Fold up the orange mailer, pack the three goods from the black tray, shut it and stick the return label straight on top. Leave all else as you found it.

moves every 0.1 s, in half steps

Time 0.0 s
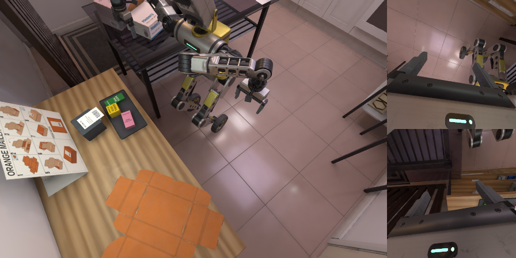C563 R407677493500600500572500431110e424641561 L562680371500600500428500569110e495640395

hold
R500496500 L500496500
R500484500e500482500 L500482500e500482500
R500468500e500466500 L500466500e500466500
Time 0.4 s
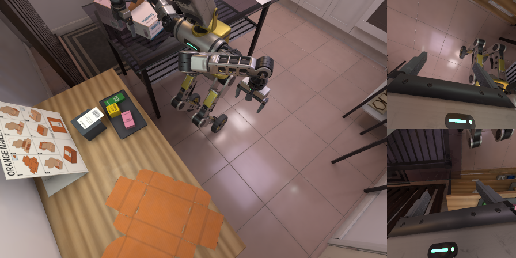C563 R407674493500600500572500431110e424639561 L562677371500600500428500569110e495638395

R500454500e500456500 L500456500e500458500
R500446500e502452498 L500448500e502454502
R500452500e502454500 L500452500e502456500
R500458500e500458500 L500458500e500458500
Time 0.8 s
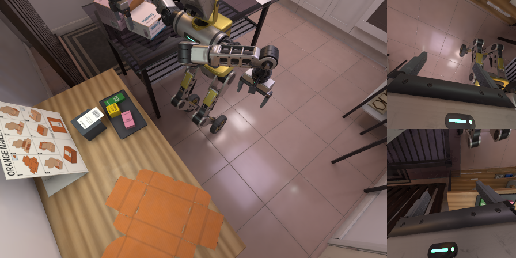C563 R407663493500600500572500431110e425629560 L562667371500600500428500569110e495629395

R500462500e500460500 L500462500e500458500
R500460500e500460500 L500460500e500458500
R500462500e498462500 L500462500e500460500
R500474500e496470503 L500474500e498468498
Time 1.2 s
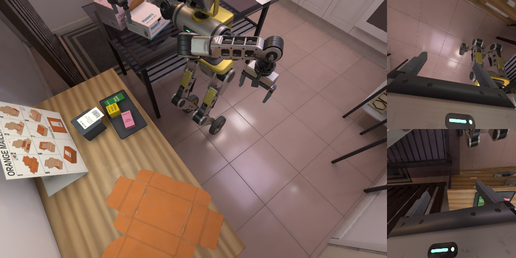C563 R407655493500600500572500431110e425620560 L562658371500600500428500569110e495619395

hold
hold
hold
hold
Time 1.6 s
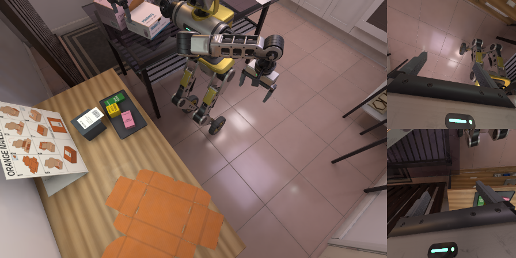C563 R407654493500600500572500431110e424619561 L562658371500600500428500569110e495618395

hold
B500500501
B500500506
B500500515
B500500526
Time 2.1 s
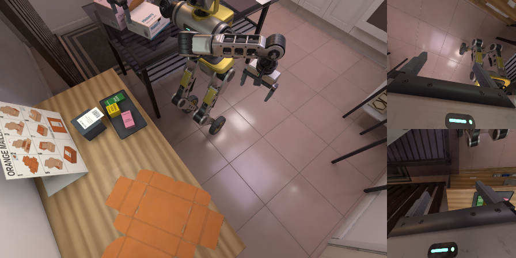C563 R407654491500600500574500432110e423619559 L564658372500600500426500567110e497618394

R500500498 L502500500 B500500535
B500500543
B500500551
B500500559
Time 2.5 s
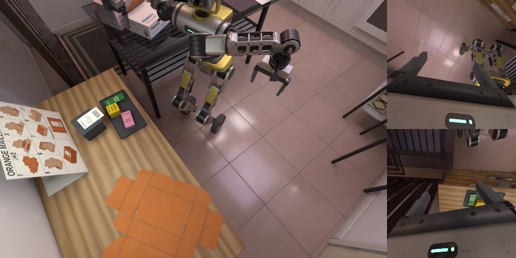C563 R406654476500600500582500442110e413618546 L578658379500600500418500557110e508618392

R502500498 B500500565
B500500570
L502500502 B500500574
B500500577
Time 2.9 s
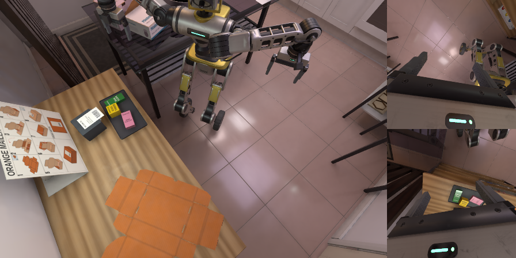C563 R410655453500600500592500461110e402618522 L598658394500600500408500539110e528618392

B500500579
B500500579
B500500579
B500500577
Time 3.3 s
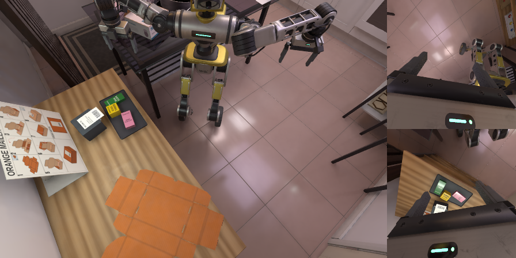C563 R420654428500600500599500485110e396618493 L617658417500600500401500515110e549617397

B500500574
B500500570
B500500564
B500500558
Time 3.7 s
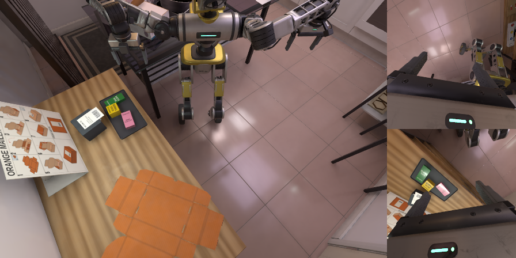C563 R434654408500600500600500506110e396618467 L629658439500600500400500494110e566617406

L500500498 B500500551
R498500500 B500500543
B500500534
B500500525
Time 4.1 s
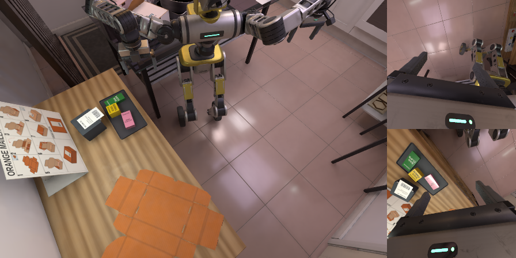C563 R444654397500600500598500520110e399618450 L633658455500600500402500480110e576618414

B500500516
R498500502 L498500498
B505500501
B514500499
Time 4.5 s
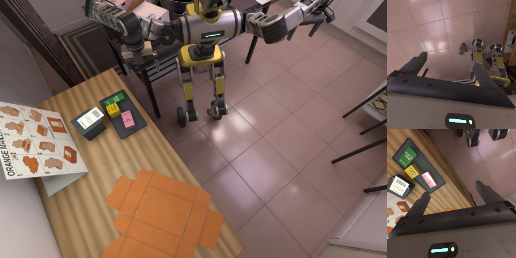C563 R447654395500600500597500522110e400619446 L634658458500600500403500477110e578618414

B525500500
B534500500
L502500498 B543500499
B550500499
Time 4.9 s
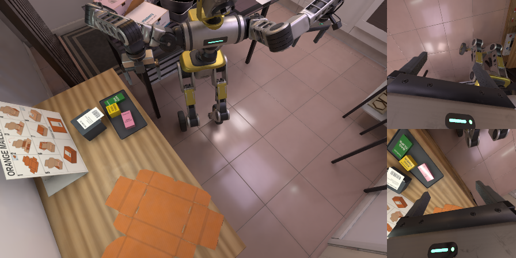C563 R450654382500600500597500522110e403619433 L637658444500600500403500478110e581618401

B556500499
B561500500
B565500499
B567500499
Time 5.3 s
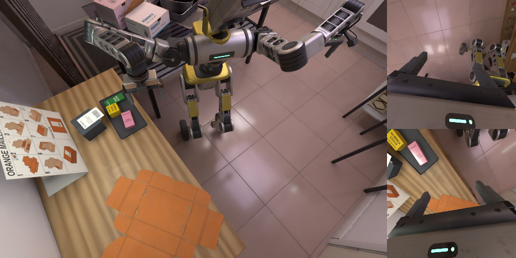C563 R455654356500600500598500522110e409619407 L643658417500600500402500478110e586618375

B567500499
B566500499
B563500499
B560500499
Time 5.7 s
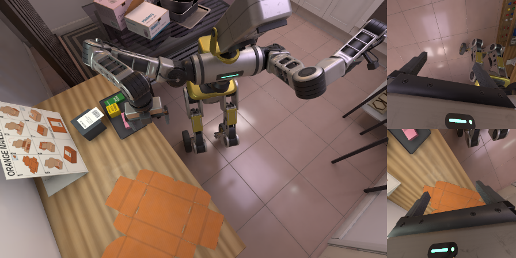C563 R462654327500600500598500522110e415619379 L649658388500600500402500478110e593618346

B554500500
B548500500
B540500499
B531500499
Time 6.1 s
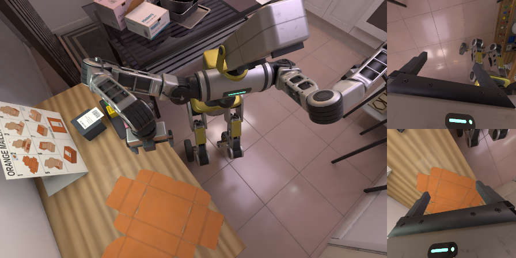C563 R466655306500600500598500522110e420619358 L654658367500600500402500478110e597618325

B521500500
B512500500
B504500498
B500500491
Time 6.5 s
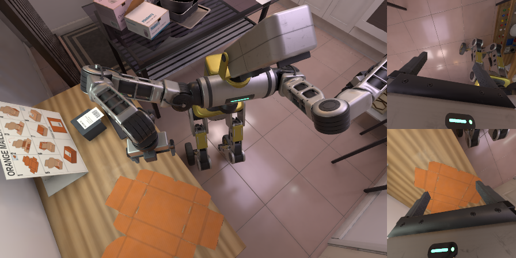C563 R467654300500600500598500521110e421619352 L655658360500600500402500479110e599618318

B499500480
L500500498 B500500468
B500500457
R498500500 B501500448
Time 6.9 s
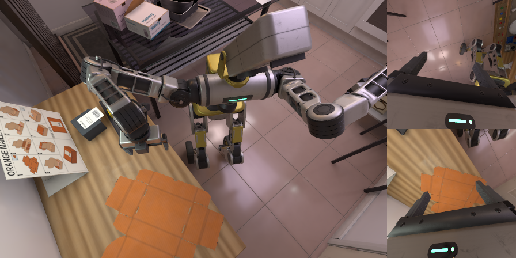C563 R460654307500600500599500512110e419619364 L653658350500600500401500487110e592618314

B501500441
L498500498 B500500434
B500500429
B500500425
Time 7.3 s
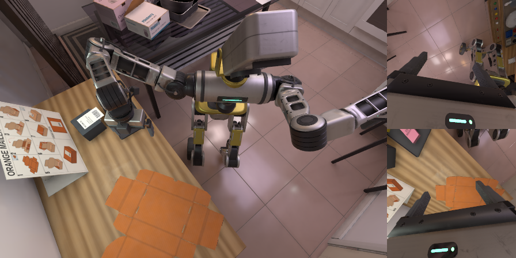C563 R446654325500600500600500492110e416619388 L643658328500600500400500507110e576618304

R500500500 B500500423
B500500423
B500500424
B500500427
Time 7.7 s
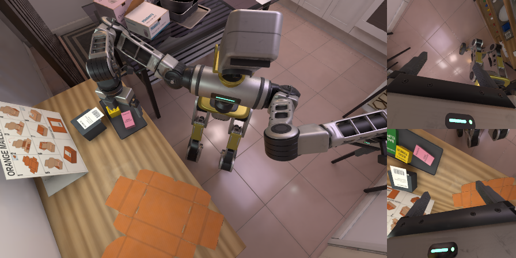C563 R434654348500600500595500469110e420619417 L627658305500600500405500531110e556618298

B500500432
B500500439
L502500500 B500500447
B500500456
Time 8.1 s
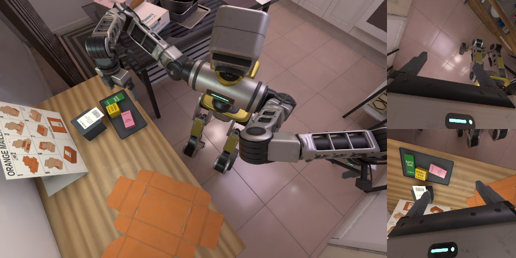C563 R429654369500600500588500452110e429619439 L610658290500600500412500548110e539618296

B500500465
B500500476
R500500498 L500500502 B500500488
L502500502
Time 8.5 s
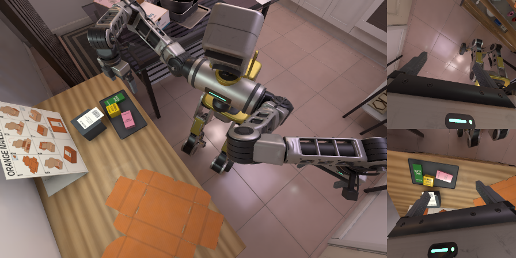C563 R428654378500600500584500445110e433619447 L602658285500600500416500555110e533618296

R502500498
hold
R500500500
hold
hold
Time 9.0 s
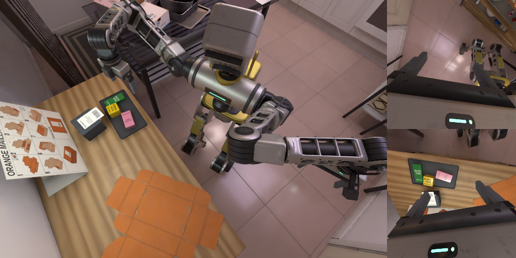C563 R428654377500600500584500445110e433619447 L603658285500600500416500555110e533618296

R494532493491504496483 L512518481496502489496
R489564486482506491500 L525538462492504479500
R486574482480506490465e480584521 L528542457491504475496
R490570482480506492500e508540529 L529538461491504475500
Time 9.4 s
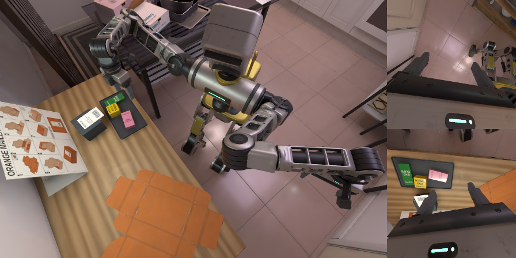C563 R426667374506599487581488443075e429632449 L608665278515599494419515557102e531624294

R492566483480508492500e523510532 L530534465493506477500
R489570484480508490483e526498529 L528530468493508477496
R488582474479510488500e519496521 L534530466492510471500
R494590460477516486485 L542530465493512467496
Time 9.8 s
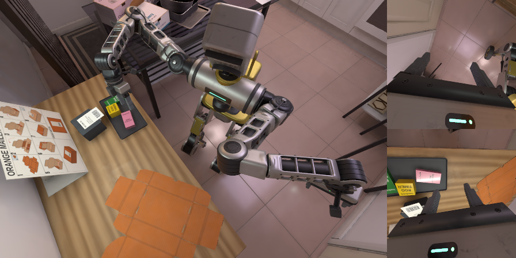C563 R424684369512595471575472440045e433633455 L615672270534593487428534560094e528634293

R502586442479520486500 L542526467493514465500
R514576428485524487491 L539520470495514464496
R523562416491528486500 L537516474497516466500
R530546408495528487495 L536512474497518466496
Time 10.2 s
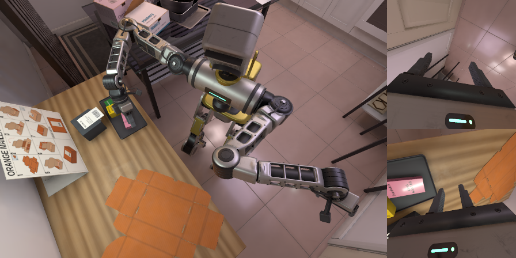C563 R427699352515590459559458431029e426642449 L624677264555581479447553566086e525645292

R537530404501528487500 L532508475499518465500
R541520402506530489496 L526504478501518467496
R540512400506530489500e471610377 L524502479501518467500
R543510401506528489496e484582375 L522500477501520467496
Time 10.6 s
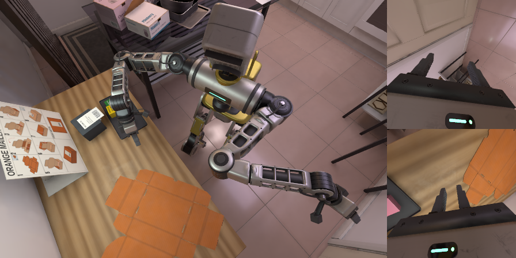C563 R436704330515590459539456419021e416668426 L630677258570565471472563572078e524656294

R543510403508528490500 L518498478502522469500
R543510403508528490496 L514498479504520469496
R543510403508528488500 L510496480504520469500
R543510403508528488496 L506496478506522468496
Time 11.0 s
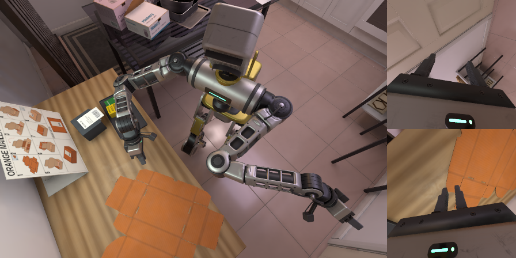C563 R445706309514591462517460410013e417679398 L632677254578548460499565576070e523667297

R543510403508526488500 L504496479506522468500
R545510403506526489496 L500496480506522470496
R543510403506528489500 L496496480506522470500
R543510403508528488500 L492496481508522470496e519576531
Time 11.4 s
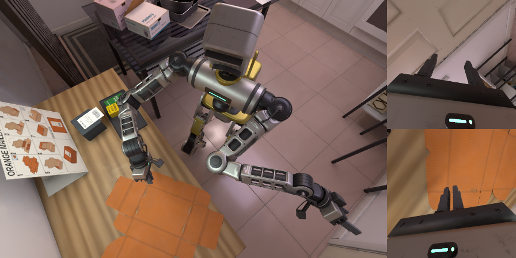C563 R455708287514593465494465406008e425681374 L632676249580532449527558577062e525681302

R543510403508528488500 L490498480508522470500e532592538
R543510403506528489492 L488500480508522472496e546602546
R542518406506526489500 L484502481508522472500e556600554
R537534415506524491500 L480502482508524470496e563592558
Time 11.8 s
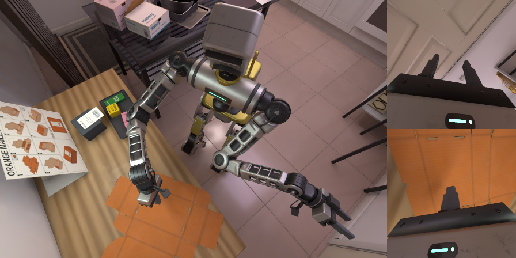C563 R464712266515593468473473408000e439679354 L628676245576518437551544574054e534701312

R523564444503516493500 L476504484508524472500e570584561
R509582476 L477504486507522474500e575572558
R499558494498502498500 L486502491505512485500e574556542
L497500496501504496500e573540526
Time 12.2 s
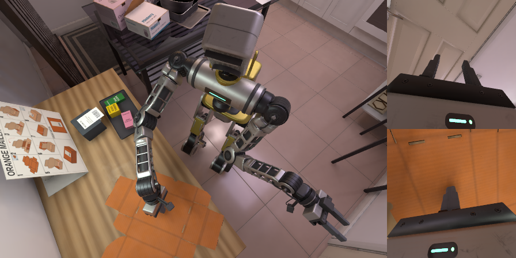C563 R467724261516593468468474409000e446681349 L624676242570510429565531569054e549717323

R498502500 Le572532520
Le573528519
L500500500500500498496e575522519
R500508500 L489504496504508489500e563518530
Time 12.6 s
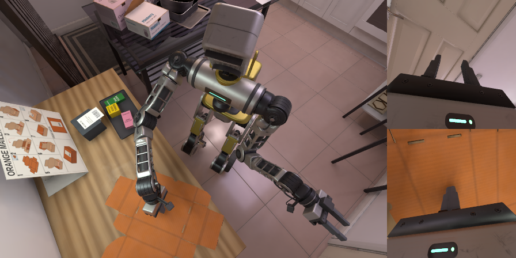C563 R466724261516593467467474409000e446682350 L624676242569509428567530568050e566723327

R500518500 L476508491508518478496e550516543
R502516502 L467510488509522474500e543512548
R505508503 L465510489508522472496
R517508513 L463512491508524470500
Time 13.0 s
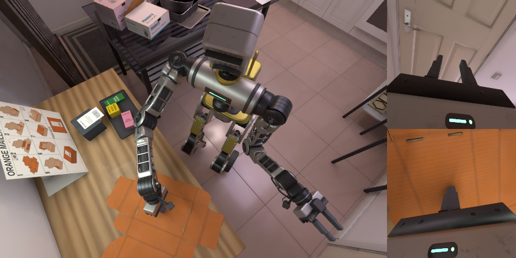C563 R467726261515593467467473409000e446683350 L617679240558501418581511557042e576726337

R532508524 L460514494508524470495
R539508533 L458514496506524470500
R539508533 L456516497506524472496
R541510532 L455516501506522470500
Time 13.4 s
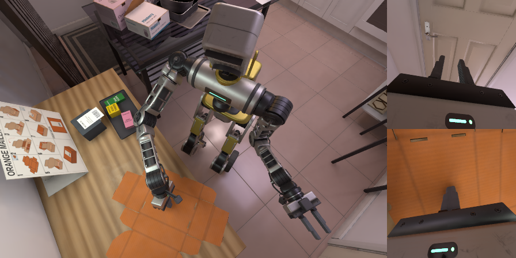C563 R475726267515593466467473409000e445686353 L608682240542494409590489542033e585726348

R541508532 L454518503506522470497
R541508532 L452518506504524471500
R539508533 L453518508504524471500
R530508525 L451520510502524471500
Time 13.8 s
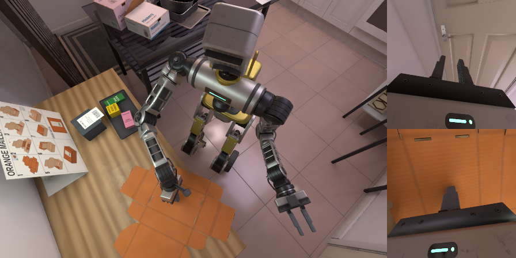C563 R482726273515593467467473409000e444689356 L597686241523490403591467525030e595723358

R517506515 L448520513502524471500
R509490506 L446520517500524469500
R505466503e502492491 L447520519500524469500
R502446500 L447522521500524471500
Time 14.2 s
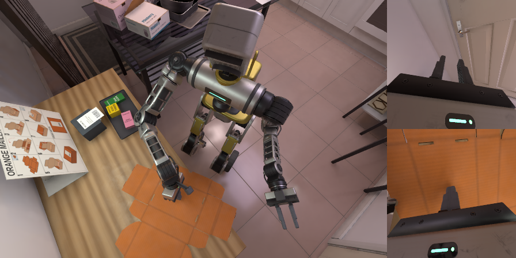C563 R484721274516593467467474409000e444688355 L585691245503487401584447509030e602719366

R500442500 L448518523498524472500
R500462500 L463514518498518482500
R500486500
hold
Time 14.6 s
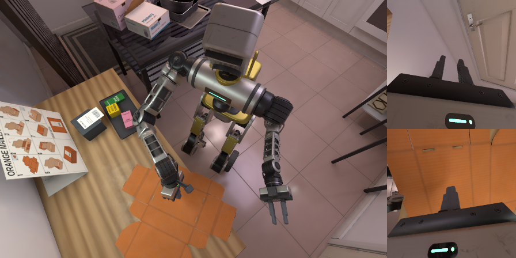C563 R484714274516593468468474409000e444685354 L579693248491486401578438502030e606716370

hold
hold
hold
R476498511506510489510 L480506510498508488500
R452496524514520479500 L460512523494518479500
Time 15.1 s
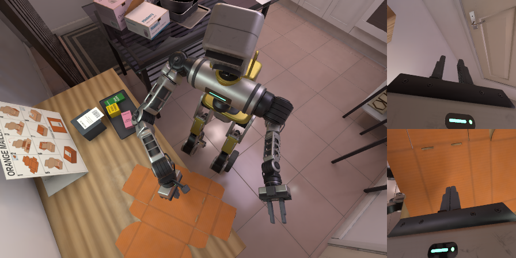C563 R481714276520593470461479410010e443685355 L576694250486486402575433499030e606716370

R441494529515522474500 L451516529493522477500
R444494528515522474503 L453518530495522476500
R444494526515522474500 L454518532495522476500
R444494526515522474505 L452518533494522479500
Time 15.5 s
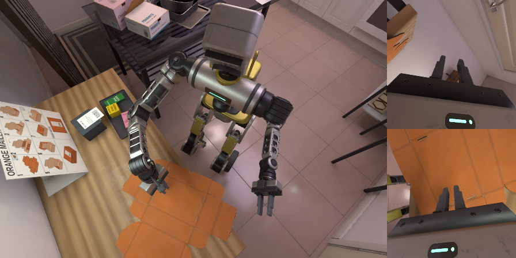C563 R468713282533591476444498417018e436686361 L566698257468485407561421491030e608713375

R444494526515522474500 L454518534492522479500
R444492526515522474504e485508526 L454518534492522479500
R444492526515522474500 L456518534492524479500
R444494526513522475505 L458518533492524479500e519488504
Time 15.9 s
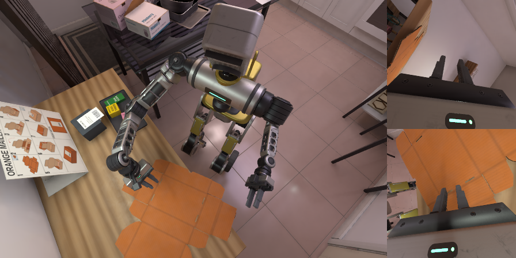C563 R456711288547586479433519428027e432687367 L556702264450486415546412488030e607711379

R444492526513522475500 L458520535492524481500e519486504
R444492526515522474504 L459520537492524481500
R444492524515522474500 L461520539490524482500
R444492524515522474505 L461520541490526482500
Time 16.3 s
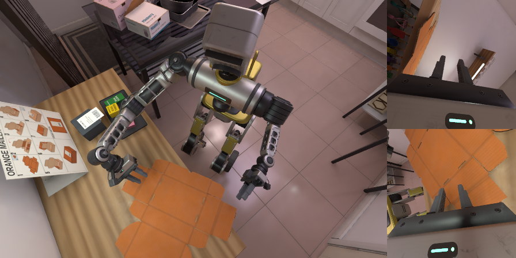C563 R443709294560577478428540444036e429687372 L547706273434488426531406487030e610709380

R444492524515520474500 L461520541490526484500
R444492524515522474504 L464520542489526484500
R449492521513522475500 L466522544489526484500
R457492517513522475500 L467524546490526484500
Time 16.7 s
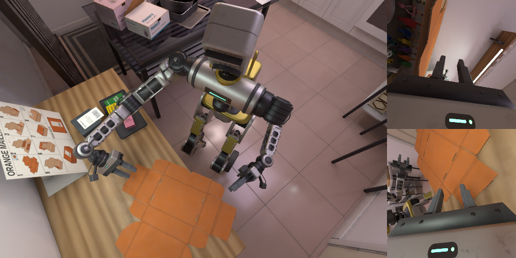C563 R431707299570566475430560461040e426684375 L539711283419492442516402491030e613707380

R472492512515522474500 L469524547490526484500
R485494505515522474500 L471522547489526486500
R494496501515522474500 L471522547489526486500
R500498498515522474500 L472530545489526486500e523496483
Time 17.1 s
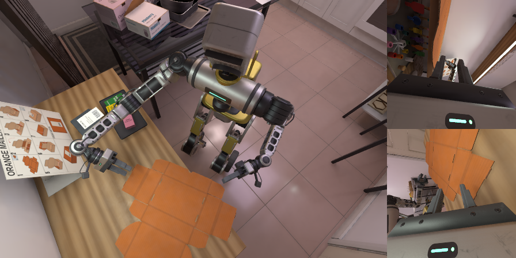C563 R428706300578555470439577480040e426684376 L533716293409498459504400497030e617706378

R504498497515520474500 L482556530492520489500e503508485
R504496497515520474500 L491576514497512495500e480520492
R501496496514522477500 L495552505e481516496
R499496496513522475500 L498518502e495504497
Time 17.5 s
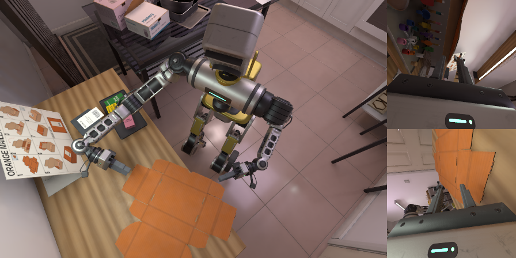C563 R429705299582543462453588498040e427687377 L531728296406500466500400500030e615708376

R500496498515522474500 L500502500
R502498498515522474500
R502498498513522475500
R499496496514522477500
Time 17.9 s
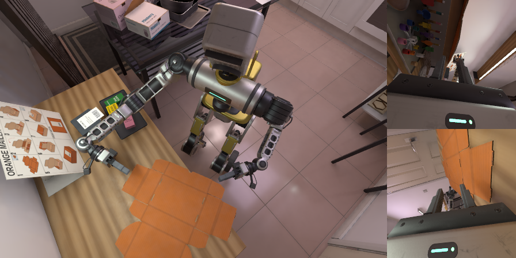C563 R429705299582532452472595515040e428692381 L531728296406500466500400500030e616708376

R498498498509514486500
hold
hold
hold
L477500499498500500500
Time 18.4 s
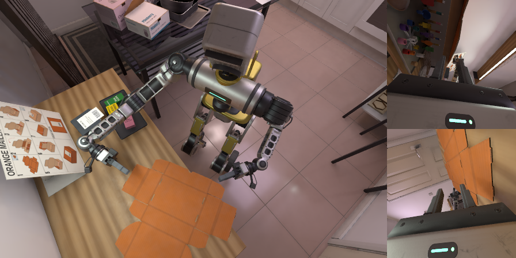C563 R429704298581529449477595518040e428693383 L531728296406500466500400500030e616708376

L456500495
L447498493
L448498494
L448498496
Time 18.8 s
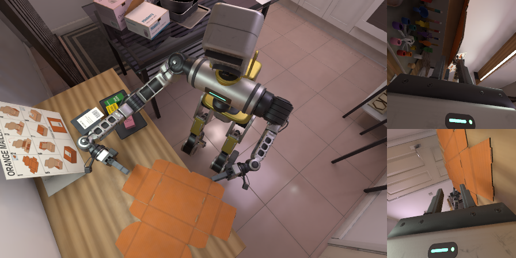C563 R429704298581530450477595518040e428693383 L520727295406500466500400501030e612712372

L452498496
L471500498
L492500500
hold
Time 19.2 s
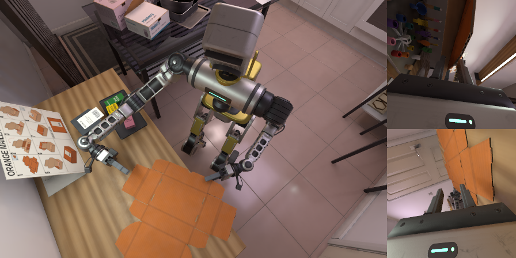C563 R429704298581530450477595518040e428693383 L513727295406500466500400500030e609715369

L500500500500502498470
hold
L500500500500500500500
hold
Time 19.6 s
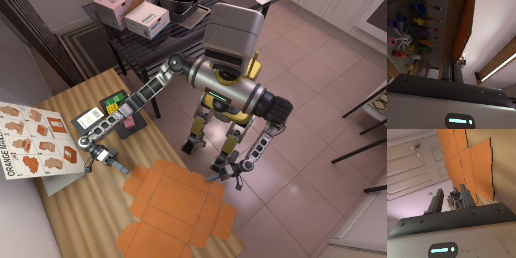C563 R429704298581530450477595518040e428693383 L513727295406500467500400501003e609715369

L502500502500500502500
L507500513503506505500
L511498524506514509500
L514496530507516513500
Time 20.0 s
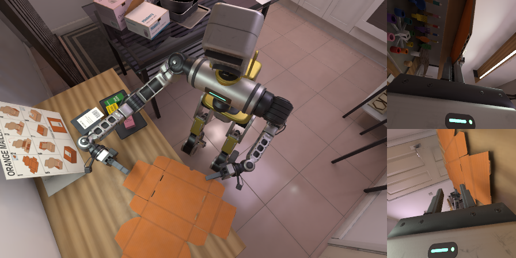C563 R429704298581530450477595518040e428693383 L515727297404497472503400499003e610714369

L516496529507516513500
L518496527509516512500
L518496527509516512500
L517494525509516512500
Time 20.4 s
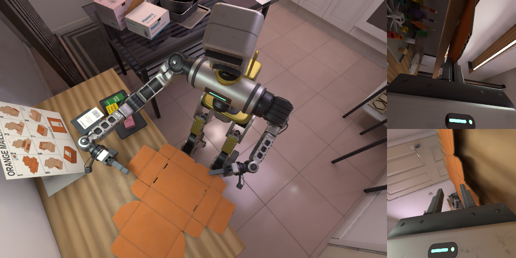C563 R429704298581530450477595518040e428693383 L519726304402489483512401492003e612713370

L519494525509516512500
L522496526511510514500
L522496526513502516500
L513496516510500510500
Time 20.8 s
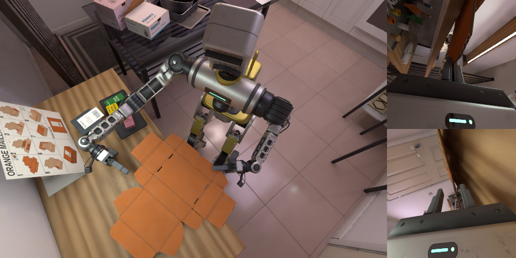C563 R429704298581530450477595518040e428693383 L523725309403480490521404484003e613711372

hold
hold
hold
R522506487
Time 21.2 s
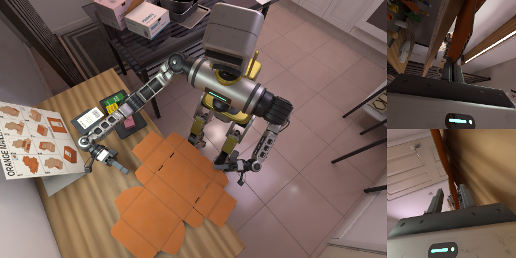C563 R429704298581530449477595518040e428693383 L524725310403479490522404483003e613711373

R543514473
R551518469e523524485 L500500500
R549516471
R549516469
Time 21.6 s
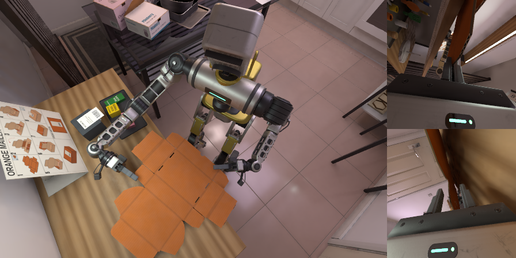C563 R440708291581530450477595518040e432698381 L524725310403479490522404483003e613711373

R549516469
R549516471
R546514474
R527510482
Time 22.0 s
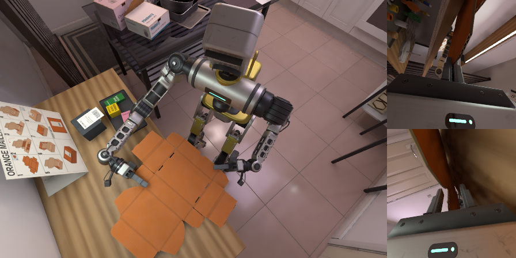C563 R450711285581530450477595518040e437701378 L524725310403479490522404483003e613711373

R507504494
R500500500
R500500500500498498460
R500500500
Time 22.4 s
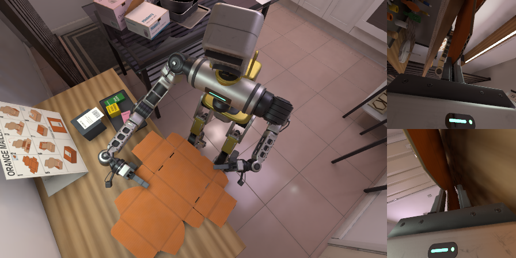C563 R450711285582529450477596518013e437701377 L524725310403479490522404483003e613711373

R500500500498500500500
hold
hold
hold
R500500500500500502500 L500500500504500501500
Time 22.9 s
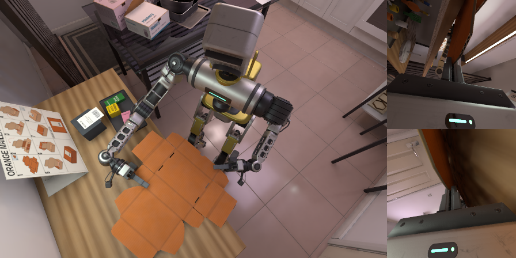C563 R451711285582528450477596517002e437701377 L524725310403480490522404483003e614711373

R500496500489496508500 L500494500511502494500
R502492500479492517500 L502488498521506485500
R504488501473492520500 L501486496525508481500
R504488501472490520500 L501488496525508481500e558476453
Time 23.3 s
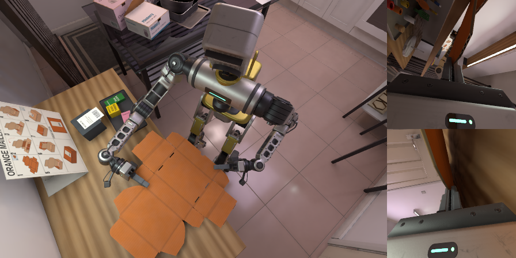C563 R451709285581529450466594500002e437701378 L524722309401493493509405469003e621708369

R505490503472490520500 L499486496524508479500e558472445
R505490505472490520500 L499486496526508478500e554470436
R507492507472490520500 L499488494527508480500
R507492507472490520500 L496488493527510480500
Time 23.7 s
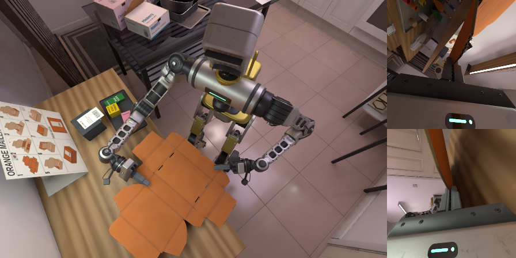C563 R452707286580529448455587479003e437702379 L524720309401511499491412454003e633701355

R503496505472488520500 L492488491528510480500
R499502506472488520500 L488488490528510478500
R497504507471490518500 L483490487528510478500
R495504505471490516500 L479488488526510476500
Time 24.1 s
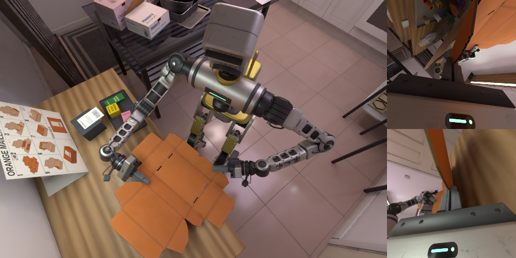C563 R451706287580527446447574458003e437703381 L522717306404528508473425440003e641690330

R495504505471490516500 L477488486526508476500
R495506505473492516500 L478490484526508476500
R495506505473492516500 L478490484526508476500
R495508505471492516500e508508500 L476492484526506476500
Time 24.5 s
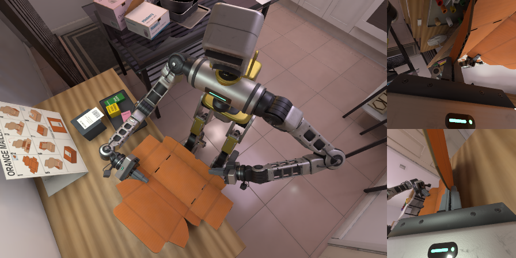C563 R450707288580523444443557441002e438704382 L518715303413545518456443431003e637682309

R493512504472494514500e510508498 L472494483524504477500
R488514502474496512500 L470494482523504475500
R488516502475496509500 L469496480523504475500
R488516500475496507500 L469498480521502475500
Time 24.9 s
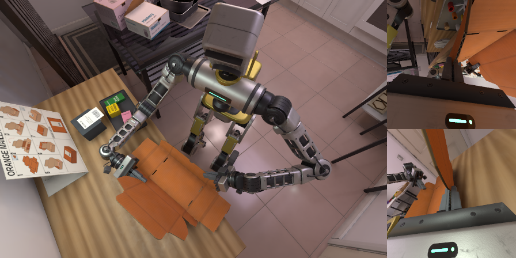C563 R447709289580517442441540430002e440706382 L512714299424559529444465425003e625689300

R488516500475496507500 L469498480521500473500
R488514500475498507500 L469500478521500473500
R490512500477498507500 L471500479521500475500
R494510499483498506500 L474500481523500475500
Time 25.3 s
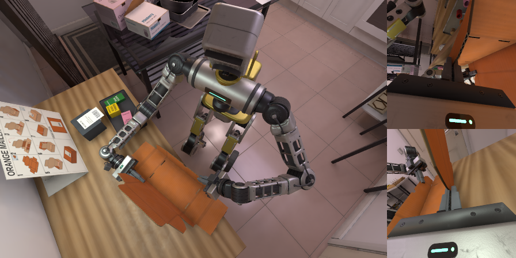C563 R444713289580511441440523423002e441706381 L506714294438568540438490422003e610694291

R498506500490500502500 L480500484526498476500
R500502500496500501500 L485500487526498478500
L487504488528498480500
L487504488528498480500
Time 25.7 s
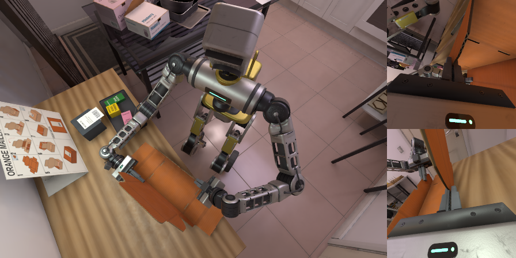C563 R444713289580510440440521423002e441706381 L503714291450568554439516423003e598694286

L487504488527498480500
L487504488527498480500
L487508488528498480500
R502502500 L490508490528498480500
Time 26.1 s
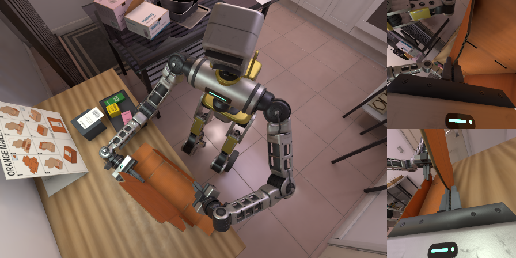C563 R444713289580511440440521423002e441706381 L501715288461562568444542429003e587693283

L490508490528498480500
L490510490528498480500
L490510490527498480500
L490510492525498481500
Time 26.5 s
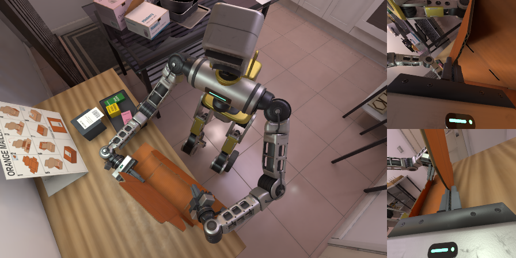C563 R444713289580511440440520423002e441706381 L499717286470553579452564439003e577692282

L493508495516498489500
hold
hold
L498500500498498502500
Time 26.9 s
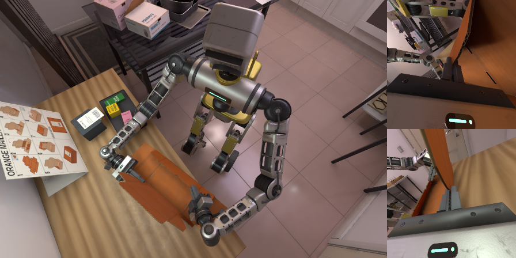C563 R444713289580510440440520423002e441706381 L499717286472551581455568442003e574692282

L501498504489498508500
L504494507479498517500
L506494511474498522500
L506494511474498522500
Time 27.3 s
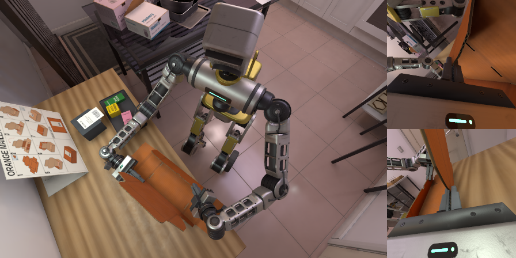C563 R444713289580510441440520423002e441706381 L500716288464559573447551432003e581693282

L506494511474500522500
L506494511474500522500
L507496513474500522500
L509496512474500522500
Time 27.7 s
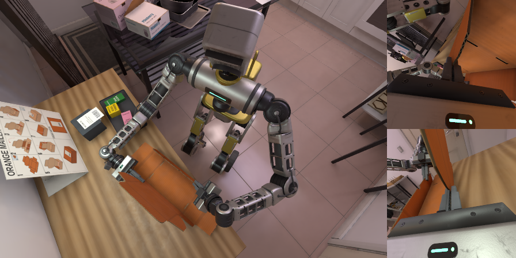C563 R444713289580511441440520423002e441706381 L502715290454566560441527424003e591694284

L509498512474500522500
L509498512473500520500
L508500511473500520500
L508500511475500519528
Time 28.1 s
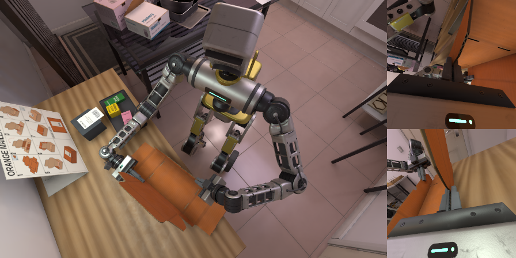C563 R444713289580511441440520423002e441706381 L504714293443568546438502421003e601694287

L506500507486500511500
L501500504496500503500
hold
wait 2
L530474486495500505500
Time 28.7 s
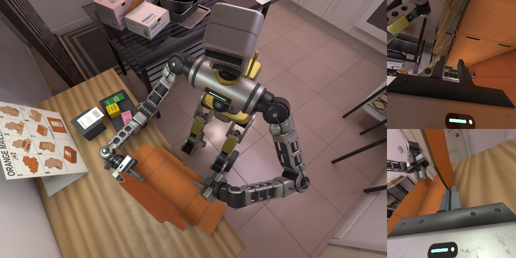C563 R444713289580510441440520423002e441706381 L504714293441568543438496421031e604694289

L560452475488500509481
L582460483484500510500
L589482496485500507487
L580510504487500505500e596428539
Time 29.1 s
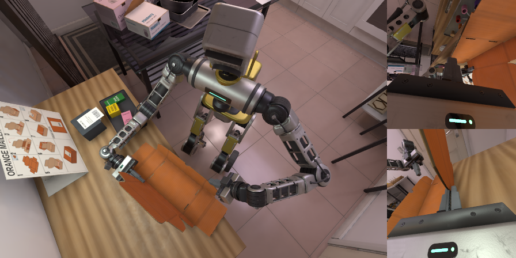C563 R444713289580510440440521423002e441706381 L521707290436569535439484422000e622683293

L560536506488500502500
L520562508494500501500
L486576509
L477552486
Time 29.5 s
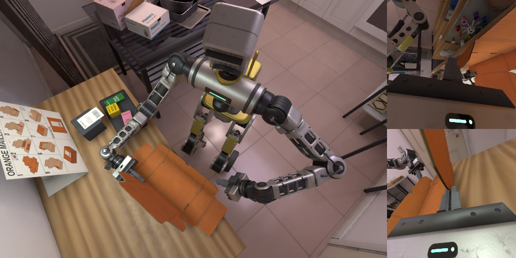C563 R444713289580510440440521423002e441706381 L526718292435569532440479423000e630680298

L482516461
L479490449
L471480451
L457478462
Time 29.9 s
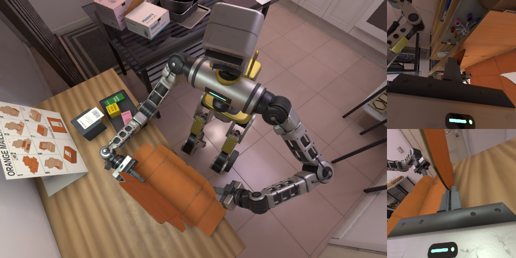C563 R444713289579510440439521423002e442706381 L521718282435569532440479423000e622686295

L446478476
L440482494
L438488509
L444494526
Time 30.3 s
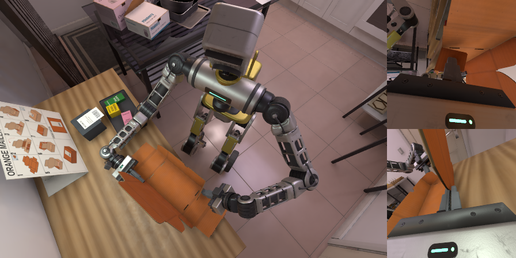C563 R444713289579509440439521423002e442706381 L509715280436570532439480423000e609691289

L455502540
L468508554
L479512555
L489510535
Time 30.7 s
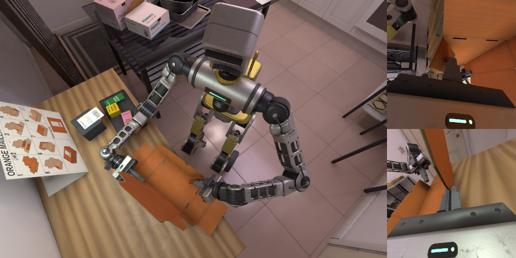C563 R444713289580510441440521423002e441706381 L501716291436570532440479423000e605695290

L498498509
L503468475
L506438448
L514442430504500499500
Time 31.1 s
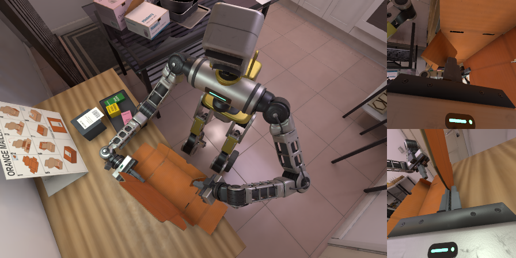C563 R444713289580510441440521423002e441706381 L501710287435569532440479423000e603693287

L524460417509500496500
L533482412513500493500
L537498411515500493500
L539504410517500492500
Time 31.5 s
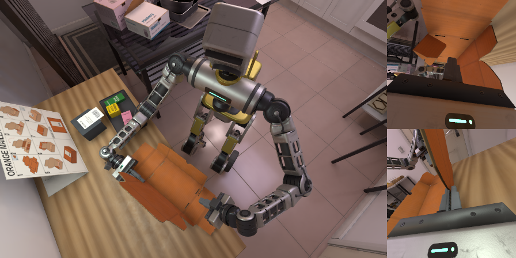C563 R444713289580510441440521423002e441706381 L508705268438569538439489421000e601688283

L531506412517502492500
L501512416513500495500
L466522425507500496500
L436528440
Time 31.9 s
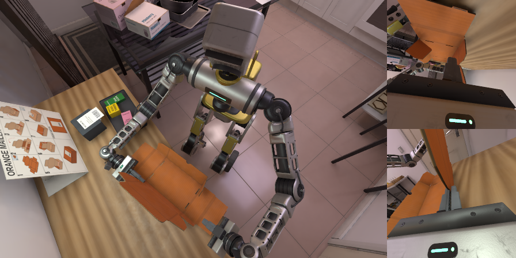C563 R444713289580510441440521423002e441706381 L509707249441566546438499421000e588683278

L418534458
L421550482
L437560503
L482542522
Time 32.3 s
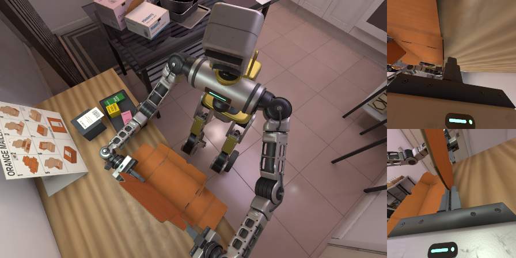C563 R444713289580510441440521423002e441706381 L493717245441567546438500422000e569681277

L522516536
L536496546
L526490556496500503500
L510490559489500508500e569524518
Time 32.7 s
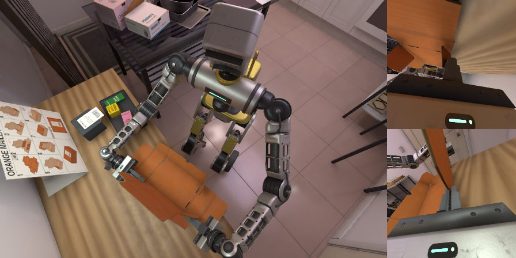C563 R445713289581510442441521422002e441706381 L498717254441567544439498421000e582689280

L497494556482500514500
L483496548477502519500
L470498543473502520500
L460500535474500522500
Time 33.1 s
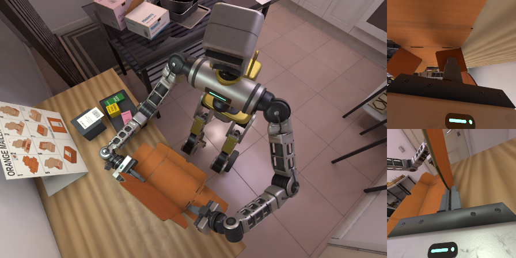C563 R445713289580510442441521422002e441706381 L495716265432566533440477423000e592694285

L456502523474500522500
L449504513474500522500
L448504505473502520500
L467502501484502511500
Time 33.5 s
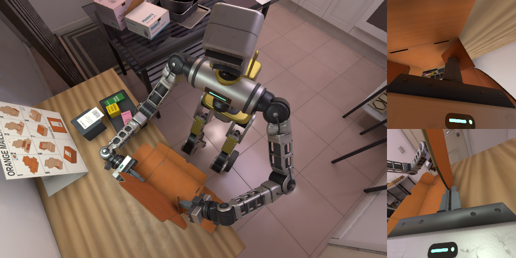C563 R444713289580510441440521423002e441706381 L485717269422559520446452431000e591699288

L492496502
L522468506504498497500
L546440507509498494500
L567440496514500489500
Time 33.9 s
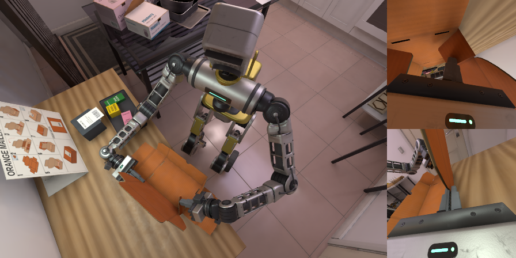C563 R444713289580510441440521423002e441706381 L488710270422560520446453430000e595696287

L578458484517500482500
L586480470520498479500
L590498461522498477500
R498496500497500496500 L589508457520500478500
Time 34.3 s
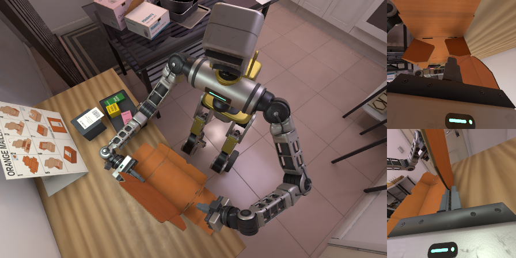C563 R444713289580510441440521423002e441706381 L507705264431567528441472424000e603689285

R496490501494500493500 L587512457518500478500
R495484503492500491500 L585522458518500480500
R495484503492500491500 L583532456517500484500
R495486503492500491500 L579542457516500487500
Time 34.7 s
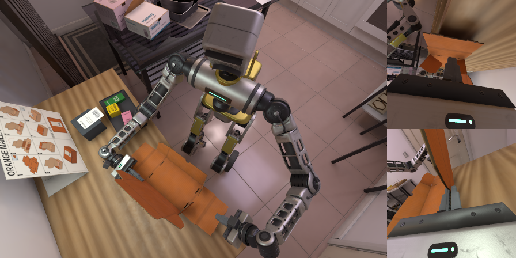C563 R443710290580503440441521422002e442706381 L525709254441571538439491422000e607684284

R495486503492500491500 L572542463514500487500
R496490503 L545526479509500492500
hold
R500500500498500498500
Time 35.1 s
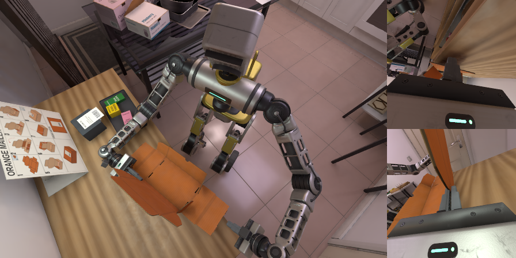C563 R443708290580499440442521421002e442706381 L535715249445572543438500421000e608683284

R500500500
L500500498
L500504500
L495526503
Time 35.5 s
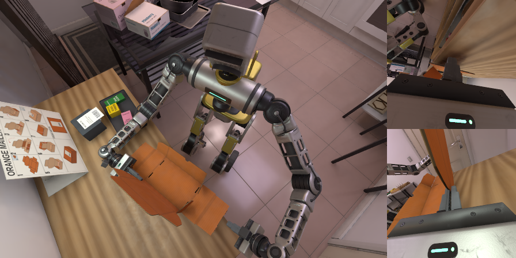C563 R443708290580498441442521421002e442706380 L535715249445572543438500421000e608683284

L489548508
L477548517
L466532525
L457520531
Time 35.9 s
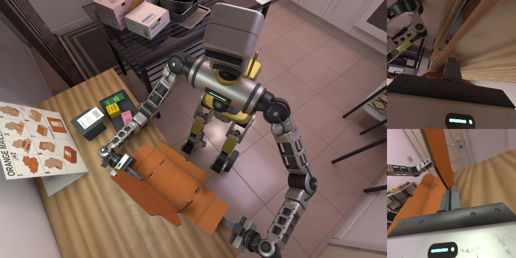C563 R443708290580498440442521421002e442706380 L531724253445572543438500421000e606688285

R502502500 L456508534
R504508497503500505500 L468474525
R507516494506500511500 L481442516
R507518494506500511500 L482430514
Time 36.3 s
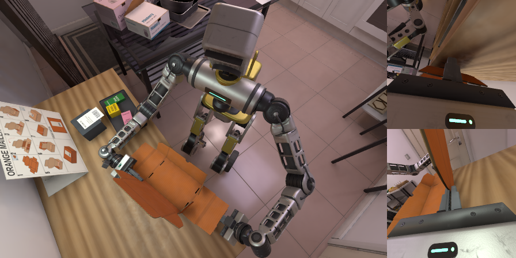C563 R443710290580503441441521422002e442706381 L524719258445572542438500421000e605688285

R505518497504500511500 L475432519e495480485
R506514501497500515500 L466438525e491482486
R507508507490500519500 L461444530
R508502509485500517500 L454452536
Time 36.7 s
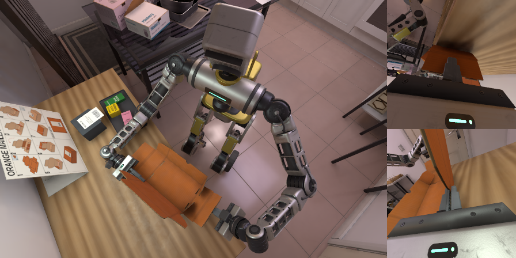C563 R445713290580509440440514422002e442707382 L517706263445572542439500421000e603685282

R508502509483500516500 L449460539
L445472540
L450482543498500500537
R500502500498500502500 L476500542487498505500
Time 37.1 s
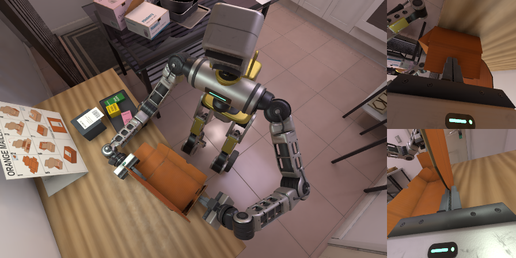C563 R446712291579510440439504421002e442708384 L506699272446573542438499421016e596685280

L508514539473498510540
L526520536468498511536
L524520538466498511540
L524520538466498511537
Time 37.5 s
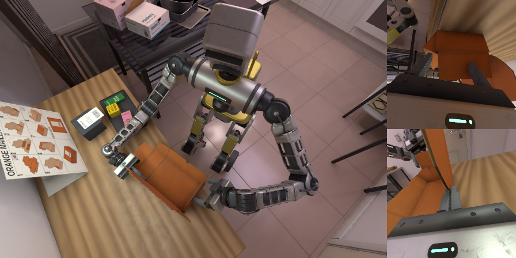C563 R446712291579511440439503421002e442708384 L509703281439576523441476423096e608686285

L521518534468498511500
L511518522468498513500
L498518509468498515500
L495518503470496514500
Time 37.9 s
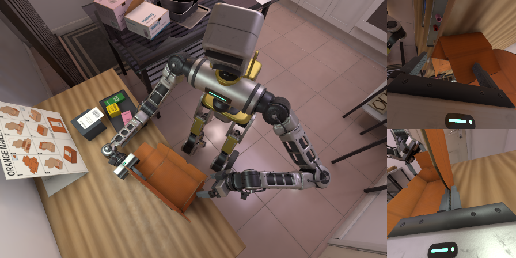C563 R446712291579511440439503421002e442708384 L512707286431573503446452431110e619685291

L492516502472496514500
L483510495479496506500
L471504488487494499500
L469502480493496497500
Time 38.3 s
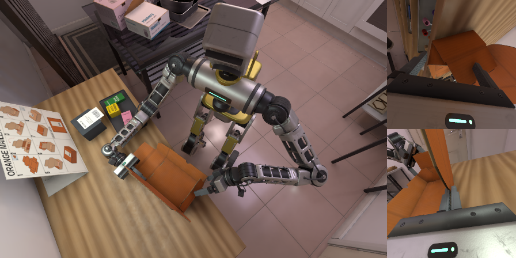C563 R446712291579511440439503421002e442708384 L508709285428568489452438438110e617689293

L473500477497498496491
L471500488500496492500
L468498503503494485483
L467500517506492478500
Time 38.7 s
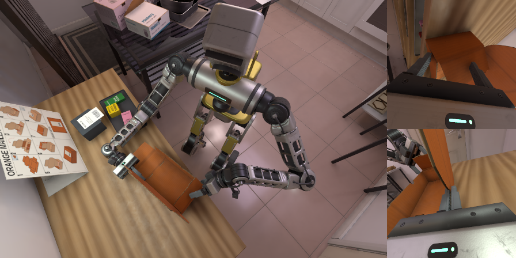C563 R445712291578511439438503422002e442708385 L502709282433573486449442436091e607693289

L466506523509490476491
L472516524510490471500
L478522521508490470495
L486526513503488467500
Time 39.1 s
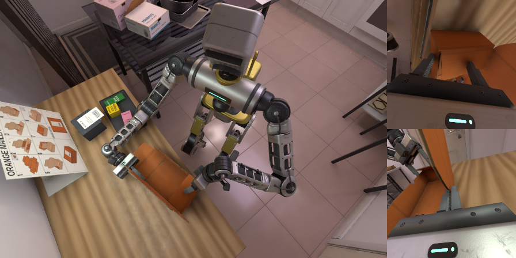C563 R445712291578511439438503421002e442708384 L497711287451586486444457429078e588695285

L493528507501488465500
L501530504501490465500
L504530501503494467500
L504524499503498477500
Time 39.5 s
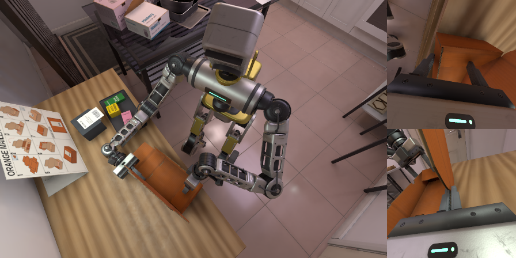C563 R445712291578511439438503421002e442708384 L496716287475595483441471425078e574694283

hold
L502504500502498498497
hold
L500502498502500500500
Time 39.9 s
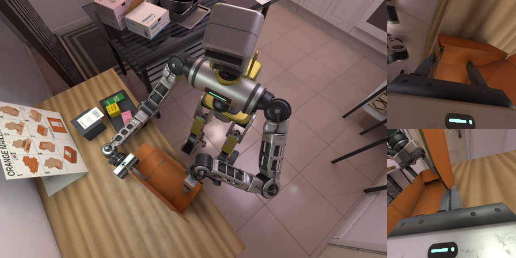C563 R445712291579511439438503421002e442708384 L497717288479596483441473424075e573694283

hold
hold
hold
L513502503501514496524
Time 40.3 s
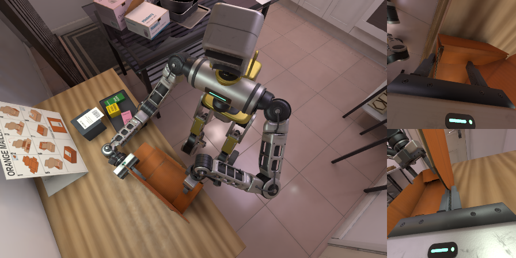C563 R445712291578511439438503421002e442708384 L497717288479596484439474425075e573694283

L524504505502530489530
L524504499500536490500e521480485
L519502492498536492500e522466479
L516502489498534492500e520464479
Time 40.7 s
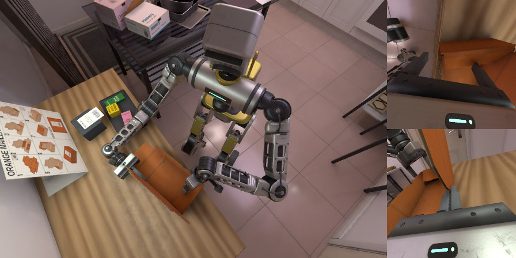C563 R446712291579511439438503421002e442709384 L501717287481598488420478444105e577689280

L511500485496534493500e515472485
L511500483496536493500
L509500484496536493497
L507500482494534493500
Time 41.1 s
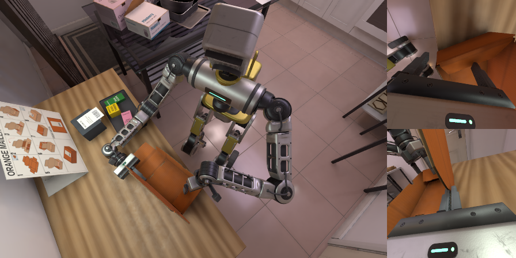C563 R446712291579511439438503421002e442709384 L503717284483598490407481469102e580685278

L502500481494534493494
L498500482495534495500
L496500482495534495495
L494500483493534495500
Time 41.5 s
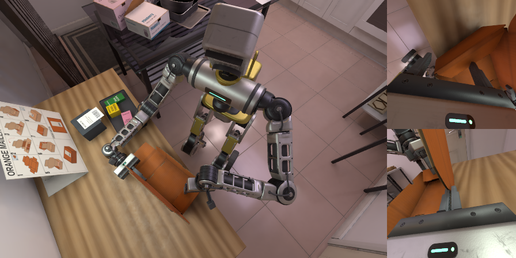C563 R446712291578511439438503421002e442709384 L503716280484598490401484496091e581682276

L494498483493534497494
L494498483495536497500
L494500483495536495491
L491500486493534495500
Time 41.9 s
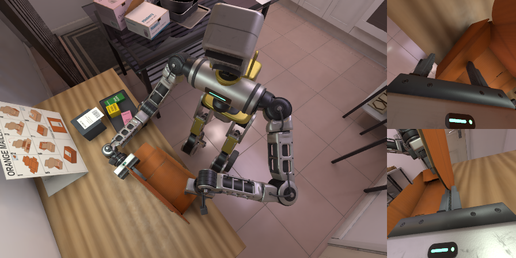C563 R446712291579511439438503421002e442709384 L502716277484598491404486524076e580680275

L488500490493534495490
L484498491493536495500
L484498493495536497491
L484500493495534497500
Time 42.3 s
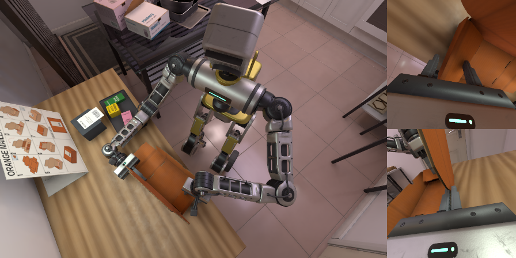C563 R446712291579511439438503421002e442709384 L499715275484598491414490550057e578678275

L485500495493534497489
L489510506495524505500
L497522513497514513496e525508503
L499528506488504511500
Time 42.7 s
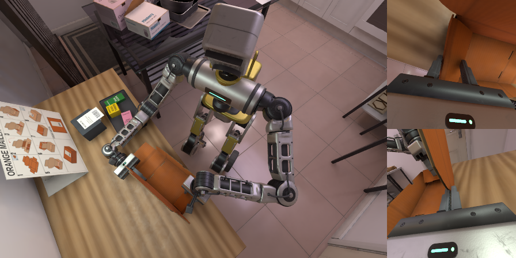C563 R446712291579511439439503421002e442709384 L497718276477597489423489563043e579678275

L497526495475498505496
L494524489466494505500
L493522485467494507495
L492516483468496513500
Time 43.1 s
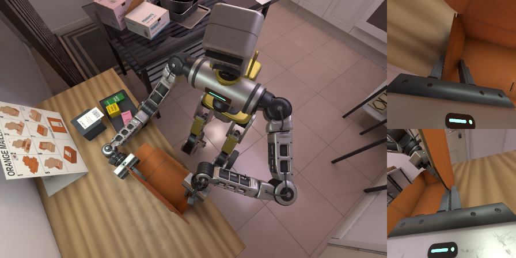C563 R446712291579511439438503421002e442709384 L496722273473590466422500562034e580680275

L493514485471498518480
L501508487482498514500
L506508489493498504490
L508506488498498498491
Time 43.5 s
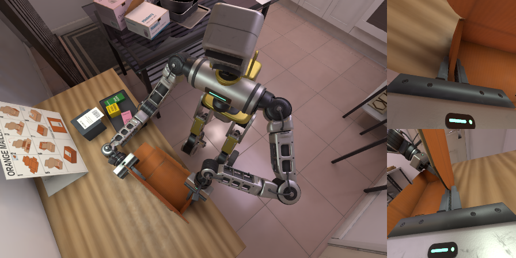C563 R445712291578511439438503422002e442709385 L496722271466584457422500562011e584682276

L508502488
L505502493500496498495
L503502495500496498495
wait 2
L501506496
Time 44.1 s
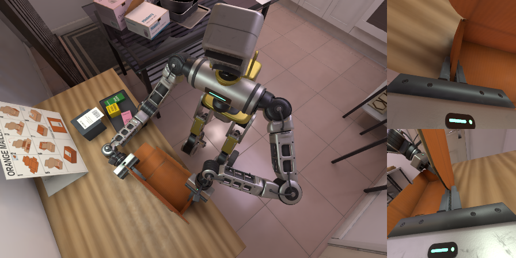C563 R446712291578511439438503421002e442709385 L497722271466584457422500563009e585682276

L501516496
L503528495500496498507
L503540495
L503546495
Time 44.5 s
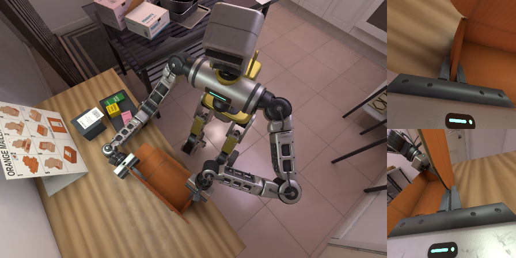C563 R446712291578511439438503422002e442709384 L497724270465583457422500563010e586682277

L504540497
L504536497
hold
L504534497502498498510
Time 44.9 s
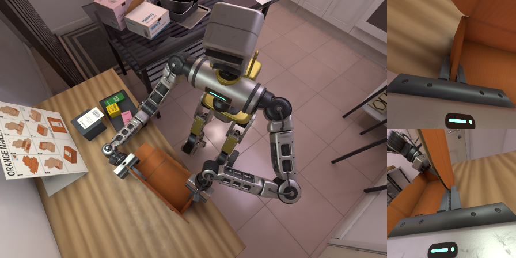C563 R446712291578511439438502422002e442709384 L497724270466583456422500562010e585683277

R502502500502498498500 L504534497502498498503
L504534497
hold
hold
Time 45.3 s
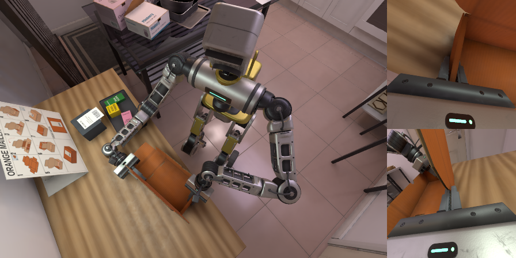C563 R446712291578511439438503422002e442709385 L497725271467585458422500563013e585683277

hold
L501512496
R502502500502498498518 L501496496496498503495
L499492496
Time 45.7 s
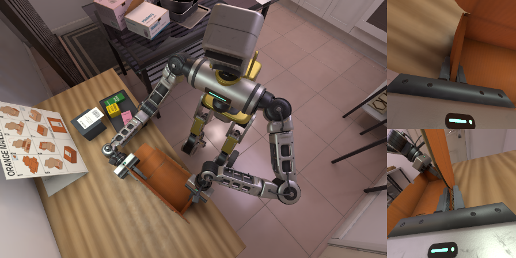C563 R446713291578511439438504421021e442709385 L497725270468585458422501562009e585683277

Le504494499
hold
R493498504 L500498498498498502497
R462496524
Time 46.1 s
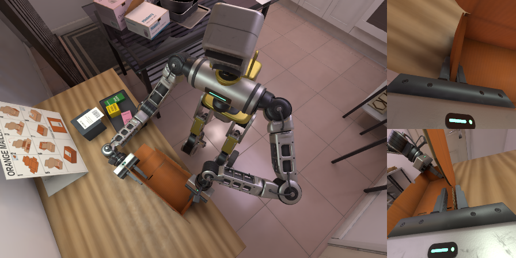C563 R445713292579510439439504421020e442708385 L497724270467584457421500562009e585682277

R426492548
R412490559500500502500e465476518
R415490554501500506491
R440496527509500514500
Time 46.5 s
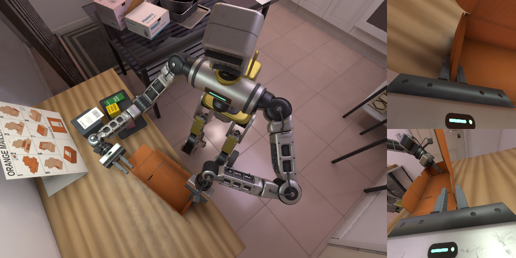C563 R426711303578514439438503421011e435703388 L497724270467584457421500561009e586682277

R465504499517500525487
R479508488521498530500
R481506486521498532495
R487504484521500532500
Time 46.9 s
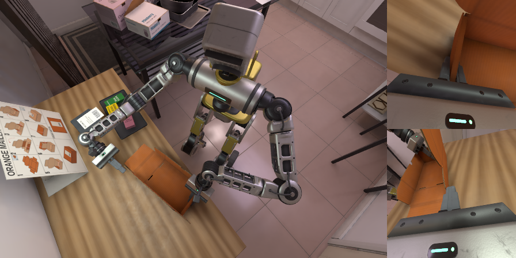C563 R422712301573540444439501421000e429696386 L497724270467584457421500561009e585682277

R498502482521500530500
R514498479521500530500
R528500476520500528500
R539524473517500521500
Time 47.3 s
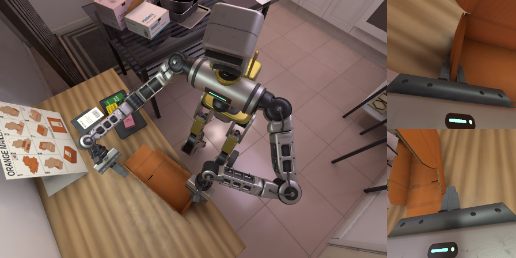C563 R426712296561563452439500421000e427692384 L497724270467584457421500561009e585682277

R547548478509500512500
R543538511503500505500e515534523
R536512546499500504500e507534556
R537498550489500508500
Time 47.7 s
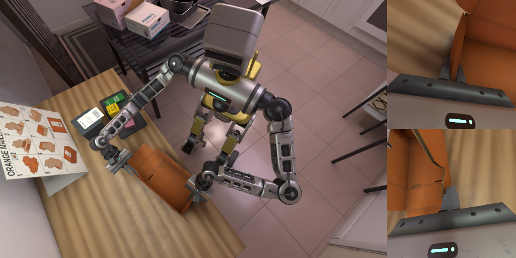C563 R435718300557567453439497421000e430698389 L497724270466584457422500562009e586682277

R548498535482500514500
R553498518477500517500
R552498506472498520500
R550498494470498521500
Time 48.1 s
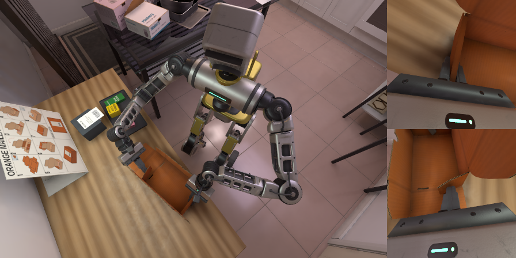C563 R446718303548565440441473424000e433704402 L497724270466584458422500562009e586682277

R548500484472500520500
R541500471472500522500
R534500458472500522500e529526492
R523502444477498517500e526522470
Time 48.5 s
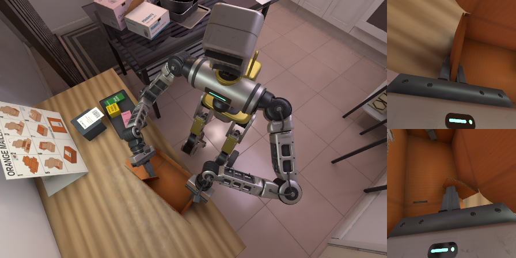C563 R454718296538558427447449432000e438709404 L497724270467584457421500561009e586682277

R514502438486498509500e519512455
R504500458493500506500
R500494492
R497464527
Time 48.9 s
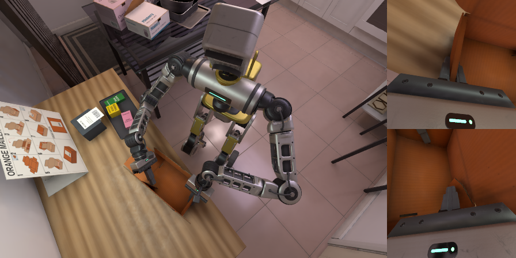C563 R455717290536556425450444434000e440710398 L497724270467584457421500561009e585682277

R495434554502500498500
R492434577507500494500
R490450592516502490500
R491474602524502487500e475472565
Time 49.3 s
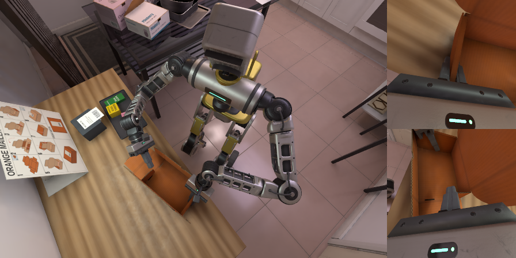C563 R453704307538559429446452431000e434705409 L497724270467584457421500561009e585682277

R490490608529500482500e482470571
R491498612533500481500e484466579
R498504611531502483500e492466579
R525528589522500487500
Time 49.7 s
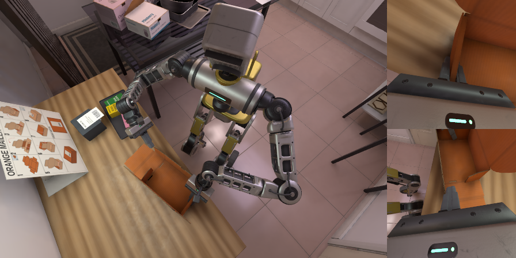C563 R453704330545568442440474424000e431698425 L497724270467584457421500561009e585682277

R548552562512500491500
R545568519 L500500500
R527570482
R494544462502498500500
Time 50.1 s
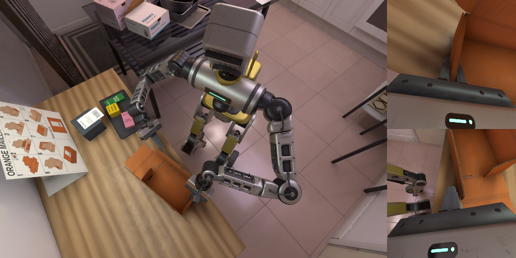C563 R460718332547569444440479423000e438702432 L497724270467584457421500561009e585682277

R466512454
R466498444
R481496437
R505496436
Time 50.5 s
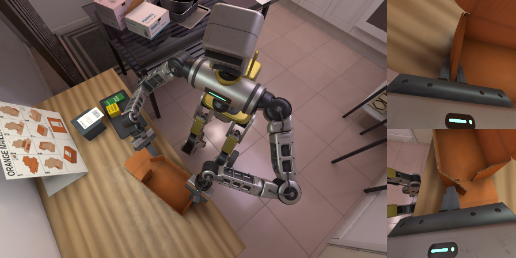C563 R455718320547569445441479422000e435704419 L497724270467584456420500560009e585682277

R524496438
R543498450e515520446
R556500466e522522459
R567500486
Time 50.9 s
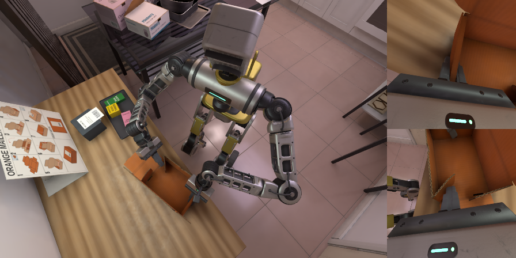C563 R465718310547569445441479422000e437708407 L497724270467584457421500561009e585682277

R566502503
R540502506
R511494502
R482466500
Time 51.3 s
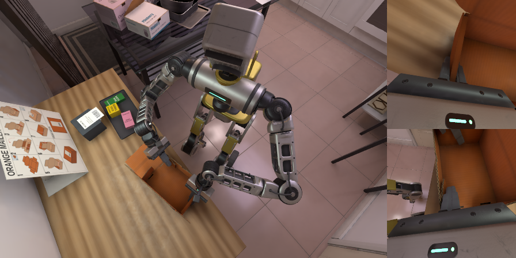C563 R471717311547569445440479422000e439710406 L497724270466584458422500562009e586682277

R455436499
R434436508502500500500
R422452520504500499500
R417476535505500497500e475474530
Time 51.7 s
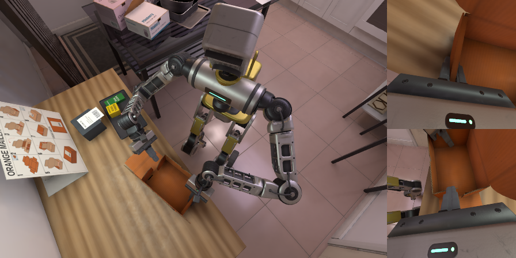C563 R456704314547570446440481422000e432703405 L497724270466584457421500562009e586682277

R416496546505500497500e484480542
R416508550507500496500e485480546 L500500500503500504500
R416514550509502496500e486478542 L502500500506500507500
R418524550511500494500 L502498498506500509500
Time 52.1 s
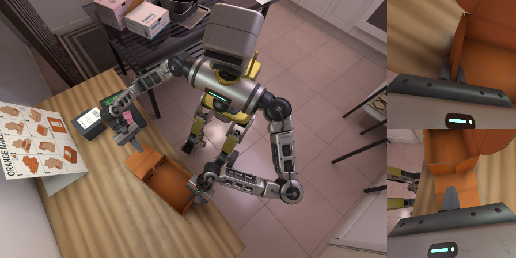C563 R438707325549571450439487422000e428698414 L497724270464584459421496562009e587682277

R423534551512500491500 L500498500506500511500
R427542550512500491500 L502500500508500511500
R434542546512500491500 L502500500508500509500
R459526529509500494500 L500498500503500505500
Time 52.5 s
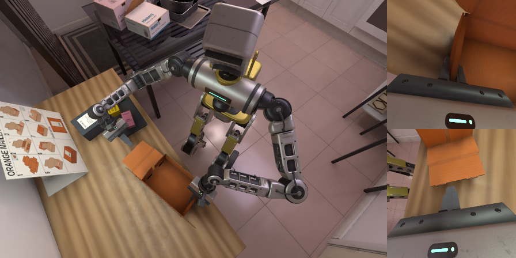C563 R423715335555571456439499421000e427695420 L498724270458583464422487561009e591682278

L500498500501500504500
hold
hold
hold
hold
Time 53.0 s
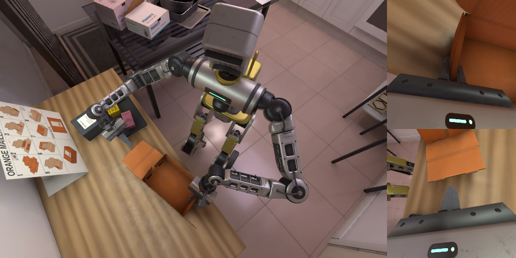C563 R422715335555572457439500421000e426694420 L498724270457583464422487561009e592682278

R503526495
R508550488
R520548479
R533534473e517526482
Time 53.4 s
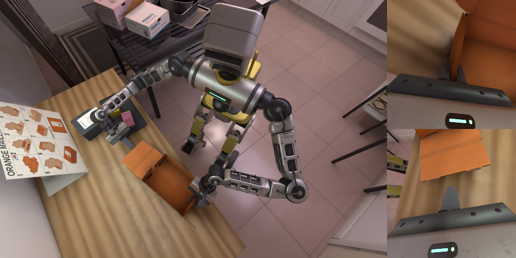C563 R424723333555572457439500421000e428697419 L498724270457583464422487561009e592682278

R543520469
R544508466
R532478477499498504500 L498500500497500496500
R516452489496494511500 L498500500494500491500
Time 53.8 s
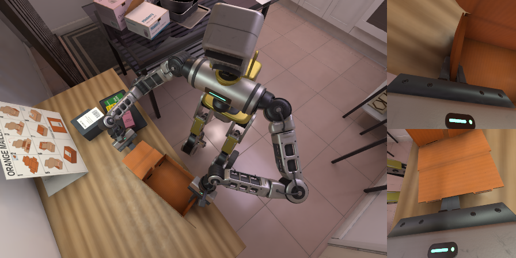C563 R433724326554572457439499421000e430700415 L498724270458583463422488561009e591682278

R509448492489486515500 L498500502492500491500
R511458492485480515500 L500500500494500493500
R512464491483478518500 L500500500494500493500
R514466489483476518500 L500500500494498491500
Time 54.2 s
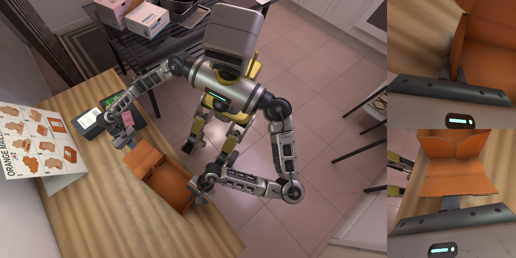C563 R435714325551575457451483414000e428698413 L497724270463583459422495562009e588682277

R516466487483476516500 L500502502494498493500
R520468486483476516500 L500502500495500495500
R521470485483476518500
R523472483483476518500 L500500500
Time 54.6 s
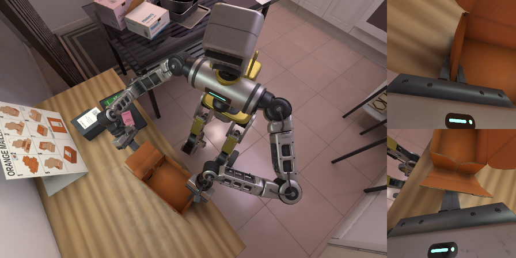C563 R439707322549576457471467410000e426696409 L497724270465583457421499562009e586682277

R525474481483476516500
R525478481485476515500
R527480480485476517500e502502471
R528482480485476517500
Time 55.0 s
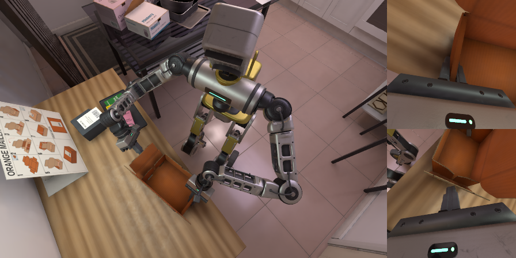C563 R445702317546577456493454412000e426696404 L497724270465584457422499562009e586682277

R528484480485474517500
R528486478483474516500 L500500500500498498500
R530490477483476516500
R530494477485476517510
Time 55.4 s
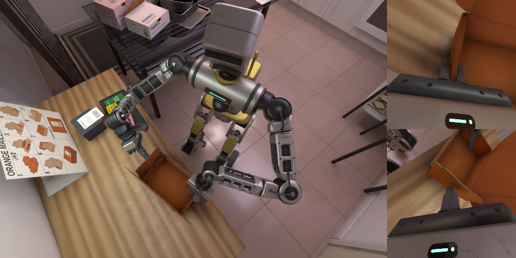C563 R451699312545578456516444419000e426695398 L497724270466584457421500562009e586682277

R523498483486476521508
R516504489486478523500
R514506491487478525505
R512508491487476525523
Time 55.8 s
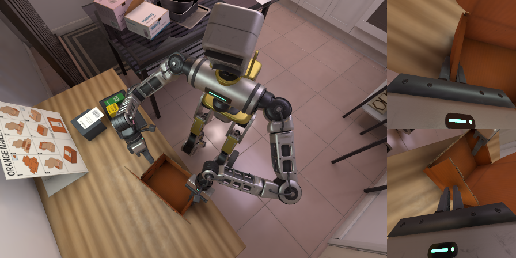C563 R455699309538581455540442429011e426695394 L497724270466584457421500562009e586682277

R511514492491476526500
R509518492495476526518
R509522492499474527500
R507526493501476526513
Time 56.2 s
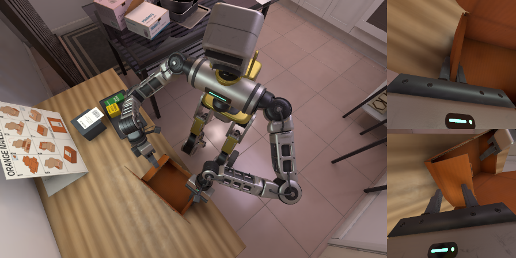C563 R457703307530585458563449442047e426693391 L497724270466584457422500562009e586682277

R505534493508480529500
R505540493515486532494e510498461
R503546495519496531500 L500500498
R504546497520502528500
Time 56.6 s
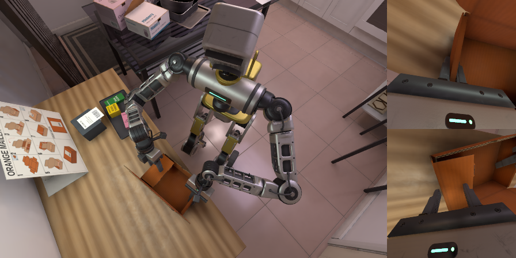C563 R458711306514594468578470446054e427692383 L497724270466584457422500562009e586682277

R502530500514504518500
hold
hold
hold
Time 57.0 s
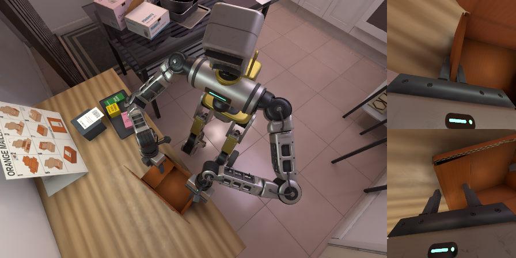C563 R458714306506596473579479443054e428692380 L497724270466584457422500562009e586682277

R499516496502502510491
R498530492501504522488e503496487
R494532489498506529500e500494488
R489526488492506530496e496490491
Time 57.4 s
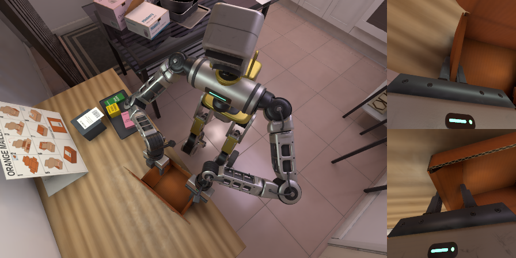C563 R457719304489596473580493440039e429691378 L497724270467584457421500561009e585682277

R487522488488506529500e491486496
R487520488483504528495e488484502
R486518491479502525500
R488514490475500519480
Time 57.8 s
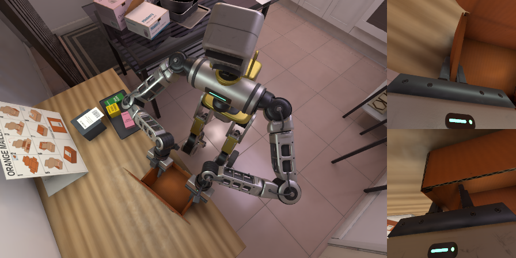C563 R454722302469587461579500439027e427688378 L498724270468584457421501561009e585682277

R489510496484500510500
R491510504495502505490
R489506504500502502491
R487504507502502502491
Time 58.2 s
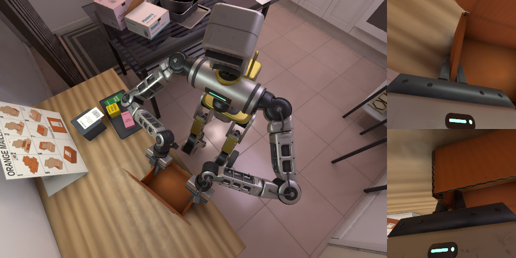C563 R453722303468584456579499439011e425689382 L498724270468585457420501560009e585682277

R491502504503502504493
R496502501502502502495
R498502498500502500495
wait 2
R498504498
R498512498
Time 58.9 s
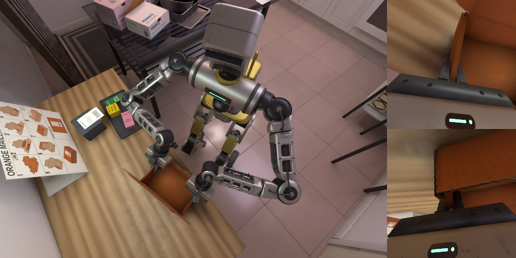C563 R452722303467584456579500439009e425688382 L497724270468584457420500561009e585682277

R498522498502502500507
R498534498
R498546498
R498544500
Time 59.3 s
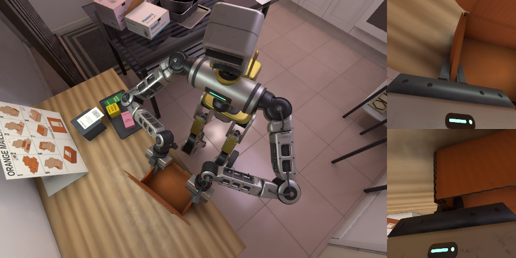C563 R452724303467583456580500440010e425689383 L498724270469585458420501560009e585682277

R498536502
hold
R498534502502502500510
R498534502502502500503
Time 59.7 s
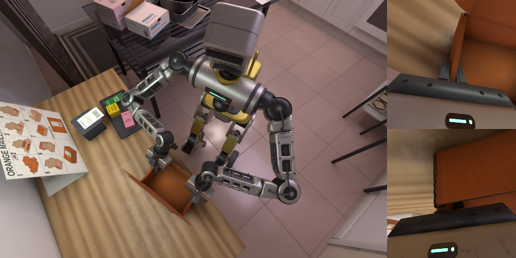C563 R452724303467583456580499440015e425689383 L498724270469585458420501560009e585682277

hold
hold
R496530499
hold
hold
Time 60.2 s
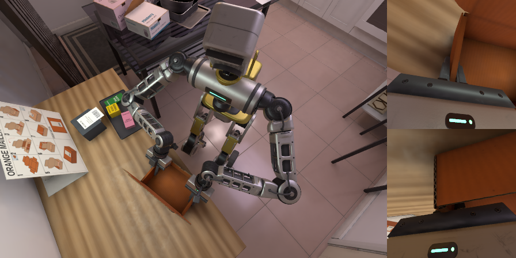C563 R452725303469585458580499440013e425689383 L498724270469585457420501560009e585682277

R496512499
R496496499497502505513 L496500501496504503517
R495492497
L500498500498502502500
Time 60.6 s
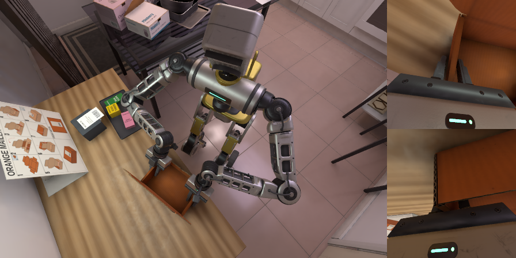C563 R452724303467585458579500439026e425689382 L497724270467584457421501561026e585683277

hold
L500502500
R500500500
hold
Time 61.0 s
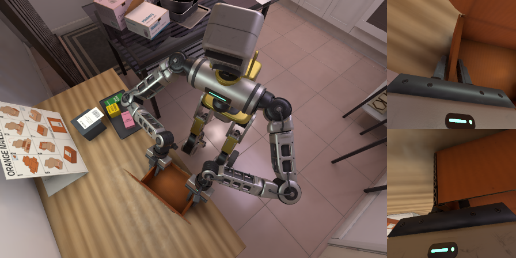C563 R452724303467584457579500439026e425689382 L497724270466584457421500562026e585682277

hold
R509464512502500498500 L508470509502500498500
R519430525504500497500e484458483 L514438518504500497500e499470486
R523416530505502495500e473430477 L516424519504500497500
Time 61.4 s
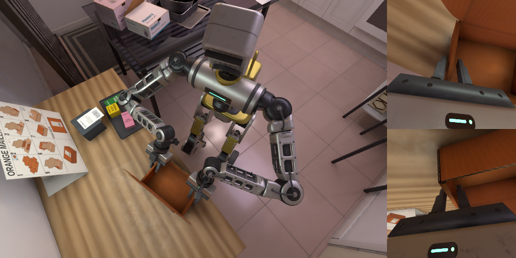C563 R455714307468585458579500439026e424685381 L499715273467585458421500562026e585679276

R515424532505504493504e472420483 L518430517505500497500
R494446540501512487500e475448515 L528432508505500495500
R474472550498522482504e474478552 L544436497505500495500
R462490553495528476500 L559444482505500497500
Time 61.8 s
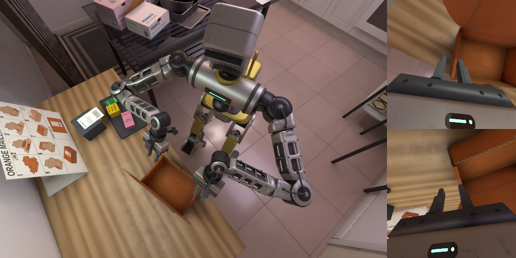C563 R452704316473588461571491430033e418673384 L507700273470587461421500562026e588672273

R460498551495528476503 L570450471505500497500
R457500550495528476500 L571452467505500495500
R457500550493528477504 L571454467505500495500
R457500550493530477500 L573454467505500495500
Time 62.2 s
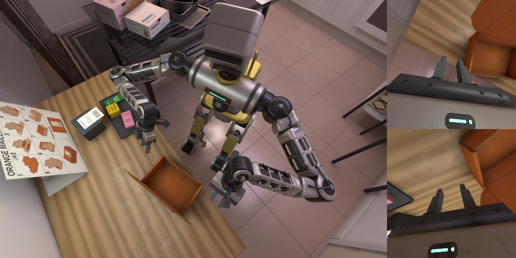C563 R443704327481590462551476418040e414671404 L523690266472589465421500562026e604664275

R457500550495530476504 L569456469505498495500
R457502550495528476500 L541474481
R457502550493528477503 L513492495
R457500550493528477500 L502500500500500500500
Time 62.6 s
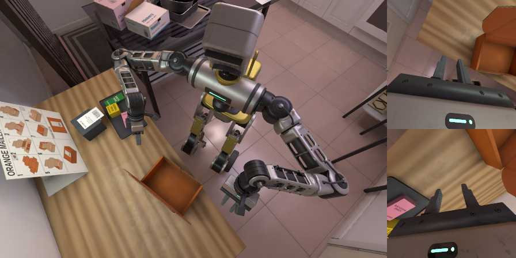C563 R433704338488591461527465410047e415664425 L530685263474591466421500561026e612660278

R457498548494528479504
R457498548496528478500
R457500550495528476503
R457500550495528476500
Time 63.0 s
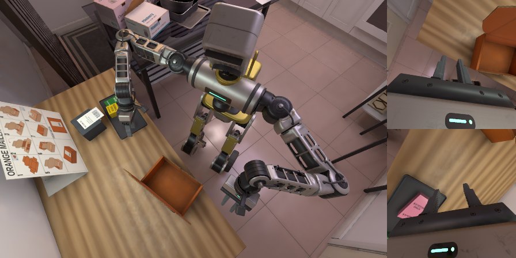C563 R424704349496591459500459409054e421651442 L530685263474591466421500562026e612660278

R457500550497528478504
R457500550501528477500
R457500550503530477504
R457500550503530477500
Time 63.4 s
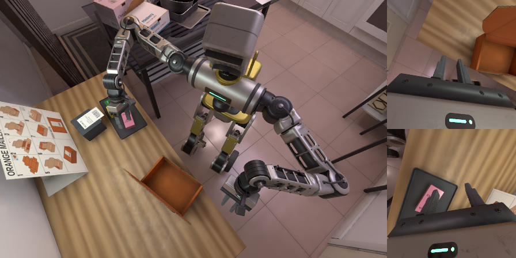C563 R415704360502591459473461412062e428641451 L530685263474591466421500561026e612660278

R458502552505528476503
R458500552505528476500e518490519
R457500550503528477504
R457500550503528477500
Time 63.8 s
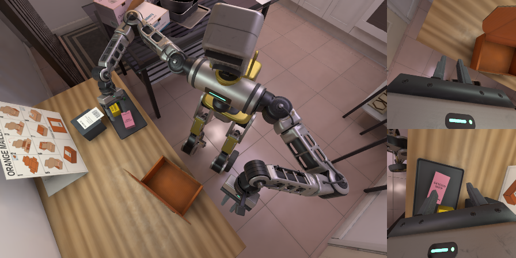C563 R405704371510591460448471420069e432638455 L530685263474591466421500561026e612661278

R457500550505528476503
R457500550505528476500
R457500550503528477504
R457498550503528477500
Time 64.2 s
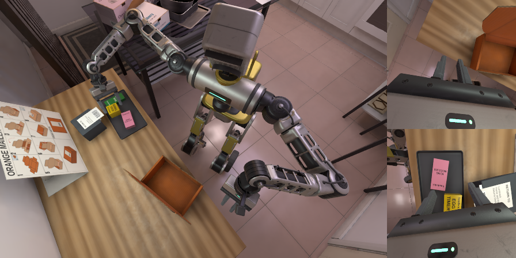C563 R396703383518590460428484433076e433637456 L530685263474590466421500561026e612661278

R457500550505528476504
R459500547505528476500
R460500545504528479500
R475500528
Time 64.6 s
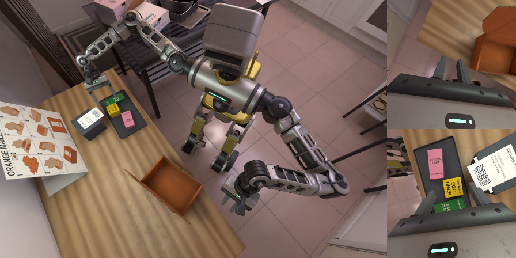C563 R387703393524587458414499449080e432638455 L530685263474591466421500561026e612661278

R491500508502504498500
R500500500
hold
R504504497500500500497
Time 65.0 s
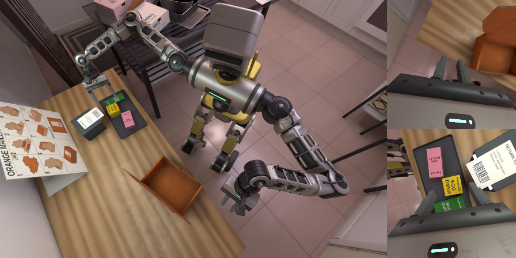C563 R387703393525587458414500449080e432638455 L530685263474591466421500561026e612661278

R513528483500498500497
R522554469500496500500
R519560472
R511556485
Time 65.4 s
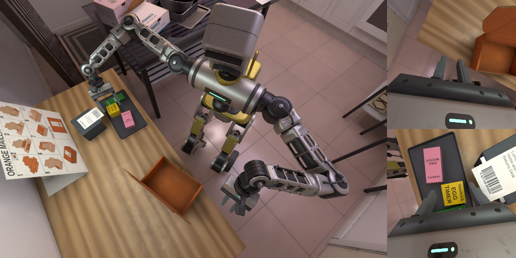C563 R390714388526587459415500447077e430640453 L530685263474591466421500561026e612661278

R505550495
R502546498
R498528500
R500510502
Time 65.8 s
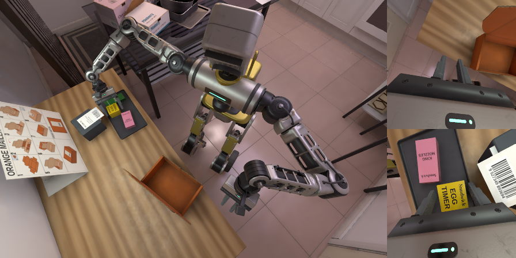C563 R391722387526587458415500447077e428643451 L530685263474591466421500561026e612661278

hold
R500500500500500500474
hold
hold
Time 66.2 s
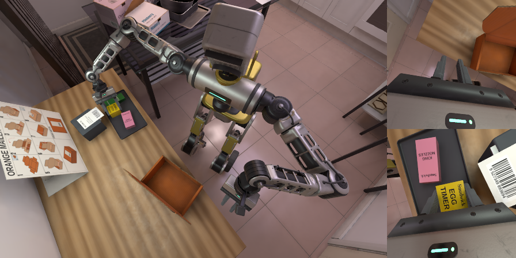C563 R391722387526587458415500447057e428643451 L530685263474591466421500561026e612661278

hold
R500492500
R500456500500500500493
R501418496
R516408478502510502500 L500500500
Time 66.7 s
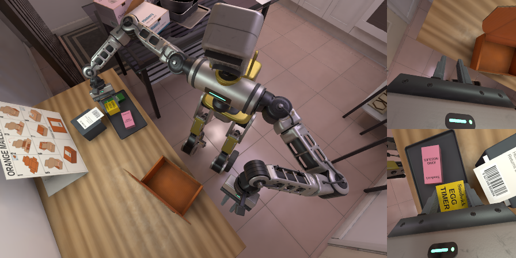C563 R391713387525587458415500447057e430640453 L530685263474591466421500561026e612661278

R534422458504520501500
R549446439504524499500e512486510
R558468427502528500500e505496503
R563486420500530500500
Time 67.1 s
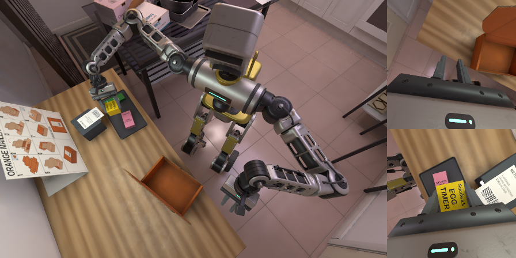C563 R401700375517589457407500463057e433636455 L530685263474591466421500561026e612661278

R565496421498530500500
R565500421498528498500
R565500421498528498500
R565500421500530500500
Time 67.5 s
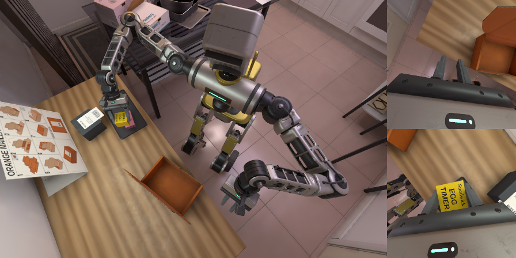C563 R415700357507588454401500484057e428639451 L530685263474591466421500561026e612661278

R565502421500530500500
R563502421498530498500
R563502421498530498500e455608411
R563500420498530500500
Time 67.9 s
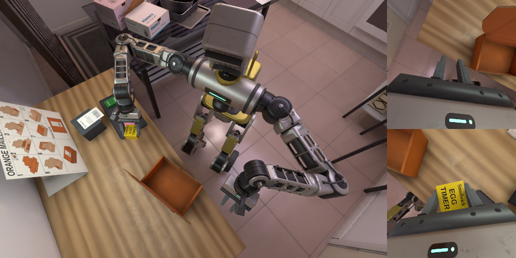C563 R429700340498588453400500506057e418658436 L530685263474591466421500561026e612661278

R563500420498528500500
R565500421500528500500
R565500421500530500500
R565500421498530500500
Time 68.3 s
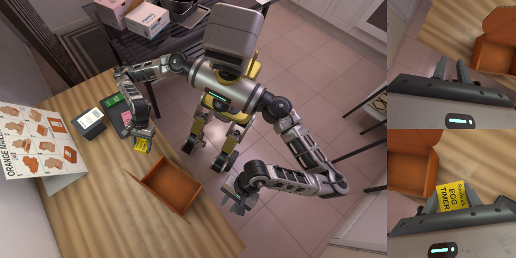C563 R443700322487588454404500528057e416677405 L530685263474591466421500561026e612661278

R566500423498528500500e530528361
R568500425498528500500e532496369
R568500423500528500500e532468377
R566500423500528500500e537452384
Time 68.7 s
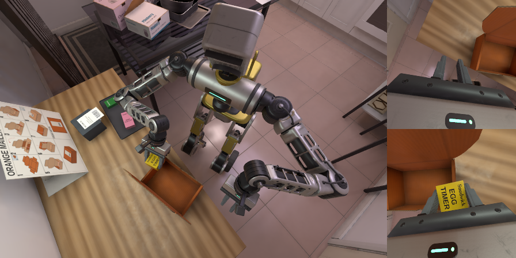C563 R458700305476588458412499548057e423678376 L530685263474591466421500561026e612661278

R561502430498526498500e542448399
R538500457498516498500e529466441
hold
hold
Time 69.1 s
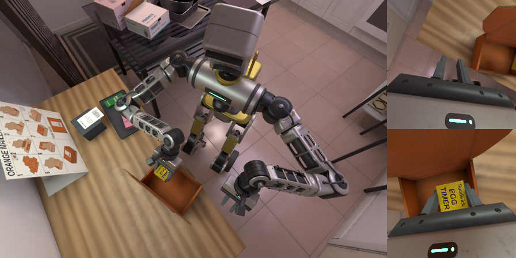C563 R466701295471587461419500559057e428670361 L530685263474591466421500561026e612661278

hold
R495534495
R492568491
R490578492
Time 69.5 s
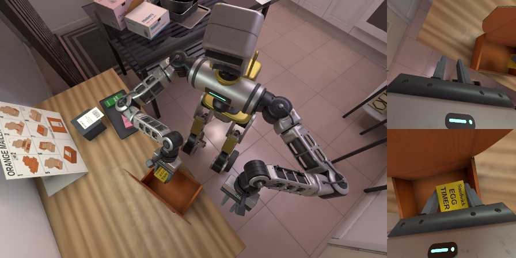C563 R465708294472587461419500559057e428674363 L530685263474591466421500561026e612661278

R493568493500500500500
R495558497
R498546500500500500513
R500524500
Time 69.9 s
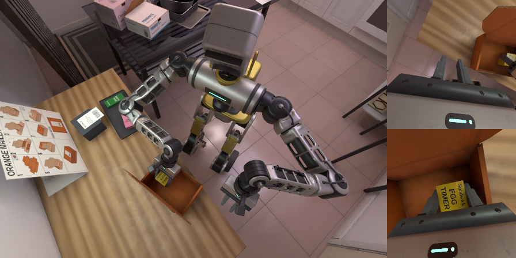C563 R464721293472587461419500559057e429680366 L530685263474591466421500561026e612661278

R500506500
hold
hold
hold
R506456509
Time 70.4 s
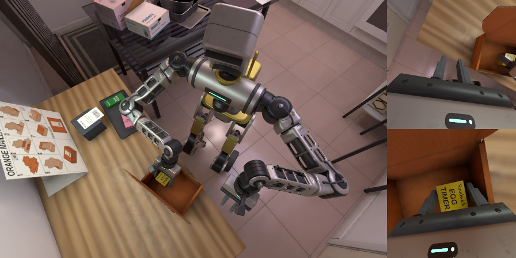C563 R464721294472588461419500559070e429680366 L530685263474591466421500561026e612661278

R510414520
R499410537506492499500
R480434553512484500500
R460464565516476499500
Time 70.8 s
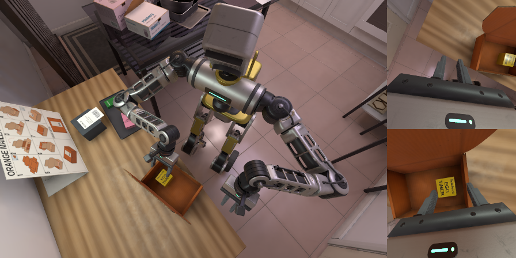C563 R462704303475590463415498552070e425673368 L530685263474591466421500561026e612661278

R448492574520472498500
R443504579520470498500
R443504579520468498500
R443504579522468497500
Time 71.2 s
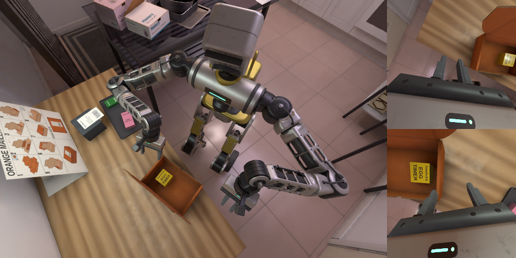C563 R450704320484595472405493530070e415669387 L530685263474591466421500562026e612661278

R443504579522470497500
R443504579522470497500
R441504580522468499500
R441504580520468500500
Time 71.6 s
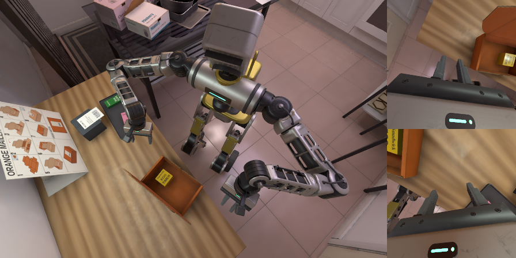C563 R437705338491598485401491505070e412664408 L530685263474591466421500561026e612661278

R443504579520470498500
R443502581522470497500
R441502580522468497500
R439502580520468498500
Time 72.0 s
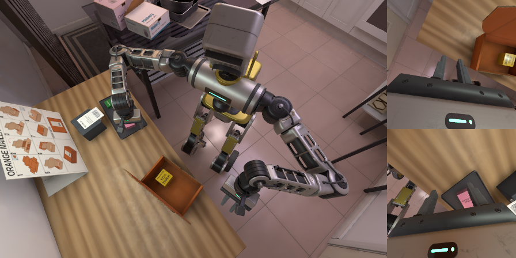C563 R424706355495600499402494480070e414659425 L530685263474591466421500561026e612661278

R439502580520470500500
R441502580522470499500
R444502575520470498500
R467502546512482500500
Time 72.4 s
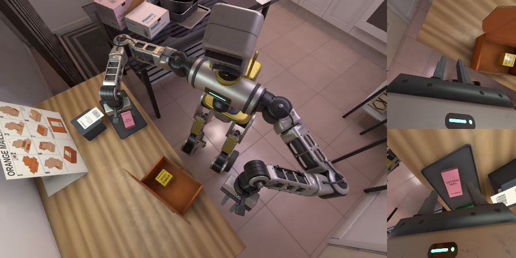C563 R412706372495599512408500460070e418654437 L530685263474591466421500561026e612661278

R489500515
R500500500
R500500498500500500500
hold
hold
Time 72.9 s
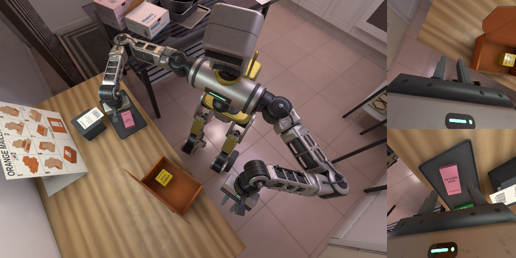C563 R412706372494599513409500459070e419654438 L530685263474591466421500561026e612661278

R498532511
R496562519
R495564515
R497552505
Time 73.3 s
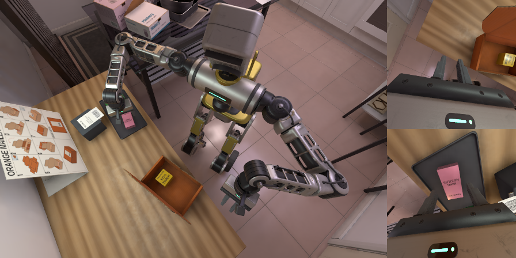C563 R411716375495599513409500459070e420654440 L530685263474591466421500561026e612661278

R500546500
R500542500
R500526502
R500508500
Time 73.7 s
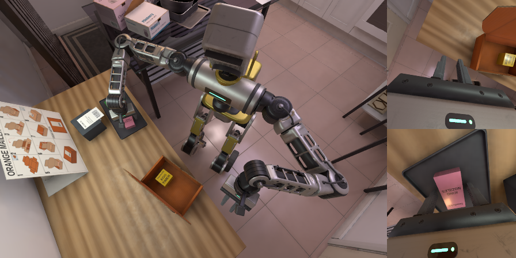C563 R411725375495599513409500459070e419655439 L530685263474591466421500561026e612661278

hold
R500500500500500500473
hold
hold
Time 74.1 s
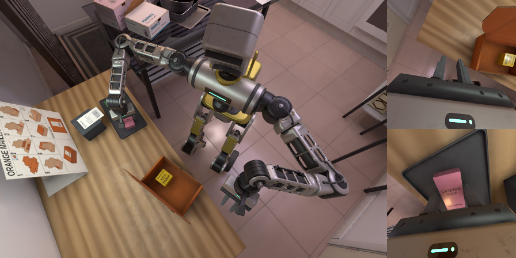C563 R411725375494599513409500459049e419655439 L530685263474591466421500561026e612661278

hold
R500492500
R500454500500500500493
R503416495500498500504
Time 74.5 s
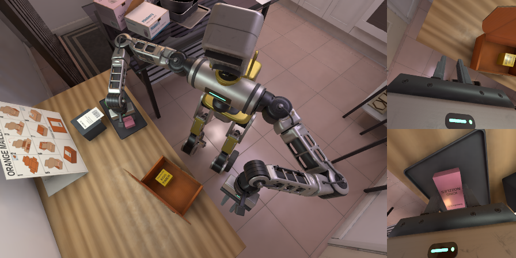C563 R411721375494599513409500459049e419654439 L530685263474591466421500561026e612661278

R513414483500486498500
R524432468500472498500
R532452457500466498500
R537466451499464496500e480510451
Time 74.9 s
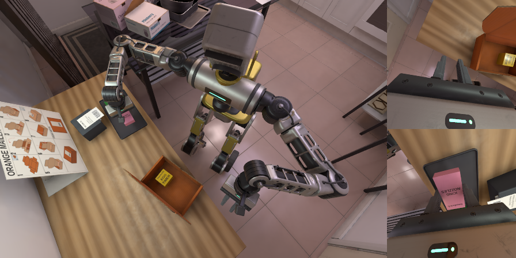C563 R416705369493599511417501444049e418655435 L530685263474591466421500561026e612661278

R540480447499464496500e479506449
R544492444498464498500e482510442
R545500444498464498500e485522438
R545500444498464498500e487520437
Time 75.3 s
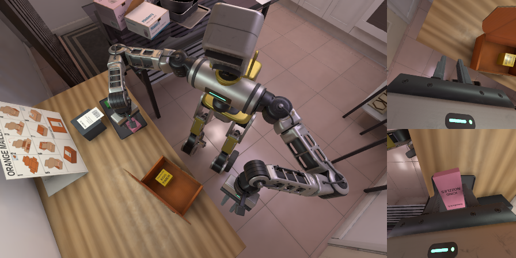C563 R425703357493599508436501423049e413658423 L530685263474591466421500561026e612660278

R545500444498464498500
R544500444498464498500
R544502444500464498500
R545502444498464498500
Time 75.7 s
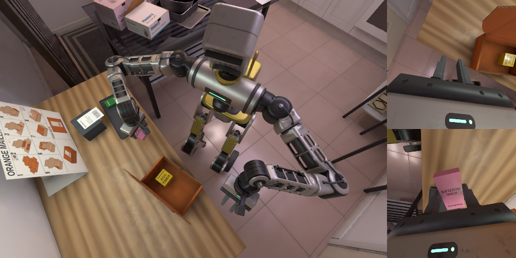C563 R435703345492600505460501408049e412661407 L530685263474591466421500561026e612661278

R547502443498464498500e502498432
R545500444498464498500e505490434
R545500444498464498500e507496437
R545500444498464498500e513500434
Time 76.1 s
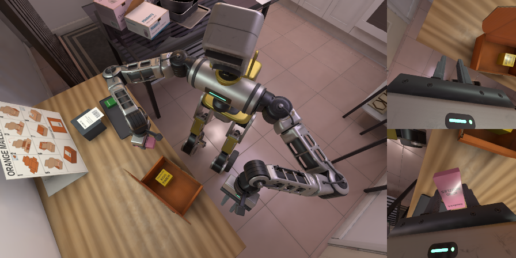C563 R445703332492600501487500401049e413661393 L530685263474591466421500561026e612660278

R545502444498464498500e515486434
R545500444498464500500e517482435
R545500444498464502500e522492436
R545500444498464502500e526498437
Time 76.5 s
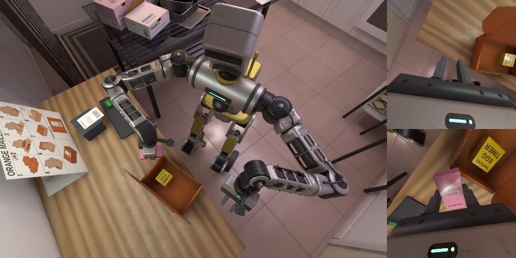C563 R455703319492600498515499401049e417659378 L530685263474590466421500561026e612660278

R545502444498464502500e528498439
R544500444498464502500
R545500444498464502500
R545500444498464502500
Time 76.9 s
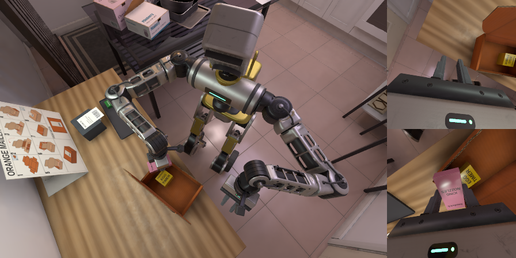C563 R465704307491599495541500409049e424658364 L530685263474591466421500561026e612661278

R545500444498464502500
R545500444496464503500
R545500444496464503500
R545500444498464500500
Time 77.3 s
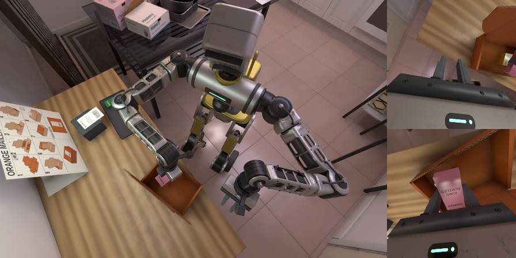C563 R475704294491599492565500424049e433657353 L530685263474591466421500561026e612661278

R545500444498464502500
R542500448498466502500
R526500468498478502500
hold
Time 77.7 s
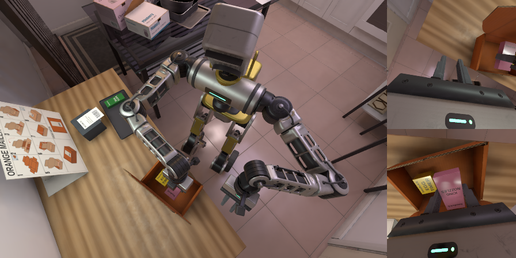C563 R483704284491599489581501441049e442656345 L530685263474591466421500561026e612661278

hold
hold
R495532495
R489566488500502498500
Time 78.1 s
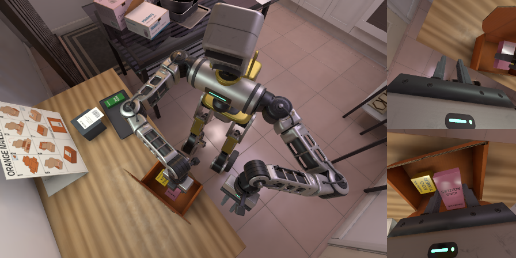C563 R483707283491599489581500441049e442657345 L530685263474590466421500561026e612661278

R489576488
R492568491
R495556495
R498544498500500500513
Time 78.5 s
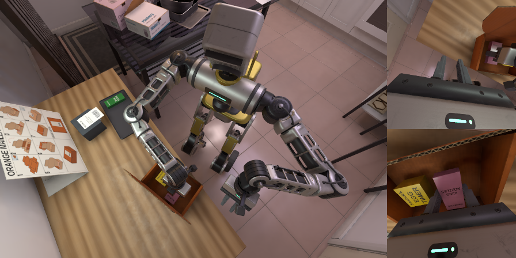C563 R481722281492599489580500441049e443664346 L530685263474591466421500561026e612661278

R500526500
hold
hold
hold
hold
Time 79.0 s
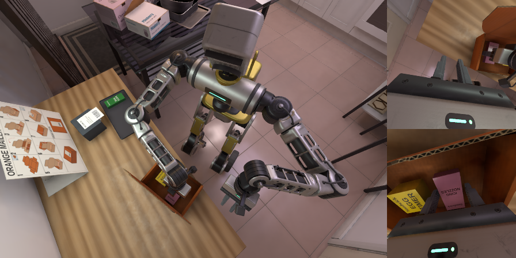C563 R481725281492599489580500441062e443666346 L530685263474591466421500561026e612661278

R506456507
R510412516
R502402528
R490418541500502500500
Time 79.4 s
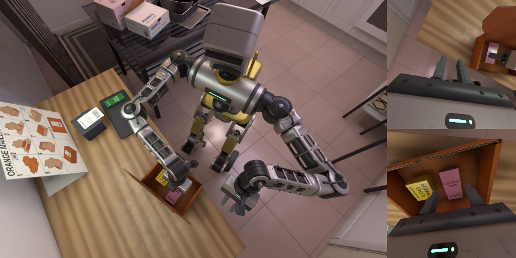C563 R482710285492599488580499441062e440659347 L530685263474590466421500561026e612661278

R466452562500504502500
R445484579500506502500
R436500585500506500500e432508575
R436502585500506500503e439512580
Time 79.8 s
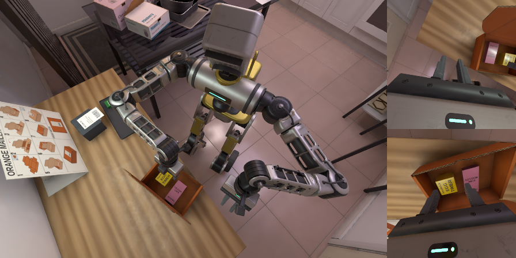C563 R472704301491599488578499438062e427656359 L530685263474591466421500562026e612661278

R436504587500506502500
R434504587500506502500
R434504587500506502500
R434502587500506502500
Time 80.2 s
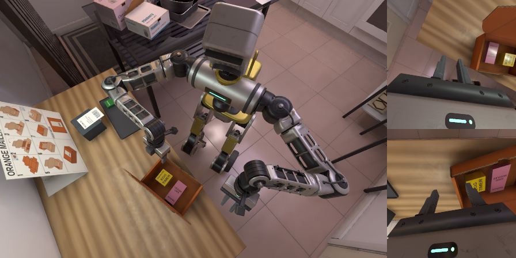C563 R458704319489599487575500434065e416657380 L530685263474591466421500561026e612660278

R434504587500504502500
R436504587500504502500
R436502585500506500500
R436502585498506500500
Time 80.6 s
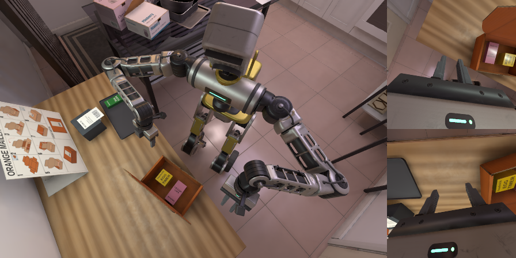C563 R444705338488598487573500431065e411656406 L530685263474591466421500562026e612660278

R434504585498506502500
R436502585500506502503
R436500585500506502500
R436502587500506502500
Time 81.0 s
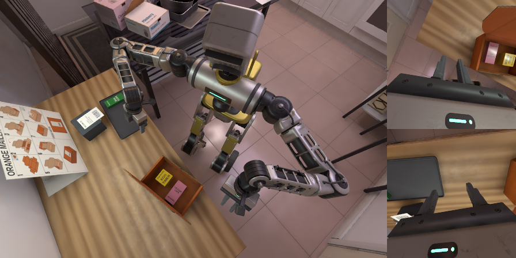C563 R429705357486598486570500428068e417653434 L530685263474591466421500562026e612660278

R436502587500506502500
R436502585498506502500e563484597
R436502585498506502500
R436500585498506500500
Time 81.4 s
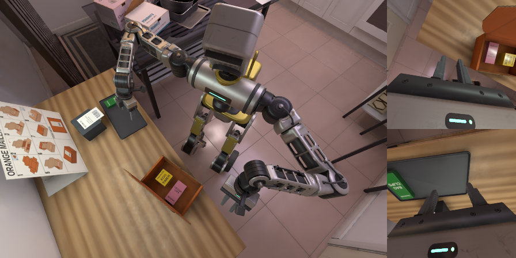C563 R415705376484598486567500425068e431649456 L530685263474591466421500561026e612661278

R436500585500506500500
R436502585500506502500
R434502585498504502500
R436502587498504502503e545500529
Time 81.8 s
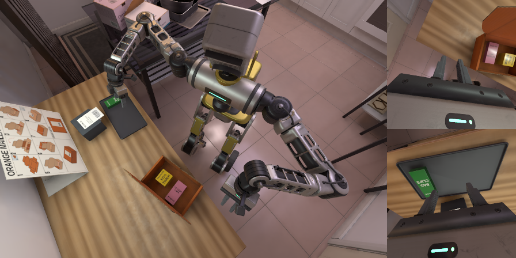C563 R401706395483597485564500423068e444645467 L530685263474590466421500561026e612661278

R436502587498506502500
R441500580500506502500
R463500549
R487500515
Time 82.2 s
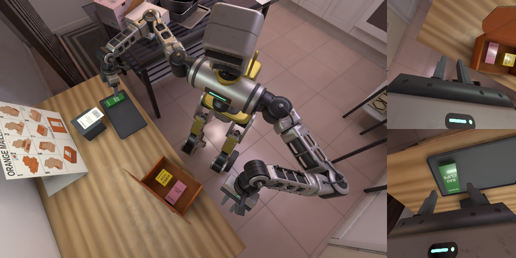C563 R390706411481597485561500421071e450645471 L530685263474591466421500561026e612661278

hold
hold
hold
hold
hold
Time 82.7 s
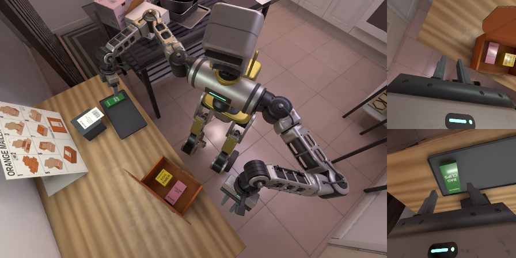C563 R390706411481597486561500421071e450645470 L530685263474591466421500561026e612661278

R490530482
R483558467498500500500
R485562475e470512482
R494554489
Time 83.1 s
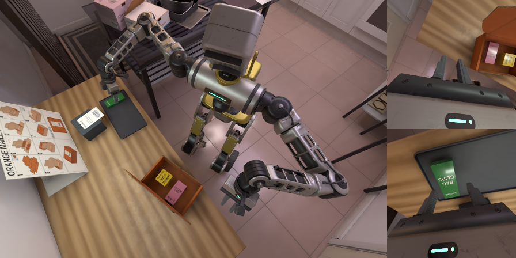C563 R387717406481597485561500421071e444646467 L530685263474591466421500561026e612661278

R497550496
R500546500
R500526500
R500508500
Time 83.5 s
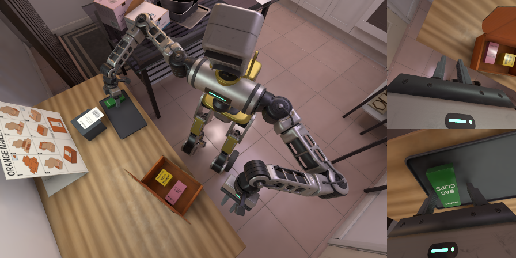C563 R387725406481597485561500421071e442647465 L530685263474590466421500561026e612661278

hold
R500500500500500500470
hold
hold
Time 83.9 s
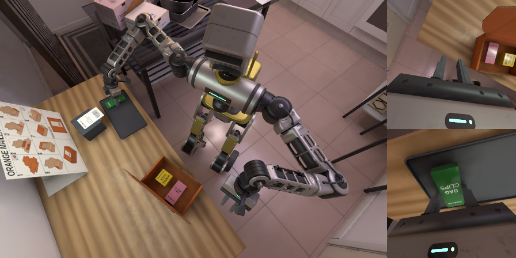C563 R387725406481597485561500421047e442647465 L530685263474591466421500561026e612661278

hold
R500492500
R500452500500500500494
R505414495e517498511
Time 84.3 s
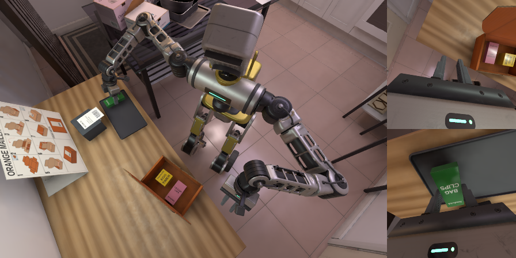C563 R387718406481597485561500421046e443646466 L530685263474591466421500561026e612661278

R523406473500498500500e509504506
R538422449500496500500
R553448430502494500500
R565474417502494500500
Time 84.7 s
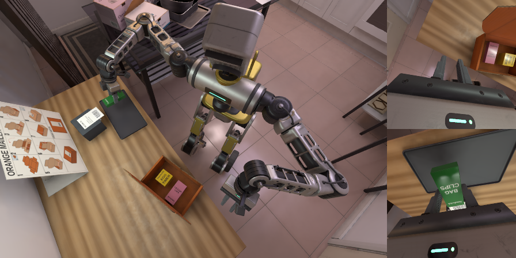C563 R396703394481597485563501423046e442646466 L530685263474591466421500561026e612661278

R568490412500494500500
R570498412498494498500
R570502412498494498500
R570502414500494500500
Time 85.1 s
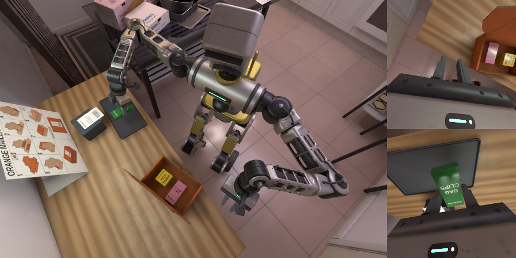C563 R411702374482597484567500425046e432648457 L530685263474591466421500561026e612661278

R568500414500494500500
R568500412500494500500
R570502412500494498500
R570502412498494498500e450518388
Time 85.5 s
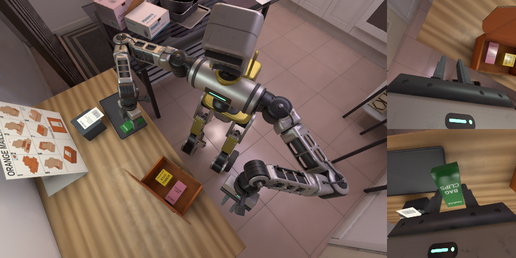C563 R426703355483597483570500428046e418653437 L530685263474591466421500561026e612661278

R570500414498494500500e461514379
R568500412500494500500e471516371
R570502412500494500500e483514369
R570500412500494500500
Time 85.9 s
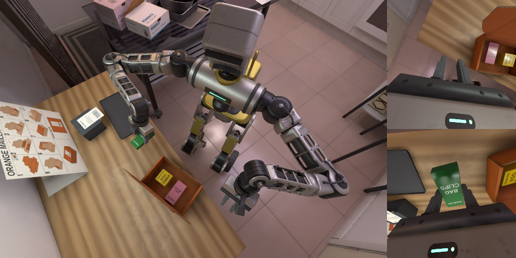C563 R442703336483597483573500431046e411656409 L530685263474591466421500561026e612660278

R570500414500494500500
R570500414498494498500
R568500412498494498500
R568500412498494500500
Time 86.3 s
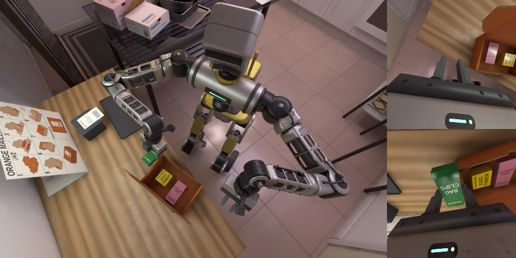C563 R457703316484597482576500435046e415658382 L530685263474591466421500561026e612660278

R570502412500494500500
R570502414500492500500
R570500414498492500500
R570500412498494498500
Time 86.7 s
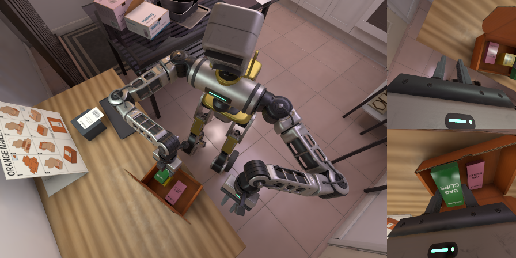C563 R472703297485597481579501438046e427658360 L530685263474591466421500561026e612660278

R568500412498494498500
R563500420498494500500
R539500451
R513500483
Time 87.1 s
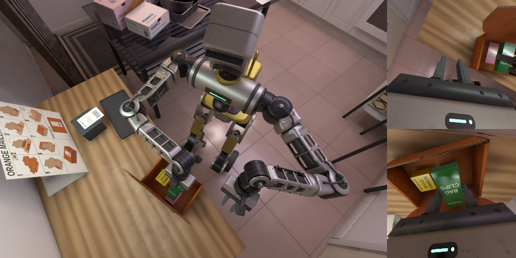C563 R483704284485597481580501441046e441657346 L530685263474591466421500561026e612660278

hold
hold
hold
hold
R493526493
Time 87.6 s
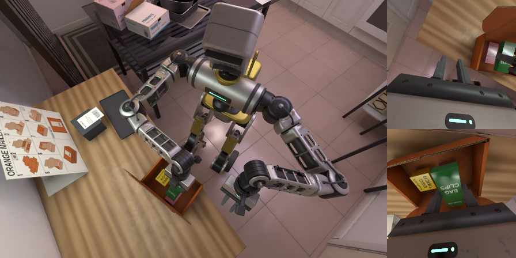C563 R483703284485597480580500441046e441657346 L530685263474591466421500561026e612660278

R487550488
R490556490
R493548493
R497540496
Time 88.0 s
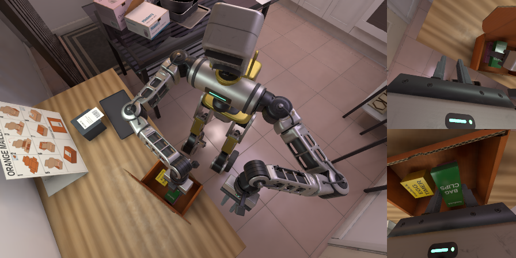C563 R481714281486597480580500441046e441662347 L530685263474591466421500561026e612660278

R500534498500500500514
R500520500
R500506500
hold
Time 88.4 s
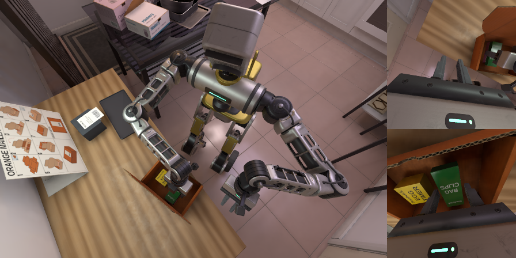C563 R481719281486597480580500441060e441664347 L530685263474591466421500561026e612660278

hold
hold
R506458511 L490494500502516498500
R510418520500502500497 L478488503503532493500
R499412527502512498500 L475484505503536493500
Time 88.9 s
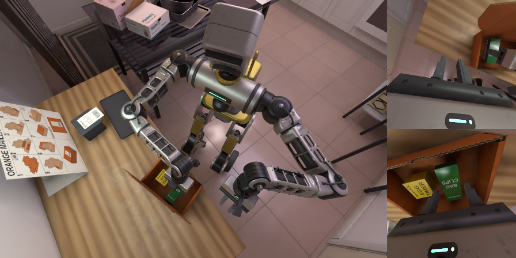C563 R482710283485597480580500440057e440660347 L528684263472591470429501570026e610660277

R482430532503522495497 L475484505503536493500
R468448533503528495500 L476484503501536494500
R459460531503532495496 L476486503501536494500
R459466531503534493500 L476486503503536493500
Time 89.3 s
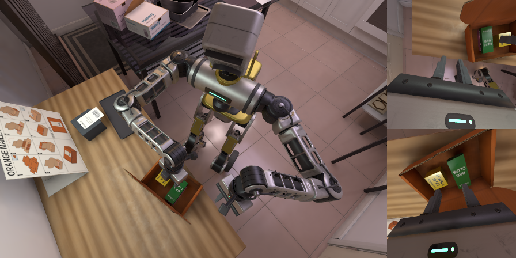C563 R476698290485598485567498425050e435654351 L523680264470593480451503587026e604660275

R459468531503536493497e469472527 L476484503503536493503
R457468529503536495500 L476484505503536493500
R459468529503534495496 L476486505503536493500
R459468531503534493500e476466532 L476488503503536493500
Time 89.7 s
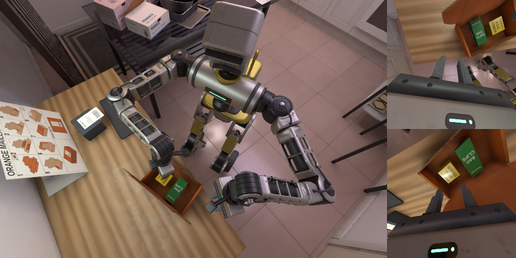C563 R467690297487599490544497410043e429650357 L517677265471595490477503597029e597658273

R459468531503534493497e475450538 L476486503501536494500e463490491
R459466531503534495500e477462535 L478484504501536494500e469478490
R459466531503534495497e481470535 L478482504503536493500e474468495
R459468531503534493500e481476537 L478486501503536493500e467474497
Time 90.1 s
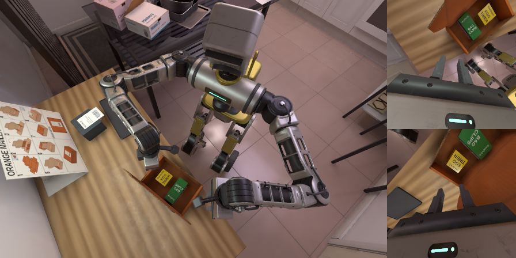C563 R458683304489599495519497402037e424641365 L512674266474597500505502600029e590654271

R459468529503534493496e483474536 L475488497503536493500e464476495
R461468529503534495500e485476536 L470494484503536493500e458474496
R461468529503534495500e487476535 L463498469501536494500e453470498
R460470523503534493500e490478533 L459502458501536494500e442476498
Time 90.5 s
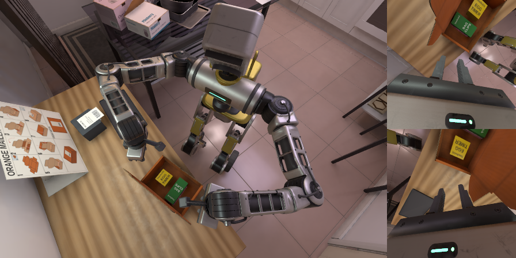C563 R449676311493600499493499400033e420636374 L506672262481598508533499595029e581648270

R462472512503534493497e495478524 L455506448501536494500e427482503
R465482489503534495500e504484501 L451508443503536493500e416484509
R470492463503534495500 L454508446501532496500e417480513
R472498444503534495500 L473506467500520498500
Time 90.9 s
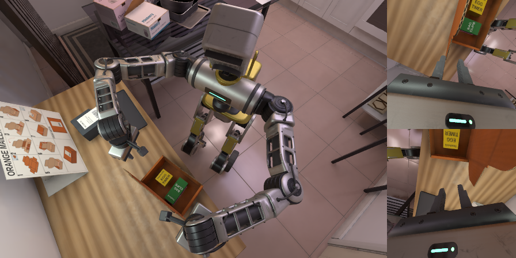C563 R441672308498600503467502406030e421632374 L495673251488598515556495582029e563644272

R474500436501534496500
R476500432501534496500 L500500498
R474502436501532496500
R484504460500520498500
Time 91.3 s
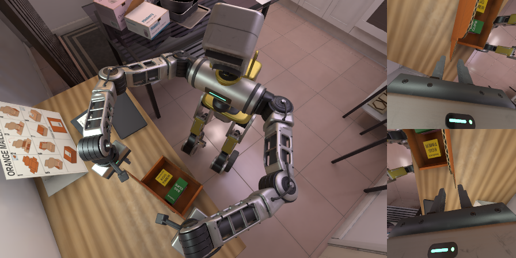C563 R435672294503600505444505417030e428632362 L494674249489598514559495581029e561643272

hold
hold
hold
R502524500 L499524504500496500500
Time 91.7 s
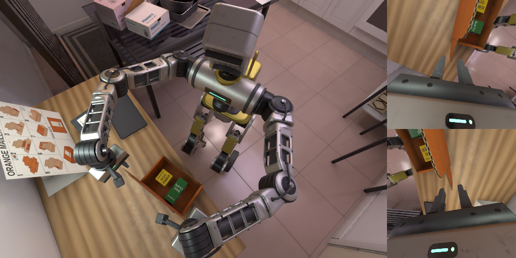C563 R435672293503600504441505419030e429633361 L494674249489598514559495581029e561643272

R505546503 L498548511498494500500
R505558503498500500500 L497558513498492500500
R505552503 L496552511498492500500
R503532504498500500500 L498532509
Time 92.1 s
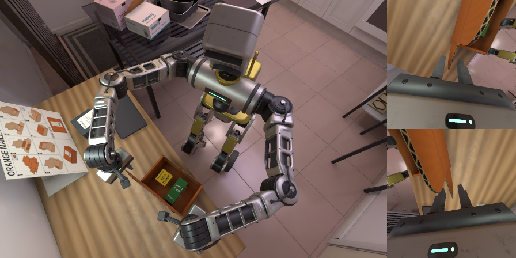C563 R436683293503600503442504419030e426638363 L494685252488598512554496584029e565650271

hold
hold
R500500500500500500470 L500498500500500500471
hold
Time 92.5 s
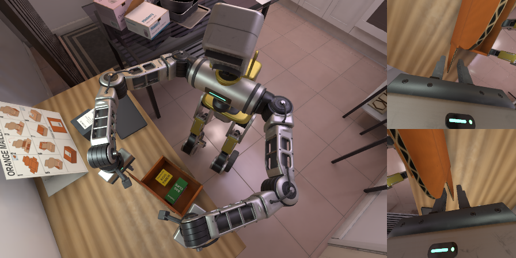C563 R436684294502600502442503419009e425638363 L494686252488599512554496584027e565651271

L500500500
hold
hold
hold
R502500502496514503500 L502500502496486503500
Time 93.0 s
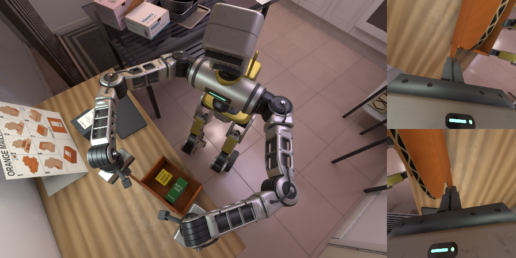C563 R436684294502600502440503420002e425638363 L494686252487599511553497585002e565651271

R504500501495530505500 L503500504493472506500
R504500501493534506500 L503500504493468506500
R504500501493534506500 L501500504493468506500
R506502501493536506500 L501502504493468507500
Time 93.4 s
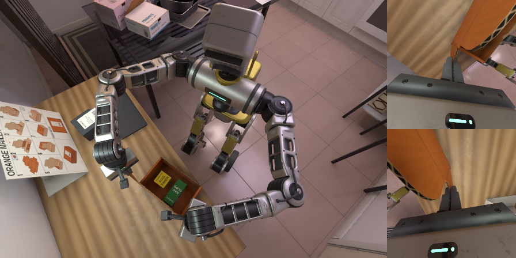C563 R437684294498600496422496438002e424638366 L494686253482598502531504595002e571652270

R506502501493536504500 L501502504493468507500
R506502501493534504500 L499502504495468507500
R506502501491534504500 L497502505494468509500e518498498
R508504498490534502500 L497504507494468509500
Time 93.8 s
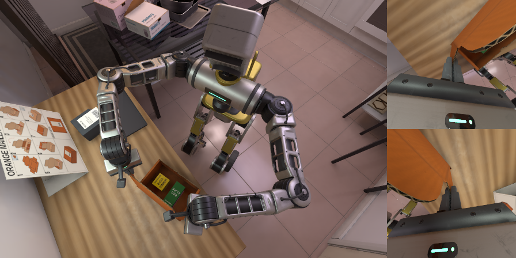C563 R438685294494599490409490460002e423638368 L494687254477597492507510599002e575653270

R507504496490534502500e499490504 L499504504496466509500
R507504494490534502500e499490504 L497504505496466511500
R507504494490532502500 L495504505494466511500
R507506496490532500500 L493504506496466511500
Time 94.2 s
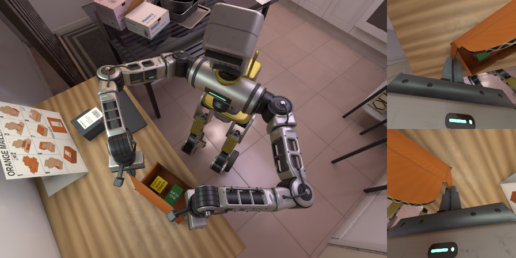C563 R440686293490598485402488485002e422637369 L494687255473595482481513597002e578654270

R507506494490532500500 L493504506496466511500
R507506493488532500500 L493504506497466513500
R509506492487532499500 L493506504495466513500
R509506492487532499500 L491506504495468513500
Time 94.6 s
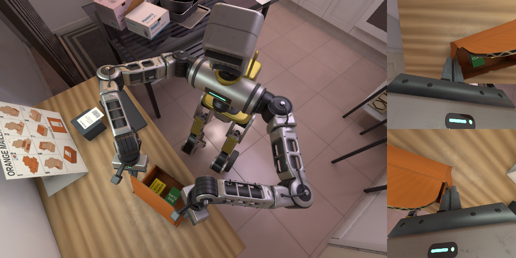C563 R442687292486597479401488510002e422637370 L492689256471592472455513589002e578655270

R507508493485530499500 L491506504495468515500
R507508493485530499500 L491508506495468515500
R509508492485530499500 L491508506495468515500
R506508491483530497500 L491508504495470517500
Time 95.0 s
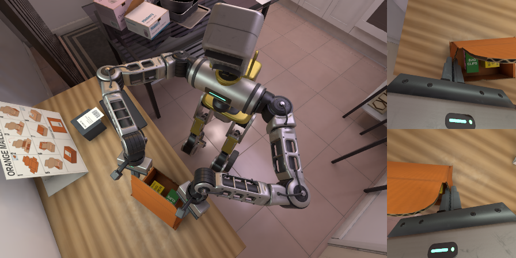C563 R443689290481594472406491534002e421638370 L490690258469587462434509574002e577658270

R506508489483530497500 L488508502495470517500
R506508489483530497500 L488508502496470519500
R506510489481528498500 L488510502494470520500
R506512489479526498500 L488510502492472522500
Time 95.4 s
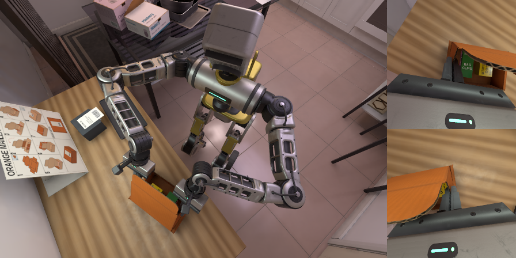C563 R444691287476590463416500554002e421639370 L488692258467581452418501557002e575661271

R506514491478524501500 L488512500490474522500
R505516493476520503500 L490516500488478523500e498516502
R505518495475516505500e496510503 L494518501484482522500e503520504
R504522499472510512500e495512505 L501522504478490521500e511528506
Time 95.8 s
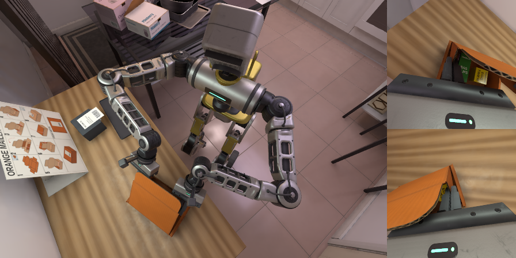C563 R445694286468581450424509564002e420642371 L486696258463570439411491544002e575666271

R505528505471502516500 L506526507472498520500
R504530509474498522500 L508528509469502517500
R502530512476496523500 L507528507468504513500
R502530510479494525500 L507528505468508511500
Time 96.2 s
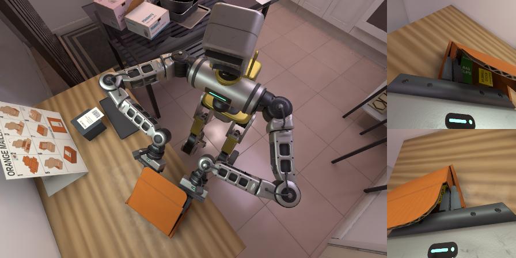C563 R446701288457562434421509560002e419648372 L488702260454548426413491548002e579673273

R502528510481494524512 L507526505469508508500
R501516506489496515500 L505516505481504506500
hold
hold
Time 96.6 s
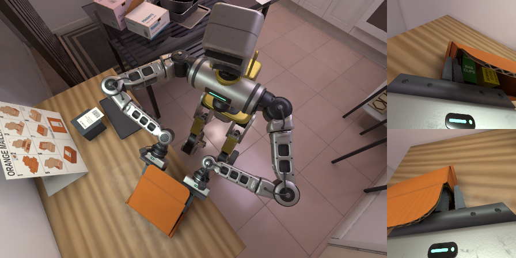C563 R447704289454553429418506558014e419652372 L489705260451538422414494551002e582677275

R503498504
R514478526504498497500e493480514 Le498500500
R522462547506494491500e486468531
R512470540504494481500e481476547 L500498500
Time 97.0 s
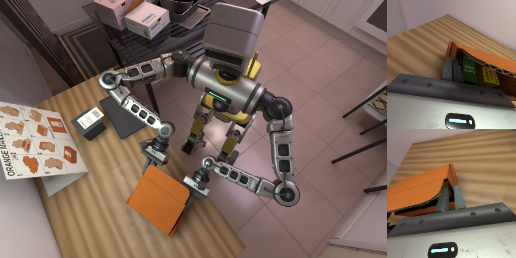C563 R450699296458557429417509555014e418649375 L489705260451538422414494551002e582677274

R499490523502494469500
R491498514502494463500
R491496514502494463500
R491496514501496463500
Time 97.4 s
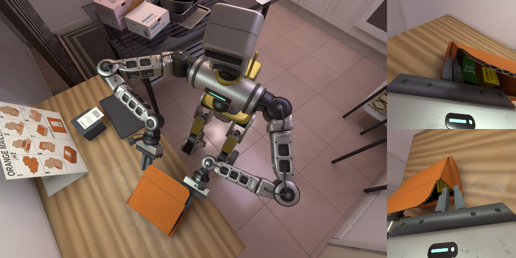C563 R448698299478567429420530552014e413648389 L489705260451538422414494551002e582677274

R490496512501496463500
R490496512502494463500
R493494514502494463500
R491494514501494463500
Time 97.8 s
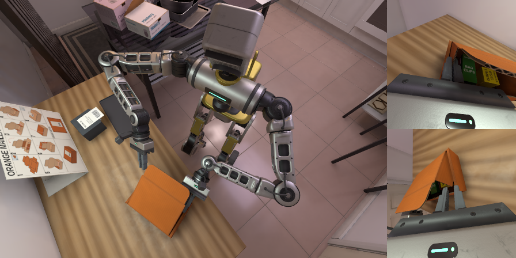C563 R446697302501571429430551550014e411648402 L489705260451538422414494551002e582677274

R492494512501494463503e501496543
R496492509501496463500e501494535
R499490506501496463500
R503492504501494463500
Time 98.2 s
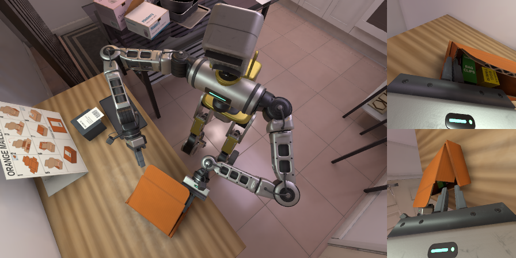C563 R445695304523567429445569548017e411648410 L489705260451538422414495551002e582677274

R504492501502494463505
R504490499502494463500
R504488499501494463503
R506488499501494463500
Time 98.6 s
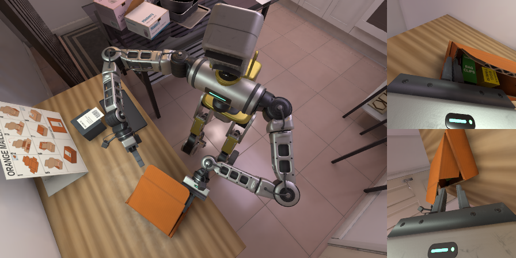C563 R446692304543558431464581546025e412651412 L489705260451539422414495551002e582677274

R506488499501496463503
R506488499501496463500
R504488499502494463503
R504486499501494463500
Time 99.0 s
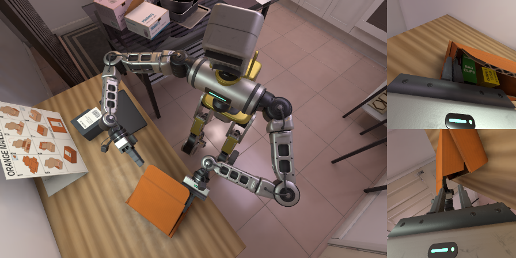C563 R447690303560544434487588546031e412657412 L489705260451539422414495551002e582677274

R504486499501494463503
R502486500501494463500
R502486500501494463503
R502486500502496463500
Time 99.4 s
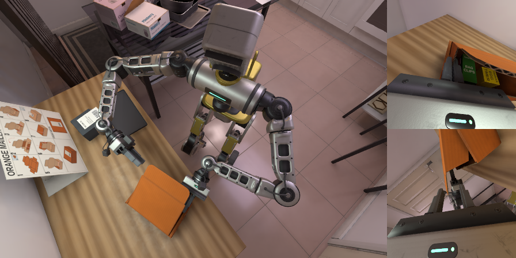C563 R447687303573525437510588547037e412662410 L489705260451539422414495551002e582677274

R502486500502496463503
R500486500501494463500
R500486500499494465500
R500490498500498480500
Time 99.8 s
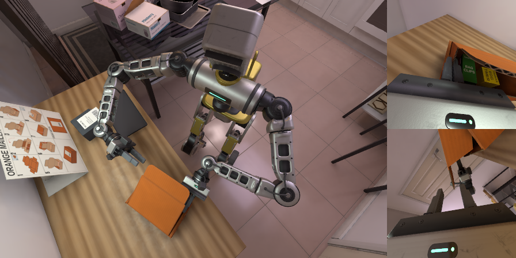C563 R447684303579506440530582548040e413667407 L489705260451539422414495551002e582677274

R500498500501500494500
hold
R500500500
R504500497
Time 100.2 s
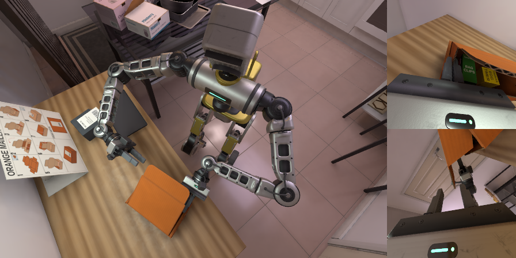C563 R447683303579505439531582548040e413668407 L489705260451539422414495551002e582677274

R518504488498500500500
R534508479496500503500
R544510475495500503500
R540508475495500503500
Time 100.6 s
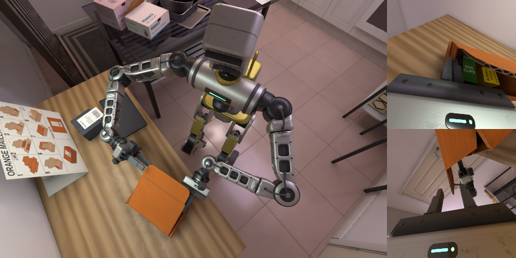C563 R455685298579504439530584545040e413670404 L489705260451538422414495551002e582677274

R523506485
hold
hold
R500500500500500500460
hold
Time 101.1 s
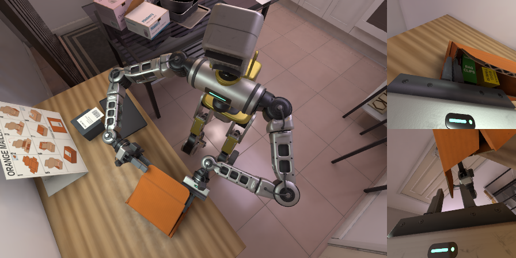C563 R457686297579504439529585545040e414671402 L489705260451538422414495551002e582677274

hold
hold
L500498500498500502512
hold
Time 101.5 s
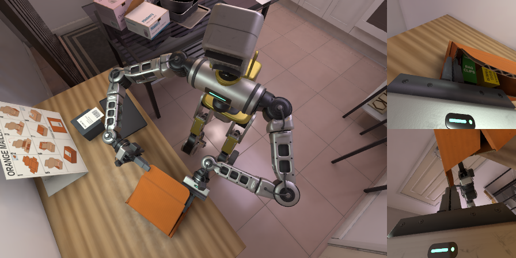C563 R457685297579504439529585544002e414671402 L489705260450538422414494551013e582677274

L500500500
hold
L505498503500500498500
L527480521502506491500e521476494
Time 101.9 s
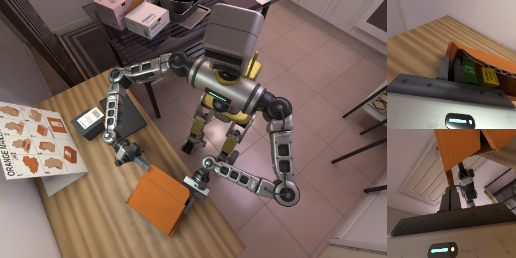C563 R457685297579504439529585544002e414671402 L489705261450538422415495552014e582677274

R500502502498500500500 L552460534503512487500e547460492
R500506502488500509500 L568456512503522483500e590446500
R498510500477502517500 L572458483502528479503e619434510
R490514502472506522500 L559460471500526480500e604436517
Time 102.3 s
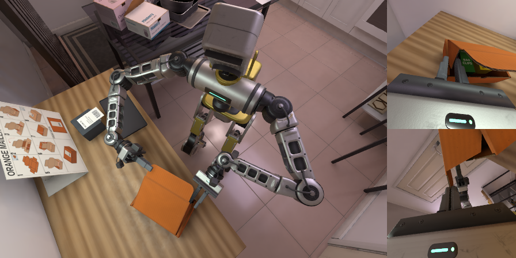C563 R460686297581501441525590536002e415673400 L500696265442546433425502567020e599666274

R481516508473508526500 L539466471500524480500
R471516510473508528500 L521468473498522480500
R469518510471506528500 L513470475497520478505
R471520510471506526500 L510470478497520478500
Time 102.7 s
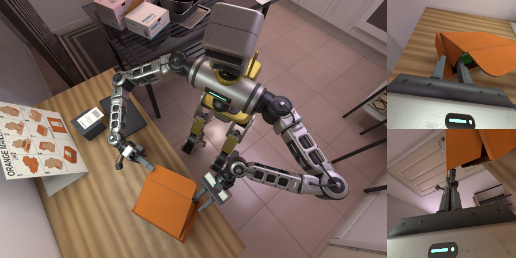C563 R460688297580499440512598514003e416677401 L502690264434555449445511583028e609657276

R477518507471506526500 L505466483499522478500
R485514507471504526500 L497466495500526480505
R496510501468500521500 L490470502500528482509
R499512496468500521500e505512493 L490472502502530481500
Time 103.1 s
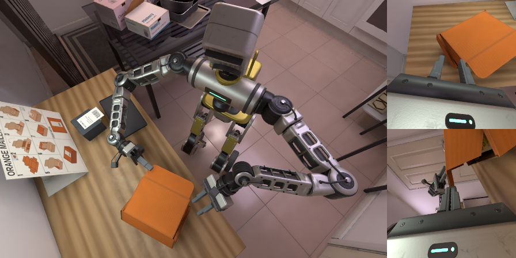C563 R457691298579499438495599491002e417680403 L502683262434565462465518592035e610650277

R499510494470500521500 L490470502502532481505
R497510495470502521500 L489472504502532481500
R497510495468502521500 L483474506502530481506
R497510495468500521500 L468480513500530482500
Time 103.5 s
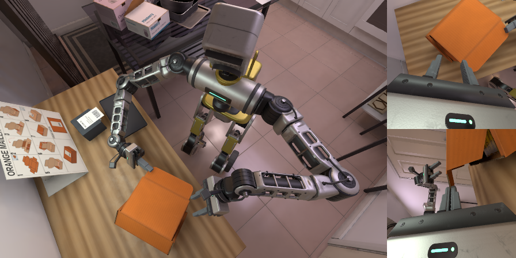C563 R457694297579497439480593469002e418683402 L499676263437575478490520597046e605645275

R497510495468500521500 L453488522500532482506
R499508496467500519500 L440494527502532481500e419476482
R497508496467500519500 L435496530502530481507e411476486
R497508495467500519500 L435496530500530482500e404480491
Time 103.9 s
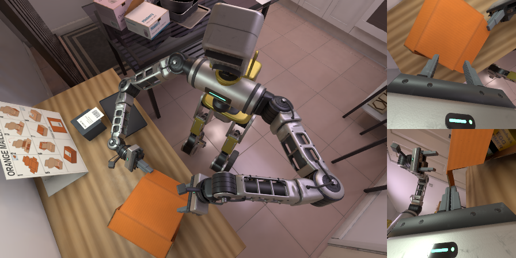C563 R456696296580495440466579449002e420686400 L487675268445584494517518597059e588640271

R496510493467500519500 L435496530500532482507e403484498
R496508493467500519500 L435496530502532481500e399486505
R494508491467500519500 L435496530502530481506e399486513
R494506491467502519500 L434496528500530482500
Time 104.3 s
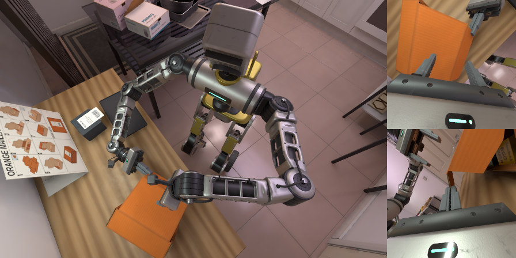C563 R455698295581493442456560433002e422690397 L472674275458591507542513590072e566637272

R496504493473502516500 L438496527501528484500
R500498498495500503500 L463496518500518490500
R503492504518500488500
R505486505527500482500
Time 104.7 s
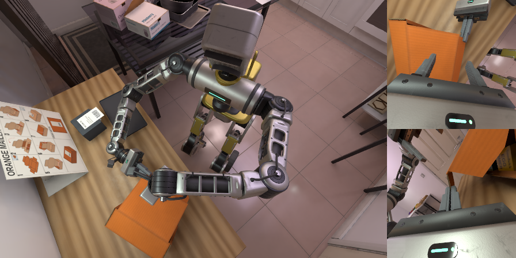C563 R455698294581493441454556431002e423690397 L464673279468594512555508583072e552636277

R506486507528500480500
R503486505528500480500
R503486505531498481500
R503484505531498481500 L500500500
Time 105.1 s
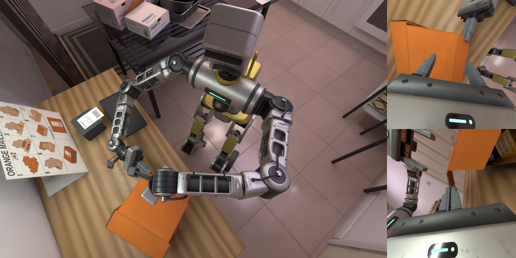C563 R455695295579494440465577447002e420687399 L464673279467594512555509583072e553636276

R503484504528498480500
R503486504528498480500
R502484502531498481500
R500482500531500481500
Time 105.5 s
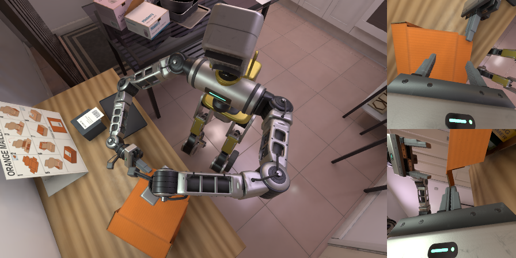C563 R456692296579496439478591466002e418684401 L464673279467594512555509583072e553636276

R500482500531500481500
R500484500531498481500e488470502
R500484498527498484526
R500490500516498490500
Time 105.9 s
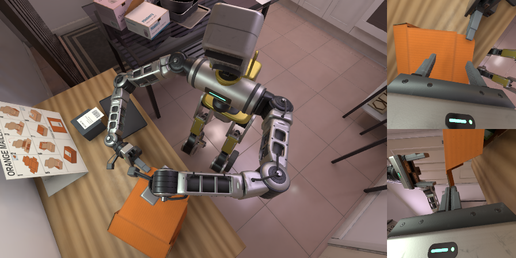C563 R456688295578498438492599487017e416678401 L464673279467594512555509583072e553635276

hold
R500500500502500500500
R495500503
R465500518504500501500
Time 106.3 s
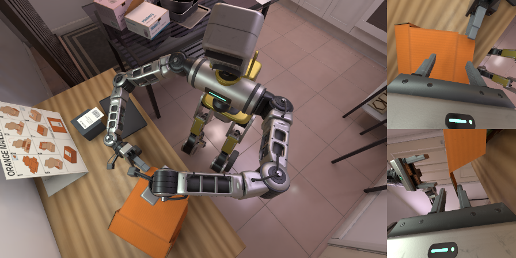C563 R455687296579499438494599490028e416678401 L464673279467594512555509583072e553635276

R436500528505500503494
R440508504499500515500
R457520472493498526495
R466526454488498531500
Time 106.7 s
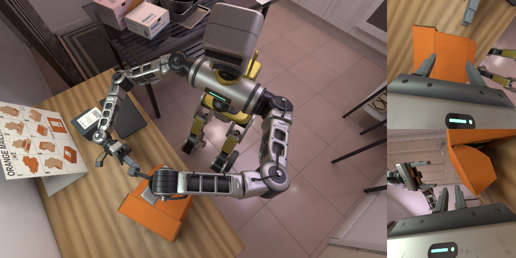C563 R443689296579507438483598490017e415675400 L464673279467594512555509583072e553635276

R467526452487500533495
R466526454488500533500
R466524452488500533496
R466524452487502533500
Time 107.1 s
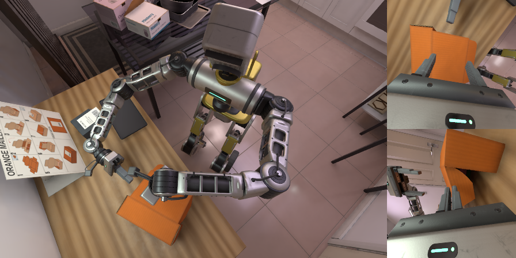C563 R436695286576520438460589480005e417675388 L464673279467594512555509583072e553635276

R466524454487500533495
R466526454488500533500
R471524451488502533500
R485526448488502533500
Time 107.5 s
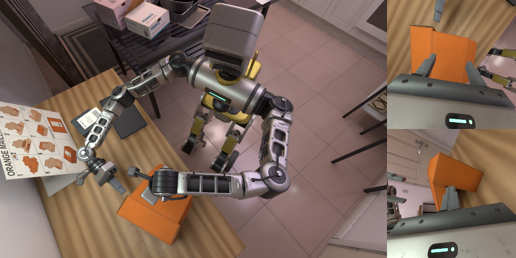C563 R429701275569532435439574472000e421673376 L464673279467594512555509583072e553635276

R501524447488500533500
R513524444488500533500
R517524443487500533500
R519526443487500533500
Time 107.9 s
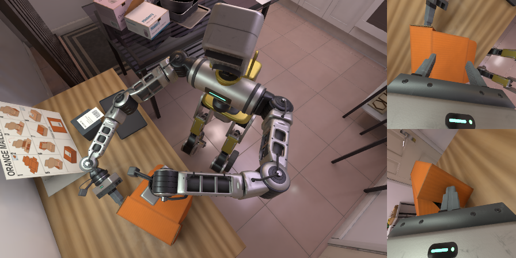C563 R430706263560542432423554466000e426672367 L464673279467594512555509583072e553635276

R519524445490500531500
R513514465493500518500
R504504489497502507500
hold
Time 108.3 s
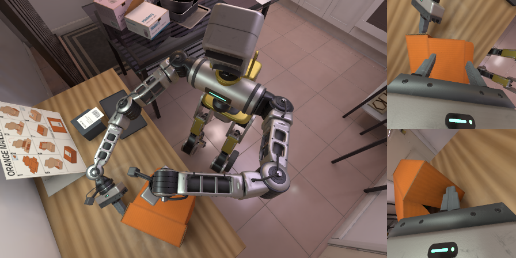C563 R433709256553547429416540463000e429672361 L464673279467594512555509583072e553635276

hold
R484492532503494495510 L510506508501484506500
R474484561505488493509 L522514516500470512500
R492486569508480488500 L528516519499466513500
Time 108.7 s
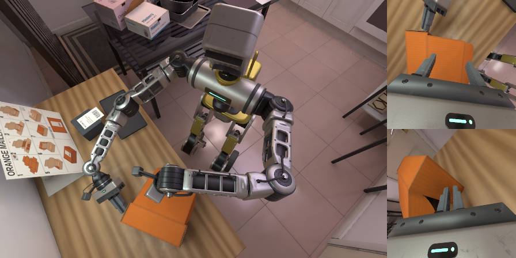C563 R430707262557547432418543461008e426672366 L466674280462592508545511589072e558636274

R523496561511474483505 L526514519499464513500
R534502556512472481500 L526514517499464513500e545492493
R536502558513470483506 L528514519499466513500e542490495
R537500560513470483500 L528514519500466512500e536494497
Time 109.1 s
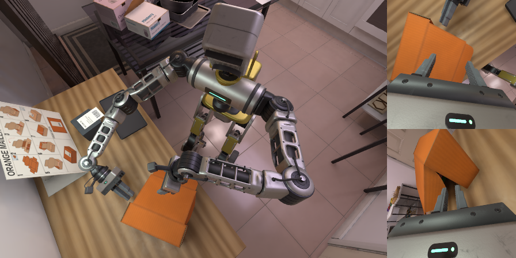C563 R436707275575544450434556450018e425672368 L472678285453588495518516597072e569635272

R536500558515470483505 L528514517500464512500e530494498
R535500558514470481500 L528514517499464513500
R535502558512470481505 L528514519499464513500
R533500559513470483500 L528514517499464513500
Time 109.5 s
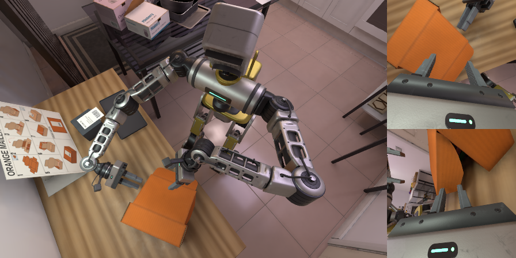C563 R444707288589536472454569444028e426674367 L479681288448583480490517598072e574634272

R533498559513470483506 L528518517500466512500
R533500559513472483500 L530522516500466512500
R532500555511474483500 L530528516499464513500
R517500533508482490500 L530534516499464513500
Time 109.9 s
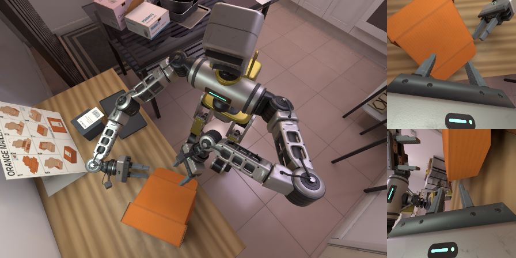C563 R451707301596526495476579443034e426677368 L485685292447577465463515591072e574636272

R504500511 L530538514499464513500
L530544514500464512500
R500500500 L530544516501466514500e465528501
L530544516499466513500
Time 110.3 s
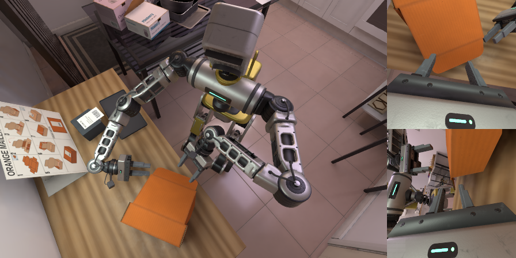C563 R451707302597525498479580444034e427677367 L492695295451572451438511578072e568642271

L530544516499464513500
L532546516499464513500
L532546516499464513497
L532546516499464513497e451544512
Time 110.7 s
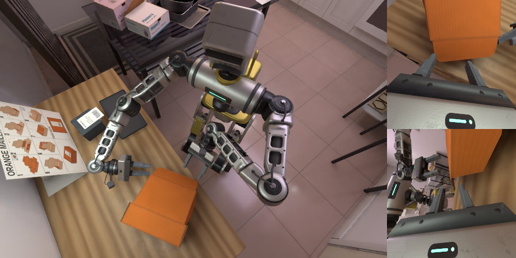C563 R452707302597525498479580444034e427677367 L499704299459567438419504558069e558653273

Re496496503 L530542514499468513500e450526516
L518524509499480506500e468512513
Le487502507
hold
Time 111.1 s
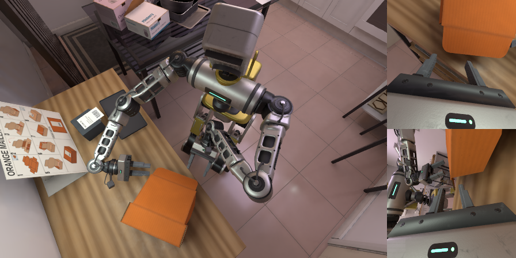C563 R451707302597525498479580444034e426676367 L503710301466564432411500545069e551656275

L500500500
R502500500
R512504500
R524508499
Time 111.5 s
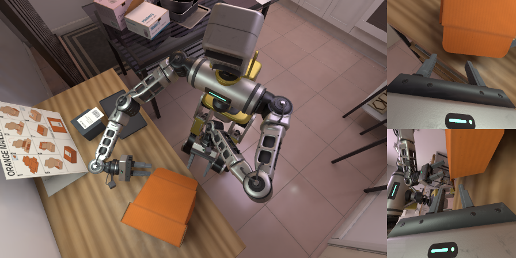C563 R453708302597525498479580444034e426677368 L503710301466564432411500545069e551656275

R529510500
R531510500
R529510500
R527510501
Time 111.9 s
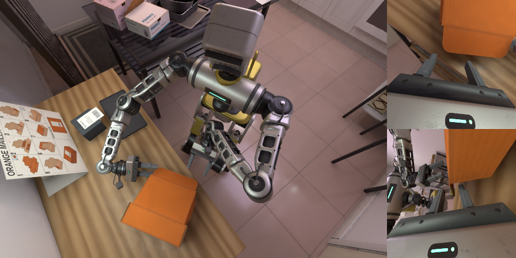C563 R460710302597525498479580444034e426679370 L503710301466564432411500545069e551656275

R516506501
hold
hold
R500500500500500498466
hold
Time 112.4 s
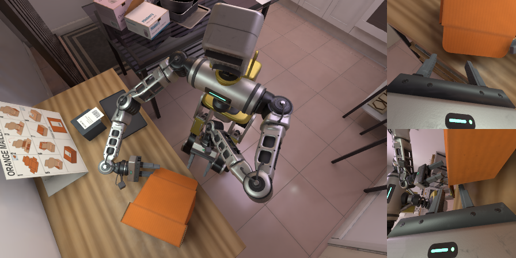C563 R461710302597524498479580444023e426679371 L503710301466564432411500545069e551656275

hold
hold
hold
hold
R501482494508502498500
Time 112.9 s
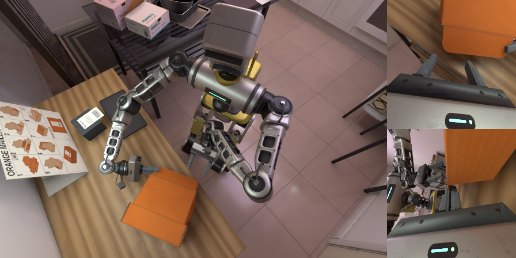C563 R461710302597524498479580444002e426680371 L503710301466564432411500545069e551656275

R501462487517504494500
R501454484521504492500
R498456482523502491500
R498458480521504492500
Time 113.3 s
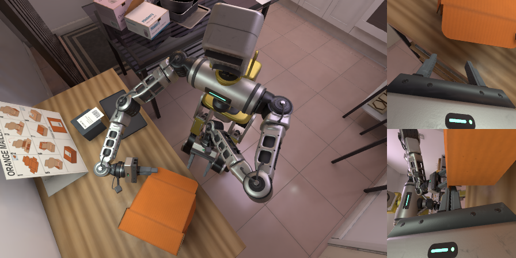C563 R461700298598518500483589458002e427677367 L503710301466564432411500545069e551656275

R498458480521504492500
R496458478521504492500
R497460476521504492500
R495462475520504490500
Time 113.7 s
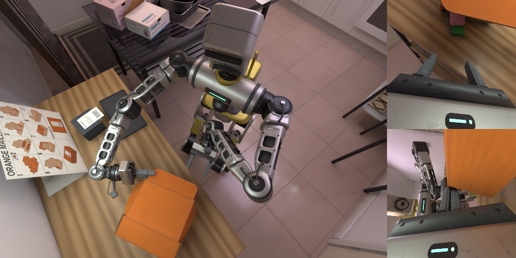C563 R461691294599512499489596473002e429673362 L503710301466564432411500545069e551656275

R495464475520504490500
R494464473521504492500
R492468473519504492500
R494480483511502494500
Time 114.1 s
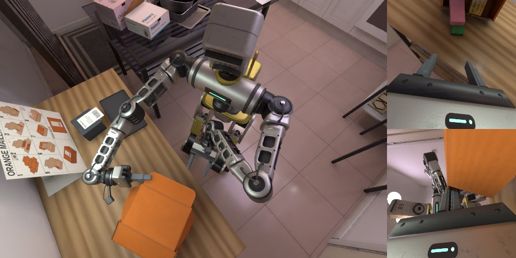C563 R459684288600505498494599488002e435670354 L503710301466564432411500545069e551656275

R499494494
hold
hold
L485510477504494499503e502474498
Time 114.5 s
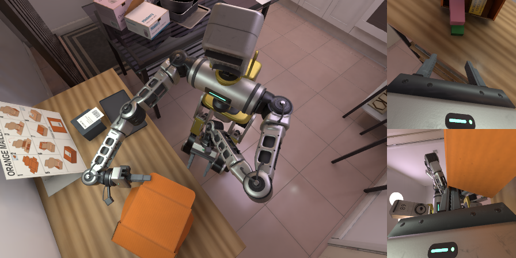C563 R459684288600505498495599488002e436669352 L503711300466565432411500545069e551656275

L468520454510488498500e511468494
L462522445511488496500e517488494
L464522446511488496500e515500495
L465522448511488496500e509500496
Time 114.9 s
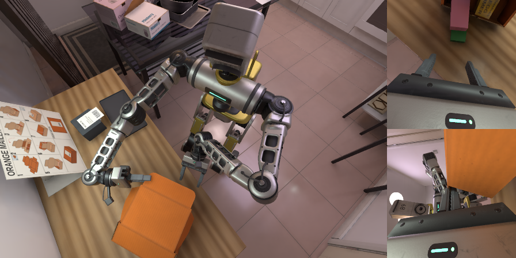C563 R459684288600505498495599488002e436669352 L494715288475571434407500536072e554652274

L465522448511488496500
L465520448511488496503
L466520452510490498500
L477512470506494499500
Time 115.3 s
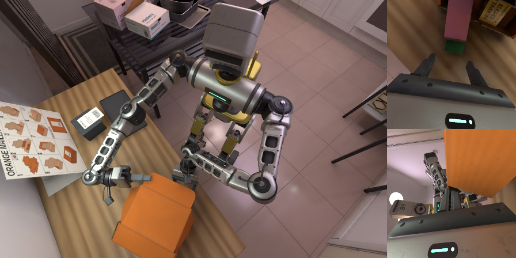C563 R459684288600505498495599488002e436669352 L487720277482577438404500527075e554654274

hold
hold
hold
hold
hold
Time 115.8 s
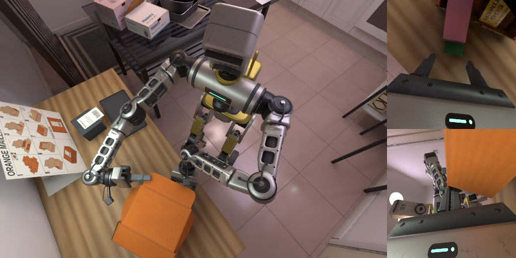C563 R459684288600505498495599488002e436669352 L487720277483577438404500527075e554655274

L495506485
L490512471
L489514466500498500500e500500500
L489514466
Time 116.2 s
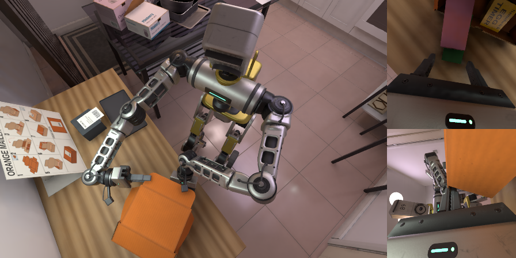C563 R459684288600505498495599488002e436669352 L484722271483577438404500526075e554655274

L489514466
L492514469
L494506481
hold
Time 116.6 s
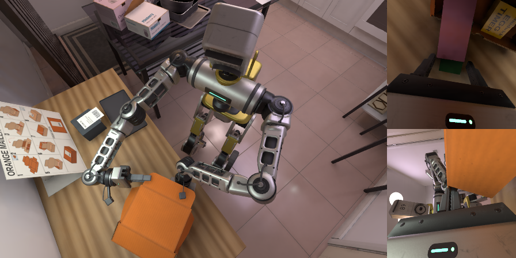C563 R459684288600505498495599488002e436669352 L483725266483577438404500526075e554656274

hold
L500500500500500500463
hold
hold
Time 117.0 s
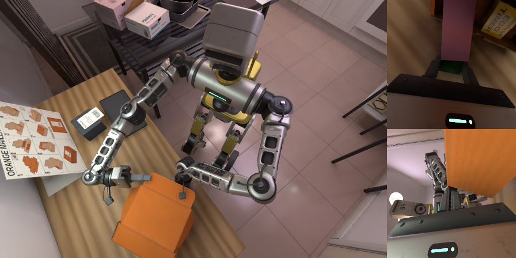C563 R459684288600505498495599488002e436669352 L483724266483577438403500526047e554656274

hold
L500498502
L503492514
L509486525
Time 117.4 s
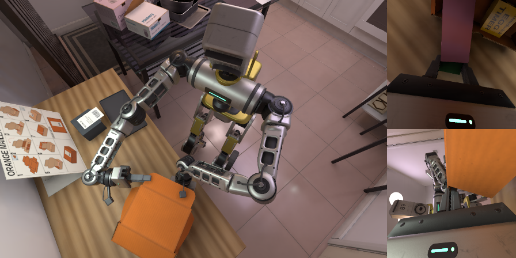C563 R459684288600505498495599488002e436669352 L483724268483577438404500526047e554656274

L524486526502500500500
L538492517506500499500
L547496502506500499500e542486487
L549500492506502499500e549486488
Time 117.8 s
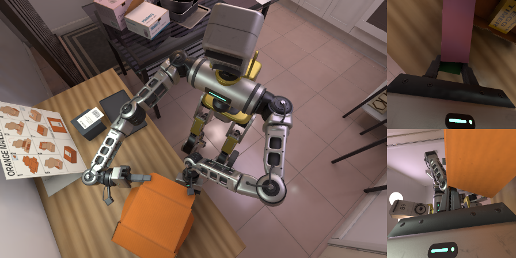C563 R459684288600505498495599488002e436669352 L492722270483579441404500527047e560654272

L550500486505504497500e553488489
L549500480504504497500
L549500480502504500500
L545500482502504500500
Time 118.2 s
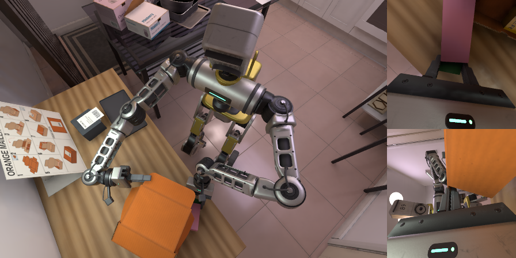C563 R459684288600505498495599488002e436669352 L503722266482581444405500530047e573652270

L528500488
hold
hold
hold
L500500500500502500500
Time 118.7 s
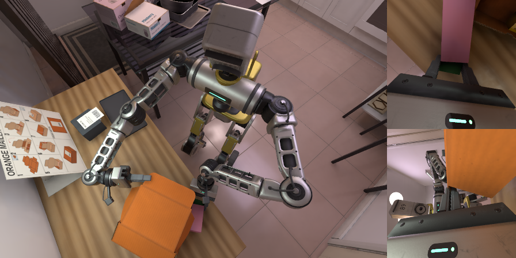C563 R459684288600505498495599488002e436669352 L505722265482581445405500530047e577652270

R500498500502500500500 L502500500
R500486498509502496500 L514500489502502500500
R501472496518504490500 L526500478506504499500
R501468494522506489500e491500508 L533500473506506499500e546488503
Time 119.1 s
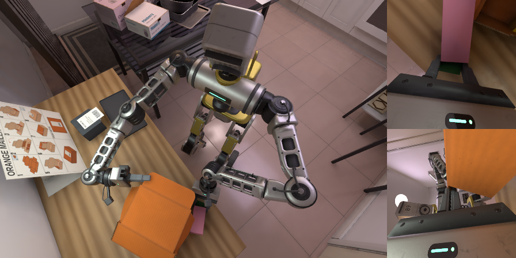C563 R459681287600502497498600495002e435669353 L508722263482583447405500533047e582652270

R498470492522506489500e490496510 L534500475505506497500
R496472493522506487500 L532500475505506497500
R494474491522506487500 L531500473507504496500
R494474491522506487500 L523500475509504496500
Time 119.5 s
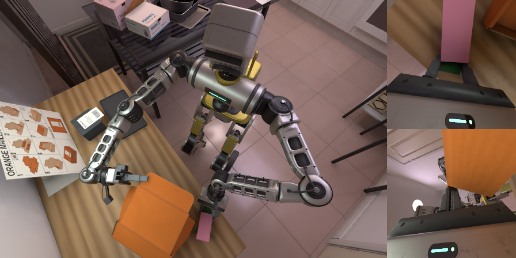C563 R458675286600494492507599512002e433668355 L515723257481586452407500537047e592650271

R492478491522506487500 L514504481511506496500
R491482494520506488500 L507504482511506496500
R489482494520504488500 L501504485511504496500
R489484494521504485500 L500504488511504496500e494488499
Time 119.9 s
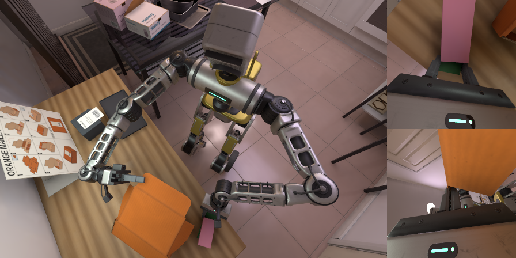C563 R456670284598487487516595527002e432668356 L517724253483590461409500540047e594649271

R489486494521504485500 L500506488511504496500e494494499
R487490495521504485500 L500510492507502496500e496502499
R485492495522502487500 L500514498504502497527e496504499
R485496495522502487500 L500508500
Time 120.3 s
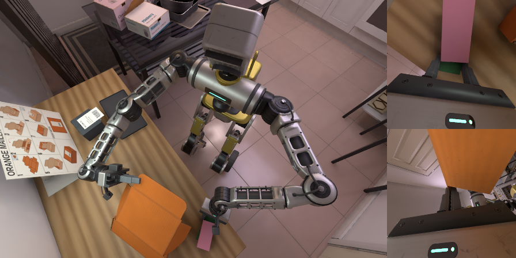C563 R454668283596480482526587542002e431669357 L517726251484593467410500543061e593648271

R485498495521504485500 L500500500498500500500
R485502495521504485500 L499484496495498503500
R483506495524502487500 L498468492491498504500
R483508495524500487500 L496458491489500504500
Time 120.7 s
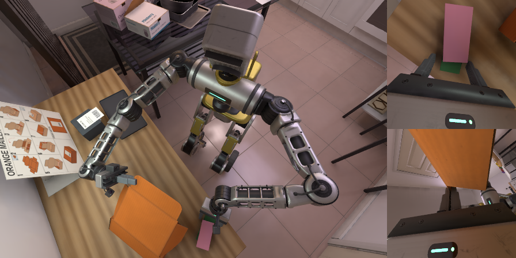C563 R450667282593472477536576554002e431671358 L517723250483592463409500542074e594648272

R483512495524500487500 L494456491489500506500
R481518496524502489500 L496458491489500506500
R483520495524502489500 L496462491489500504500
R485522497 L497478495
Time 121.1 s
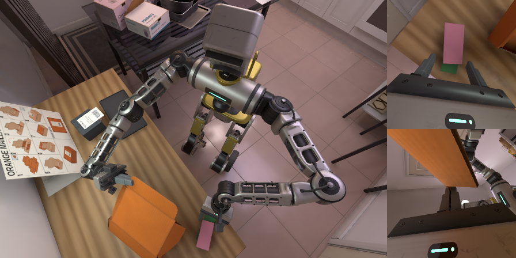C563 R448667281590465473543563564002e432673358 L516713249479587456409500542074e596645272

L498494498498500500500
R493522495509504504500
L498502498
hold
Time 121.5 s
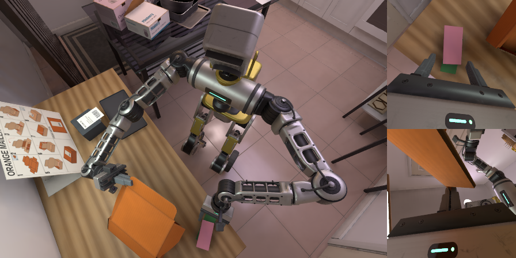C563 R448667281589464473545562564002e432674359 L516712249479587455409500542074e597645272

R491522498509502504500
hold
R493522497
L498502498
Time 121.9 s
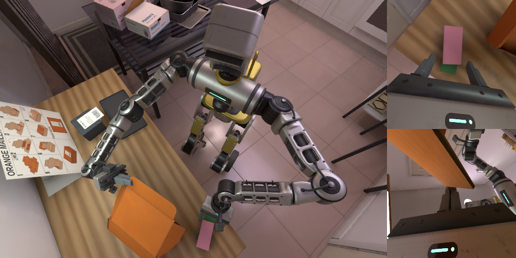C563 R447667281589464473545562565002e432674358 L516712249479587455409500542074e597645272

hold
hold
R494518499500502510500
R494516501493502514500
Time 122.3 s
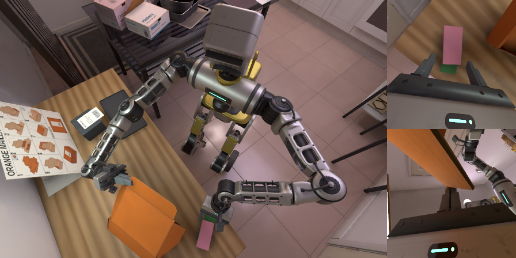C563 R448667281590465473543564564002e432673358 L516712249479587455409500542074e596645272

R496514501489504517500
R496512503487504517500 L498500498
R496508503487502517500
R500504502487502515500
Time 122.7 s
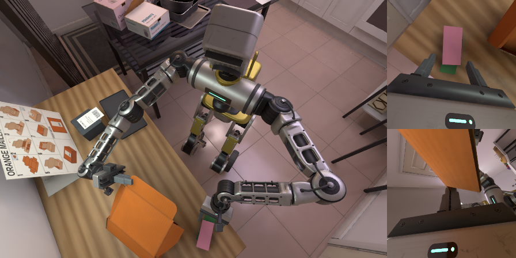C563 R447668282593471476537575555002e433671356 L515712248479587455409500542074e596645272

R500498502486502513500
R498492502489500508500
R500484502
R502480500500500498500
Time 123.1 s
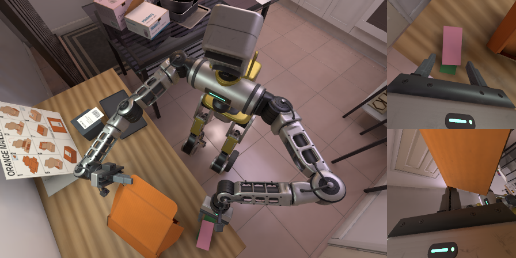C563 R448667282594476478532580550002e432669356 L515712248479587455409500542074e596645272

R498482498507500493500
R498488498514500489500
R497494496516500487500
R497496496516500487500
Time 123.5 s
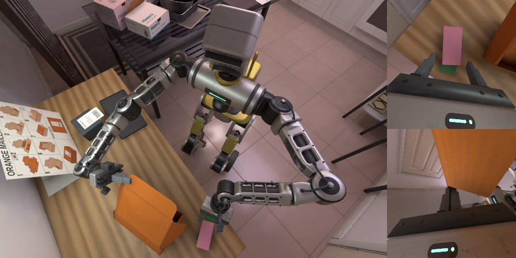C563 R447664282593472475538573557002e431670358 L515712248479587455409500542074e596645272

R499498494518500488500
R497498496518500488500
R497500496518500488500e493500514
R497500496516500489500
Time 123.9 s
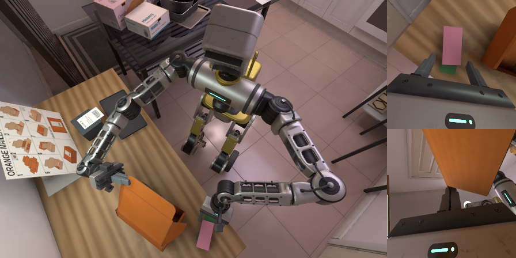C563 R446664281590468471543561566002e429671361 L515712248479587455409500542074e596645272

R500500498511500492500
hold
hold
R498496498505500495500 L493510485502490500500
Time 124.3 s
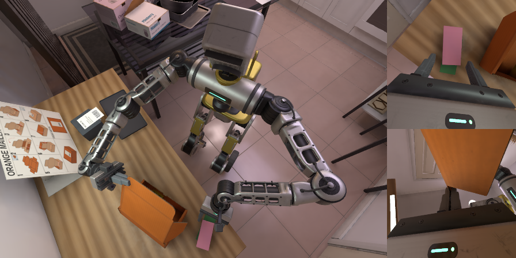C563 R446664281589466469545556569002e428671362 L515713248479587455409500542074e596645272

R497494496514500489500 L488520472504480499500
R497496495518500488500 L486524470504478497500
R497496495516500489500 L488524474504482497500
R497500495516500489500 L492528481e479508496
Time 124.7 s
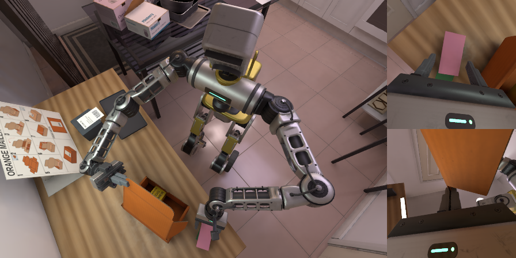C563 R446663280586463465549544575002e427672364 L513717242487588455404500529074e588647271

R497504495518500486500 L498526488500498500468e489508498
R497506495518500486500 L499516496e494502499
R494506493516500489500 L500502500
R494510493512500491500 L500484500
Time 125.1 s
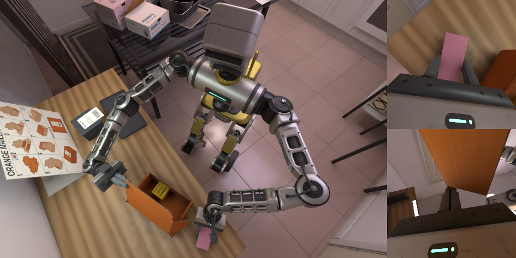C563 R445664278583461460552529580002e426674366 L512721241488588455404501528049e587647270

R494512491509500494500 L500468500
R494514491502500498500 L500472500500500502492
R494516489496500501500
R496510493
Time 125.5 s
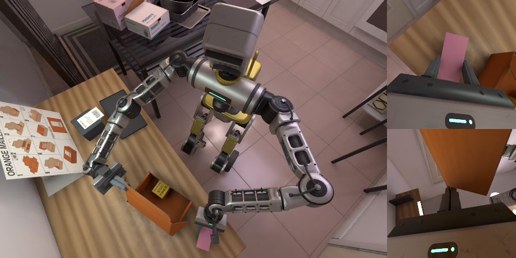C563 R443667276582460459553526581002e429674362 L512716241487589455404500528049e588646271

hold
hold
hold
R506508507496500501500 L507470533500506500500
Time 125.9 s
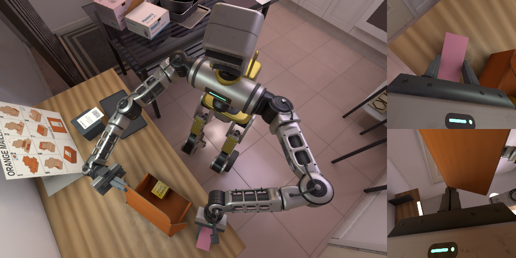C563 R443667276582461459553527581002e430674362 L512716242487589456404500528049e588646271

R511508516493500504500 L512444567500514500500
R513508522491500504500 L498440580498516500500
R512506518491500506524 L473456579500516498500
R506504511 L444476575500516498500e446480495
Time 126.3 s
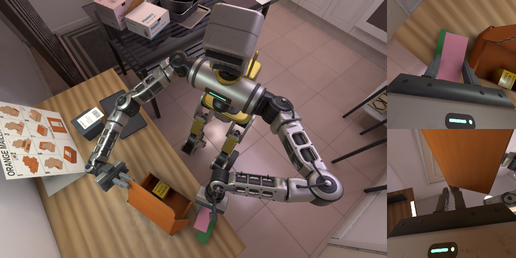C563 R446668280584462461552534579025e427675366 L510704259481588457408500540049e591641272

R497504507 L424492569500516500500e421486494
R474512514 L415500565500516500500e412488498
R455520521 L415502561502514500500
R464516516 L414502538500514500500
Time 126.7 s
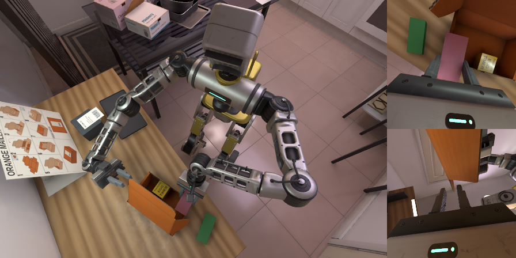C563 R439671283584462461552534578026e427676367 L491704272477589459413500550049e572638271

L414504508500512502500
R502500500 L421508475500510502500
L434516458
L459538459e472524504
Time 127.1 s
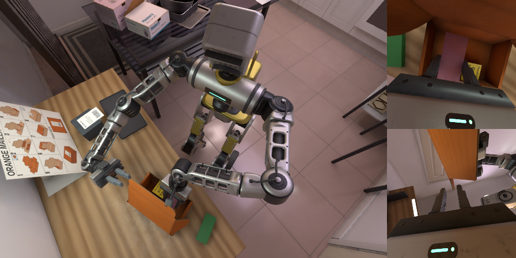C563 R439671283584462461552534579026e427676366 L475707267475589461416500554049e559642273

L483562469498502500500e484530501
L495568476e492536500
L498562482e496536499
Re498500500 L500550488e496526501
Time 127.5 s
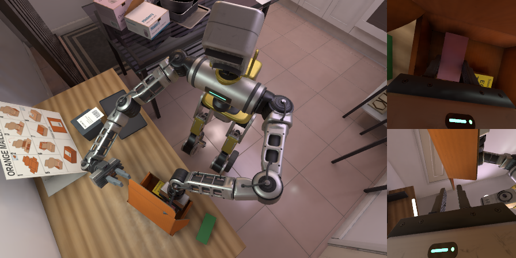C563 R439671283584462462552534579026e428675365 L474721263475588461417500555049e556649274

L501538496500500502511e496518501
L500520500
hold
hold
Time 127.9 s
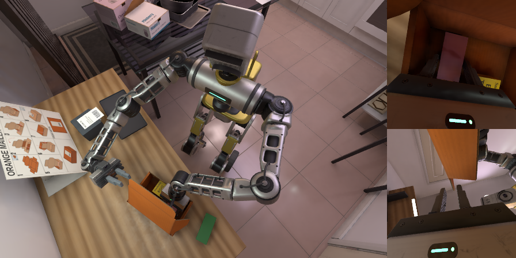C563 R439671283584462461552534579026e427675366 L474725262474588461417500555060e555652274

L500496500
L500470502
L499444506500500500503
L490446520504500497500
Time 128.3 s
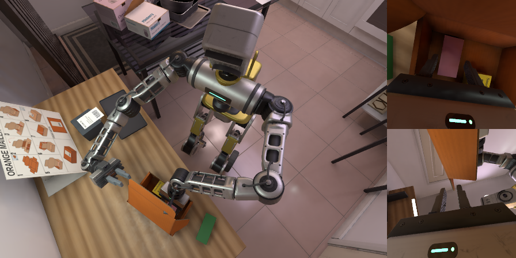C563 R439671283584462462552534579026e427675366 L473717263474588461417500555063e556649273

L479462535505500495505
L469482547507498494500
L462494553507498494505
L461502557509498494500e450500523
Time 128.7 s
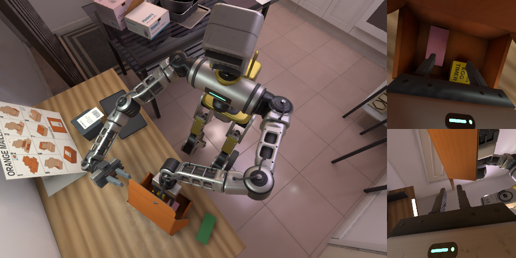C563 R439671283584462461552534579026e427676366 L466714274478591466416500554073e548647277

L462502555509498496500e452498524
L476500534
hold
L500498500500500500500
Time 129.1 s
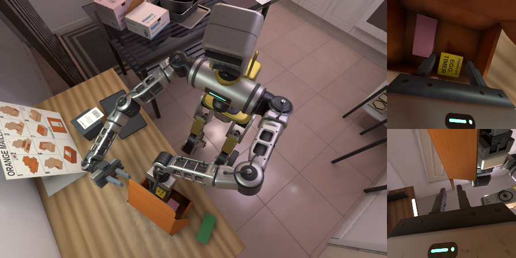C563 R439671283584462461552534579026e427676366 L462714280480593468416500554073e541646280

hold
L500504500
L498514500
L496526503
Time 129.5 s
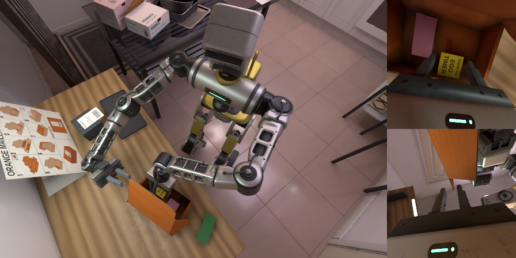C563 R439671283584462461552534579026e427676366 L462716280480593468416500554073e541647280

L496532503
L498530502
L498518502
hold
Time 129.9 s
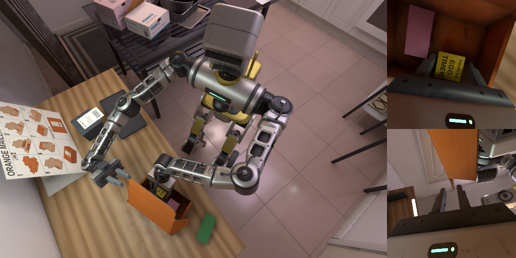C563 R439671283584462461552534579026e427676366 L462721281480593468416500554073e540651281

L500500500
L500500500500502500477
hold
L500500500
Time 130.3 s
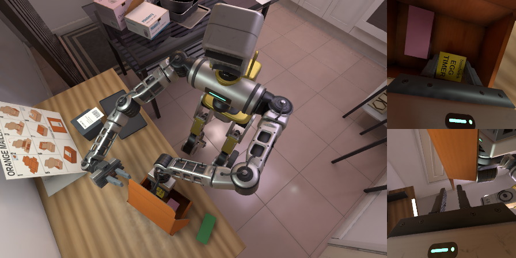C563 R439671283584462461552534579026e427676366 L462721281480593468416500554057e540651281

hold
L498500498
L488500490500500500492
L478500480
L473500477
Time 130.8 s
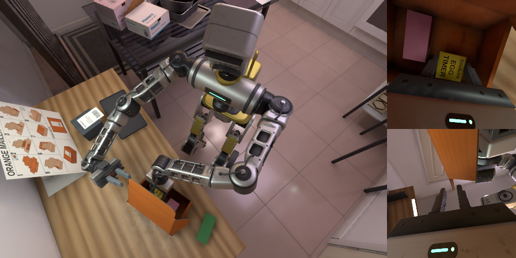C563 R439671283584462461552534579026e427676366 L459721279480593469416500554057e538651282

L473500477
L471500477
R503498504498498502500 L473500477500500500513
R516484519494492511500 L485500487
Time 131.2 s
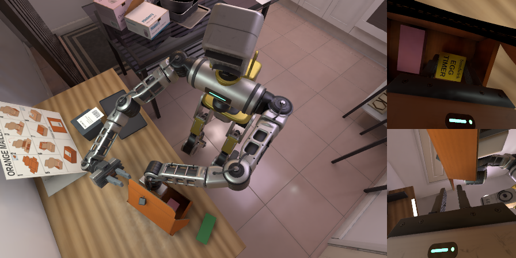C563 R440671284584462462551535579026e427675366 L453721274480593469416500554069e534654285

R532470536490484522500 L497494496
R541470541488482529500 L511464504
R544476536488482531500 L526436507498500502500e530454479
R543482532488482531500 L551436512496500503500e553446469
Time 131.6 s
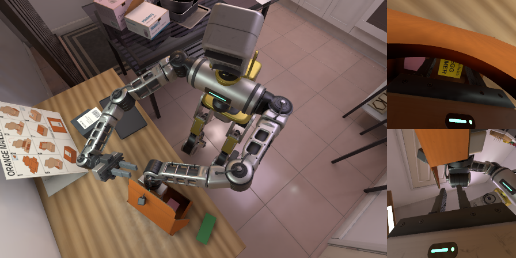C563 R448665291594477476532549581026e422669372 L455713274479593468416500555070e537649283

R541488532488484529500 L577450515493500504500e572454463
R539496531488484529500 L589462514493500504500e581460465
R535500530488484531500 L595466513493500506500
R530502528488484531500 L598474500493498504500
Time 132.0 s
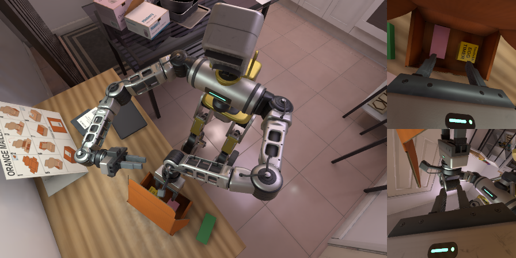C563 R457664298599498489510562578026e419663374 L473704277475590463416499555070e554640275

R526504529486486531500 L599482486494494501500
R524510528486486531500 L594494468498492500500e589488486
R522512526486486530500 L590502453500492500500
R517514523486486530500 L589506445500490500500
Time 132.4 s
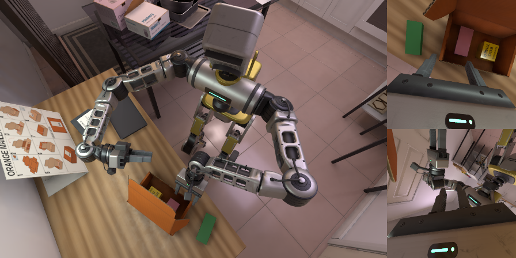C563 R462666304598521499486569571026e417658376 L494702271476588460414500551070e574637271

R512518520486486531500 L586512443500490500500
R508518519486486531500 L575528439500492498500
R506520517486488530500 L564544436500492498504e562518505
R501522516484488530500 L550558436
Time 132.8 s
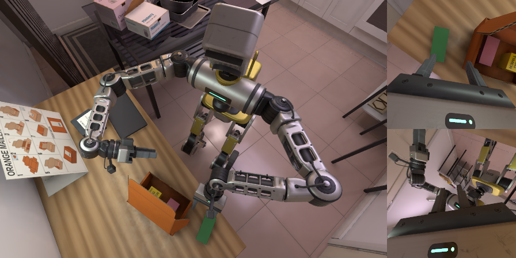C563 R464670308590544505463570561026e416653378 L511707257479588458411500545074e592641272

R499520513485488528500 L539562441500496500500
R499512506491492516500 L523542463
hold
L500500500
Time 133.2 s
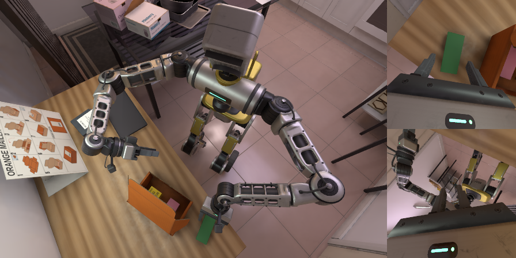C563 R464672310583555506450569553026e416651378 L516716249479588458410500543074e596646272

R500500500500500500500
hold
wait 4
L500498502
hold
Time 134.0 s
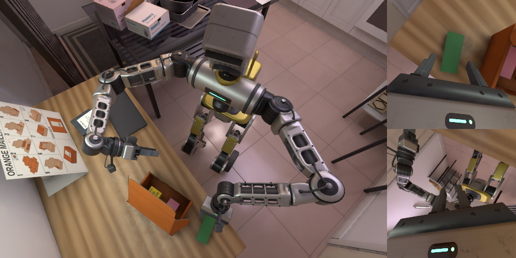C563 R464672310583555506450569553026e416651378 L516716249480588458410500543074e596646272

hold
hold
L494524493
L489548486
L489550486
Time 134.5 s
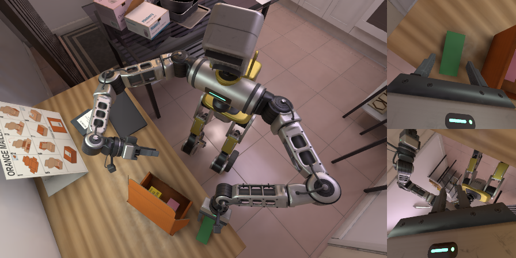C563 R464672310583555506450569553026e416651378 L515721248480588458410500543074e594648271

L494534489
L499516494
L500506500
hold
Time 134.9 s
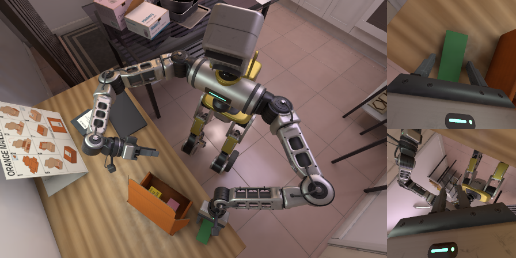C563 R464672310583555506450569553026e416651378 L514726246480588458410500543074e592651271

L500500500500498500466
hold
L498500500500500500500
hold
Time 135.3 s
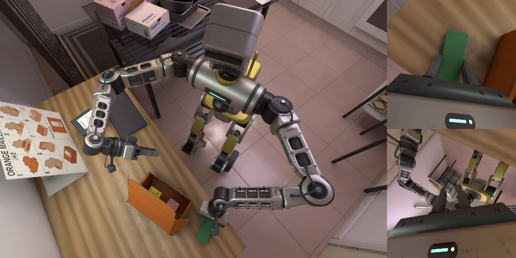C563 R464672310583555506450569553026e416651378 L514726246480588458410500543046e592651271

R500502500498500502500 L500494502
R496510503493494514500 L507466515500502500493e513478503
R493518506487490525500 L510434529500504500504e526464507
R491520508484488530500 L509418541500506500500e526462509
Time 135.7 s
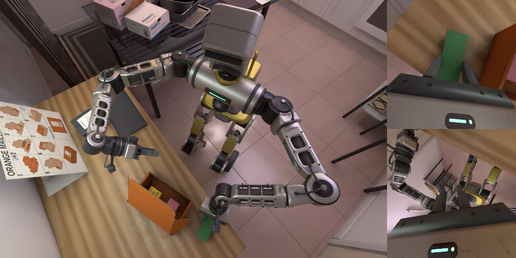C563 R464675311577564506442566547026e416649379 L515718250479588458410500544046e595647272

R487520505484486530500 L500418547500508500500e518464509
R484520499484486530500 L479434555500508500500e490468502
R483518497484486530500 L454452563500506498500
R481516496483486528500 L429476564500506498500
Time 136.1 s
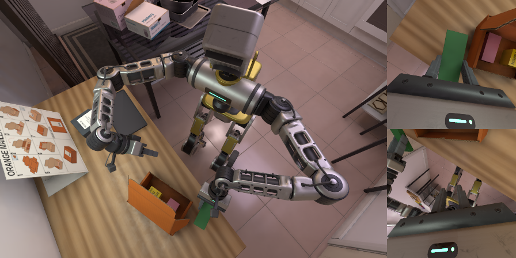C563 R461679311560580504423555532026e416646379 L511704262477588459413500549046e593640272

R478516492483486528500 L416494560
R475514489484486530500 L411504555500504500500e397492497
R477510488483488528500 L416504550500506502500e407496503
R486504493489492517500 L447502531e446502503
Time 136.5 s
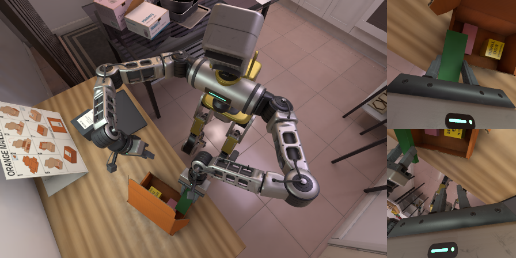C563 R455682309541591499410541518026e416643379 L492704274476588460415500552046e571638271

Le484502501
L500500500
hold
hold
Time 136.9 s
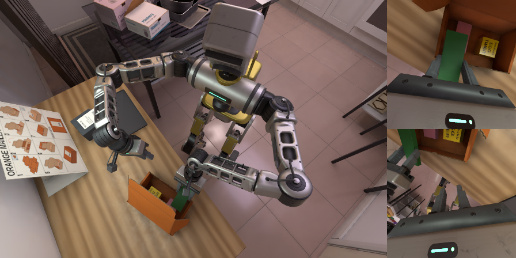C563 R455682309539592498409539516026e417643379 L490704276475588460415500553046e569638272

hold
hold
L502500498
hold
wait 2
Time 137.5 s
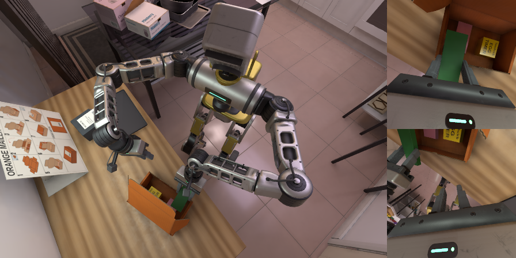C563 R455682309539592498409539516026e417643379 L490704275475588460415500553046e569638272

R489504494495494513500 L465500487500502500500
R477506486487488525500 L433502473500504500500
R471504479484486530500 L431506463500504500500
R471502479484486530500 L444512458
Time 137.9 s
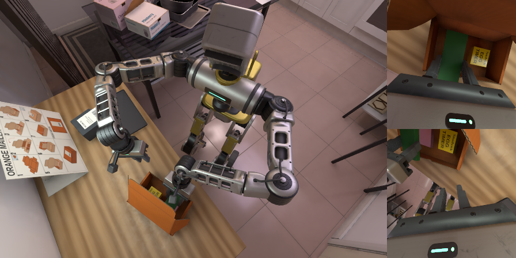C563 R450683305522597492403523505026e417641378 L478705269475588461416500554046e561640273

R473498477484484530500 L464528465e471514506
R472496473484484530500e505480497 L483544477
R472494471484486530500 L493550485
R474490471486486530500 L498548488
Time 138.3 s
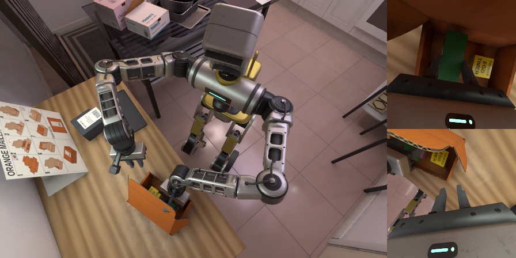C563 R444682300501598481400500492026e418637377 L474714264474588461416500554046e557645273

R475490468486486530500 L498540492
R477488466485486528500 L499528496500500500514
R485492479491492516500
R496496493497498505500 L500504500
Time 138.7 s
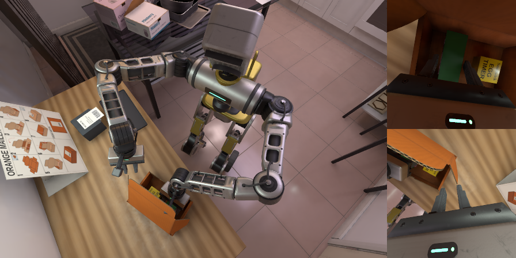C563 R440680294488596473403483485026e420635375 L474719263474588461416500554060e556649273

R500500500
R500500500498500502503 L501494504
R496502493495498507500 L507468515
R493502485490494512500 L518438527500502500500
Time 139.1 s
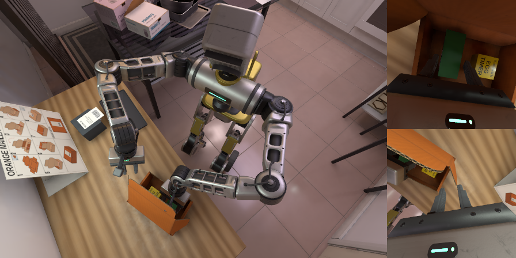C563 R439680293484594471403479484029e420635375 L475714265474588461416500555060e557647273

R492502483489494517500 L530422537498506498500
R490502484491494516500 L539420539495508497494e536446499
R496500489494496509500 L547420531493514495500e545442501
L555420517491522494487
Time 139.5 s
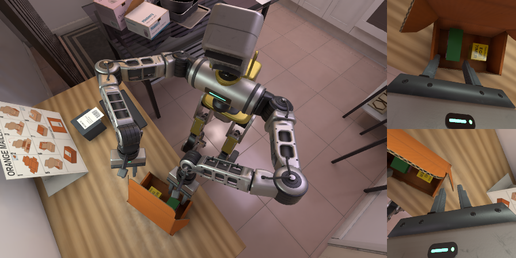C563 R438680290477591465406469482029e420635375 L484697273472587459422504562042e565636273

L559424498491528494500
R500500500 L555432480489530494492
L541448463486532493500
L524464450486532493497
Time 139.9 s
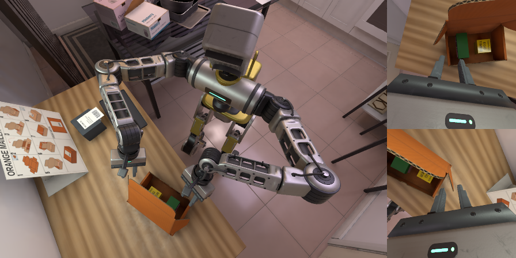C563 R438680290477591464406469482029e420635375 L495683267466584458439514578030e582630273

L503486436488530492500
L490506433489526494500e510508498
L491512455493516497500
hold
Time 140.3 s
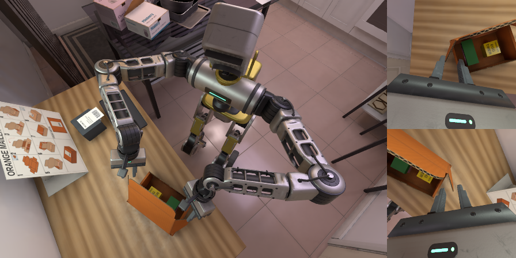C563 R438680290477591465406470482029e420634375 L493684256462583459452521585030e586631273

hold
hold
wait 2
L498500500
L498500502
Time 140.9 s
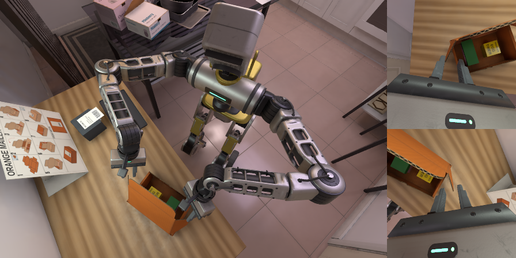C563 R438680290477591465406470482029e420635375 L493683256462583459452521585030e586632273

hold
hold
hold
R496518493 L492514491500498500500
R491534486502502498500 L484530483502496500500
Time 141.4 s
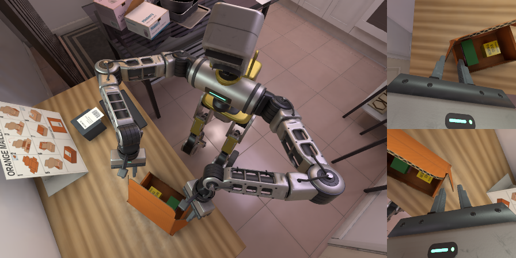C563 R438682290477591464406469482029e420635374 L493684256462583458451521585030e585632273

R488542482 L481538479504494499500
R490538484502502498500 L482534483502494502500
R496524491 L490520492
hold
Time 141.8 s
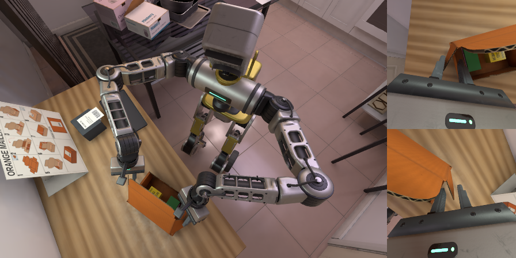C563 R436689286478592466406472483029e420639372 L489691252464583459448519584030e581635272

hold
R500500500498500500471 L500500500502500500470
hold
hold
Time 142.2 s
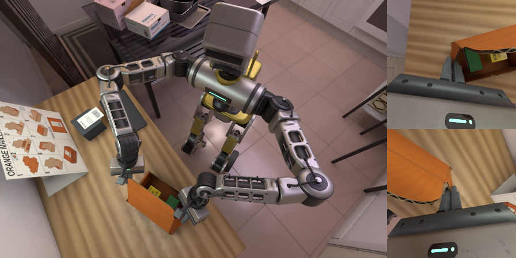C563 R435689286478591465406471484002e420639372 L489691253464584459449519584003e581635272

hold
R502502500
hold
hold
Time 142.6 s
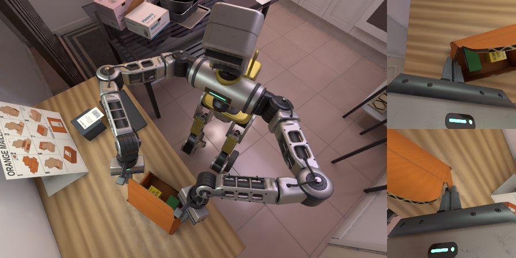C563 R435689286478591466405472484002e420639372 L489691253464584459449519584002e581635272

hold
R504502499499514494500 L498498498502492502500
R508502498498526488500 L496498499507484503500
R510502498497532486500 L494498501507480505500
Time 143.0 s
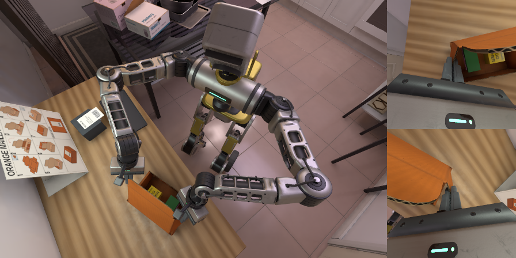C563 R436689286479592467403476494002e421639371 L489691253465585460445516582002e579636272

R512502498497532486500 L496496501507482505500
R510502498497532486500 L494496501507482503500
R509502496497534486500 L494496501507482503500
R509502496498534488500 L495500505507480505500
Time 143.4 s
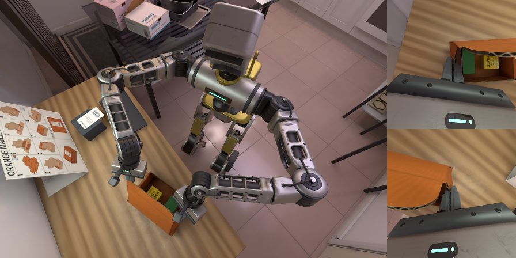C563 R439689285481593469403486519002e422640369 L488691253468586460433510574002e577635272

R511502496496534489500 L495500505506480507500e488494502
R512504498494534489500 L495500507504478507500
R510504498492532489500e503496495 L493500507502476508500
R512504498492532491500 L493502507502476510500
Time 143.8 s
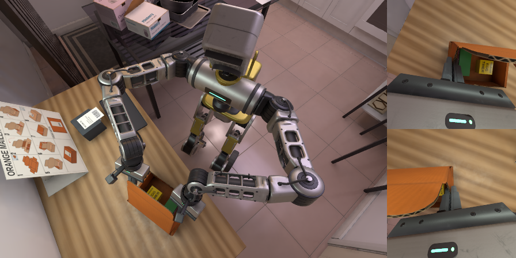C563 R441689284480593469410496543002e422640368 L486691254471586457421503561002e574635272

R512506498490532492500 L495504507500478510500
R513512503483528497500 L498508511493480516500
R514518509476522503500 L501514516484480520500
R515522513473516508500 L504520518480484522500
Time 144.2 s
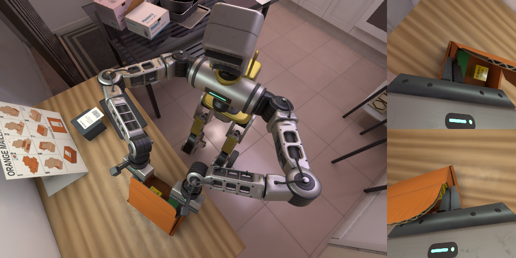C563 R444691285474588461421504561002e421641369 L486693257468579448412496548002e573636272

R513524514471512510500 L506522517478488523500
R511526514472508512500 L507524515476492521500
R509528514473502516500 L507524513473498520500e497526496
R507530513473498520500 L508526511471502516500e493526497
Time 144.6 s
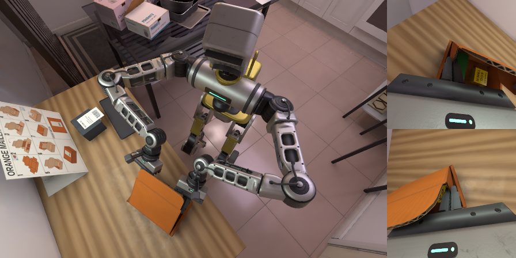C563 R447697288463574444423510563002e419645372 L487698260459562433411490544002e573642271

R505530513476494521500 L508526509468506513500e489530498
R502532512477494525500 L507526507468506511500
R502530510481494524512 L507524505469506508500
R501518506489496515500 L505516503481504506500
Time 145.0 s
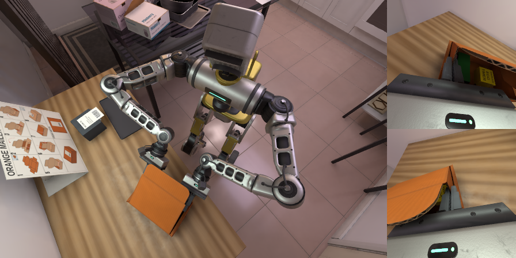C563 R447703290454555430419507558007e419652373 L489704262452540422414494550002e571650270

L500504502
hold
R503496504e500488498
R514478526504498497500
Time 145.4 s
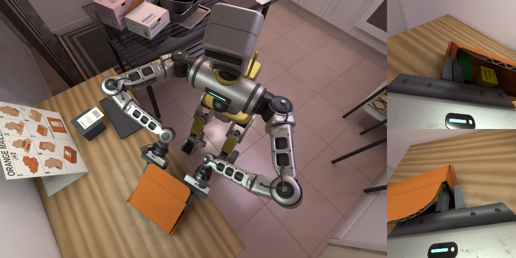C563 R448704291454553429419506558014e419652372 L489705262451538422414494551002e571651270

R522464547505494495500
R512472540505494483500
R498488521504496471500
R490496512503496465500 L500500500498500500500
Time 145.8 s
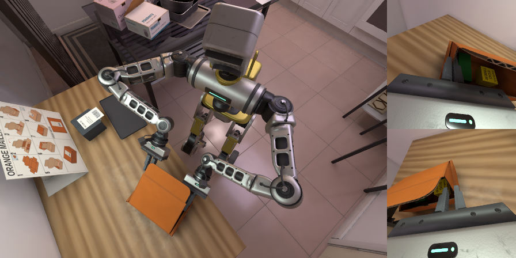C563 R450698299464561429418515555014e415649381 L489705262451538422414494551002e571651270

R490498512501496465500
R493496514501496465500
R493496514503496465500
R490496512501496465500e493492557
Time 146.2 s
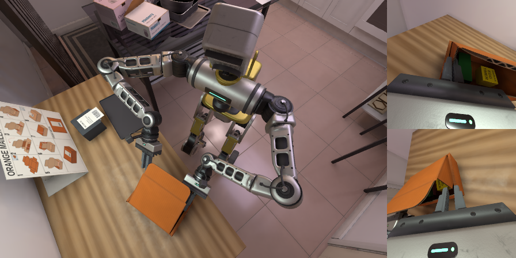C563 R448698302484569429423536553014e412649395 L489705262451538422414494551002e571651270

R492496512501496465500
R492494512501496465500
R492494512501494465500
R494494511501494465500
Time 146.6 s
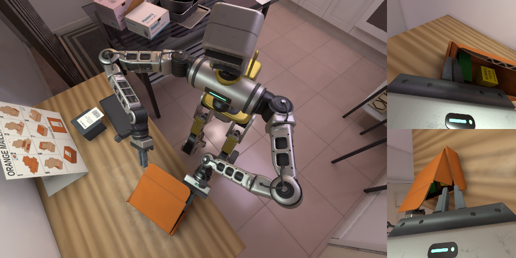C563 R447697304505571430433555551014e411648407 L489705262451538422414494551002e570651270

R496492509503496465503
R499492504503496465500
R502492502501496465506
R504492501501496463500
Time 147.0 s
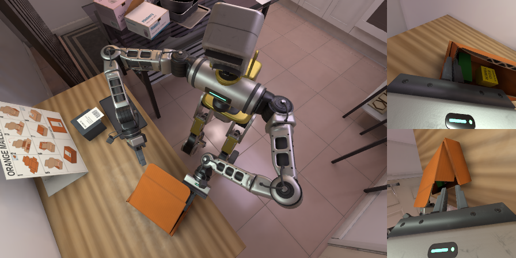C563 R446695305526567431449570549020e412649412 L489705262451538422414494551002e570651270

R504490499501496463503
R504488499501496465500
R504488499503496465503
R504490499503496465500
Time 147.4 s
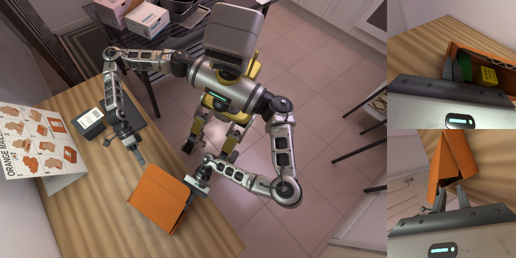C563 R447692305545558432468581549026e412653414 L489705262451538422414494551002e570651270

R506490499501494465503
R506488499501494465500
R504486499501496465500
R502486500501496465500
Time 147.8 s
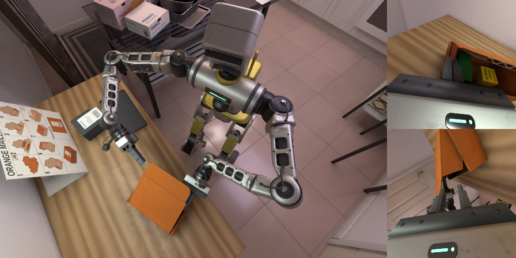C563 R448690305561545435489587549029e412657413 L489705262451538422414494551002e570651270

R502486500501496465505 L500500500498500502500
R502486498501496465500
R502486498503496465503
R500486500501496465500
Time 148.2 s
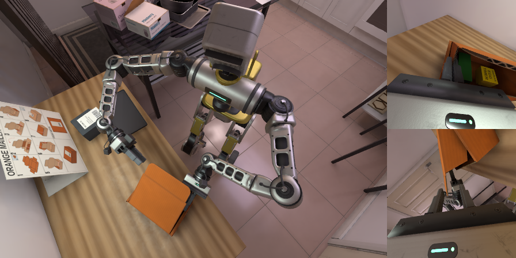C563 R448687305573527437511586550037e412662411 L489705262451538422414494551002e570651270

R500486500501496465503
R500486498501496465500
R500486498501496467500
R500492500500498480500
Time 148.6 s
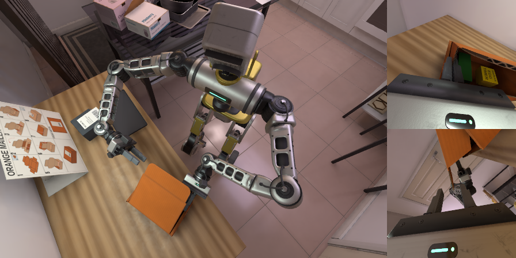C563 R448683304579508439531580551040e413667408 L489705262451538422414494551002e570651270

hold
hold
hold
R518504488498500502500
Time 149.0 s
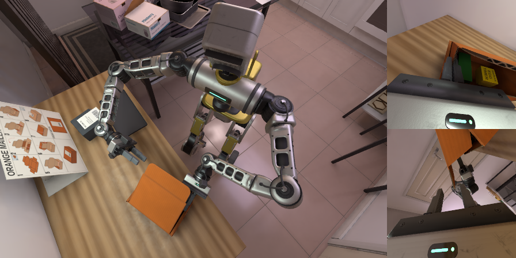C563 R448683304579505439533580550040e413668408 L489705262451538422414494551002e570651270

R537506474495502503500e500504482
R545508470495504503500
R541506473495504503500 L500498500
R523504483496502503500
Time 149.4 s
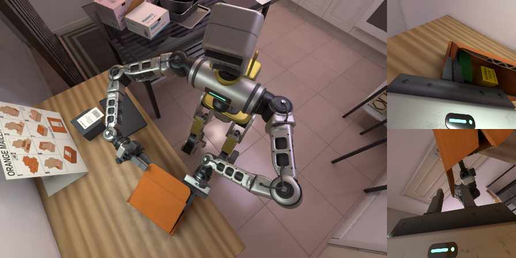C563 R457685298578504438532582547040e413669404 L489705262451538422414494551002e570651270

R507502494
hold
R500500502500500500460
hold
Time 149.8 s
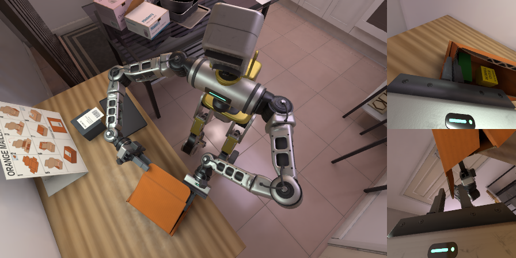C563 R458685298578505438532583546016e413670403 L490705262451538422414494551002e571651270

R500500500
hold
hold
hold
L500500500500500500514
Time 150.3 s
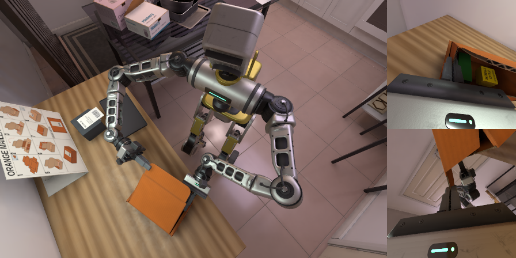C563 R458685298578505438532583547002e413669403 L489705262451538422414494551002e571651270

hold
hold
L500500500
L508494511498504498500
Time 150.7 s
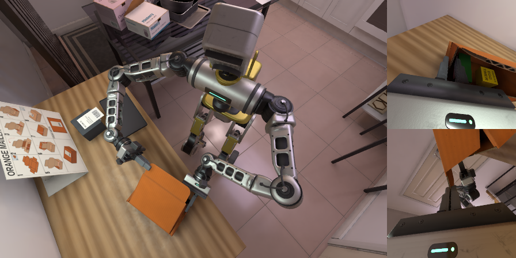C563 R458685298578505438532583547002e413669403 L490705262450538422414494552016e571651270

L525480532497508495500
L546474523498512492500e549466498
L569478488500516490500e601462504
L572482465503518487497e640484514
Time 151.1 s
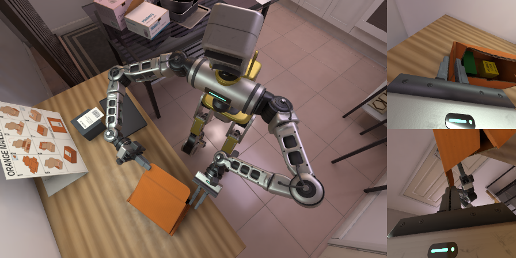C563 R458685298578505438532583547002e413670403 L501700263445541427420500560016e583645270

L559482461503522485500e644496525
L537482470503528483496e609492533
L512482479502530481500e569486527
L497484484500530482500
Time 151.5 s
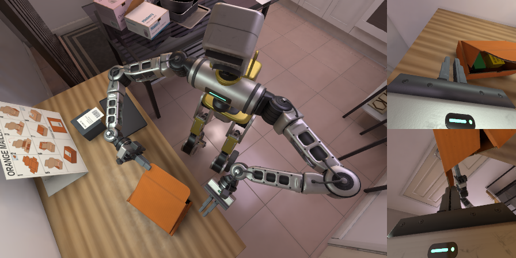C563 R458685298578505438532583546002e413669403 L507696257437550440435509575010e607643276

L493484485500530482500
L493484487502530481497e517480513
L493484487502530481500e517482511
L493484487500530482495e506480507
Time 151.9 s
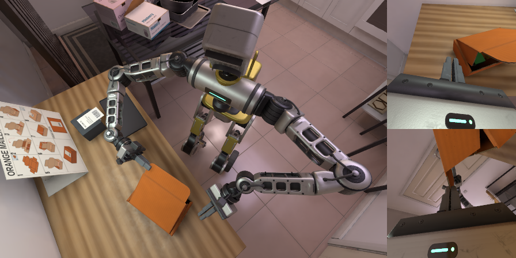C563 R458685298578505438532583546002e413670403 L506692254433559456456516588000e612639279

L491486488500530482500e495476503
L484488491500530482500e483474497
L474490495500530482500e470476492
L465494499500530482500e456482487
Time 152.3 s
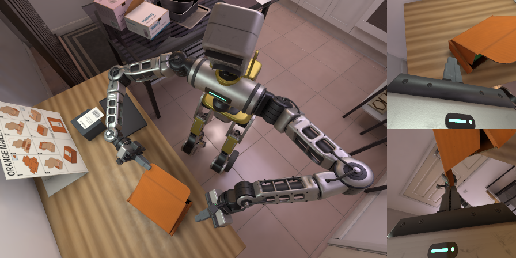C563 R458685298578505438532583546002e413669403 L501690253433569471479520596000e608633278

L461494500502530481500e452490483
L460496502502530479500e447496482
L460496502500530480500e441496484
L460496502500530482500e440496486
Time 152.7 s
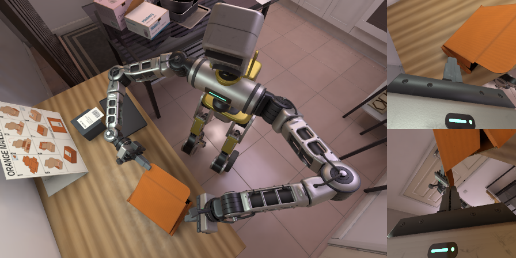C563 R458685298578505438532583546002e413669403 L492689253440579486504520598000e597632275

L460496502500530482500e440498488
L456498505500530482500e432500489
L447502511502530481500e421504492
L433510522503528483500e407506497
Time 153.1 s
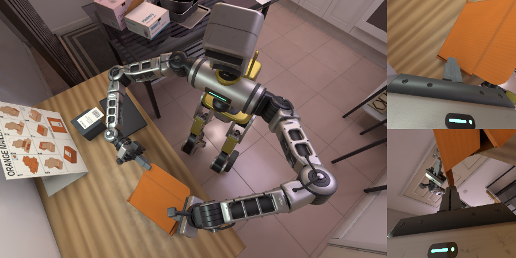C563 R458685298578505438532583546002e413669403 L482689255450586500529517594000e581632273

L419516533501526485500e395506503
L412520539499526484500
L412522541499526484500
L418524537501522485500
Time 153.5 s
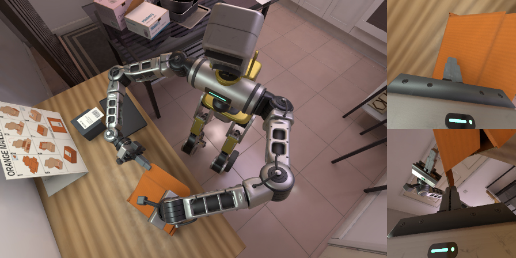C563 R458685298578505438532583546002e413669403 L463693263462592510549511586000e557635275

L425524534500520488500
L449522529500514492500
L482522520
L502516510e500498498
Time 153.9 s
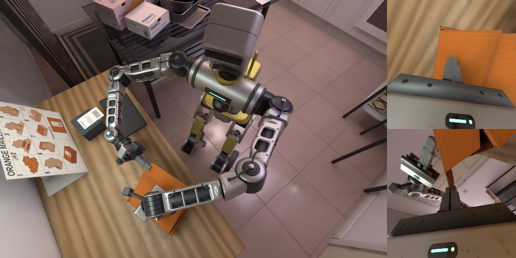C563 R458685298578505438532583546002e413669403 L454698269468594513556508582000e541640281

hold
L500500500
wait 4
L500500498
hold
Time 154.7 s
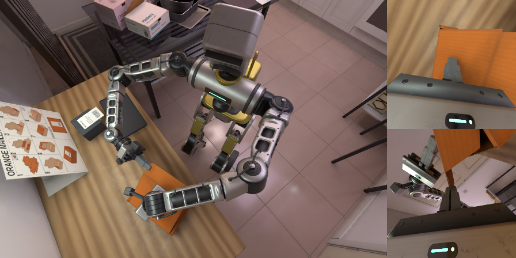C563 R458685298578505438532583546002e413670403 L455698269467594513556509582000e542639281

L500502498500502500500
hold
L500500500
R500502500498500500500
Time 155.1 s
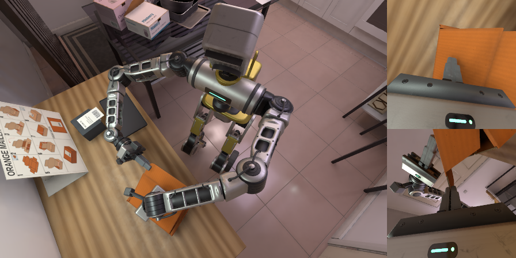C563 R458685298578505438532583546002e413670403 L455699269467594513557509582000e542640281

R500504502487500507500 L506498501500498500500
R500508502479500515500 L511498502
R503510504473500518500
R503510504473500518500
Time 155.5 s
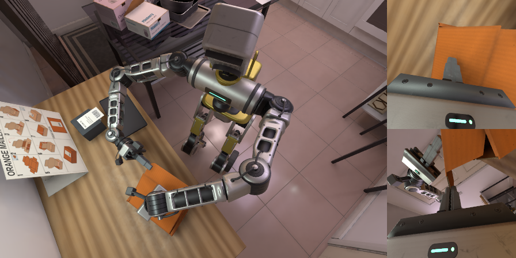C563 R458686299578504437522592532002e414672404 L456698269467594513556509582000e544639280

R500510502473500518500
R500510502473500518500
R500510502471500518500
R502510500471500518500
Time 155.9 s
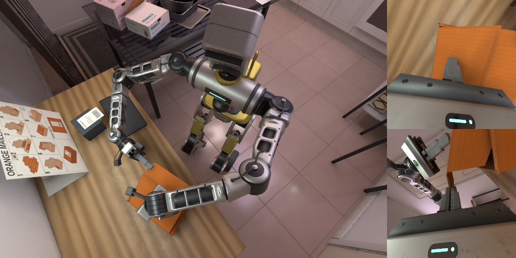C563 R458689299577501437509599512002e415675405 L456698269467594513556509582000e544639280

R500510500473500518500
R500510500473500518500
R500510500471502518500
R500508498471502518500
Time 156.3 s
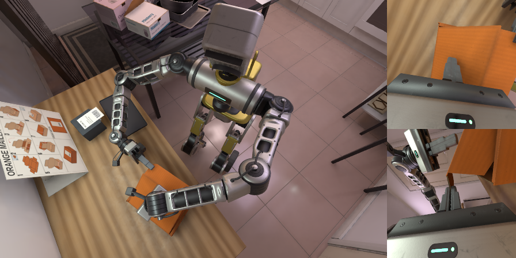C563 R458691299577499436495600492002e416679405 L456698269467594513556509582000e543639280

R500508498472500520500
R500508498473500518500
R500504500484500511500
hold
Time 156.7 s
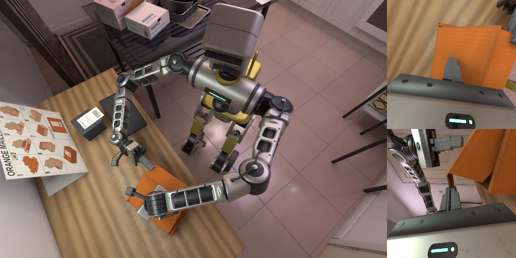C563 R458692299577497437486597479002e418682405 L456698269467594513556509582000e543639280

hold
R500504498486500509500e501502496
R499508496473500518500
R497508496470500521500
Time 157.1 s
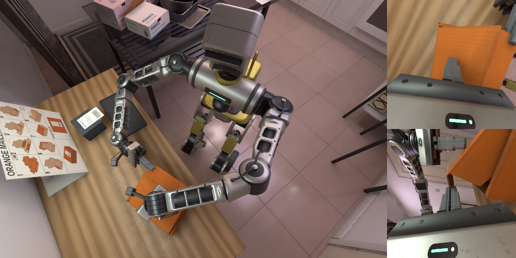C563 R458694298578496437478592467002e418683404 L456698269467594513556509582000e543639280

R497508496470500521500
R497508495470500521500
R497508495470500521500
R497508495470500521500
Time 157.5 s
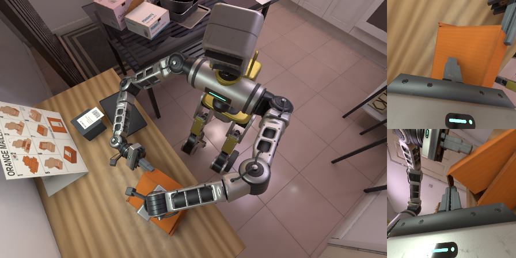C563 R457696297578494438465578448002e420687403 L456698269467594513556509582000e543639280

R497508495472500520500
R497506495472500520500
R497506495470500521500
R496506493470500521500
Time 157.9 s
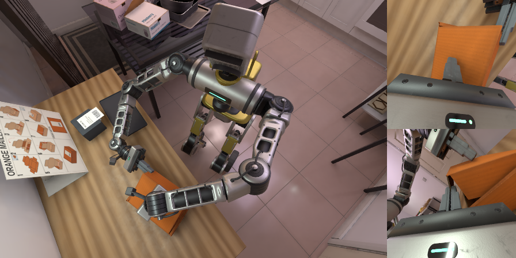C563 R456697296579493439455559433002e422690400 L456698269467594513556509582000e543639280

R496506493473500518500
hold
R500498500502500500500
R503496504514500491500
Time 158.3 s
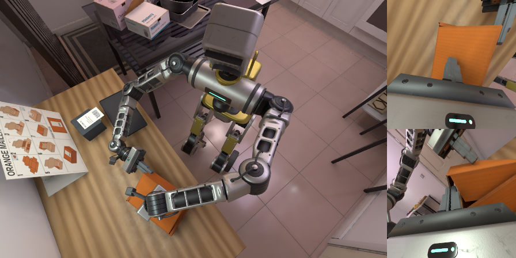C563 R456698296580492440453553430002e423691399 L456698269467594513556509582000e543639280

R506494507523500485500
R506494507529500482500
R506492507529500482500
R504492507527500482500
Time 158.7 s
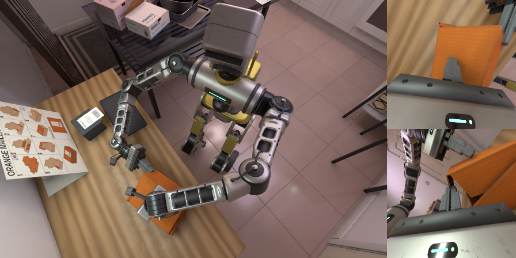C563 R457696297578493438462573444002e421689402 L456698269467594513556508582000e544639280

R503492505527498482500
R503490505529498482500
R503492505529500482500e487476507
R503492505527500482500
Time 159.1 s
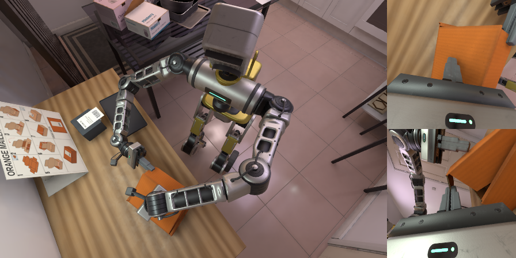C563 R458694298577495437474588461002e419685404 L456698269467594513556509582000e544639280

R503492504527498482500
R503490504529498482500
R503492504527500482500
R500494502516500489500
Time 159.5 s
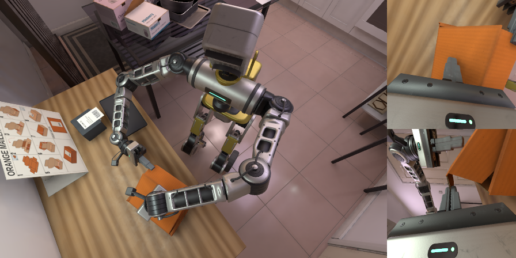C563 R458692299577497436486597480002e417681405 L456698269467594513556509582000e543639280

hold
R500500500
hold
L500494502500500500519
L497466507
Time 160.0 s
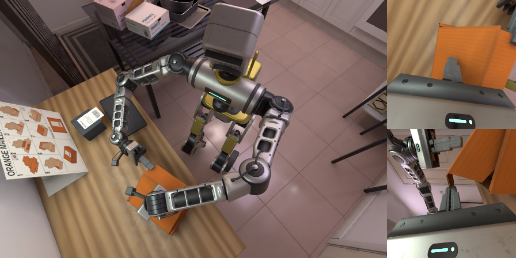C563 R459692299577497437487597480002e417681405 L456697269467594512556509582012e544639280

L495436517500500500540
L505432544500500500533
L516446566500498500531e525448501
L525476570e532458497
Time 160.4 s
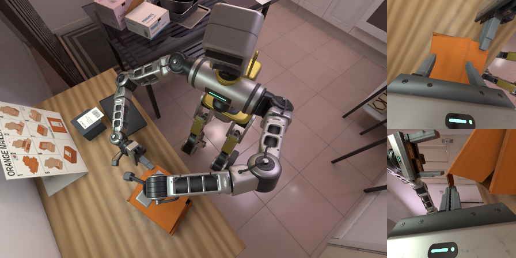C563 R458692299577497437487597480002e417681405 L458684280467594512555509583071e547630281

L529506561e529476494
L522522538e519492494
L510522518500502500496
L504522507
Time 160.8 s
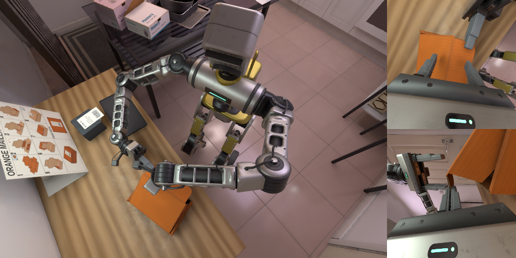C563 R458692299577497437487597480002e417681405 L462688288467594512556509582067e551627279

R500500500500500500524 L501520504
L500512502
hold
R500500500
R494500501 L500502500
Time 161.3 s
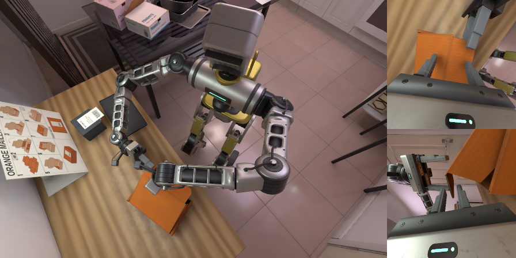C563 R458692299577497437487597480026e417681405 L462690288467594512556509582067e551628279

R467504517499500504500
R440506527498500509493
R439512500496500519500
R451516463494502530495
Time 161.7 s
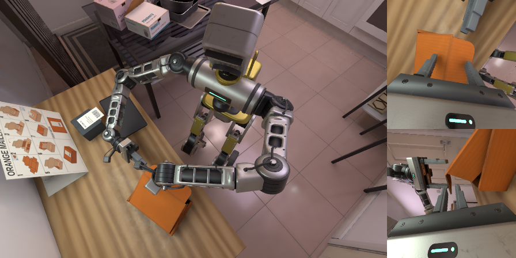C563 R448693302577502436479595478019e416679407 L462690288467594512556509582067e551628279

R458518445492502532500
R458518443491500535496
R458518443491500535500
R458518443493502534500
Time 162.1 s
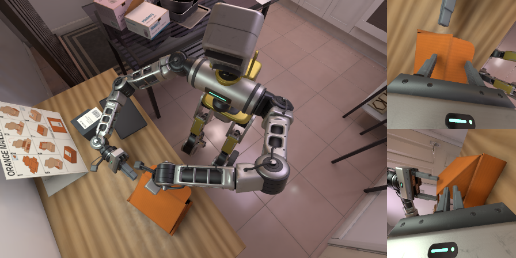C563 R439697289574517435456585472009e417678394 L462690288467594512556509582067e551628279

R458518445493502534500
R460518445491502535491
R472520443491502535500
R485522440493502534500
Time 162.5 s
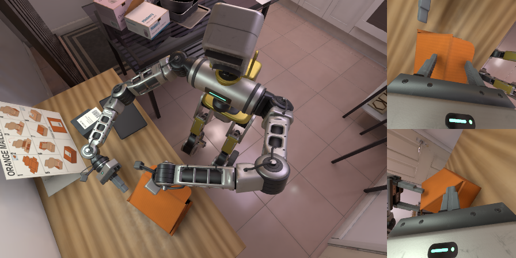C563 R431701277567532433435569468000e419675381 L462690288467594512556509582067e551628279

R503524438493504534500
R515526436491504535500
R521528434491502535500
R520526439492502530500
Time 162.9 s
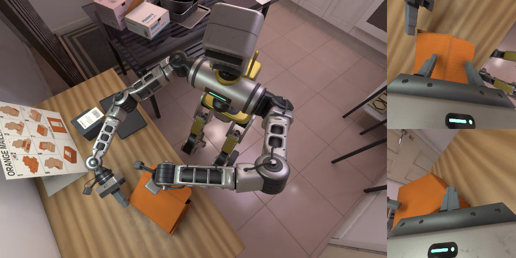C563 R433707263556544430419548465000e424674370 L462690288467594512556509582067e551628279

R513514463496502519500
R503504487
hold
hold
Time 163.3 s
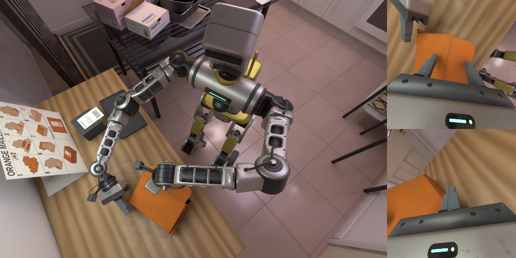C563 R434709258552547429415540465000e426673366 L462690288467594512556509582067e551628279

R507510515
R516516527 L500502500500500500497
R512510520 L500514502
R506502507 L502526502
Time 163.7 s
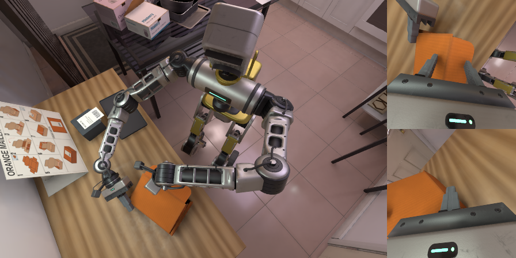C563 R436711262552547428415540465000e424675371 L462691288467594512556509582064e551629279

L502528502493500506500
L500524500484500510495
L500516498478500513500
L497510495477500515496e508470509
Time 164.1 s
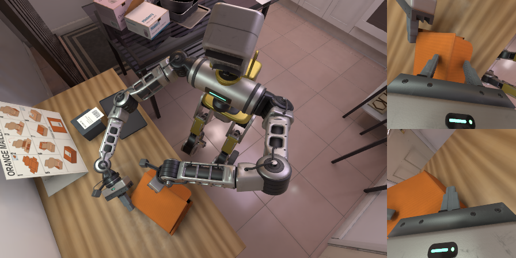C563 R437711262552547429415540465000e424675371 L462696289461592503555520581059e553628279

L497506495477500515500
L496506493477500515495
L496506493477500515500
L494504491477500515495
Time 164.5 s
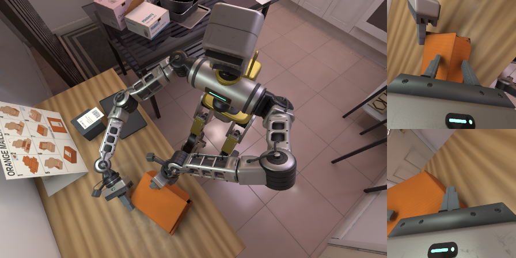C563 R437711262552547429415540465000e424675371 L462697288450586488551540576051e554621281

L494504491477500515500
L494504491475500515494
L494504491475498515495
L494502491477498515500e494506499
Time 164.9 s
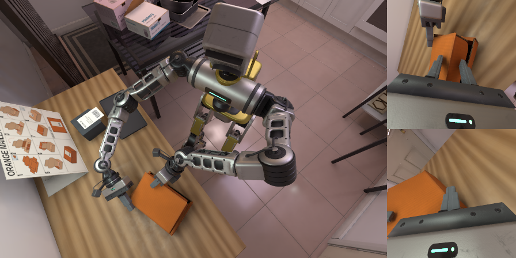C563 R437711262552547429415540465000e424675371 L461698287441576473545559567041e553619282

L494502491486500509500
hold
hold
hold
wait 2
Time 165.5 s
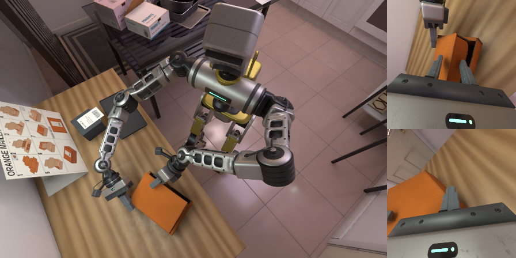C563 R437711262552547429415540465000e424675371 L461698286438572469543564563041e552620282

L499506496495498505497
L500512498491498508500
L500516500495500503500
L500514500502500498500
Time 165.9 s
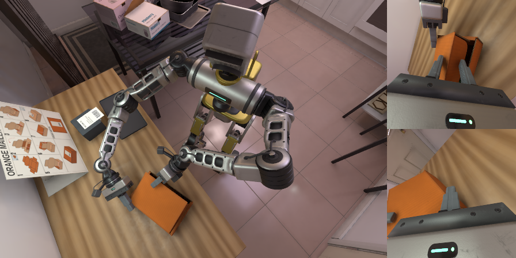C563 R437711262552547429415540465000e424675371 L461699287436569467541568561039e552622281

L500516502509498494500
L500514502511498492500
L500510500507500494500
L500506498504500497500
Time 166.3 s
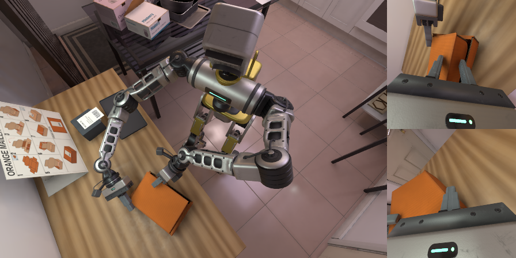C563 R437711262552547429415540465000e424675371 L462701288439573471544563565039e552622282

hold
hold
L503510504502500500513
L508518509502500498523
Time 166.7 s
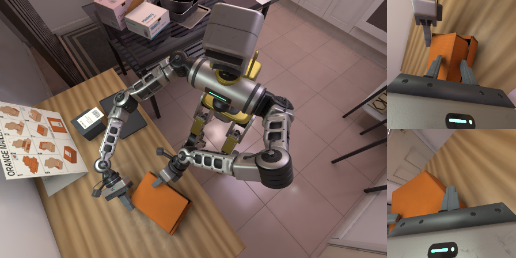C563 R437711262552547429415540465000e424675371 L462702288439574471544562565052e552622281

L509522512507500494500
R500504500 L509522514511500492500
Re500494498 L507528513509500494500
R496496499 L504530507
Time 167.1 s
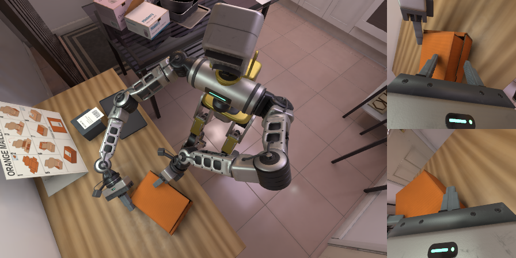C563 R437711262552547429416541465000e424675371 L464707291442577475546557568063e551624281

R482472500 L503530504e489516498
R466448503 L502530502
R459434521 L500530502
R467436536 L500528502
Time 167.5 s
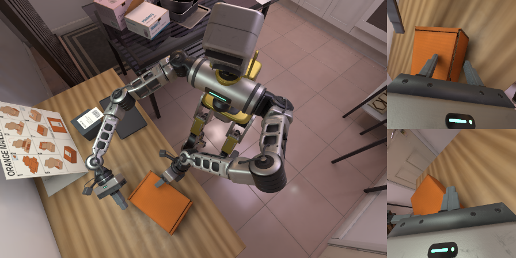C563 R431702264552547429415540465000e421670373 L464713291442578476546556568062e549628280

R479460527 L500518502
hold
R500502500
hold
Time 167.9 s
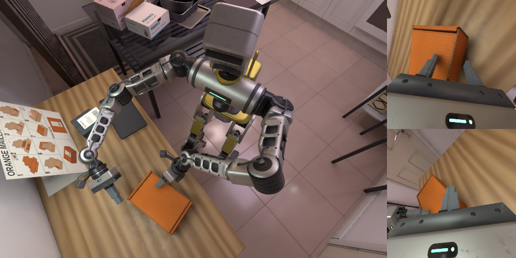C563 R428697267552547429415540465000e419667376 L464714291441577475546557568063e549630279

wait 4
R500502498
hold
hold
hold
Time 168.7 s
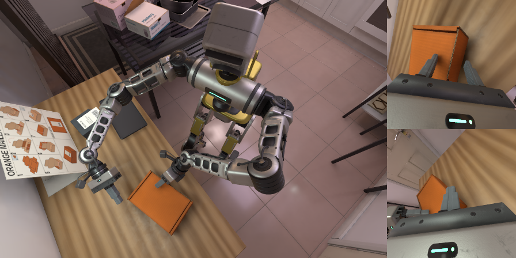C563 R428697267552547429415540465000e419667376 L464714291441577475546558568063e549630279

R500476498 L502476502
R500456498 L502442502
R500464500 L498420500
R500488502 L498422500e517434525
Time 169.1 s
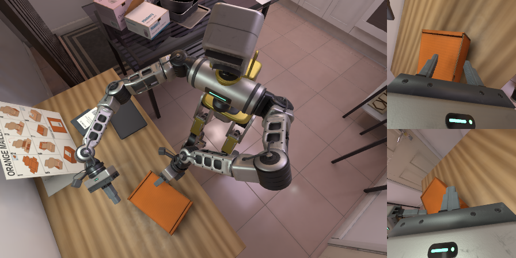C563 R428690267552547429415540465000e418664376 L464704291442578475546556568062e552622281

L500424500e519440525
L500428500e522452520
L500456500
hold
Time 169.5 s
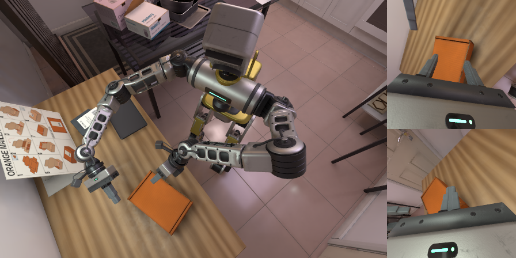C563 R428690267552547429415540465000e418664376 L464690291442578476546556568062e556612286

L500500500
hold
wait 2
B497500496
B490500482
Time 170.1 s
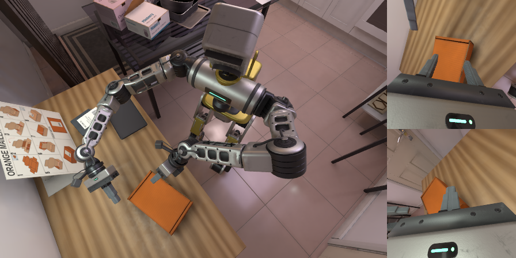C563 R428691268552547429415540465000e418664377 L464690292442578476547556568062e556611286

B481501464
R497498505498502500500 L499498504 B473501449
B468501441
L498500502 B468502441
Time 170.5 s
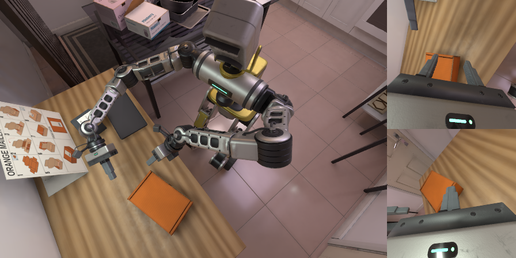C563 R419691294540547421411540478000e425664403 L458690312439578484556556561062e548611293

B473502449
R502500498 B480501464
B490500482
R501502496 L502500498
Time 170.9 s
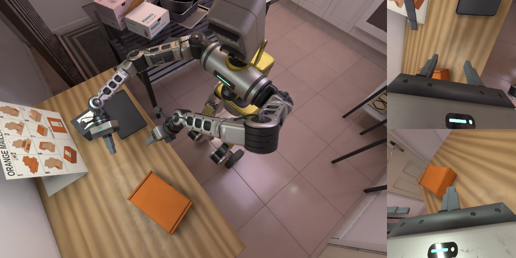C563 R415690316531547417409540489000e433664424 L456690330438578491563556554062e543612300

L501502496
hold
L500500500
hold
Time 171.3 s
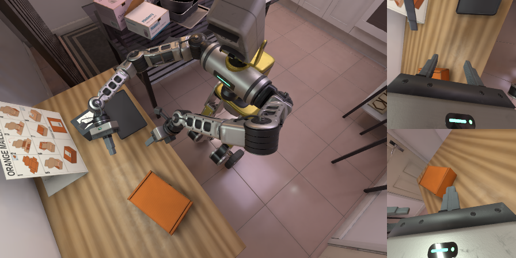C563 R415690315531547417409540488000e433664423 L456690329438578491562556554062e543612300

R500500500
hold
hold
R486502531498510488510 L510502457504500499491
R474504563495520476507 L521504416506500499482
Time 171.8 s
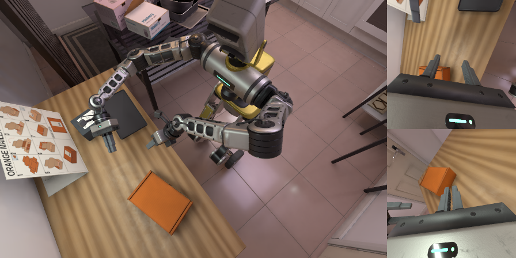C563 R413691320529544415411545493010e433665426 L457690322438578493563555555044e545612298

R469506576494522471500 L524504399506500499500e567538439
R470506574494522471500 L524504401507500496491e567550441
R468506574494522471505 L524506399507500496500
R468506574496522470506 L524504401505500497491
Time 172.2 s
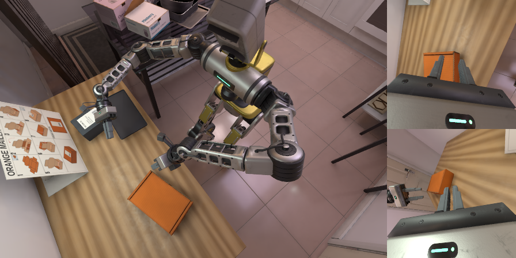C563 R406692336523534409423564505010e434669444 L463692301440580497564550558026e559621286

R466506574496522470500 L524504401506500499500
R468506574494522473500 L522504401508500498491
R468508574494522473500 L524504399507500496500
R466508574494522471505 L524502401505502497492e527536484
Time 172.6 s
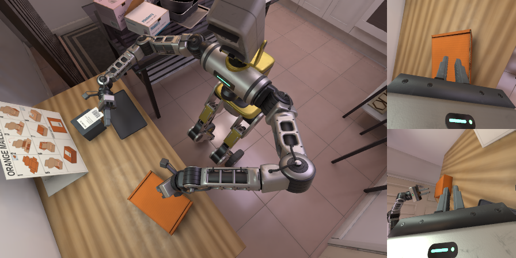C563 R399693352513526404441579514015e438670458 L468692279441581502565546561009e569630280

R466506574494522471500 L522504401505502497500e516534489
R466506574494522473500 L522504401506500499491e508534490
R466508574494522473500 L524506401506500499500e498532492
R466506574494524473505 L522504408506500499500
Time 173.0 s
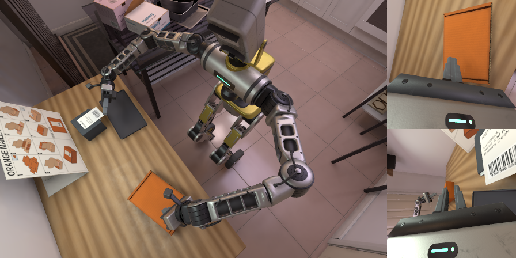C563 R392695369501520402462591518020e442668469 L473693257443582506566541563000e572638278

R466508574496524470500 L513502444
R467508576494522471500
R467508576494522473500
R467508576494522473505
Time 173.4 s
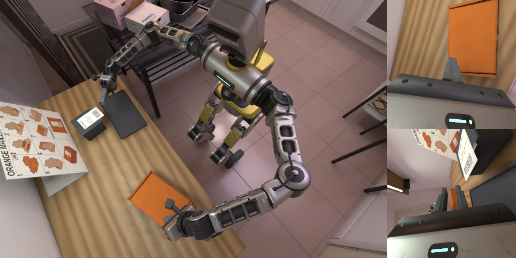C563 R384696386488517402486597519025e447664477 L474693252443582507566541563000e571640278

R467508576494522473500
R470510570494520473500 L500500500
R480506543497514484500
hold
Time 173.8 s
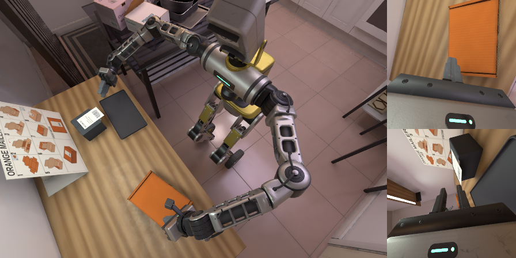C563 R379698398478517404503599516025e450660482 L474693252443582507566541563000e571640278

R500500500502500500500
hold
hold
R496522478500502500500
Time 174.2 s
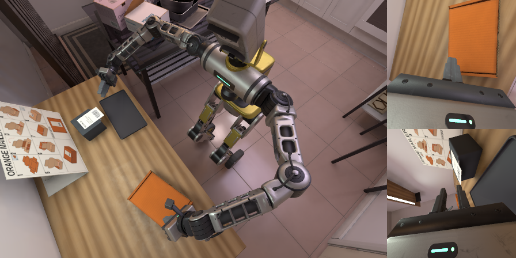C563 R379698398478518404504598517025e450660482 L474693252443582507566541563000e571640278

R490540459
R488544451500502500500
R489536457500502500500
R492524461
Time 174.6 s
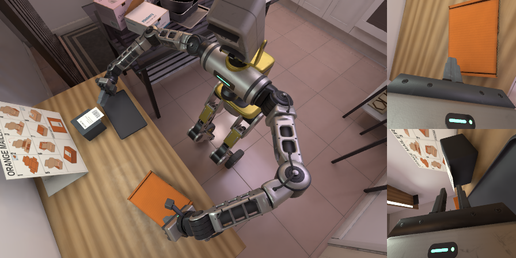C563 R377707388477517404504598517025e446668475 L474693252443582507566541563000e571640278

R491512465e489512476
R493506467
R494504471
R496506480
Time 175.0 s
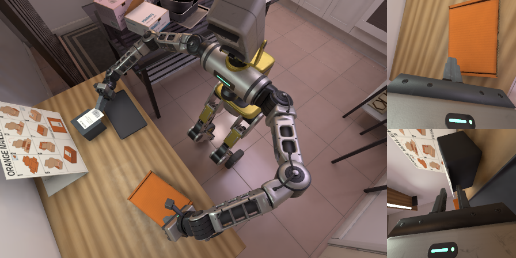C563 R375709381477517404504598517025e444671470 L474693252443582507566541563000e571640278

hold
hold
R500498502500502500475
hold
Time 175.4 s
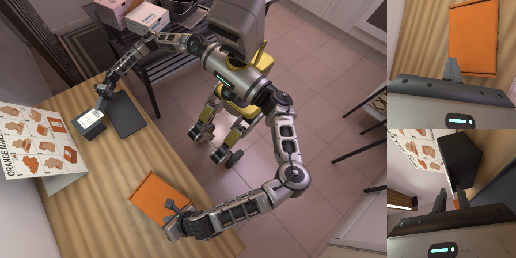C563 R375709381477517404504598517010e444672470 L474693252443582507566541563000e571640278

hold
hold
R500500500
R500476502
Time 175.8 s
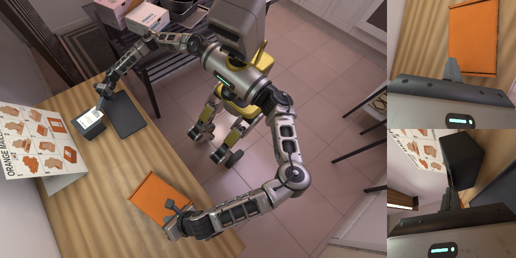C563 R375707381476517404504599516000e444672470 L474693252443582507566541563000e571640278

R501444504
R503424504
R511428496500498500500
R534454468
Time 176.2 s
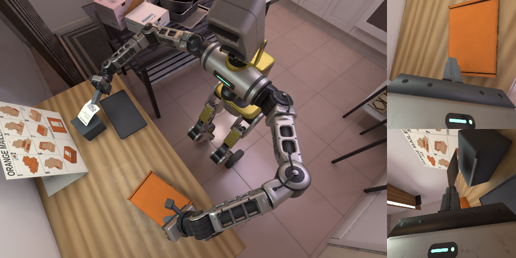C563 R377692380477517404504599517000e445664474 L474693252443582507566541563000e571640278

R561480438500496500500
R574494421500496500500
R575498419500496500500
R576500421500496500500
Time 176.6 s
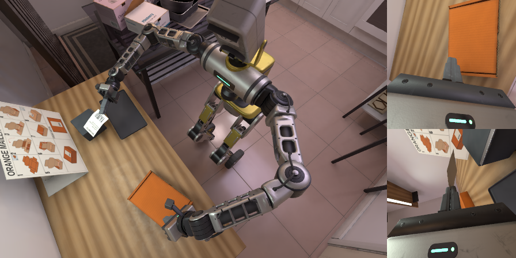C563 R393691363479517404504598517000e444664474 L474693252443582507566541563000e571640278

R576500421500496500500
R577500419500496500500
R577500419500496500500
R576500421500496500500
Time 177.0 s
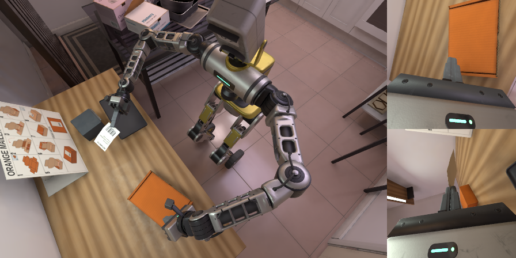C563 R409691345482517403503598517000e441667467 L474693252443582507566541563000e571640278

R574502421500496500500
R576502421500496500500
R576500421500496500500
R575500419e485522428
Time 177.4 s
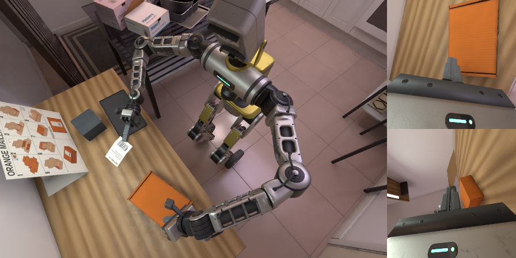C563 R426691327485517403503599517000e436669454 L474693252443582507566541563000e571640278

R575500419500496500500e490526422
R576502421e494520420
R574500421500496500500
R576500421
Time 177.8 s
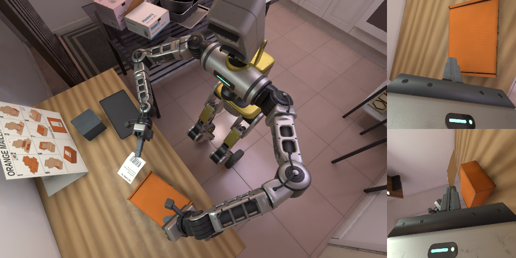C563 R442691309488517402502598517000e435674436 L474693252443582507566541563000e571640278

R576500421500496500500
R576500421
R574500421500498500500
R576500421500496500500
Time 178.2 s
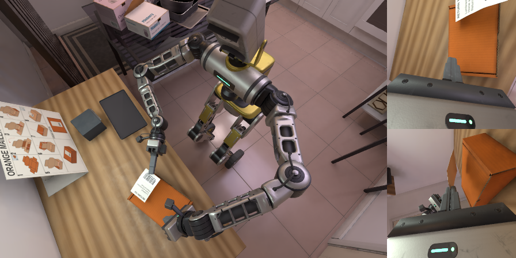C563 R459691292490517402502599517000e438678416 L474693252443582507566541563000e571640278

R570500426500496500500
R544500456
R514500487
hold
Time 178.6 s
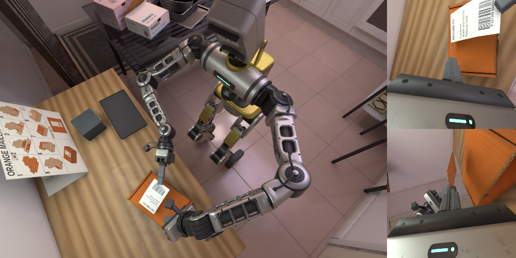C563 R467691283491517402502599517000e443679404 L474693252443582507566541563000e571640278

hold
hold
hold
R500524502e503510504
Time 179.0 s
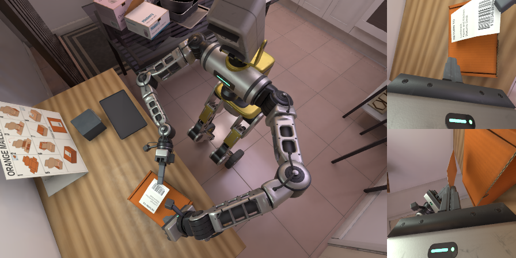C563 R467692284491517402501599517000e443679404 L474693252443582507566541563000e571640278

R500546502 L495502505
R498552502 L472516532
R498546502502498498500 L448528564
R498536502510500488500 L439536578500500498500e453494510
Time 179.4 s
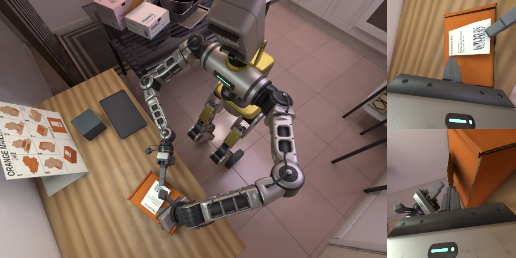C563 R466703284492519402503598519000e445685405 L466698262443582507566541563000e567641278

R498520502518502478500 L444538573e449492513
R500512500521502473500 L465534546
R500512500521502473500 L488534519
R500508500513500483500 L499534504
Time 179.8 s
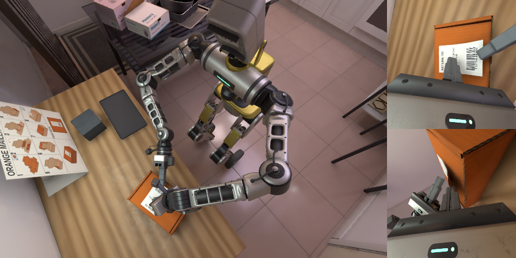C563 R466705284496534406522592532000e443678403 L460705270443582507566540563000e560641280

R500502500505500493513 L500532502
L500520502
hold
hold
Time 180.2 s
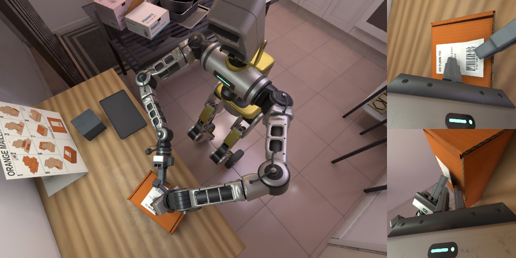C563 R466706284496535406523592533013e443676402 L460708270443582507566541563000e559643280

R502500502
R502496512
R499492523
R499490527
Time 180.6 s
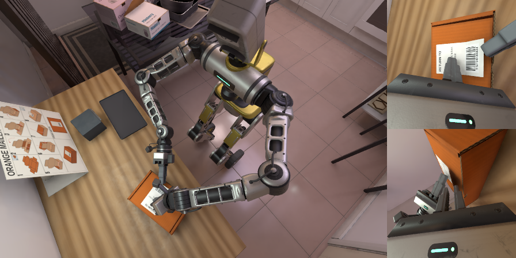C563 R467704288496535406523592533013e442676405 L460708270443582507566541563000e559643280

R501490524
R499494515
hold
hold
hold
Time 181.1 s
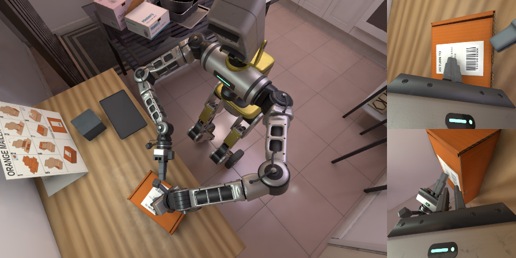C563 R467703290496535406523592533013e440676408 L460708270443582507566541563000e559643280

R501500487507500496495 L500498498
R503498477516500490487 L497490495
R504496471520500488500 L488492482
R505496473518500488500 L482500473
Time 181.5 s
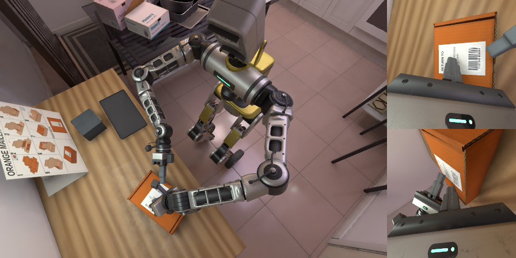C563 R467703286499543410528587541000e440668401 L459707269443582507566541563000e558643280

R497502478511500492500 L488514482
R492506481 L496514493
R489508484 L498500498
R489510484 L497490495
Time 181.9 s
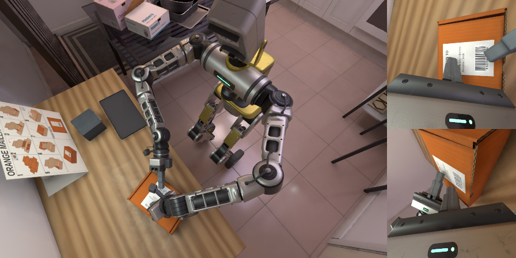C563 R466704282500547412532583545000e442664397 L457708266443582507566540563000e556646280

R487512484 L488492482
R489510484 L483500475
R488510482 L489512484e479508506
R490510484 L495516495
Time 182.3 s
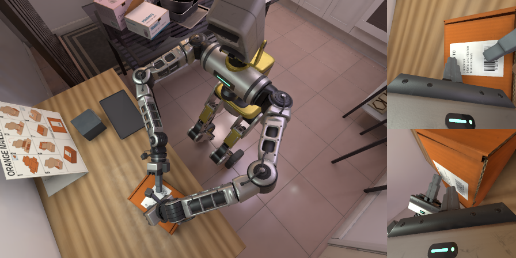C563 R463706278501548412532583545000e444664394 L455708263443582507566540563000e552647282

R492512489 L500512498
R497518496
R506512511
R518508527
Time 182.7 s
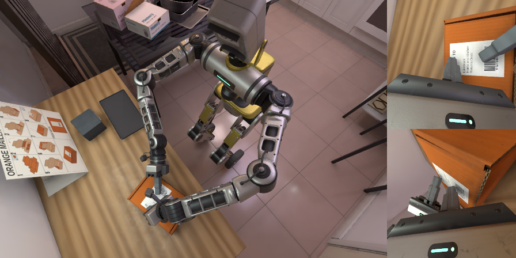C563 R463708277500547412531584545000e444666394 L454708262443582507566541563000e552647282

R524508536
R523508534
R517510523
R508512511
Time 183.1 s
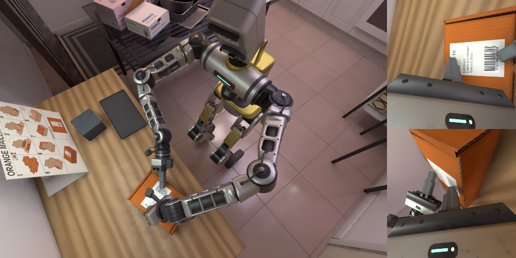C563 R467708283500546411531584544000e442669398 L455708263443582507566541563000e552647282

hold
hold
R503482504 L500482498
R506454509504498497520e488452500 L505454497500500500513
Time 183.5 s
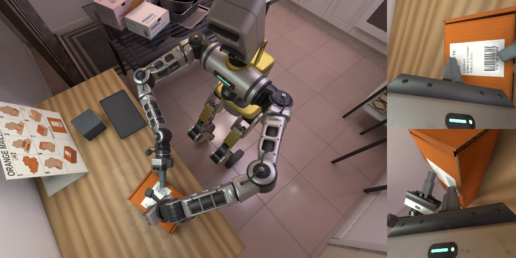C563 R467707284500547412531584545000e442668399 L455707262444582507566540563000e552647282

R518436529e482452514 L537438492
R535442550502500500524e481468526 L575442488500500500517
R543446559e482474530 L591446485
R540452557 L591448485500500500514
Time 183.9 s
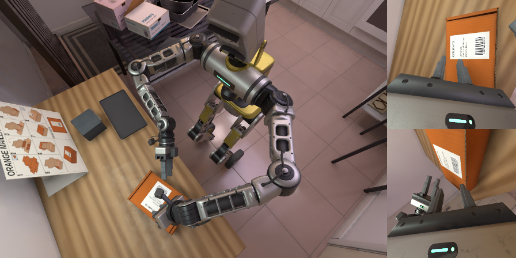C563 R474694293501548412532583546040e438660404 L468694260443582507566541564027e567639278

R524470536 L591448485
L585452486e582482501
R500500500 L551472491
R500500500 L516492499
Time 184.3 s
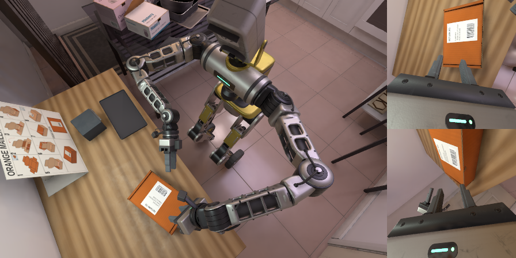C563 R477690298501548412532583546040e437658406 L484685257442582506565541564041e584636278

hold
hold
hold
L500500500
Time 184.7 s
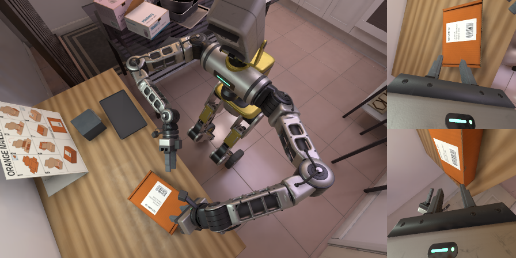C563 R477690298501548412532583546040e437658406 L484685257443582507566541563041e583636278

hold
hold
hold
hold
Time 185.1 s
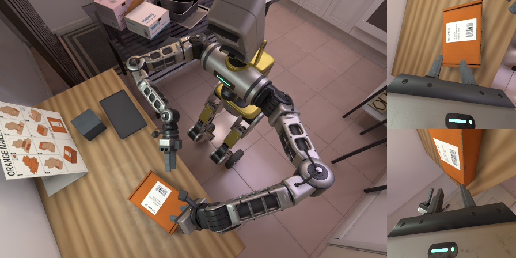C563 R477690298501548412532583546040e437658406 L484685257443582507566541563041e583636278

done
